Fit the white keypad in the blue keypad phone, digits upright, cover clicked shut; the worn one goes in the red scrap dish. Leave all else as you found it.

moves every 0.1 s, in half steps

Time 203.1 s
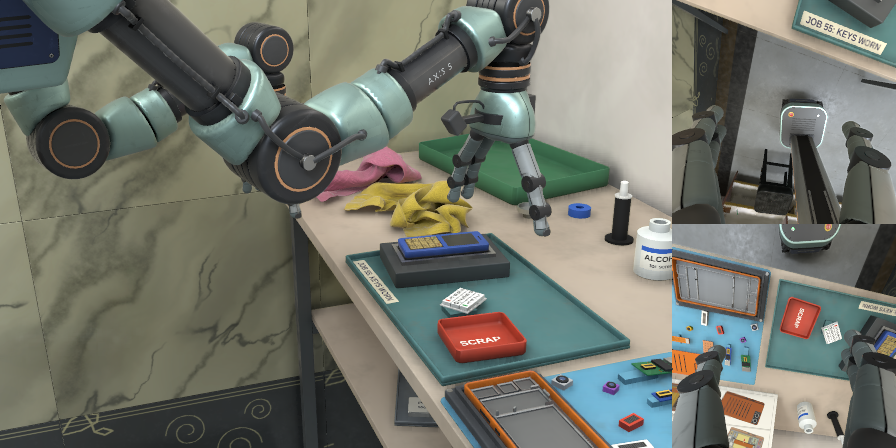C522 R549592490500600500449500586126t500425646i512574647m488574647e485559450 L474612562500600500551500414126t500575645i512426647m488426647e408575522

R497498499 L497498499
B503501505
B509505518
B519510535
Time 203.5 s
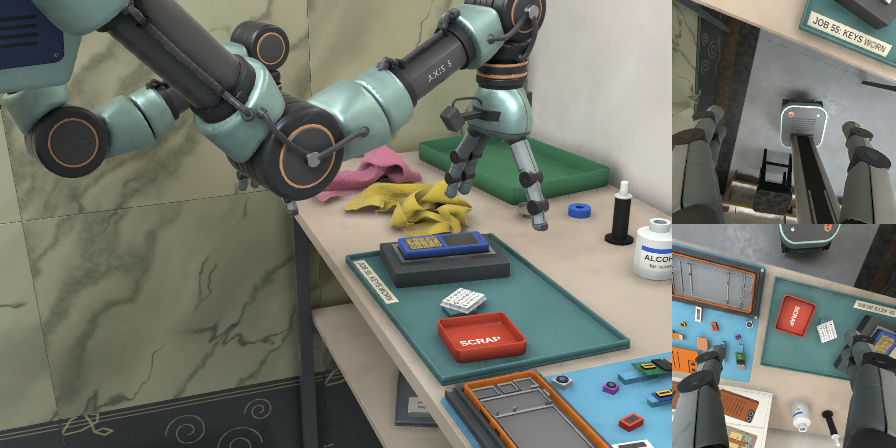C522 R549592496500600500446500584126t500425646i512574647m488574647e487559453 L471611565500600500554500416126t500575645i512426647m488426647e408575524

B527514550
B534518563
B537520569
B537520569
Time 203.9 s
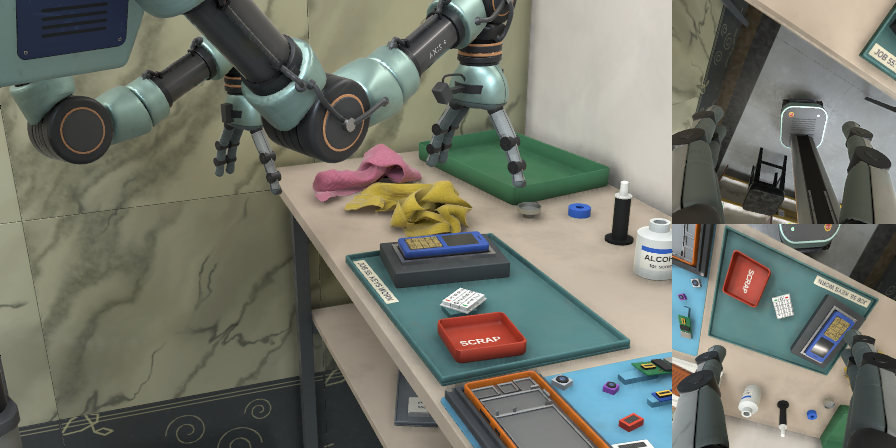C522 R549593539500600500432500573126t500425646i512574647m488574647e493559481 L460612593500600499568500427126t500575645i512426647m488426647e404575538

B535519567
B529517557
B521512542
B513507526
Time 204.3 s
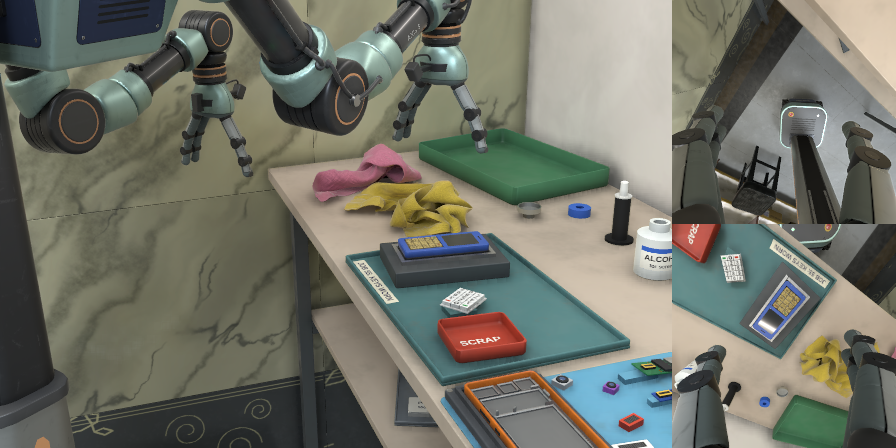C522 R540592572500600499422501562126t500425646i512574647m488574647e495559509 L444612612500600499578499438126t500575645i512426647m488426647e397575549

hold
hold
hold
hold
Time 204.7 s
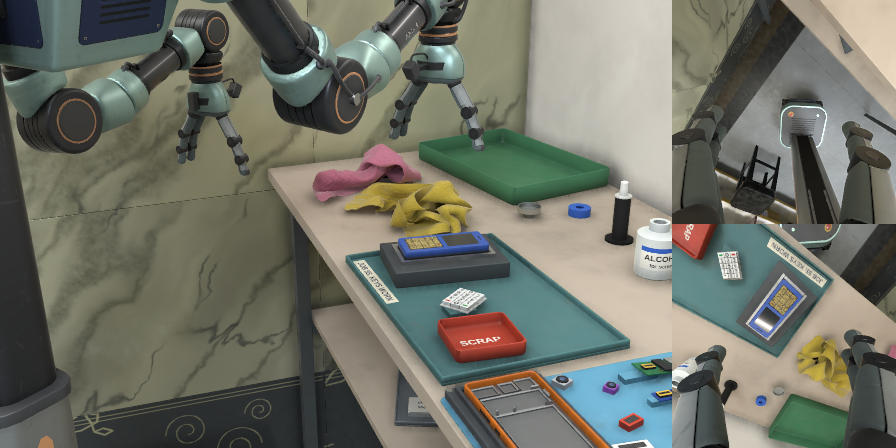C522 R540592572500600500421500562126t500425646i512574647m488574647e495559512 L444611611500600500579500438126t500575645i512426647m488426647e397575550

hold
hold
hold
hold
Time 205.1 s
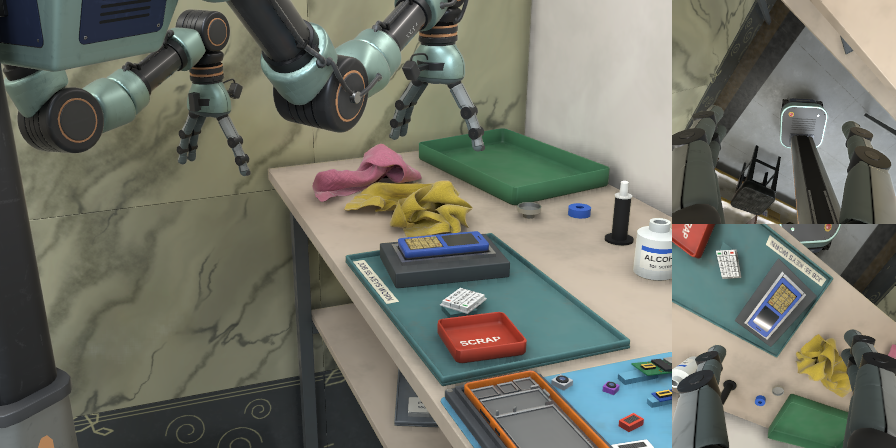C522 R540592573500600500421500562126t500425646i512574647m488574647e495559512 L444612612500600499579500438126t500575645i512426647m488426647e397575551

hold
R503506493503506501500t500502500i500498500m500498500
R508516493504514502500t500511500i500489500m500489500
R513532490502524503500t500512500i500488500m500488500
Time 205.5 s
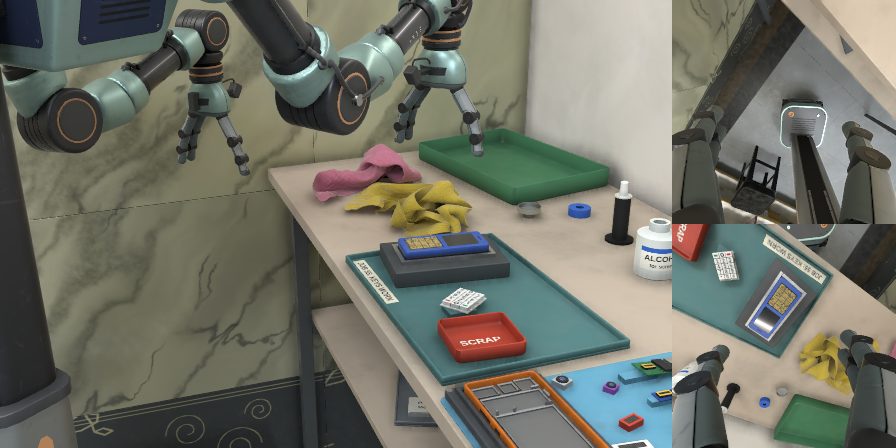C522 R541594572499600501425498567117t500432646i512566647m488566647e496559511 L444611611500600500579500438126t500575645i512426647m488426647e397575551

R517540490501532502500t500510499i500489499m500489499
R519544489500534500500t500507499i500490499m500490499
R519544489500536500500t500506500i500489500m500489500
R518544487500536500500t500506500i500488500m500488500
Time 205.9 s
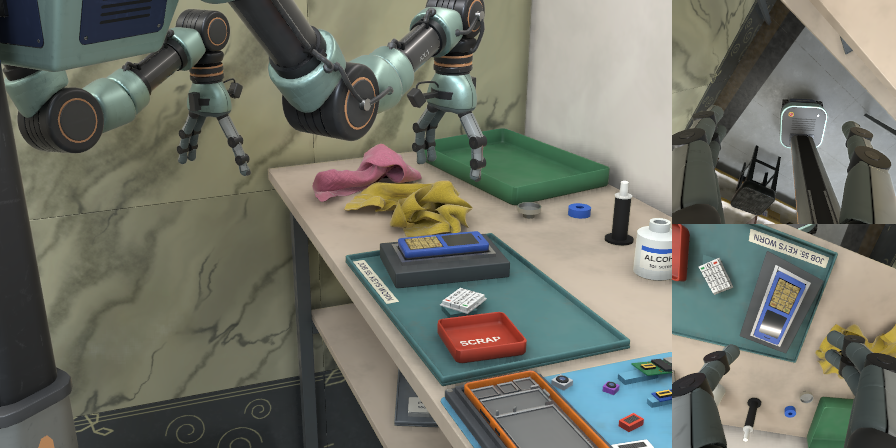C522 R545604570498600501444498583094t500442646i512553647m488553647e498561507 L444612612500600500579500438126t500575645i512426647m488426647e397575551

R518544487502536499500t500506500i500487500m500487500
R518544487502534499500t500508500i500495500m500495500
R519546489500534500500t500508500i500495500m500495500
R517544490500534500500t500509500
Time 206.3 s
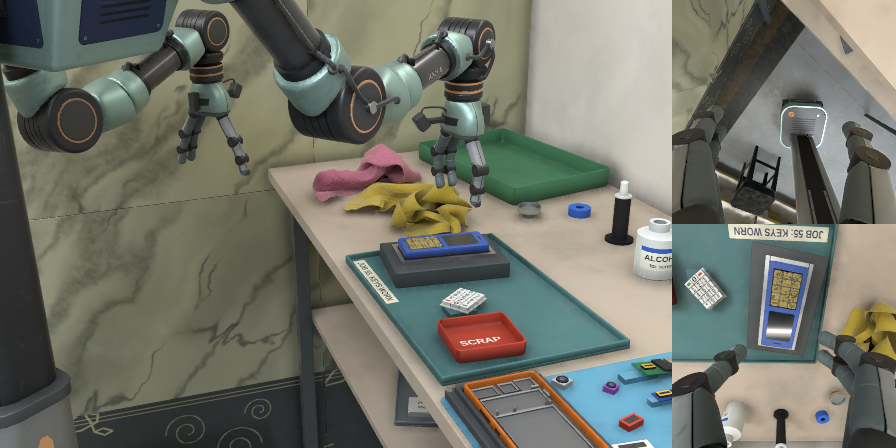C522 R550614568499600502467498594076t500451646i512544647m488544647e500561505 L444612612500600500579500438126t500575645i512426647m488426647e397575551

R517544490500532500500t500499500i500497500m500497500
R513546490502526499500t500508500i500490499m500490499
R509546492501520497500t500503500i500499500m500499500
R504538495499512498500t500504500
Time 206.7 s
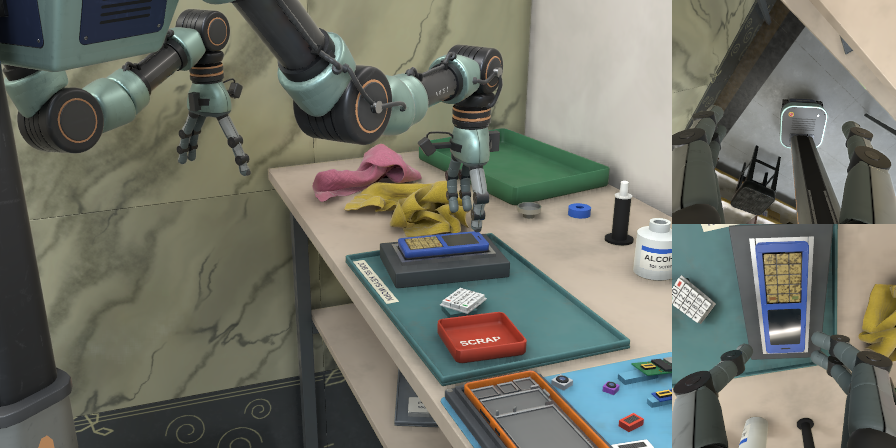C522 R553624566500600502484498599065t500456646i512539646m488539646e502561504 L444612612500600500579500438126t500575645i512426647m488426647e397575551

R501522497500504500500
R499510498
Ri500501500m500501500
hold
hold
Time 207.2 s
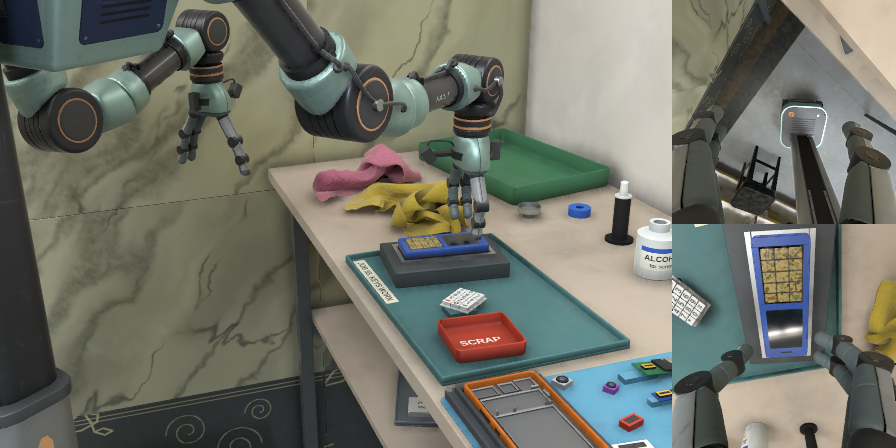C522 R553627566500600502485498599068t500456646i512542646m488542646e502561504 L444612612500600500579500438126t500575645i512426647m488426647e397575551

hold
hold
R496496498
R496494498
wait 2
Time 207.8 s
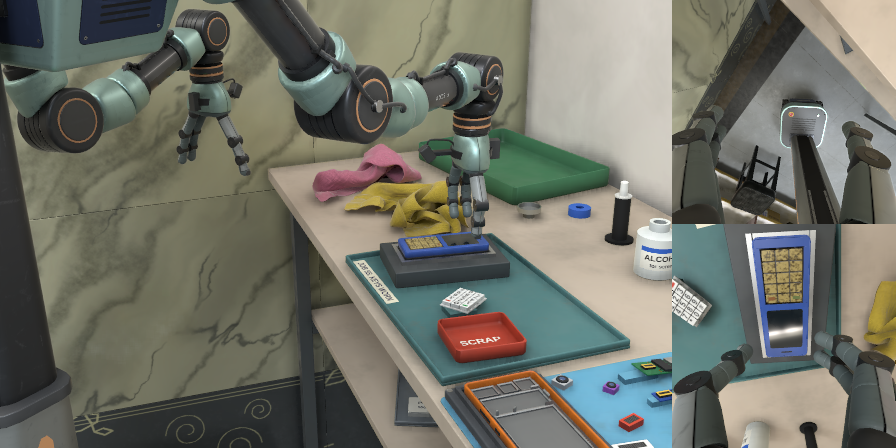C522 R553626566500600502485498599068t500456646i512542646m488542646e502561504 L444612612500600500579500438126t500575645i512426647m488426647e397575551

hold
R497508499
R498518501
R498526501
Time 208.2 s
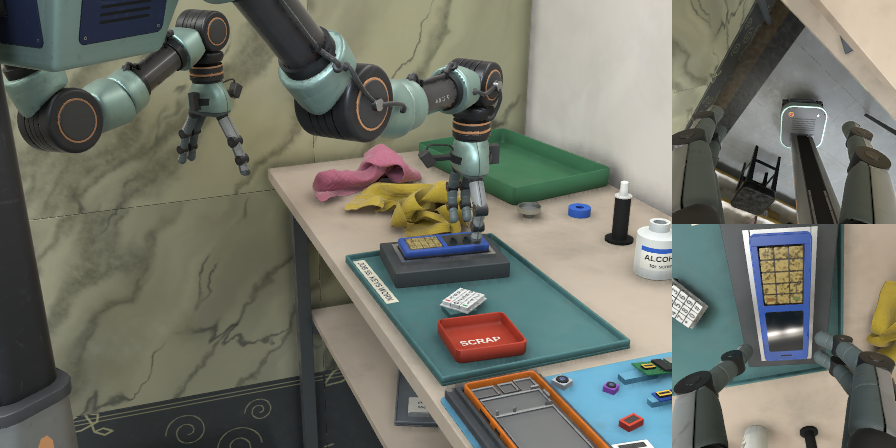C522 R553629566499600502485498599068t500456646i512542646m488542646e502561504 L444612612500600500579500438126t500575645i512426647m488426647e397575551

R498530501
R498528501
R497518499
hold
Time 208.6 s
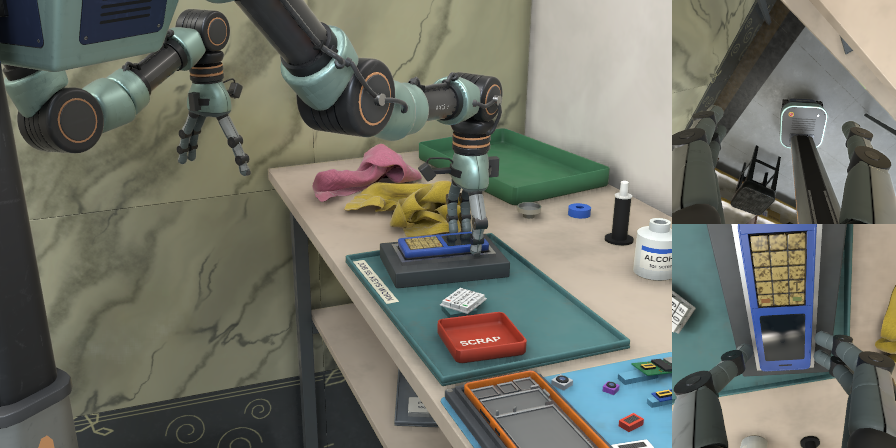C522 R553634567499600502485498599068t500456646i512542646m488542646e503559506 L444612612500600500579500438126t500575645i512426647m488426647e397575551

hold
R499498498
hold
hold
Rt500504500i500496500m500496500
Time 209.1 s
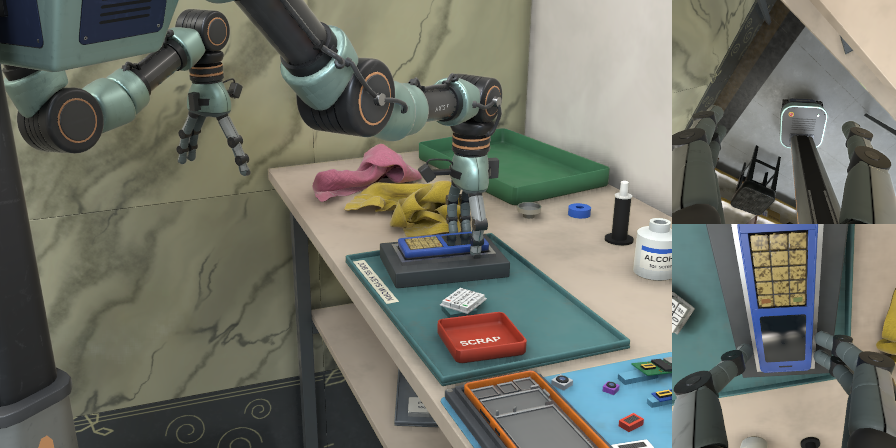C522 R553634567500600502485498599068t500456646i512542646m488542646e503559506 L444612612500600500579500438126t500575645i512426647m488426647e397575551

Rt500512500i500488500m500488500
Rt500512500
Rt500502500i500499500m500499500
Rt500508498i500494499m500494499
Rt500516496i500488498m500488498 L499498498
Rt500520495i500484497m500484497
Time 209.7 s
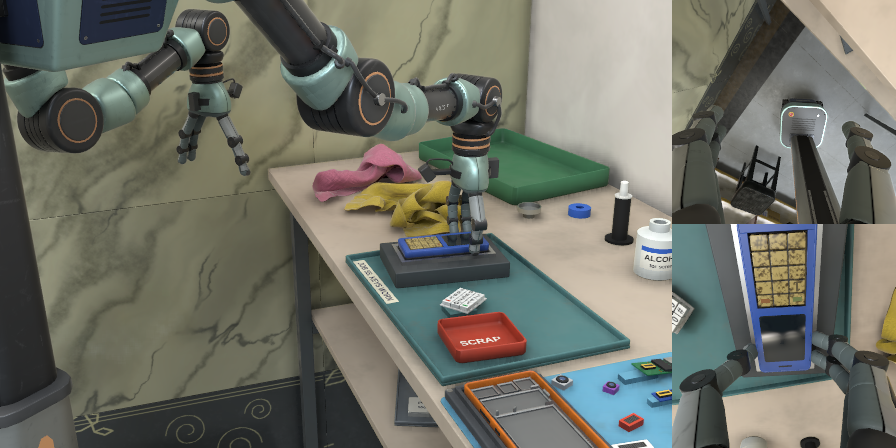C522 R553634567500600502485498599055t500464645i512537647m488537647e503559506 L444612612500600500579500438126t500575645i512426647m488426647e397575551

Rt500521494i500481496m500481496
Rt500521495
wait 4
R496494498
hold
R498492497
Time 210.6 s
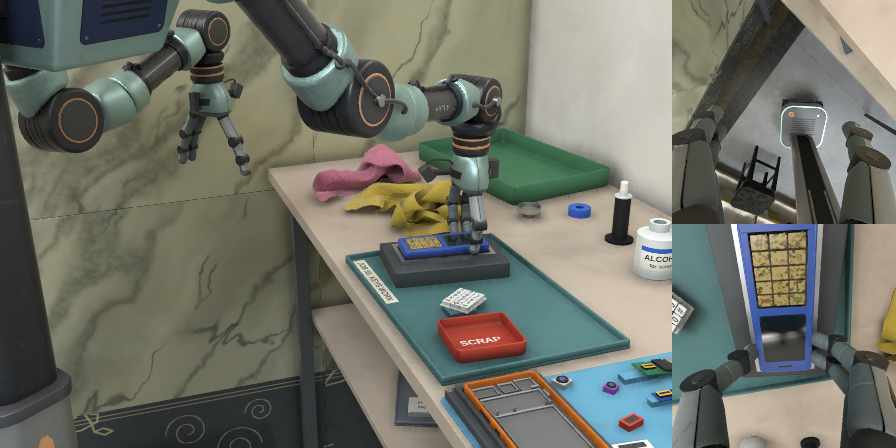C522 R553634567500600502485498599055t500464645i512536646m488536646e503560505 L444612612500600500579500438126t500575645i512426647m488426647e397575551

R498490497
R498488497
R496484498
R496482498
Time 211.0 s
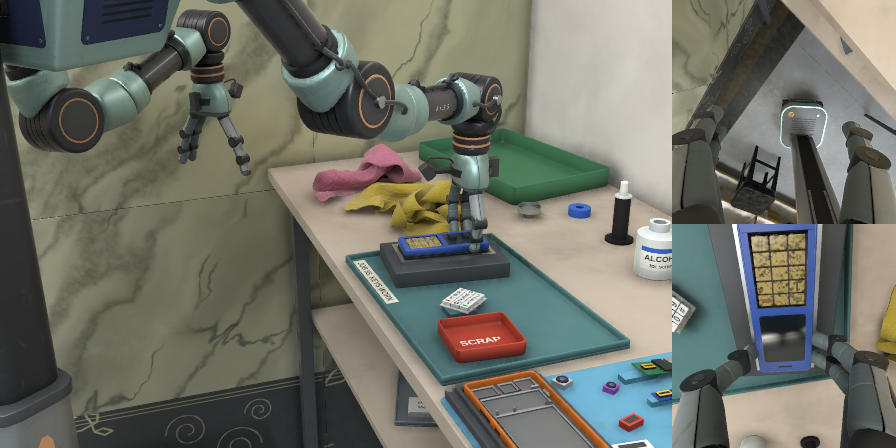C522 R553633567500600502485498599055t500464645i512536646m488536646e503560505 L444612612500600500579500438126t500575645i512426647m488426647e397575551

R496482498
R498486497
R500482500
R500480500
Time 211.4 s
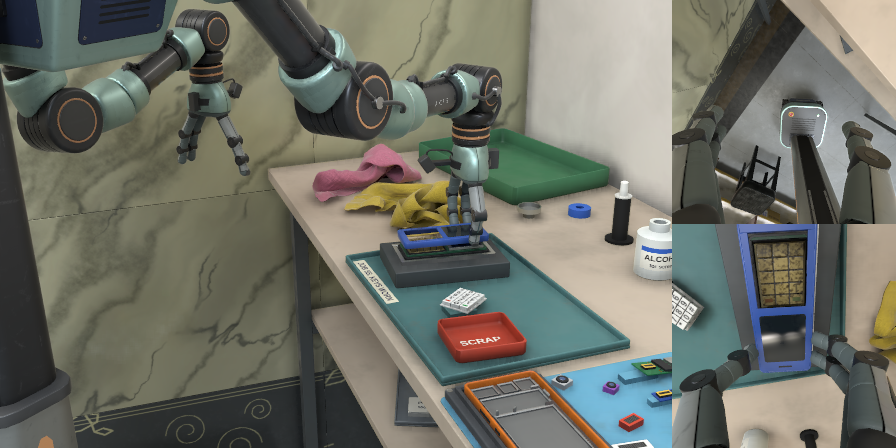C522 R553630567500600502485498599055t500464645i512536646m488536646e502560505 L444612612500600500579500438126t500575645i512426647m488426647e397575551

R499482498
hold
hold
hold
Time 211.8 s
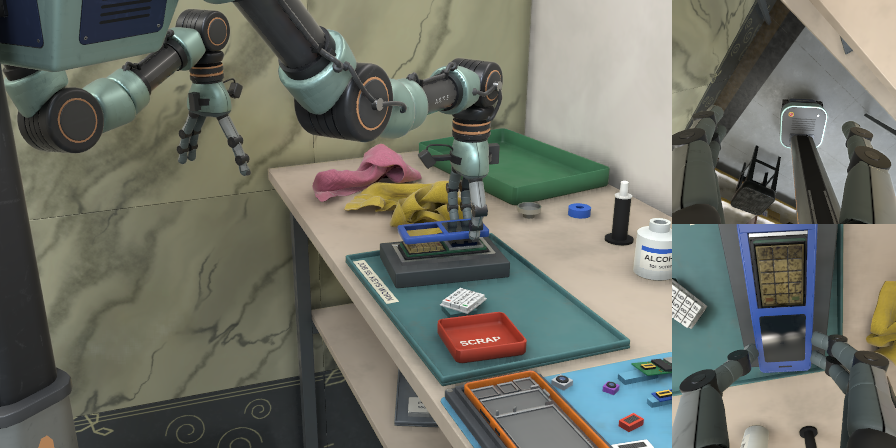C522 R553628567500600502485498599055t500464645i512536646m488536646e502561504 L444612612500600500579500438126t500575645i512426647m488426647e397575551

hold
R502496492500508500500
R506496480500516500500
R513498459500530500500
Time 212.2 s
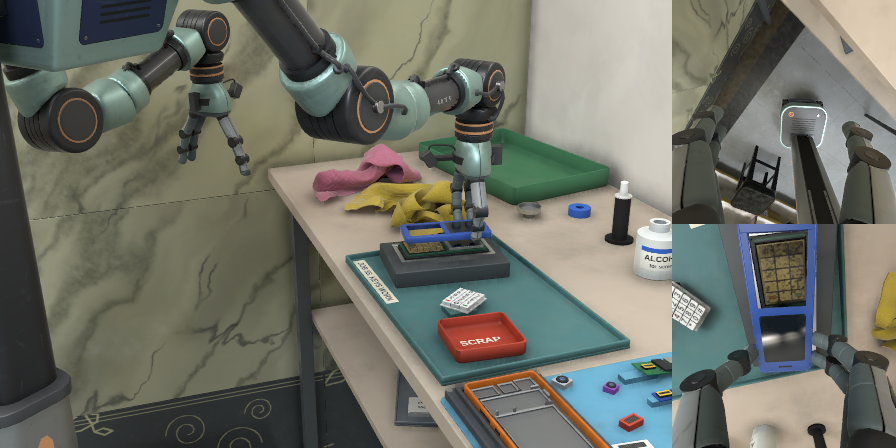C522 R554628564500600502493498600055t500464645i512536646m488536646e502561503 L444612612500600500579500438126t500575645i512426647m488426647e397575551

R520498444500544500500
R525496433500552500500
R526496428500556500500
R527498425500558500500
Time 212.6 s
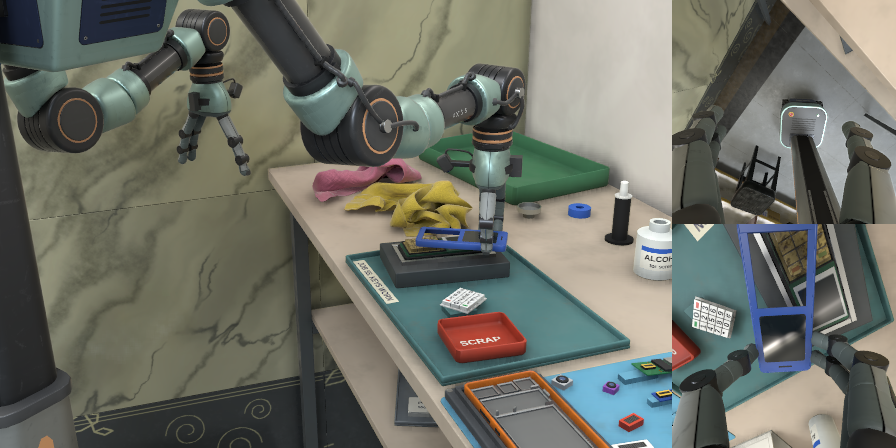C522 R559628550501600502530498595055t500464645i512536646m488536646e504565492 L444612612500600500579500438126t500575645i512426647m488426647e397575551

R527498430500556500500
R527498430500558500500
R526498428500558500500
R526498428500556500500
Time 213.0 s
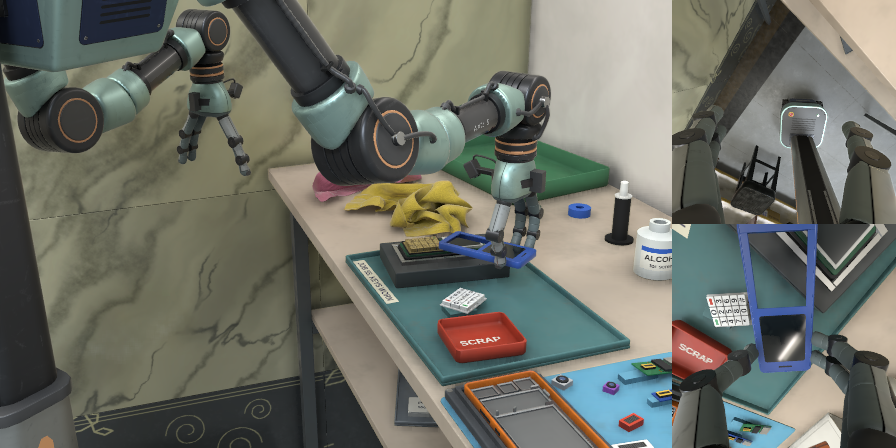C522 R565628536501600502566498575055t500464645i512536646m488536646e508567480 L444612612500600500579500438126t500575645i512426647m488426647e397575551

R526498428500556500500
R525502433500552500500
R522512440500546500500
R515532456500532500500
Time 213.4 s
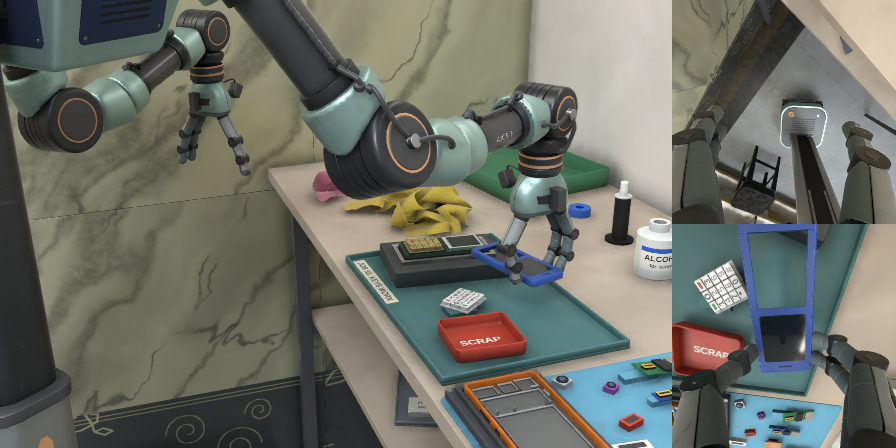C522 R571630523502600501588498548055t500464645i512536646m488536646e511567469 L444611611500600500579500438126t500575645i512426647m488426647e397575551

R508552471498518501500
R505556485500508500500
R502550492
R499534494
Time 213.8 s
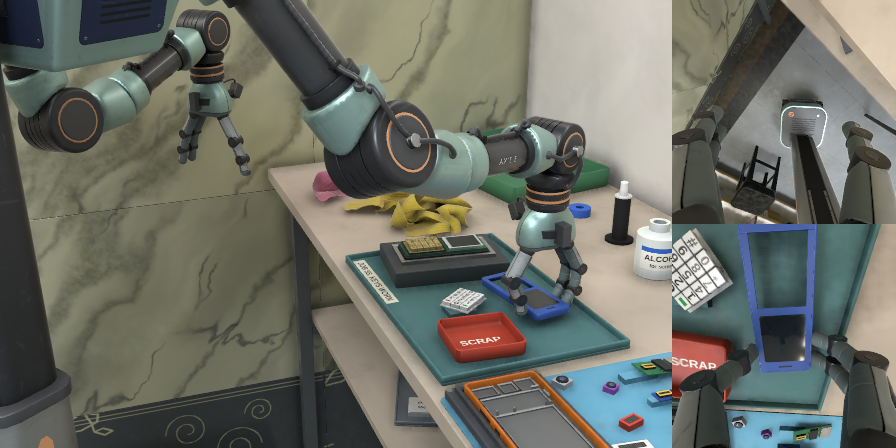C522 R572641520501600501590499543055t500464645i512536646m488536646e511567469 L444612612500600500579500438126t500575645i512426647m488426647e397575551

R496520498
R496508500
hold
R497500499
hold
Rt500516497i500486498m500486498
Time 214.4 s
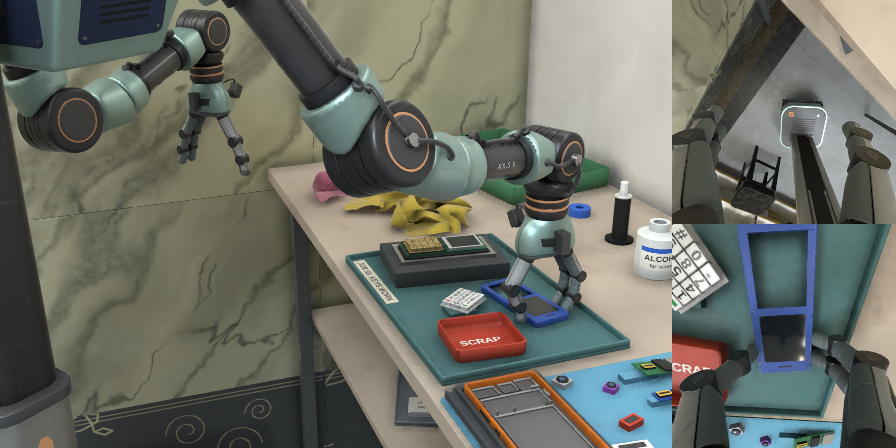C522 R572643520501600501590498543054t500464645i512536646m488536646e511567470 L444612612500600500579500438126t500575645i512426647m488426647e397575551

R497500499498500501500t500505499i500495499m500495499
R497500499499500503500t500499500i500501500m500501500
Rt500498500i500502500m500502500
R497498499t500498500i500504500m500504500
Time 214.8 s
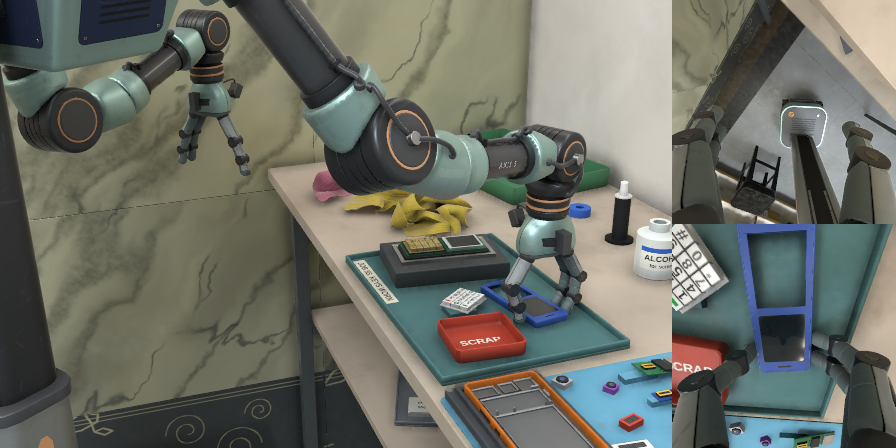C522 R572643520500600500590500543058t500462645i512537646m488537646e512566471 L444612612500600500579500438126t500575645i512426647m488426647e397575551

R497488499t500497500i500505500m500505500
R497474502t500496500i500505500m500506500
R488452512i500502500m500502500
R477436521
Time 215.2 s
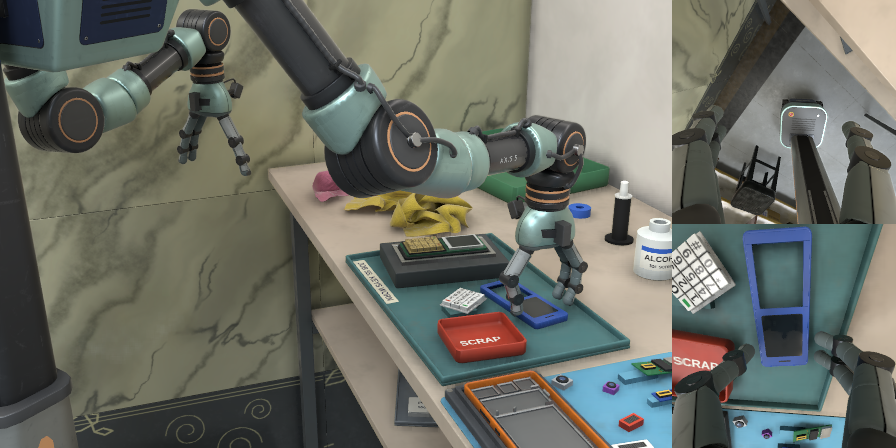C522 R572639521500600501590500543067t500458645i512542646m488542646e511567469 L444612612500600500579500438126t500575645i512426647m488426647e397575551

R473436526
R475444524
R483460518
R488474512
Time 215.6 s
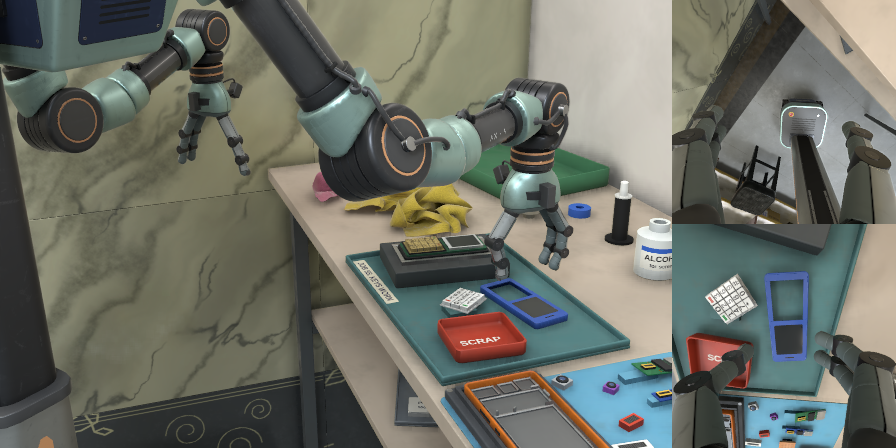C522 R567627525500600501590499543067t500457645i512542646m488542646e510567469 L444612612500600500579500438126t500575645i512426647m488426647e397575551

hold
R498494501
hold
hold
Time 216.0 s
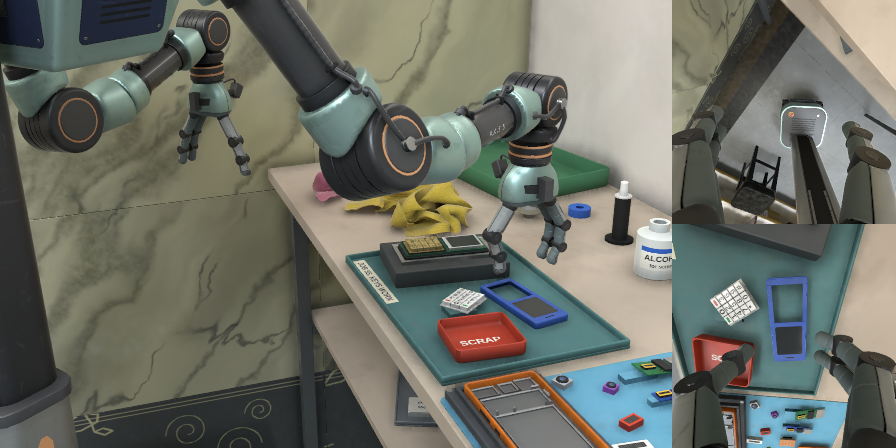C522 R567626526500600501590500543067t500457645i512542646m488542646e510567470 L444612612500600500579500438126t500575645i512426647m488426647e397575551

hold
Rt500495502i500505502m500505502
Rt500487503i500514503m500514503
Rt500478502i500521502m500521502
Rt500476499i500526498m500526498
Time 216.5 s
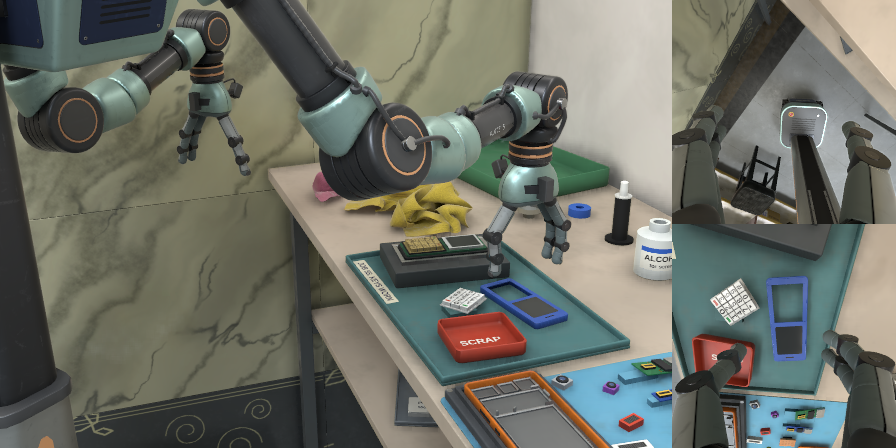C522 R567626526500600501590500543093t500444648i512555649m488555649e510567470 L444612612500600500579500438126t500575645i512426647m488426647e397575551

hold
Rt500490498
Rt500493498i500504499m500504499
Rt500496499
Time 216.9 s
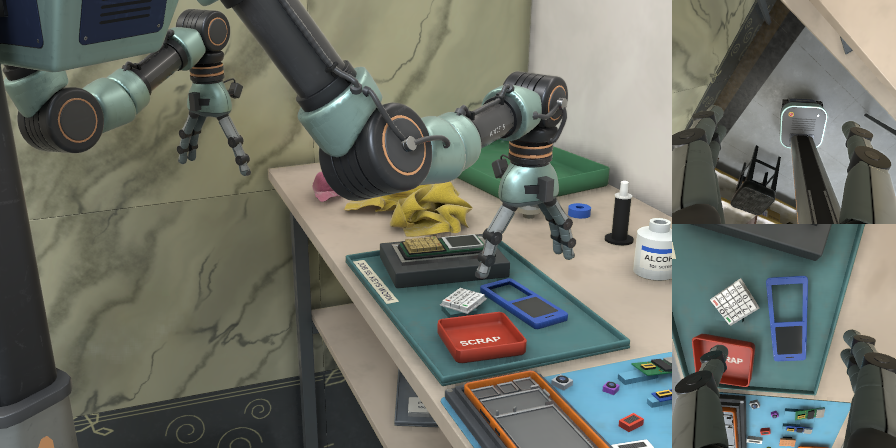C522 R567626526500600501590500543126t500426646i512573647m488573646e510567470 L444612612500600500579500438126t500575645i512426647m488426647e397575551

Rt500499500
R496498500t500505500i500495500m500495500
R490498506500492500500t500512500i500487500m500487500
R482498516500484500500t500511500i500488500m500488500
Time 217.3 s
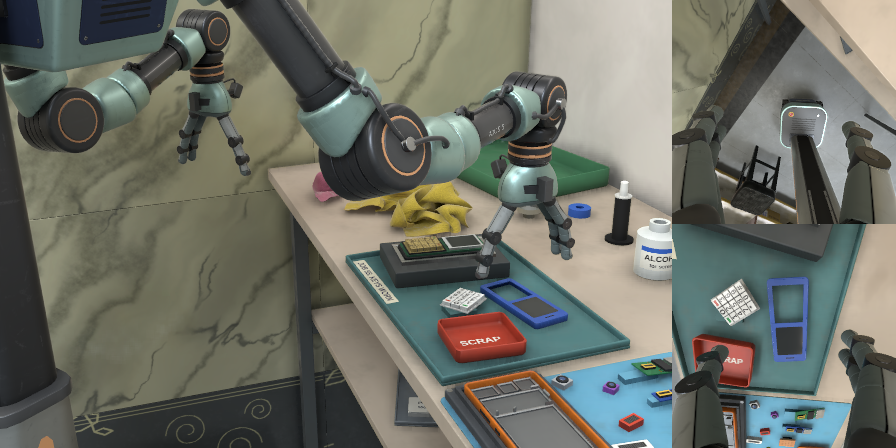C522 R566626527500600501589500545120t500430646i512568647m488568647e510568470 L444612612500600500579500438126t500575645i512426647m488426647e397575551

R474498527500474500500t500510500i500489500m500489500
R468498536499468498500t500507500i500489500m500488500
R466498537499464498500t500506500i500488500m500488500
R465498538500462500500t500506500i500489500m500488500
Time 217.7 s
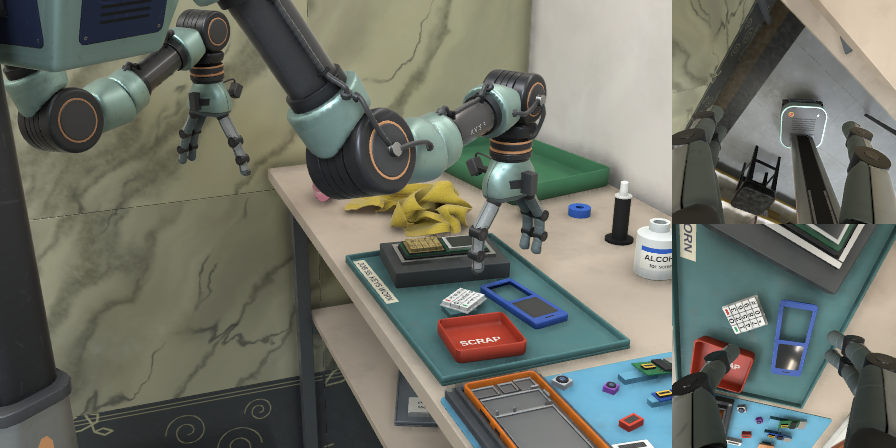C522 R561626533500600500578500563094t500441646i512553647m488552647e506569475 L444612612500600500579500438126t500575645i512426647m488426647e397575551

R465498538500462500500t500507499i500488496m500488495
R465498538500464500500t500508499i500488491m500488491
R465498538500464500500t500508500i500487486m500487485
R465498538500462500500t500509497i500494492m500496493
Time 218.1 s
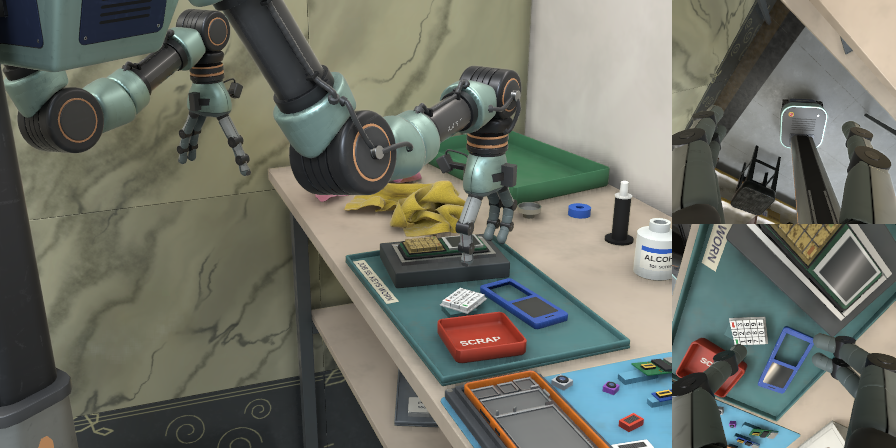C522 R554627541500600500558500582069t500450645i512536638m488536638e501571482 L444612612500600500579500438126t500575645i512426647m488426647e397575551

R466500537500462500500t500509493i500496493m500496493
R465500538500462500500t500509490i500498496
R465498538500464500500t500508491
R465498538502462499500t500505494
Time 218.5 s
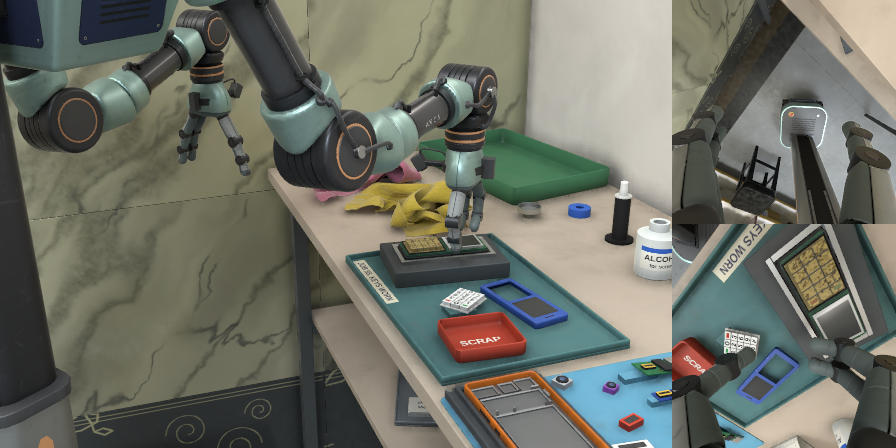C522 R547627549500600500534500594052t500463636i512532631m488532631e496571488 L444612612500600500579500438126t500575645i512426647m488426647e397575551

R466498537502462499500t500503495
R466500537500462500500t500503496
R465500538500464500500t500501501i500498500m500498500
R466500537500464500500t500503502i500496499m500496499
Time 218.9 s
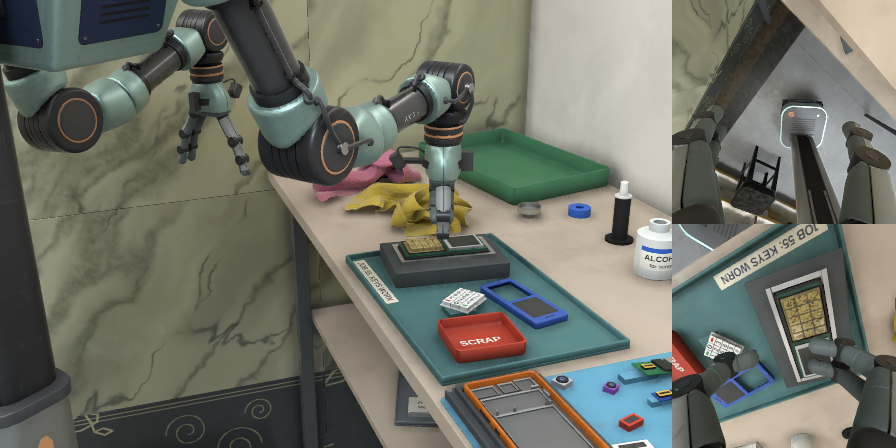C522 R540627558500600500507500600048t500466631i512532631m488532631e490571495 L444612612500600500579500438126t500575645i512426647m488426647e397575551

R469504533500466500500t500501498i500500499m500500499
R473508528500472500500t500501497i500501500m500501500
R481514519500482500500
R491516508500490500500
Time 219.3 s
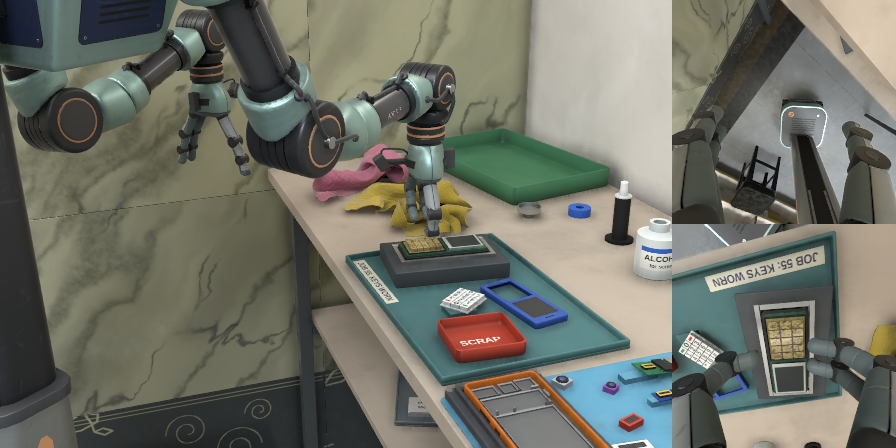C522 R534629564500600500487500599046t500468630i512531630m488531630e487569499 L444612612500600500579500438126t500575645i512426647m488426647e397575551

R496510500
hold
hold
hold
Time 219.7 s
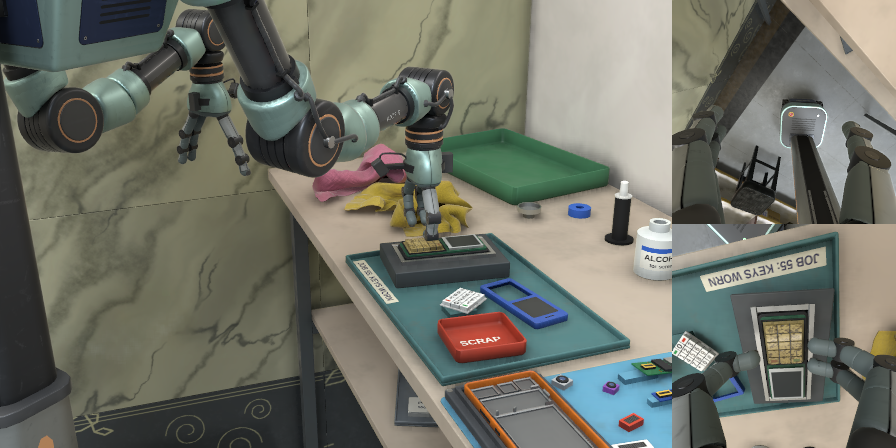C522 R534631564500600500485500599046t500468630i512531630m488531631e487569500 L444612612500600500579500438126t500575645i512426647m488426647e397575551

R499512498
R500526500
R500528500
R500522500
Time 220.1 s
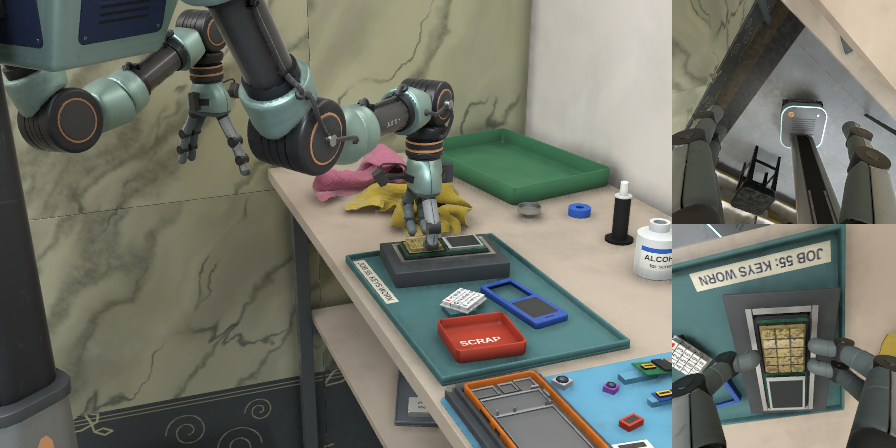C522 R534636564500600500485500599046t500468630i512531630m488531631e488569500 L444612612500600500579500438126t500575645i512426647m488426647e397575551

R499512498
hold
hold
Rt500503500i500496500m500496500
Rt500509500i500495500m500495500
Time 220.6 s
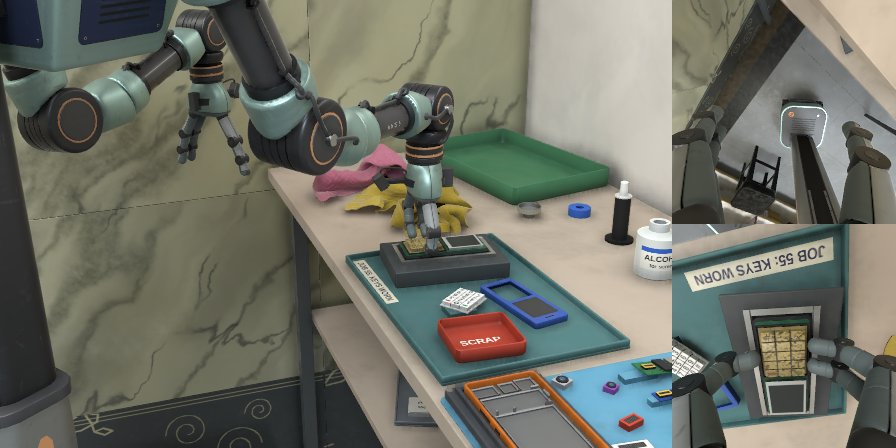C522 R534637564500600500485500599045t500468630i512530630m488530631e488569500 L444612612500600500579500438126t500575645i512426647m488426647e397575551

Rt500507500i500495500m500498500
Rt500502500i500495500m500501500
Rt500500499i500499500m500498499
Rt500502498i500498499m500496499
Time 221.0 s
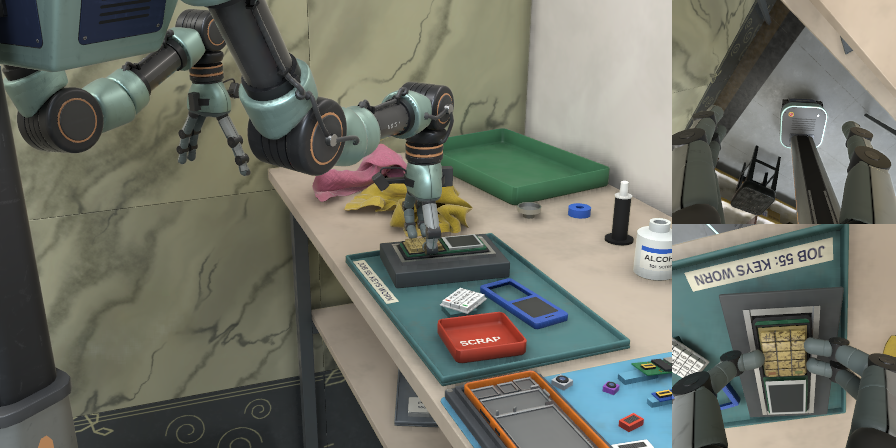C522 R534637564500600500485500599040t500472630i512527631m488530631e488569500 L444612612500600500579500438126t500575645i512426647m488426647e397575551

hold
Rt500503499i500497499
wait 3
R499494498m500498499
R500488496
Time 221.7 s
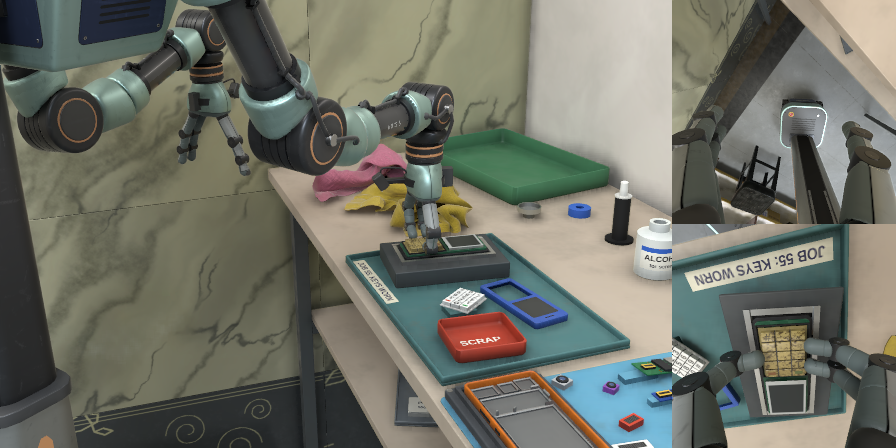C522 R534636564500600500485500599038t500472629i512527631m488528630e488569500 L444612612500600500579500438126t500575645i512426647m488426647e397575551

R501476486
R503466470502504499500
R509472441500510500500
R514486415500516500500
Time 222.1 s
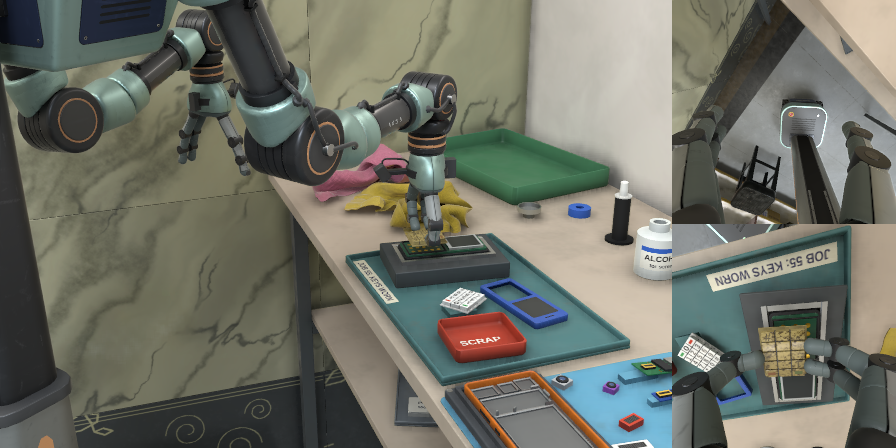C522 R535631559500600500488500599038t500472630i512527630m488528630e487572495 L444612612500600499579500438126t500575645i512426647m488426647e397575551

R518494398500518500500
R518496395500520500500
R519498397500520500500
R518498395500520500500
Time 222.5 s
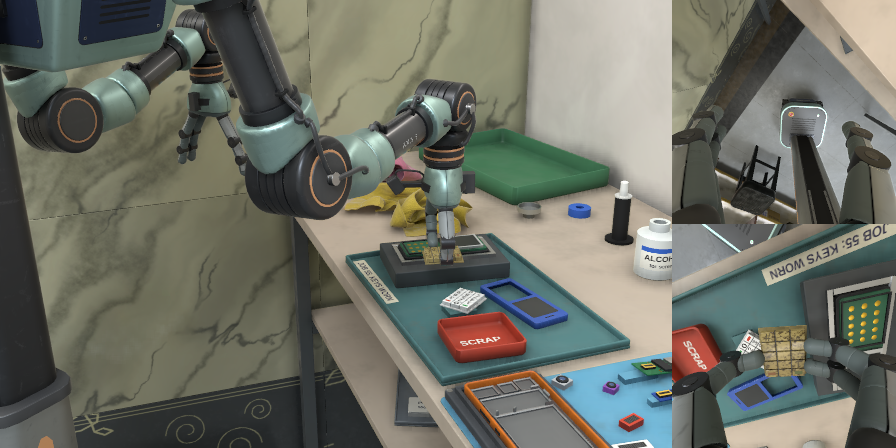C522 R539631537500600501502499600038t500472630i512527630m488528630e489576475 L444612611500600500579500438126t500575645i512426647m488426647e397575551

R517498396498520501500
R518496395498520501500
R518496398500518500500
R518498398500518500500
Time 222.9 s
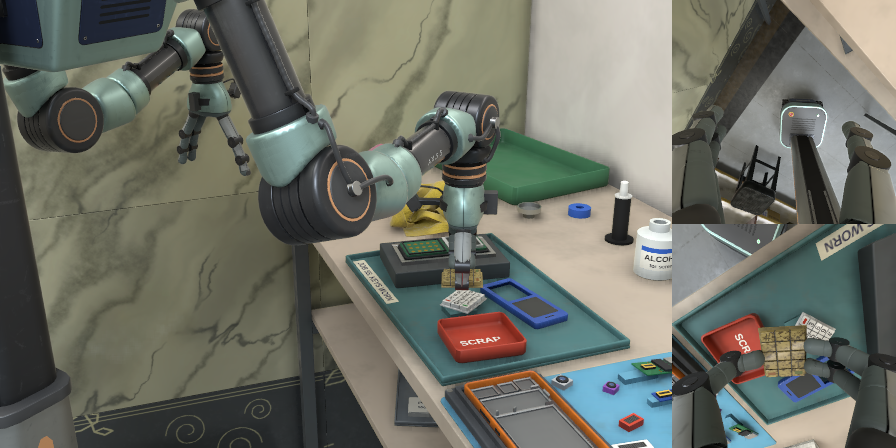C522 R544630516500600500516500599038t500472630i512527631m488528630e495574452 L444612612500600500579500438126t500575645i512426647m488426647e397575551

R514508412500516500500
R511520430500514500500
R505538457
R501552478498504501500
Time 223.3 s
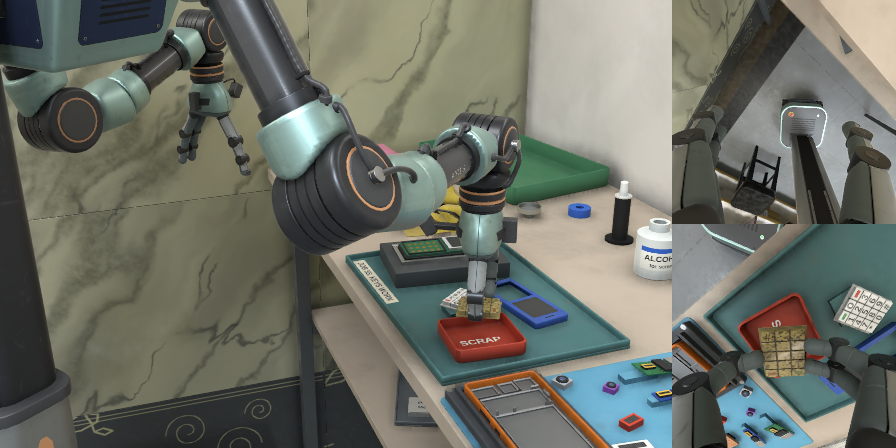C522 R547635501500600500525500597038t500472630i512527630m488528630e499568437 L444611611500600500579500438126t500575645i512426647m488426647e397575551

R499544494
R498528497500500500500
R498512497
hold
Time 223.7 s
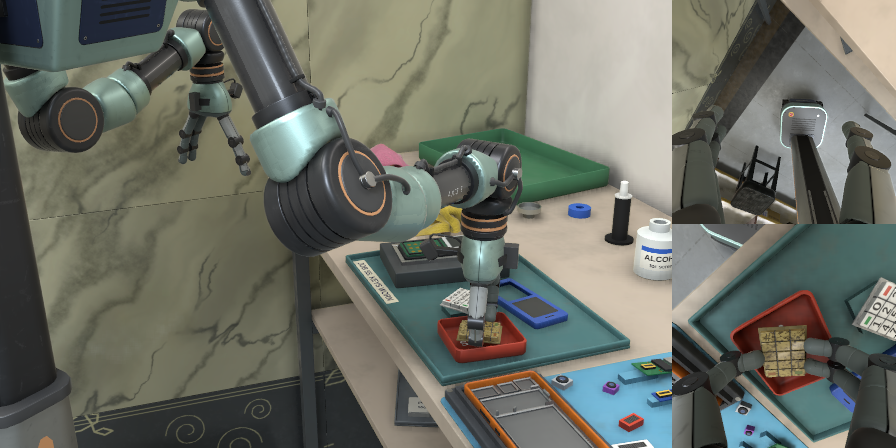C522 R547642500500600500526500597038t500472630i512527630m488528630e497569439 L444612612500600500579500438126t500575645i512426647m488426647e397575551

R497498499
hold
hold
hold
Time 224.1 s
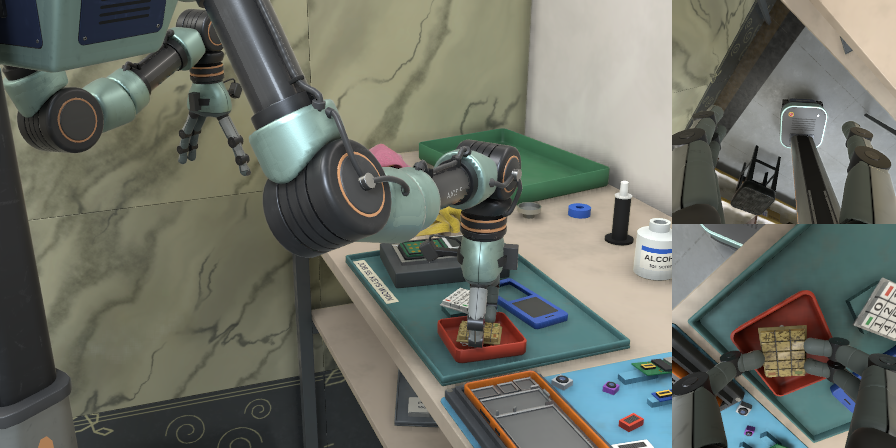C522 R547642500500600500526500597038t500472630i512527630m488528630e497569439 L444612611500600500579500438126t500575645i512426647m488426647e397575551

R498498501
R498498501
hold
hold
Rt500502499i500498499m500499500
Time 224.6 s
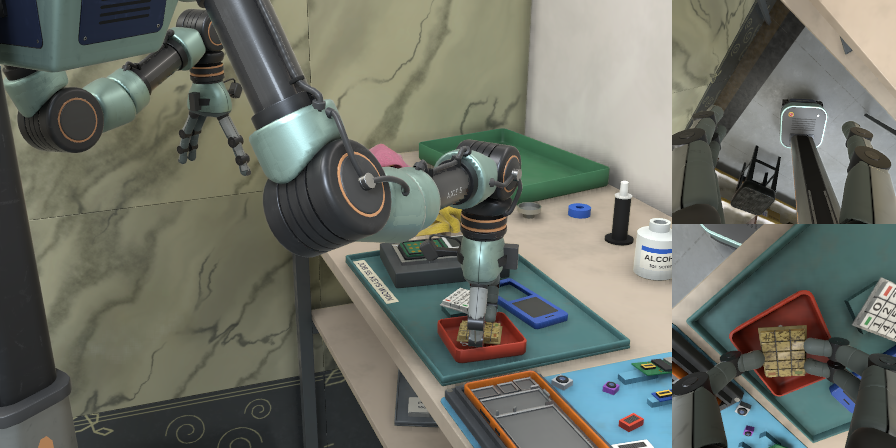C522 R547642500500600500526500597038t500472630i512527630m488528630e497570440 L444612612500600500579500438126t500575645i512426647m488426647e397575551

Rt500499500i500499500m500499500
Rt500498500i500502500m500502500
Rt500497500i500503500m500503500
Rt500496500i500505500m500505501
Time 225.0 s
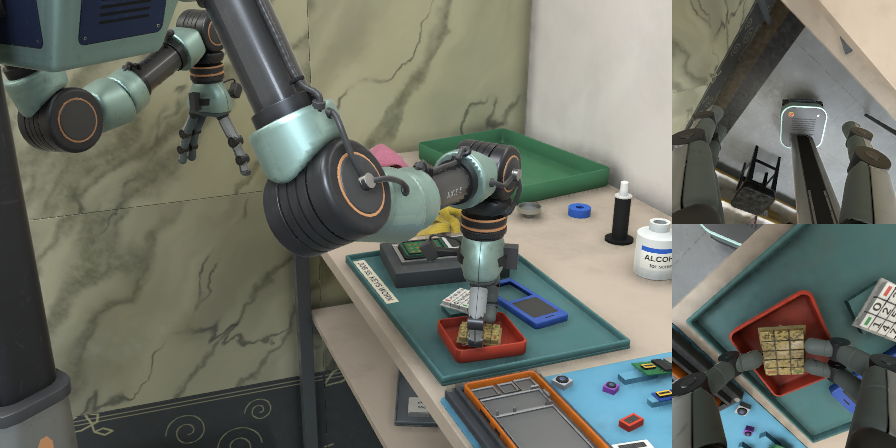C522 R547642500500600500526500597041t500470630i512528631m488529630e497570440 L444612612500600500579500438126t500575645i512426647m488426647e397575551

Rt500497501i500504501m500503501
Rt500498501m500502501
hold
R498490501t500499500
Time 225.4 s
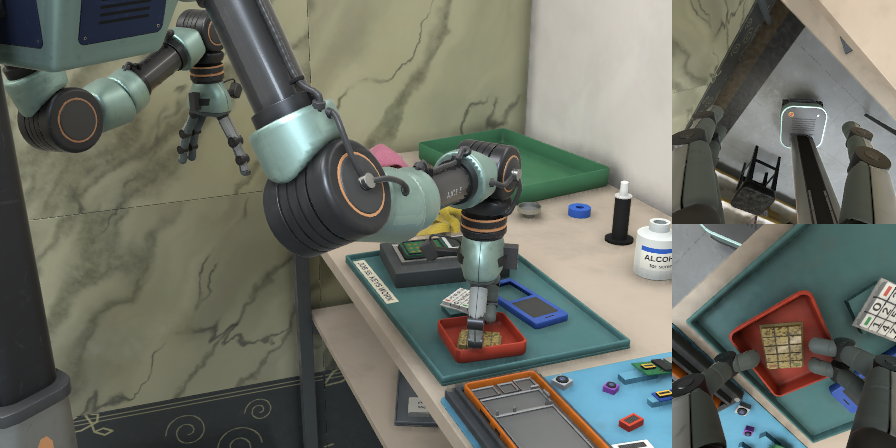C522 R547642500500600500526500597048t500467631i512532631m488532631e497570440 L444612612500600500579500438126t500575645i512426647m488426647e397575551

R498476501
R498460504500504500500
R498446508500510500500
R497450518500528500500
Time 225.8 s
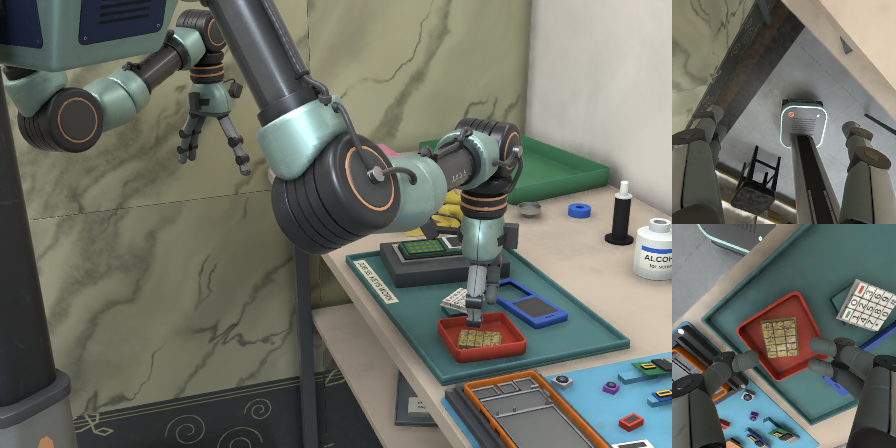C522 R547633502500600500531500595049t500466630i512532631m488532631e499568438 L444612612500600500579500438126t500575645i512426647m488426647e397575551

R498468527500552500500
R496486535500572500500
R495494538500582500500
R495496538500584500500
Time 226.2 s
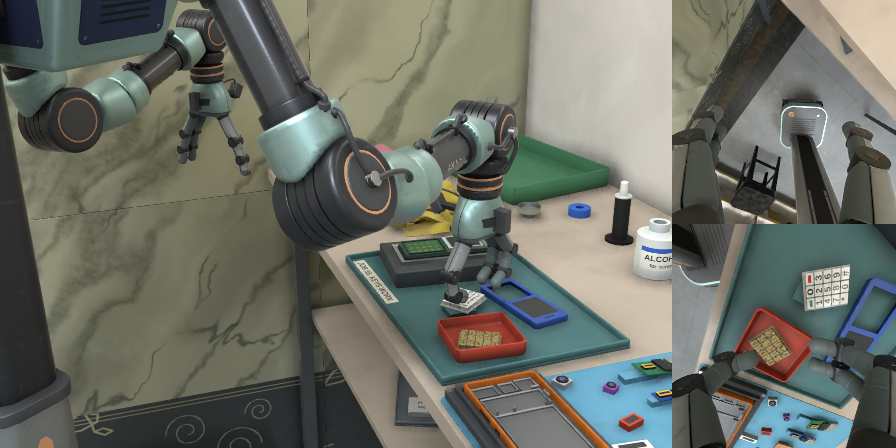C522 R546631509500600500574500568049t500466630i512532631m488532631e499570444 L444612612500600500579500438126t500575645i512426647m488426647e397575551

R495496538500584500500
R496496540500586500500
R498496539500588500500
R498496539500586500500
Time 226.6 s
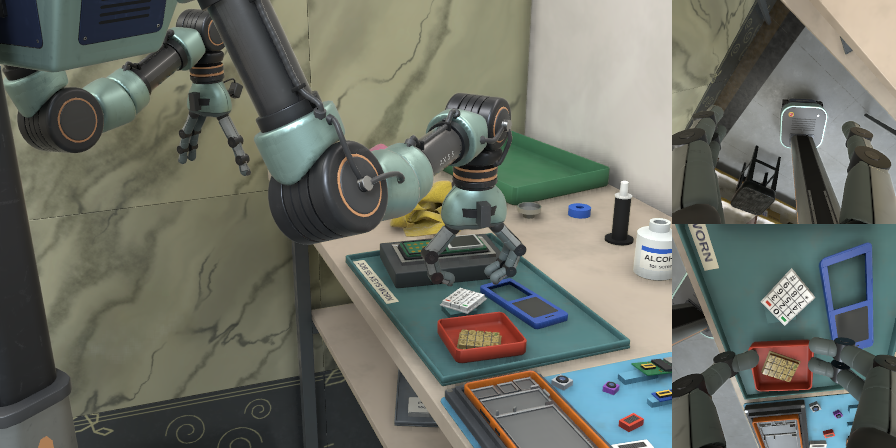C522 R546631517500600500599500512049t500466630i512532631m488532631e497573454 L444612612500600500579500438126t500575645i512426647m488426647e397575551

R495496538500584500500
R495496538500586500500
R497496537499582498500
R498506532499568498500
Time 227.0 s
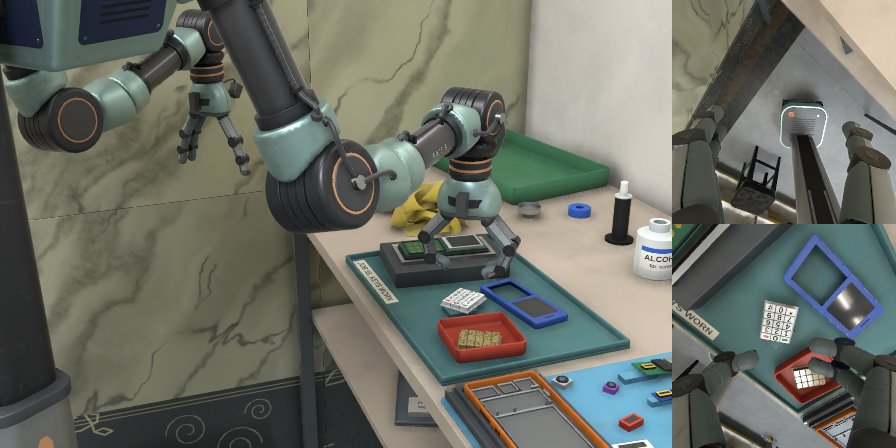C522 R546630525500600500589500455049t500466630i512532631m488532631e496575463 L444612612500600500579500438126t500575645i512426647m488426647e397575551

R496522528500552500500
R497532518500532500500
R498528508
R498520504502502499500
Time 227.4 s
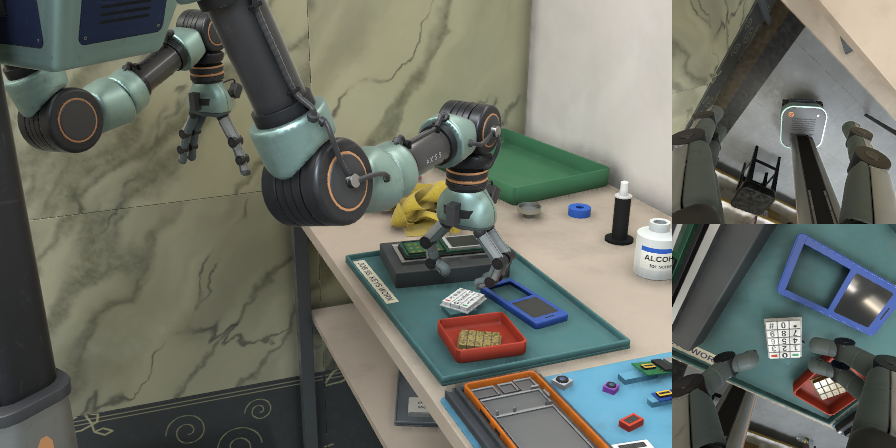C522 R545636529500600500579500438049t500466630i512532631m488532631e494575468 L444612612500600500579500438126t500575645i512426647m488426647e397575551

R497508499502500499500
hold
hold
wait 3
R501498497
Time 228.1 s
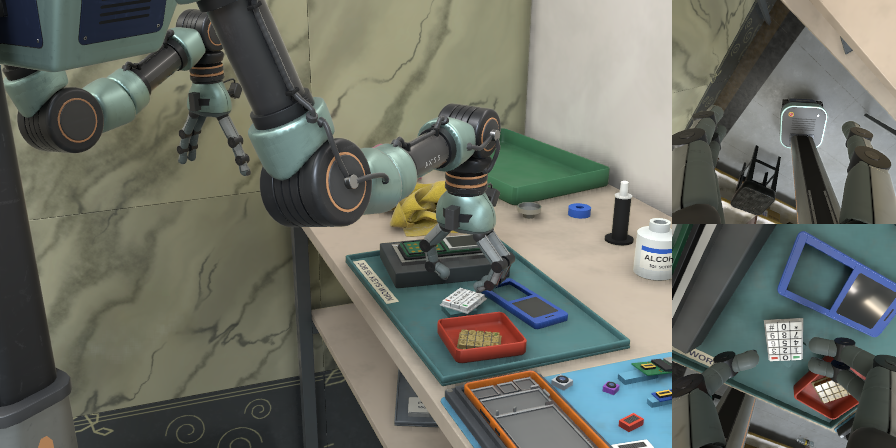C522 R545637529500600500579500438049t500466630i512532631m488532631e494575468 L444612612500600500579500438126t500575645i512426647m488426647e397575551

hold
hold
hold
R497506499
R496516498
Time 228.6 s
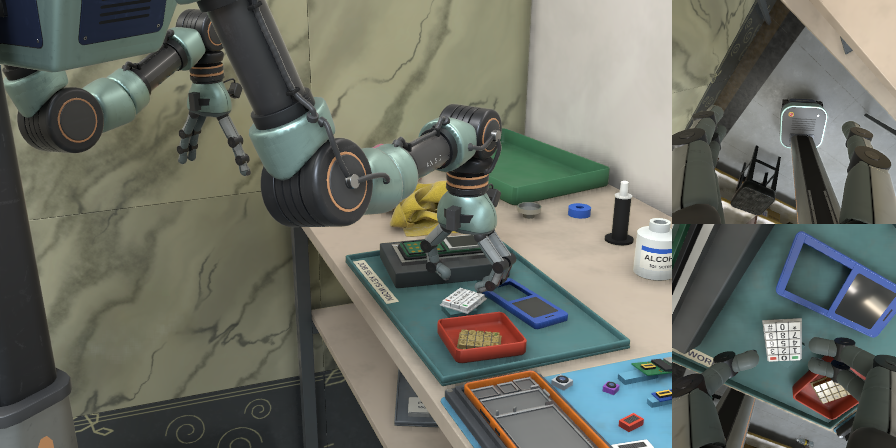C522 R546638529500600500579500438049t500466630i512532631m488532631e494575468 L444612612500600500579500438126t500575645i512426647m488426647e397575551

R496526498
R499530498
R499524498
R499514498
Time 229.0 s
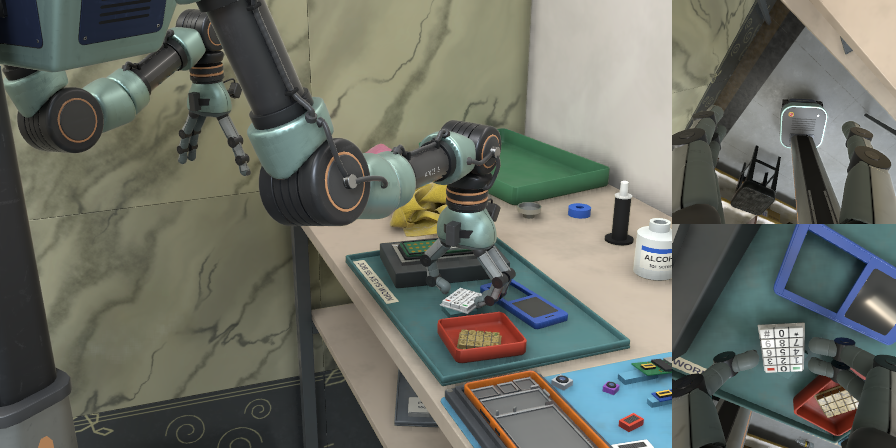C522 R546643528500600500579500438049t500466630i512532631m488532631e493575469 L444612612500600500579500438126t500575645i512426647m488426647e397575551

R497506499
hold
hold
hold
Rt500508499i500492499m500492499
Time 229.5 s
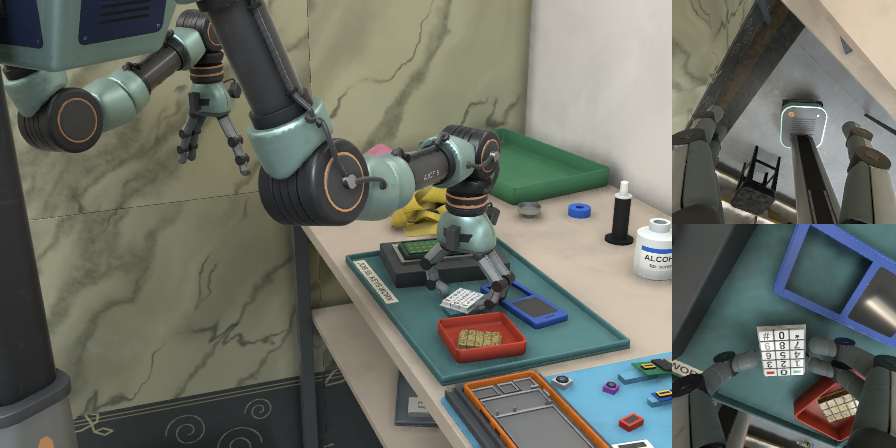C522 R546645529500600500579500438048t500466630i512532631m488532631e493575469 L444612612500600500579500438126t500575645i512426647m488426647e397575551

Rt500502500i500499500m500499500
Rt500502499i500498499m500498499
Rt500506500i500494500m500494500
Ri500494500m500495500
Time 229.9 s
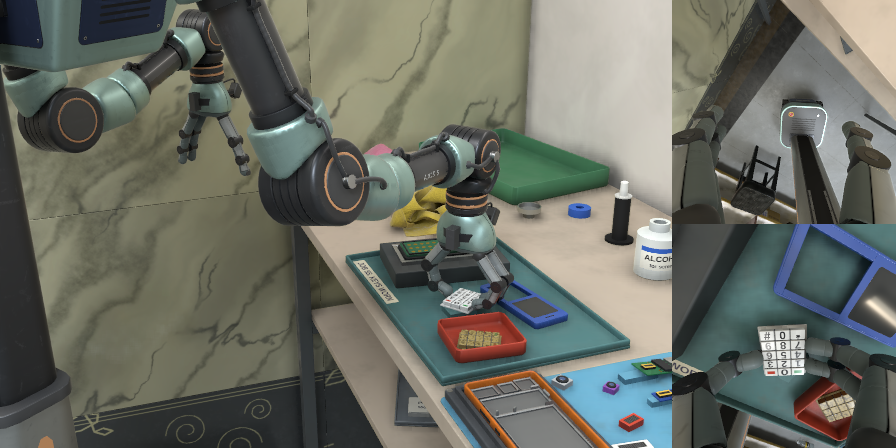C522 R546644529500600500579500438038t500472630i512527631m488527631e493575469 L444612612500600500579500438126t500575645i512426647m488426647e397575551

Rt500500499i500498500m500498500
Rt500501498i500499498m500499498
Rt500503498i500497498m500497498
Ri500498499m500498499
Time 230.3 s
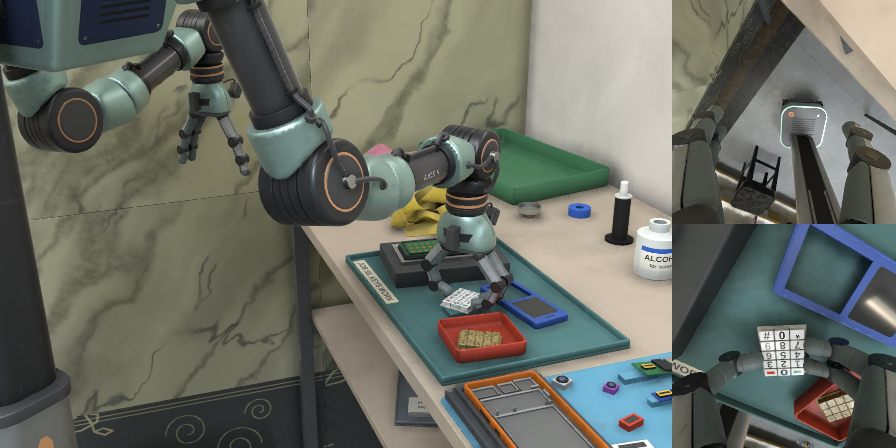C522 R546645528500600500579500438038t500471629i512527631m488527630e493575469 L444612612500600500579500438126t500575645i512426647m488426647e397575551

Rt500504499
Ri500497499
Rm500497499
R499496498
R499492498
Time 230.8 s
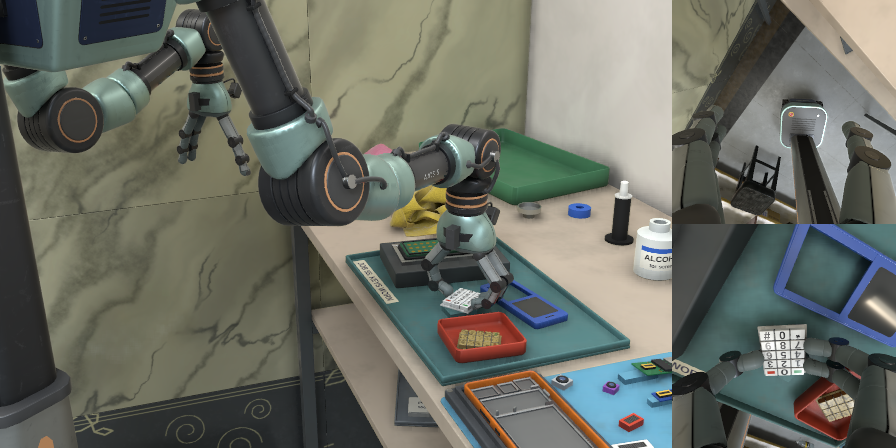C522 R546644528500600500579500438038t500472629i512527631m488527630e493575469 L444612612500600500579500438126t500575645i512426647m488426647e397575551

R497478499
R497458502
R496444505500496500500
R495440510500486500500
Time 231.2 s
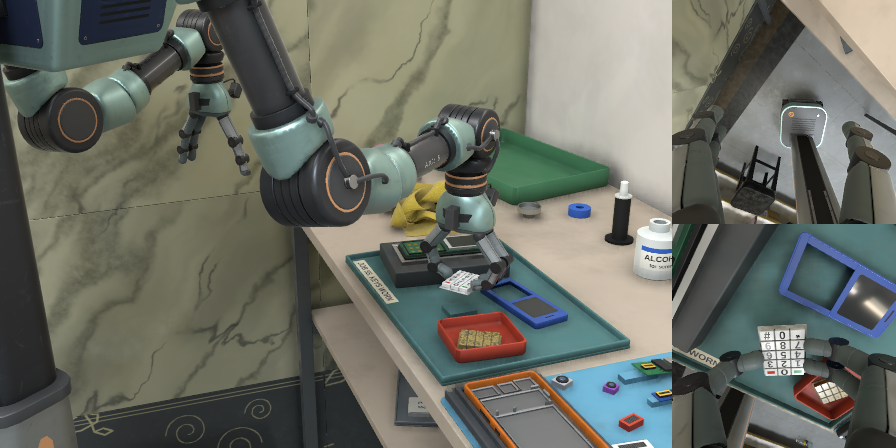C522 R545636529500600500580500440038t500472629i512527631m488527630e494575468 L444612612500600500579500438126t500575645i512426647m488426647e397575551

R493452519500466500500
R490474530500442500500
R488490538500426500500
R484496540500420500500
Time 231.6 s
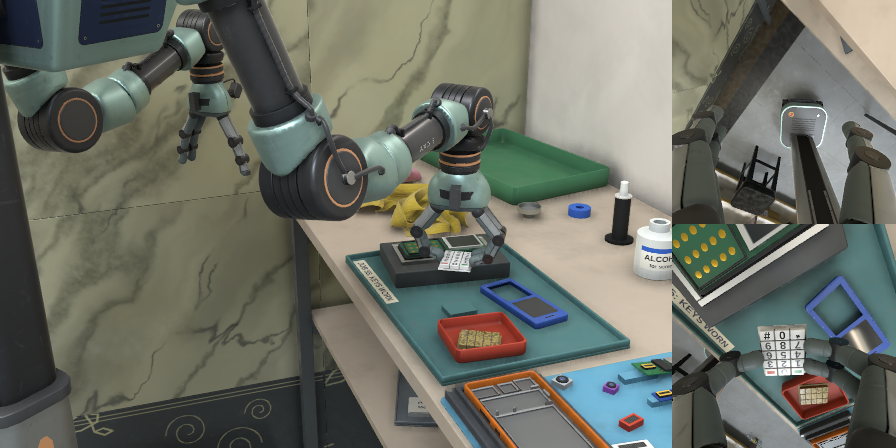C522 R543631536500600500598500479038t500472629i512527631m488527630e493575473 L444612612500600500579500438126t500575645i512426647m488426647e397575551

R485496542500418500500
R484496540499416498500
R484496540500416500500
R484496540500414500500
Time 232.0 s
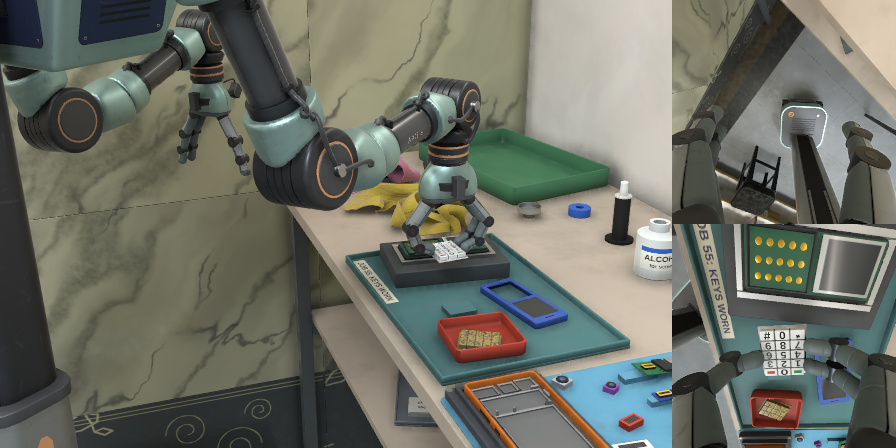C522 R541631545500600500593500538038t500472629i512527631m488527630e490575482 L444612612500600500579500438126t500575645i512426647m488426647e397575551

R485496542502414499500
R485498542502414499500
R485496542500414500500
R486496539500416500500
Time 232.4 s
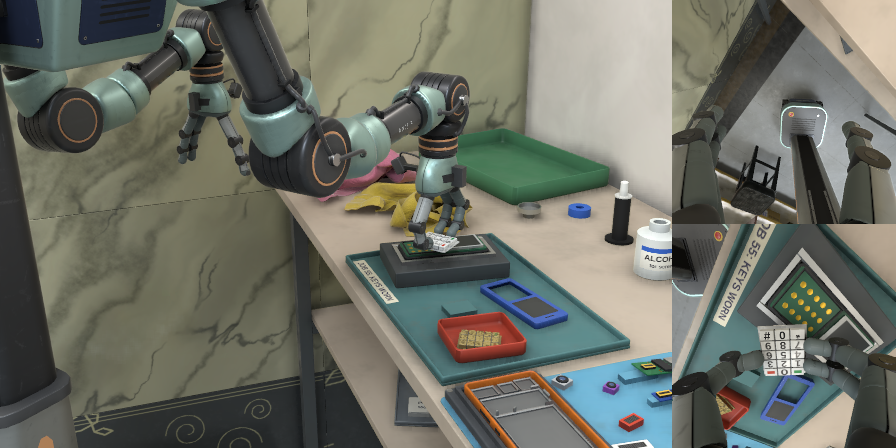C522 R538630554500600500553500585038t500472629i512527631m488527630e489573490 L444612612500600500579500438126t500575645i512426647m488426647e397575551

R486496539502416499500
R486496539502416499500
R487502536500424500500
R488512531500440500500
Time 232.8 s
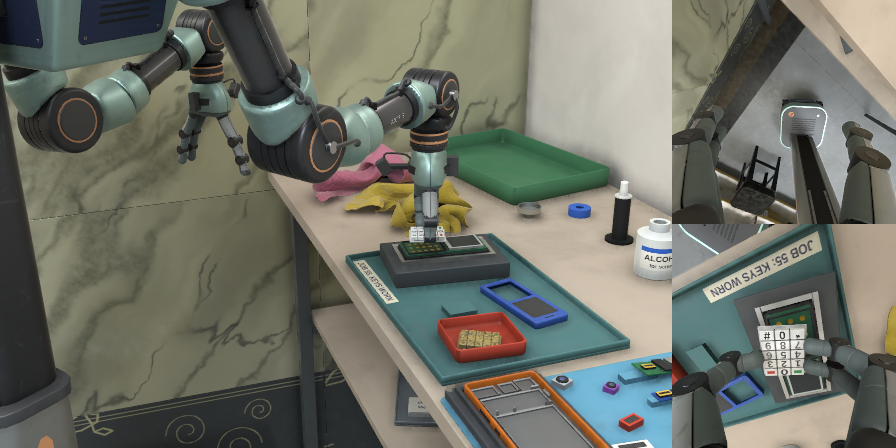C522 R535631562500600500499500600038t500472629i512527631m488527630e488570497 L444612612500600500579500438126t500575645i512426647m488426647e397575551

R490520522500458500500
R494520513502478499500
R496516505
R497508499
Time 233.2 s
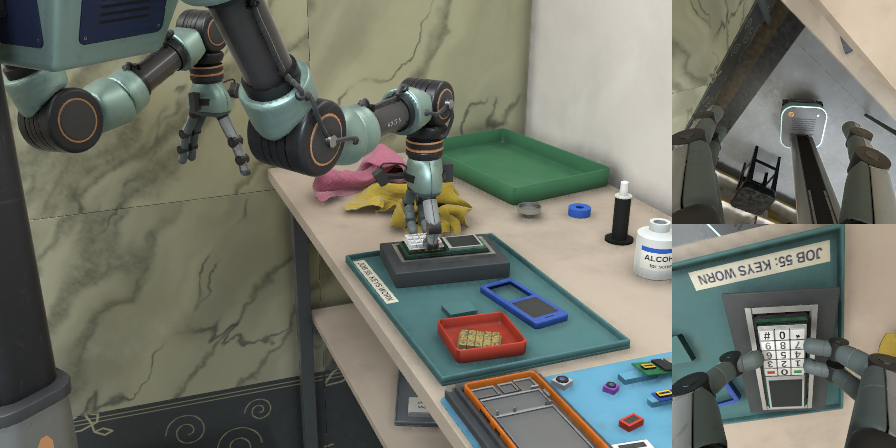C522 R534635564500600500485500599038t500472629i512527631m488527630e487569500 L444612612500600500579500438126t500575645i512426647m488426647e397575551

hold
hold
R499502498
R499506498
R499506498
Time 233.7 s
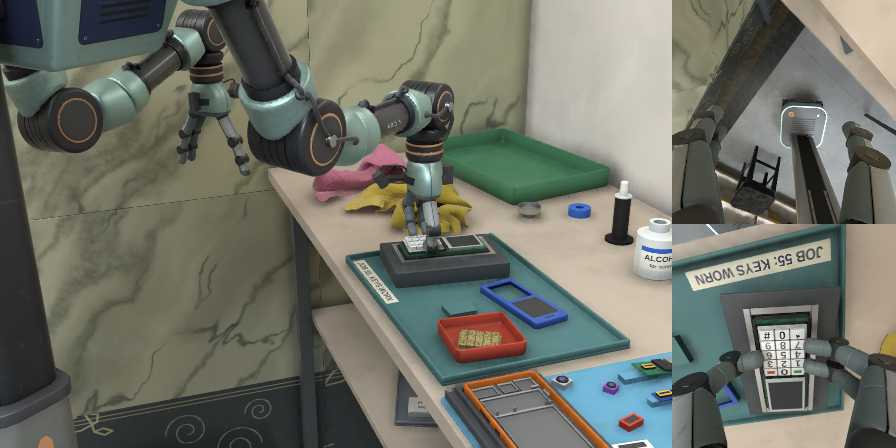C522 R534636564500600501485499599038t500472629i512527631m488527630e488569500 L444612612500600500579500438126t500575645i512426647m488426647e397575551

R499504498
hold
hold
R499498498500498500500t500503499i500498499m500498499
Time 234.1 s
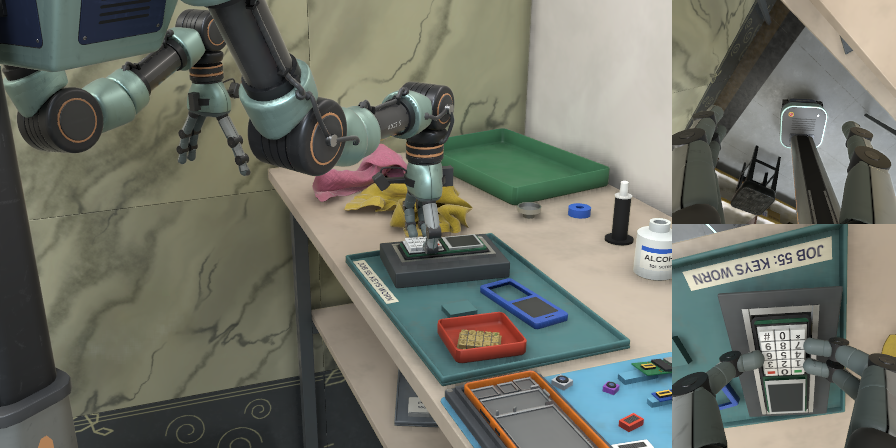C522 R534637565500600501485499599038t500472629i512527630m488527630e488569500 L444612612500600500579500438126t500575645i512426647m488426647e397575551

Rt500501500i500499500m500499500
Rt500499500i500501500m500501500
Rt500498500i500502500m500502500
Rt500496500i500504500m500504500
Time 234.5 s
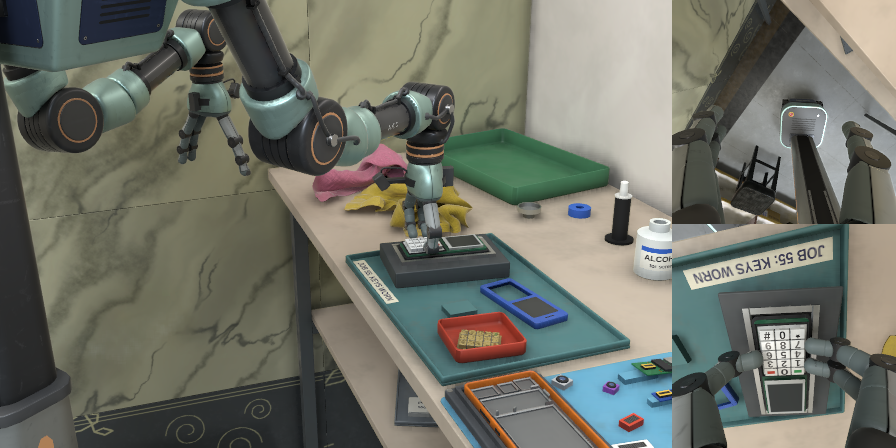C522 R534637565500600500484500599041t500470629i512528631m488528631e488569500 L444612612500600500579500438126t500575645i512426647m488426647e397575551

Rt500495502i500505501m500505501
Rt500493507i500508509m500508509
Rt500491510
Ri500505507m500505507
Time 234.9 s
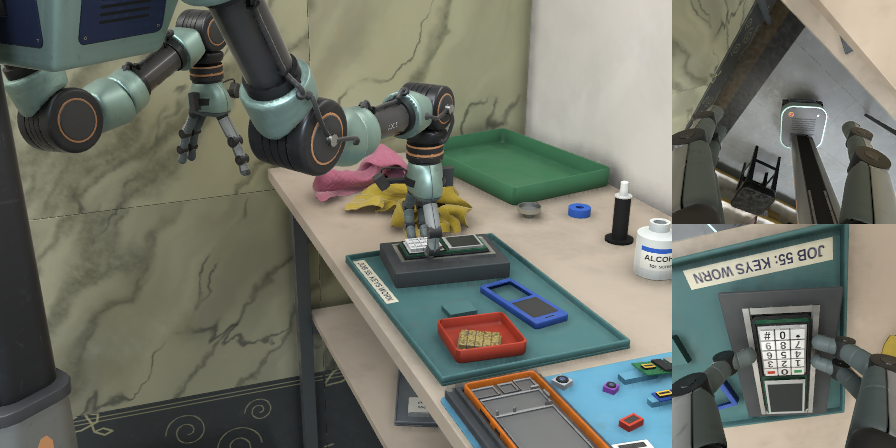C522 R534637564500600501484499599059t500461638i512537639m488537639e488569500 L444612612500600500579500438126t500575645i512426647m488426647e397575551

Ri500503503m500503503
hold
Rt500497501
R498502497t500497499
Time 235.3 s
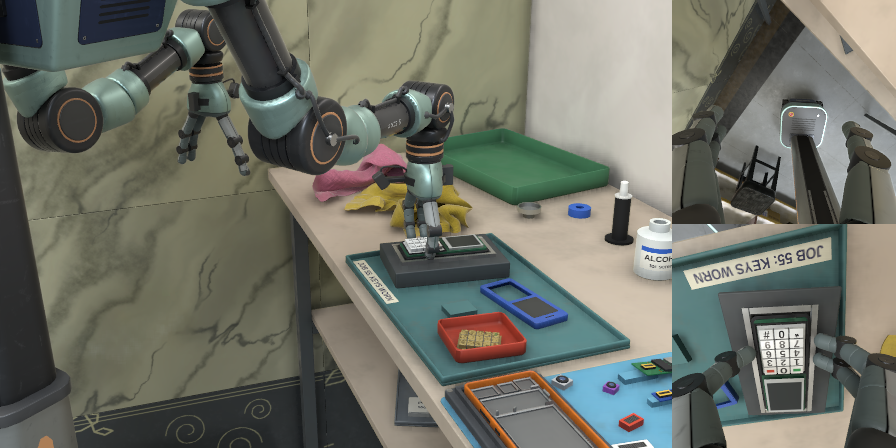C522 R534636565500600500484500599062t500460640i512539641m488539641e488569500 L444612612500600500579500438126t500575645i512426647m488426647e397575551

Rt500499498
R500498496t500500499
R501484495500502500500t500500501
R505474490500506500500
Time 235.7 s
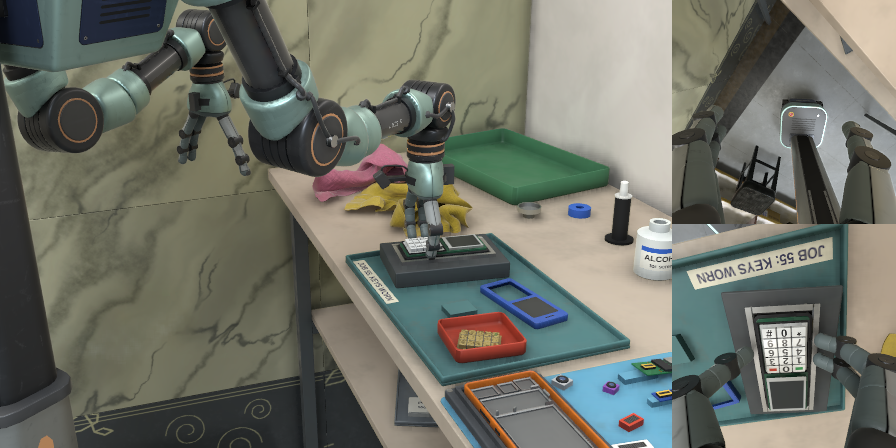C522 R535635564500600500485500599063t500459639i512539641m488539641e488569500 L444612612500600500579500438126t500575645i512426647m488426647e397575551

R519470477500520500500t500500501
R531474462500534500500
R544484450500548500500
R550492444500558500500
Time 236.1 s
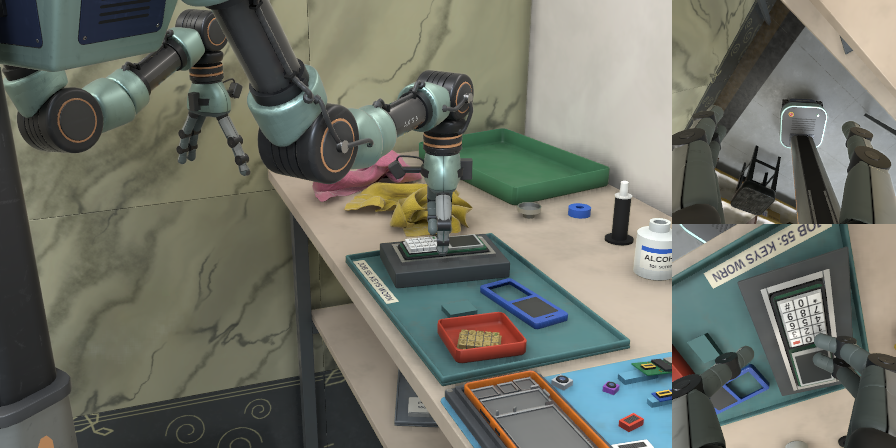C522 R542631556500600500513500599063t500459640i512539641m488539641e491570495 L444612612500600500579500438126t500575645i512426647m488426647e397575551

R554496442500562500500
R551496441500562500500
R551496441500562500500
R551496441500562500500
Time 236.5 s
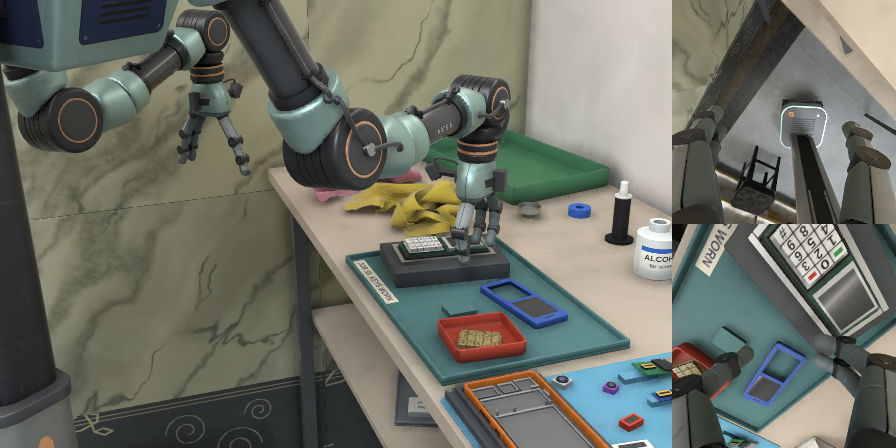C522 R553630544500600500554500584063t500459640i512539641m488539641e499570486 L444612612500600500579500438126t500575645i512426647m488426647e397575551

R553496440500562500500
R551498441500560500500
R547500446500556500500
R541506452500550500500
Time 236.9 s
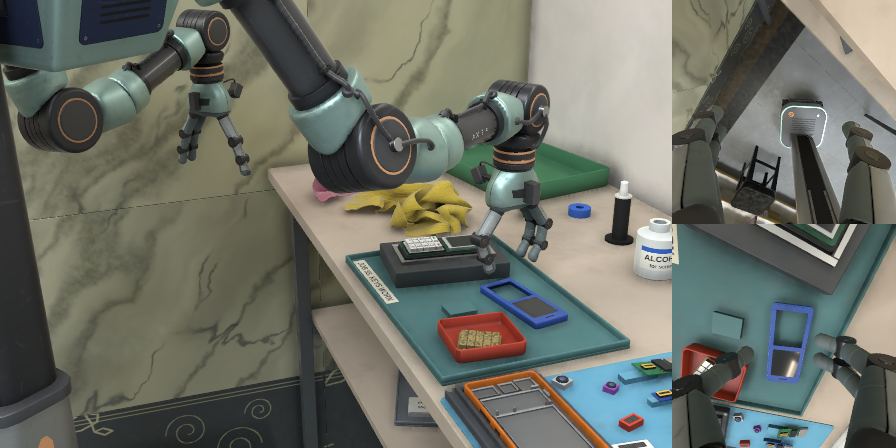C522 R564631533500600500584500554063t500459640i512539641m488539641e507569477 L444612612500600500579500438126t500575645i512426647m488426647e397575551

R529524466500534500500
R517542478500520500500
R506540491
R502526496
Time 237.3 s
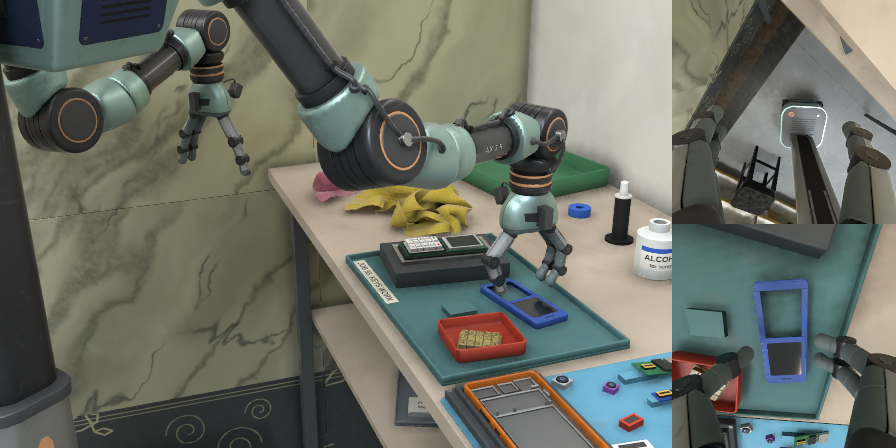C522 R568638529500600500591500543063t500459640i512539641m488539641e509567476 L444612612500600500579500438126t500575645i512426647m488426647e397575551

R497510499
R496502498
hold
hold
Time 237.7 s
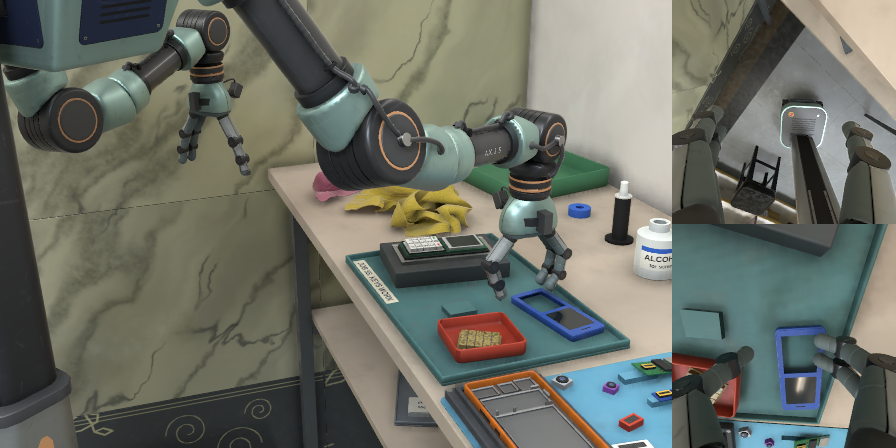C522 R568639529500600500590500543063t500459640i512539641m488539641e509567476 L444612612500600500579500438126t500575645i512426647m488426647e397575551

R510498489t500502498i500496495m500496495
R521500478t500505494i500496496
R535502465t500504499i500498500m500498500
R541504456t500500499i500499497m500499497
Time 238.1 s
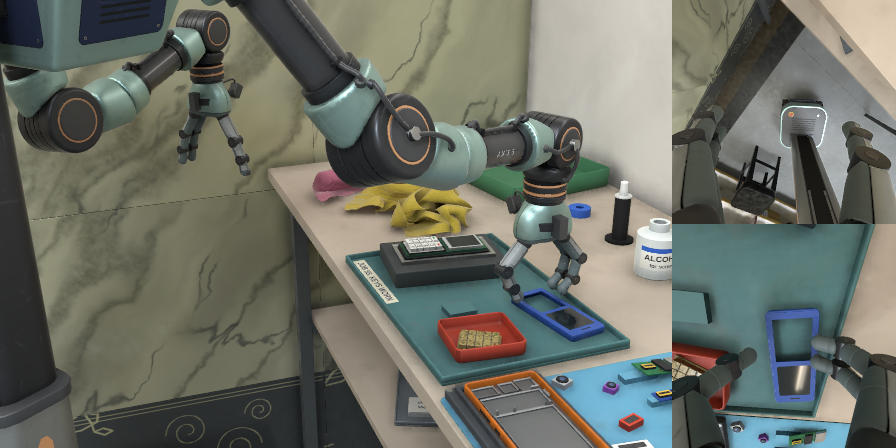C522 R574640524500600500590500543056t500463637i512536638m488536638e512566475 L444612612500600500579500438126t500575645i512426647m488426647e397575551

R535502462t500501498i500501500m500501500
R522500475t500501502i500499499m500498499
R509498488t500499500i500499498m500500498
Rt500500499i500500499m500500499
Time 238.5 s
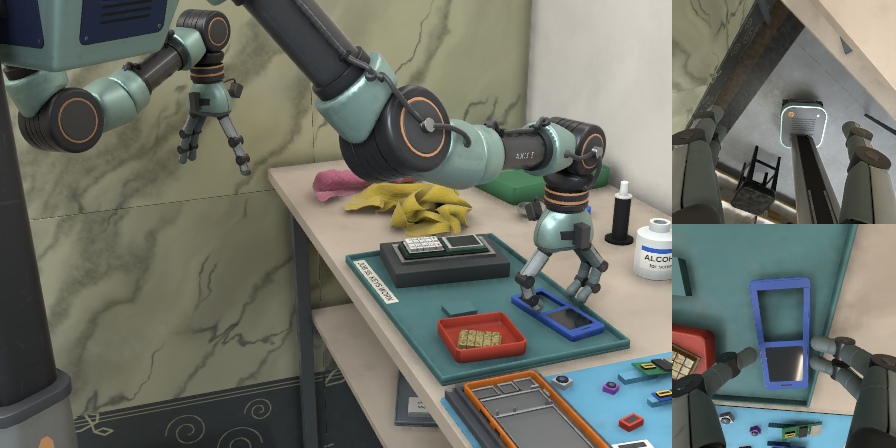C522 R578641519500600500590500543054t500463637i512535636m488535635e516563473 L444612611500600500579500438126t500575645i512426647m488426647e397575551

Rt500503498i500498500m500498500
Rt500501498i500501500m500499500
R497498499t500502499i500498499m500498499
Rt500503499i500497499m500498499
R497502499t500499499i500500499m500501499
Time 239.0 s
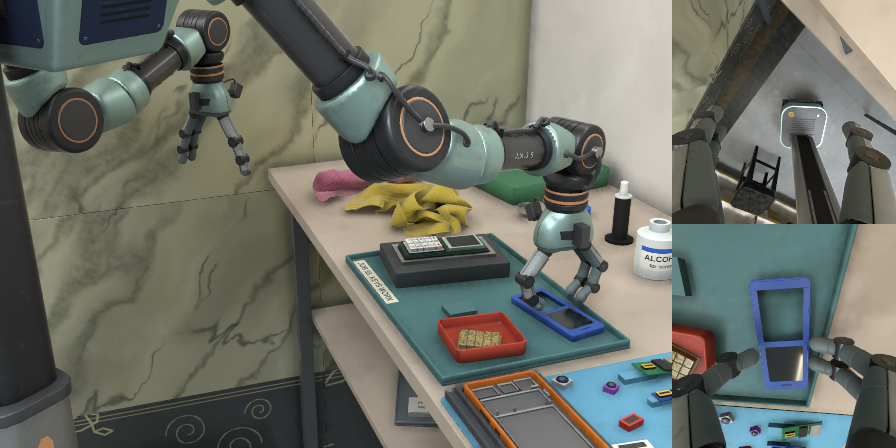C522 R578641519500600500590500543049t500466634i512533635m488533635e516563473 L444612612500600500579500438126t500575645i512426647m488426647e397575551

R497510502
R497516502
R497516499
R496510498
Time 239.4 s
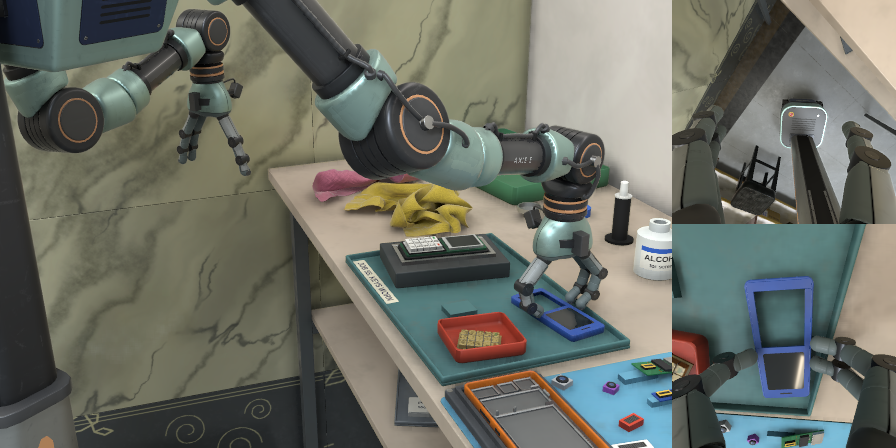C522 R578644519500600500590500543053t500464633i512534635m488534634e516563475 L444612612500600500579500438126t500575645i512426647m488426647e397575551

hold
hold
R497500499i500496496m500495496
hold
Rt500501500i500500501m500500501
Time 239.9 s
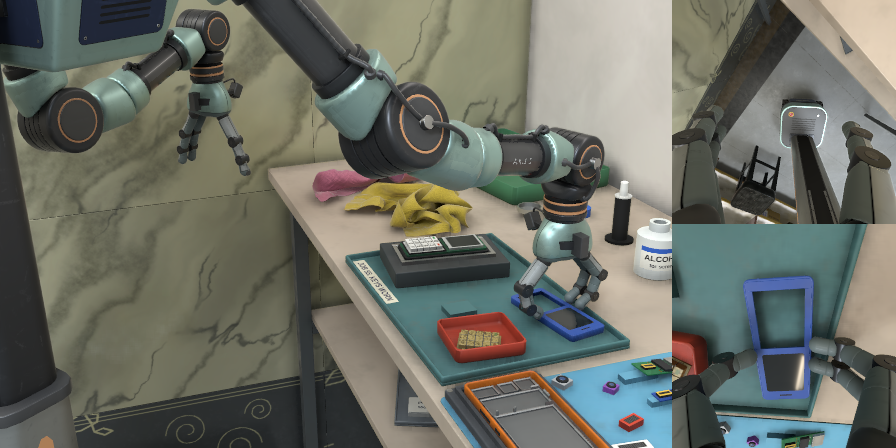C522 R578645519500600500590500543052t500463633i512532632m488532632e516563475 L444612612500600500579500438126t500575645i512426647m488426647e397575551

Rt500505499i500500502m500499502
hold
Rt500505498i500498499m500498499
Ri500497499m500497499
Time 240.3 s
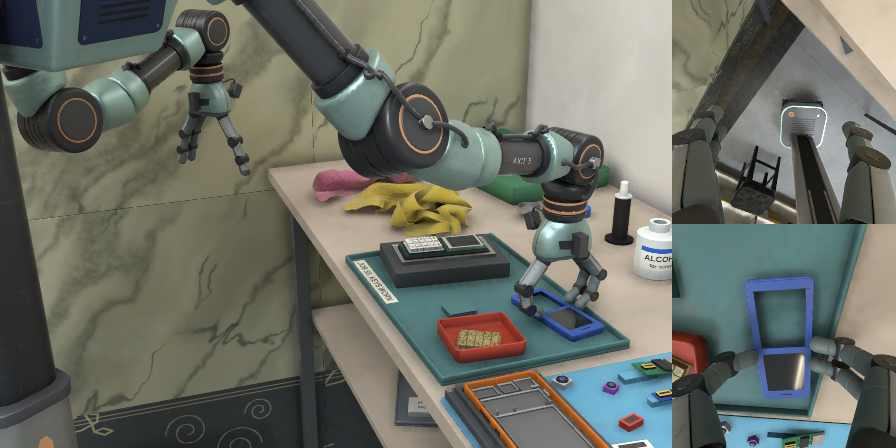C522 R578644519500600500590500543051t500465633i512533633m488533633e516563475 L444612611500600500579500438126t500575645i512426647m488426647e397575551

Rt500505498m500496498
R497496499i500496498
R497490499t500506498i500496499m500495499
R497484499
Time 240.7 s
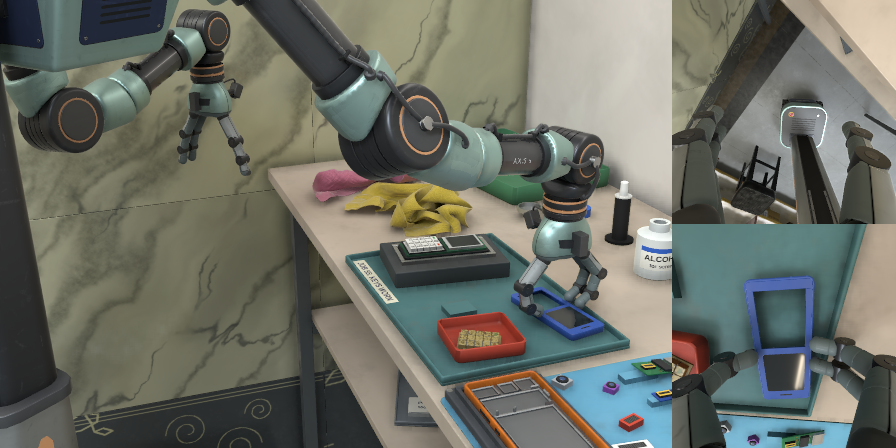C522 R578644519500600500590500543051t500465632i512533633m488533633e516563475 L444612612500600500579500438126t500575645i512426647m488426647e397575551

R497478499t500508497i500495498m500494498
R496480498
R498486497
R499494498
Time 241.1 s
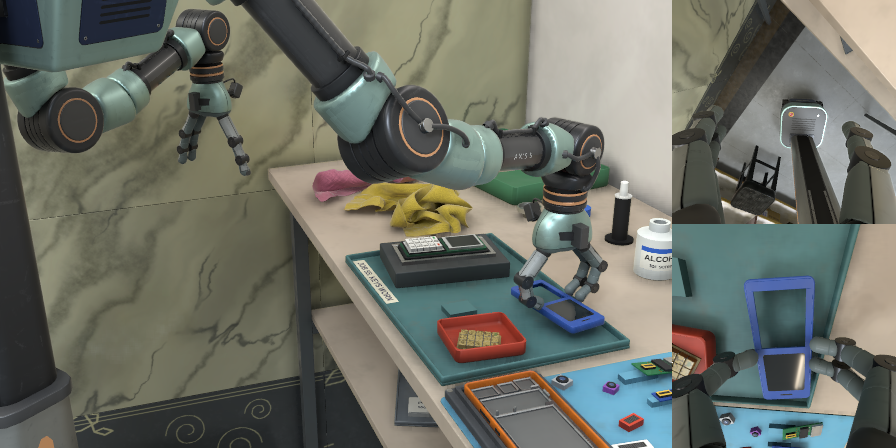C522 R578641519500600500590500543051t500465632i512533633m488533633e515564473 L444611612500600500579500438126t500575645i512426647m488426647e397575551

hold
hold
hold
R496484500
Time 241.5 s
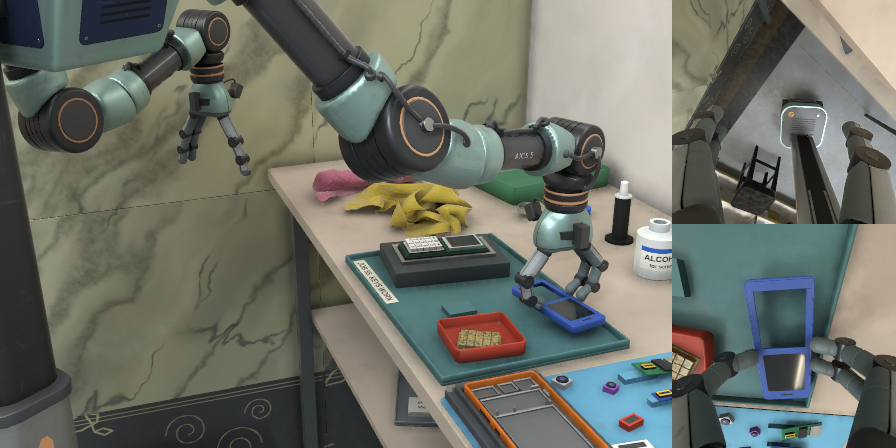C522 R578641519500600500590500543051t500465632i512533633m488533633e516563473 L444612612500600500579500438126t500575645i512426647m488426647e397575551

R494470501500498500500
R491452505500496500500
R486444516500490500500
R475456532500476500500
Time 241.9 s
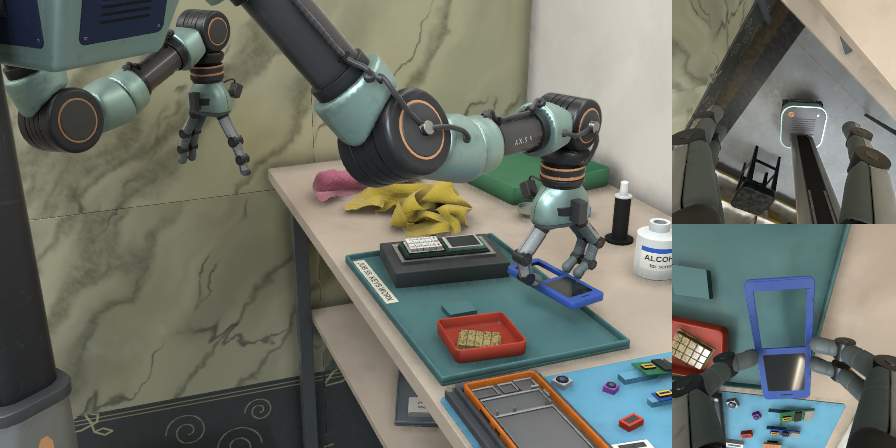C522 R577631522500600500588500548051t500465632i512533633m488533633e515564471 L444611611500600500579500438126t500575645i512426647m488426647e397575551

R461476547500462500500
R452490560500454500500
R448494564500450500500
R446496565500446500500
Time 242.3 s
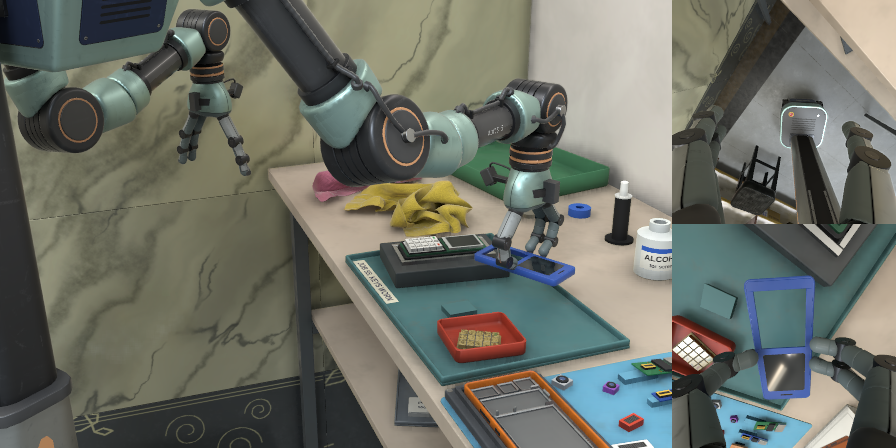C522 R567630534500600500567500574051t500465632i512533633m488533633e510566477 L444612612500600500579500438126t500575645i512426647m488426647e397575551

R448494564500446500500
R450494563500448500500
R450496563500448500500
R446498565500446500500
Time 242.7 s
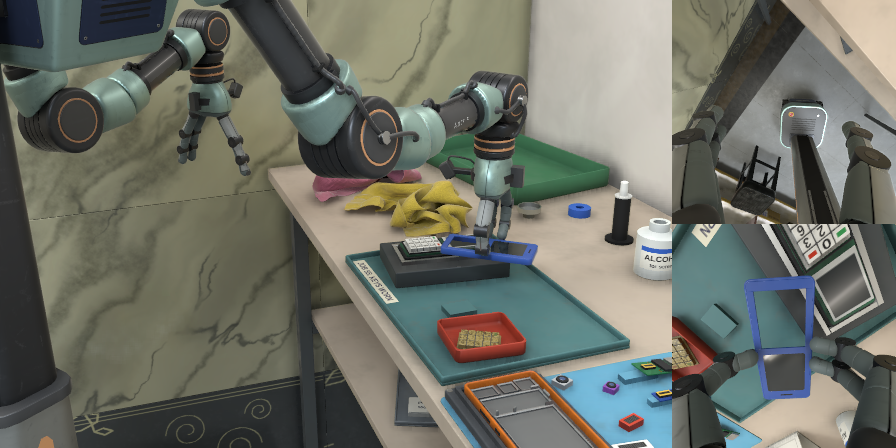C522 R557630547500600500534500594051t500465632i512533633m488533633e504568487 L444612612500600500579500438126t500575645i512426647m488426647e397575551

R448496564500446500500
R450496563500448500500
R450498561502450499500
R457502552502456499500
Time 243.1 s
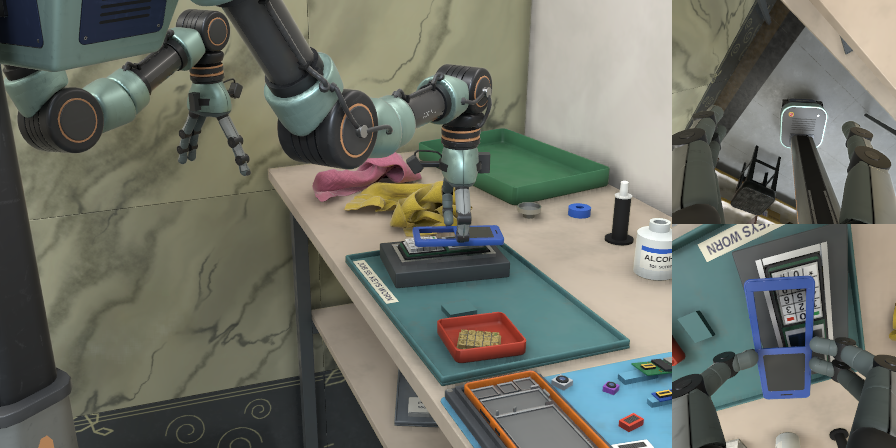C522 R546629561500600500497500600051t500465632i512533633m488533633e497567497 L444612612500600500579500438126t500575645i512426647m488426647e397575551

R464508541500466500500
R478512525500482500500
R489514513502492499500
R496510500
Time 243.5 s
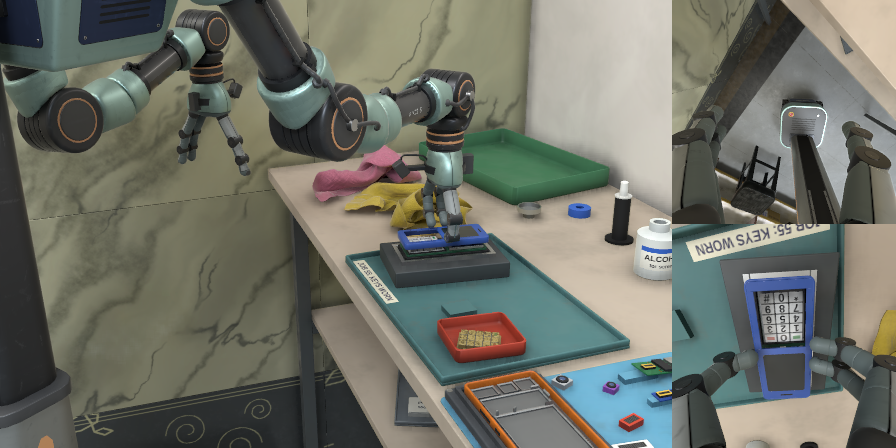C522 R542632566500600500485500599051t500465632i512533633m488533633e494566502 L444612612500600500579500438126t500575645i512426647m488426647e397575551

hold
hold
R499498498
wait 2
R499502498t500509497i500493498m500492497
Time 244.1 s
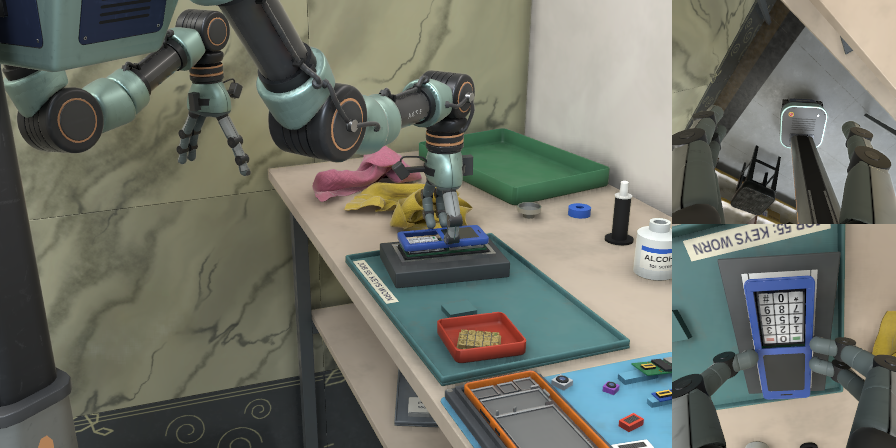C522 R542633566500600501485499599051t500465632i512533633m488533633e494566502 L444612612500600500579500438126t500575645i512426647m488426647e397575551

R499508498t500513495i500490497m500489496
R499510498t500514495i500489497
R500508500
R499506498
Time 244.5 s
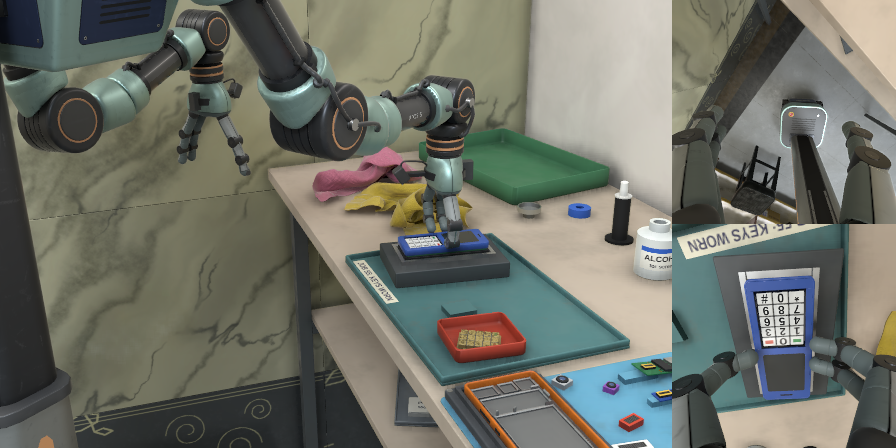C522 R543635566500600501485499599051t500465632i512533633m488533633e494565502 L444612612500600500579500438126t500575645i512426647m488426647e397575551

R498508497
R498512497
R497518495
R497524495
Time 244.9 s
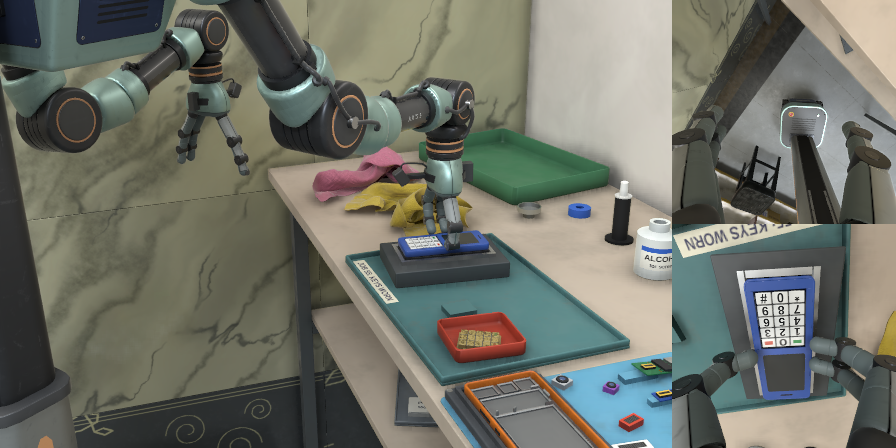C522 R543635566501600501485499599051t500465631i512533632m488533632e495565503 L443611611500600500579500438126t500575645i512426647m488426647e397575551

R497528495498500501500
R496530493
R496532493
hold
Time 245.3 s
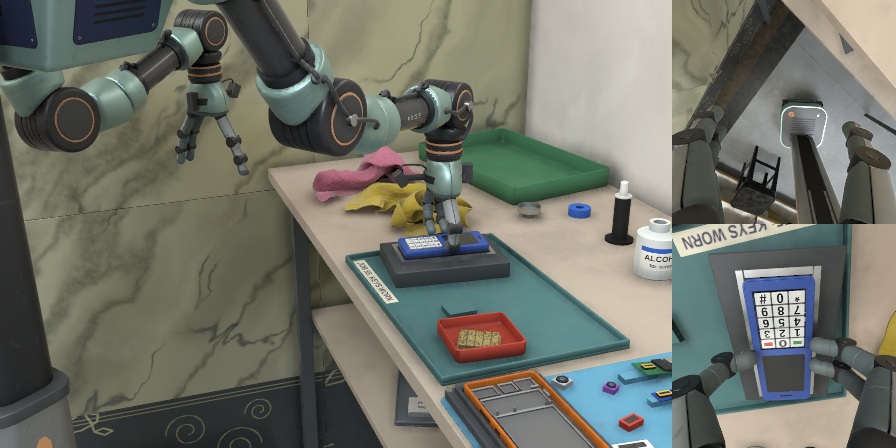C522 R543636566501600501485499599052t500464630i512533631m488533631e495564503 L443611611500600500579500438126t500575645i512426647m488426647e397575551

hold
R496522493
R497512495
R498506497
R498500497
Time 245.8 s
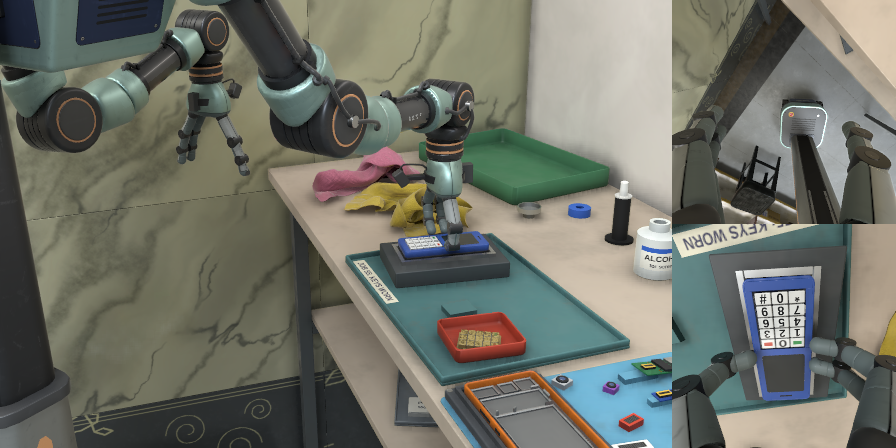C522 R543636566500600500485500599051t500464631i512533631m488533631e495565503 L444612612500600500579500438126t500575645i512426647m488426647e397575551

R498496497
R499496498
hold
R497496499
hold
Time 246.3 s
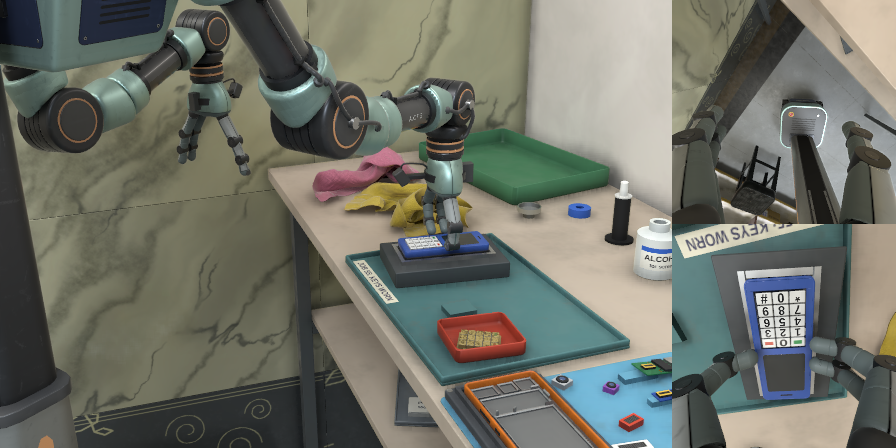C522 R543635566500600500485500599051t500465632i512533632m488533632e495565503 L444612612500600500579500438126t500575645i512426647m488426647e397575551

hold
Rt500507498i500494499m500494499
Rt500500499i500500501m500501500
Rt500498502i500502502m500502502
Rt500498503i500503504m500504504
R499498498t500496506i500505506m500505506
Rt500488512i500511512m500511512
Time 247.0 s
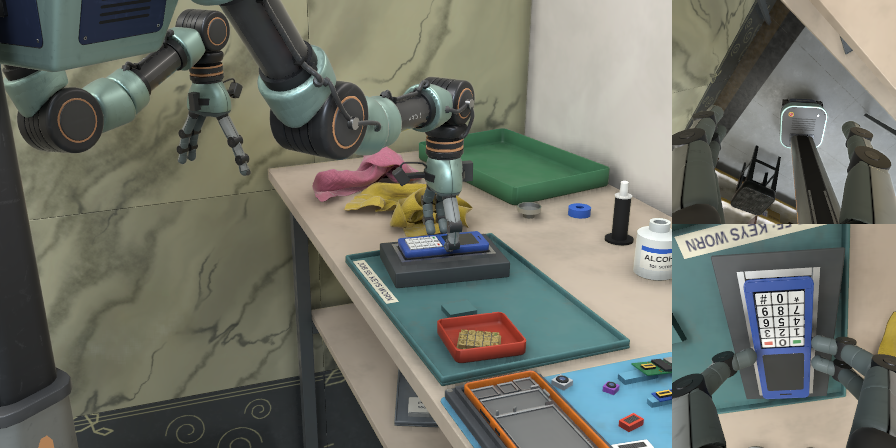C522 R542635566500600500485500599057t500463635i512536637m488537636e495565503 L444612612500600500579500438126t500575645i512426647m488426647e397575551

Rt500487511i500510510
Rt500492507i500507506
Rm500502502
Rt500501500
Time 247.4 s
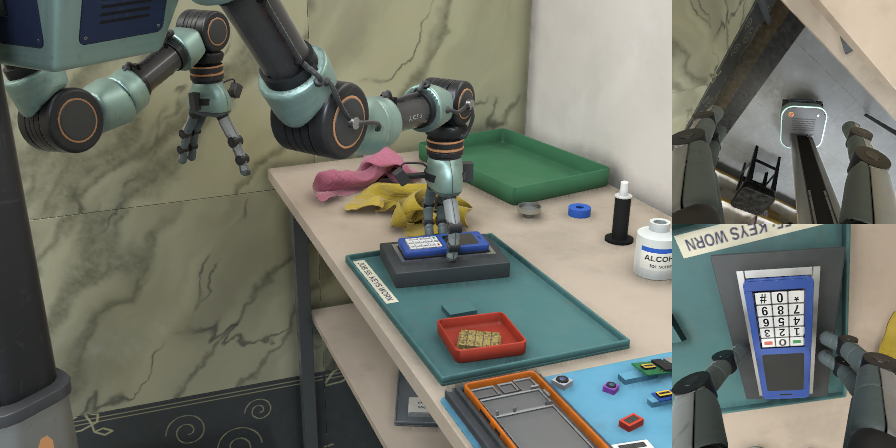C522 R543635566500600500485500599079t500450646i512547646m488547646e495565503 L444612612500600500579500438126t500575645i512426647m488426647e397575551

hold
hold
hold
hold
R499490498
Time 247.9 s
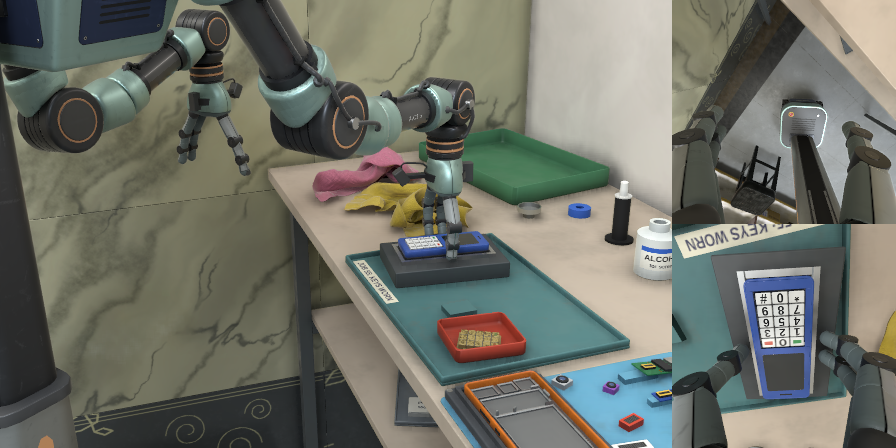C522 R543635566500600500485500599078t500452646i512547646m488547646e495565503 L444612612500600500579500438126t500575645i512426647m488426647e397575551

R498476497
R493456492
R488438484
R482428478
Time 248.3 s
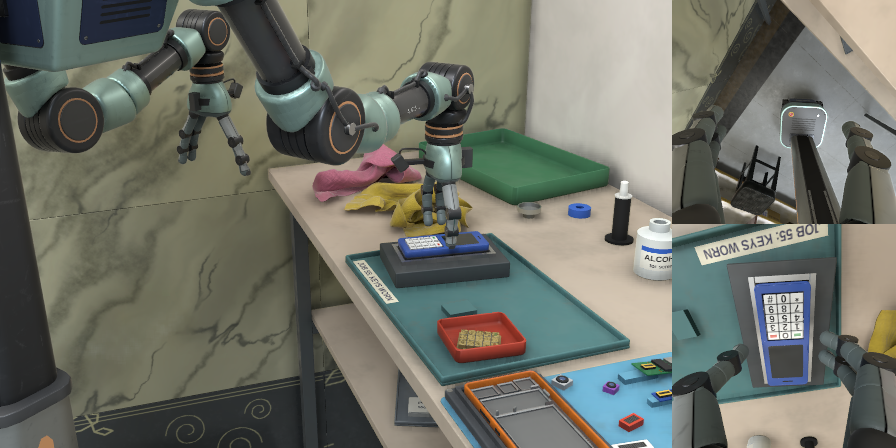C522 R542627565500600500485500599078t500452646i512547646m488547646e493567501 L444612612500600500579500438126t500575645i512426647m488426647e397575551

R480428475
R481440476
R487458482
R492476491
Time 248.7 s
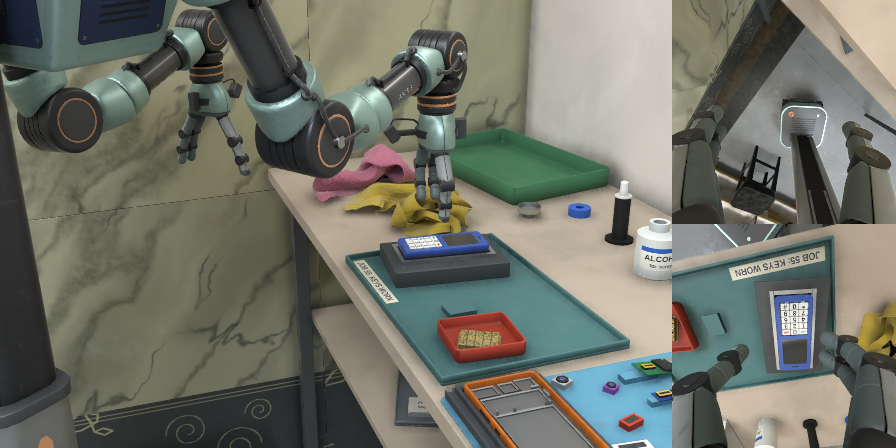C522 R538615560500600501485500599078t500452646i512547646m488547646e490569497 L444612612500600500579500438126t500575645i512426647m488426647e397575551

hold
hold
hold
hold
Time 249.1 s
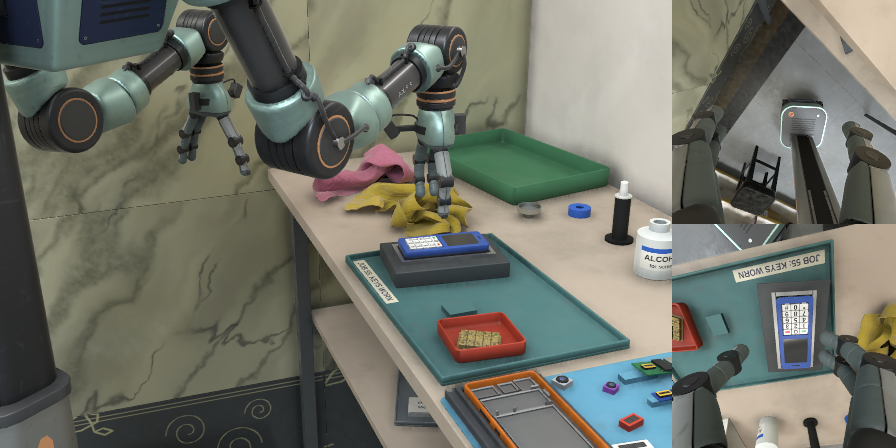C522 R538614560500600500485500599078t500452646i512547646m488547646e490570497 L444612612500600500579500438126t500575645i512426647m488426647e397575551

hold
hold
hold
hold
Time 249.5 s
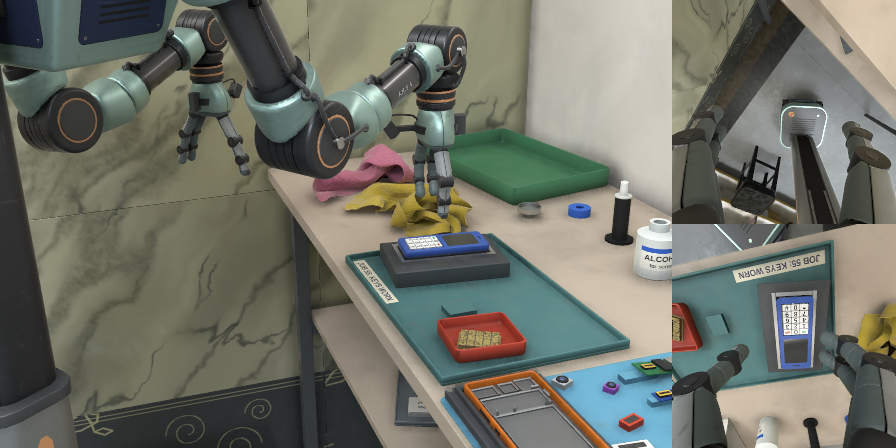C522 R538614560500600500485500599078t500452646i512547646m488547646e490570497 L444612612500600500579500438126t500575645i512426647m488426647e397575551

hold
hold
hold
hold
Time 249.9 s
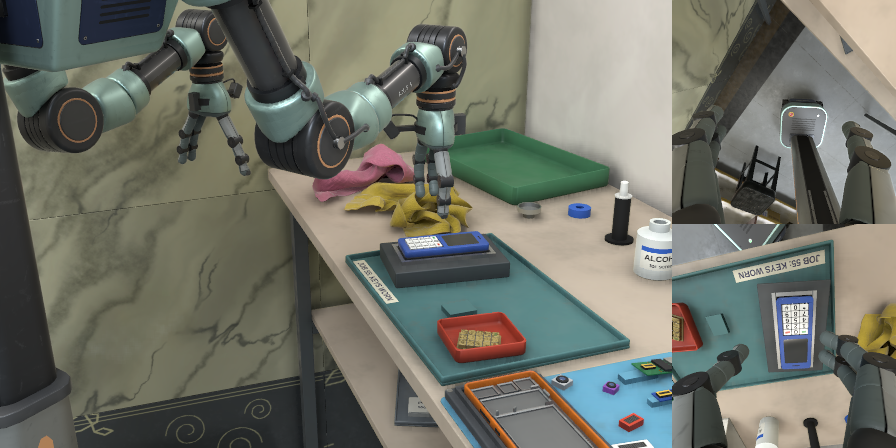C522 R538614560500600500485500599078t500452646i512547646m488547646e490570497 L444612612500600500579500438126t500575645i512426647m488426647e397575551

done
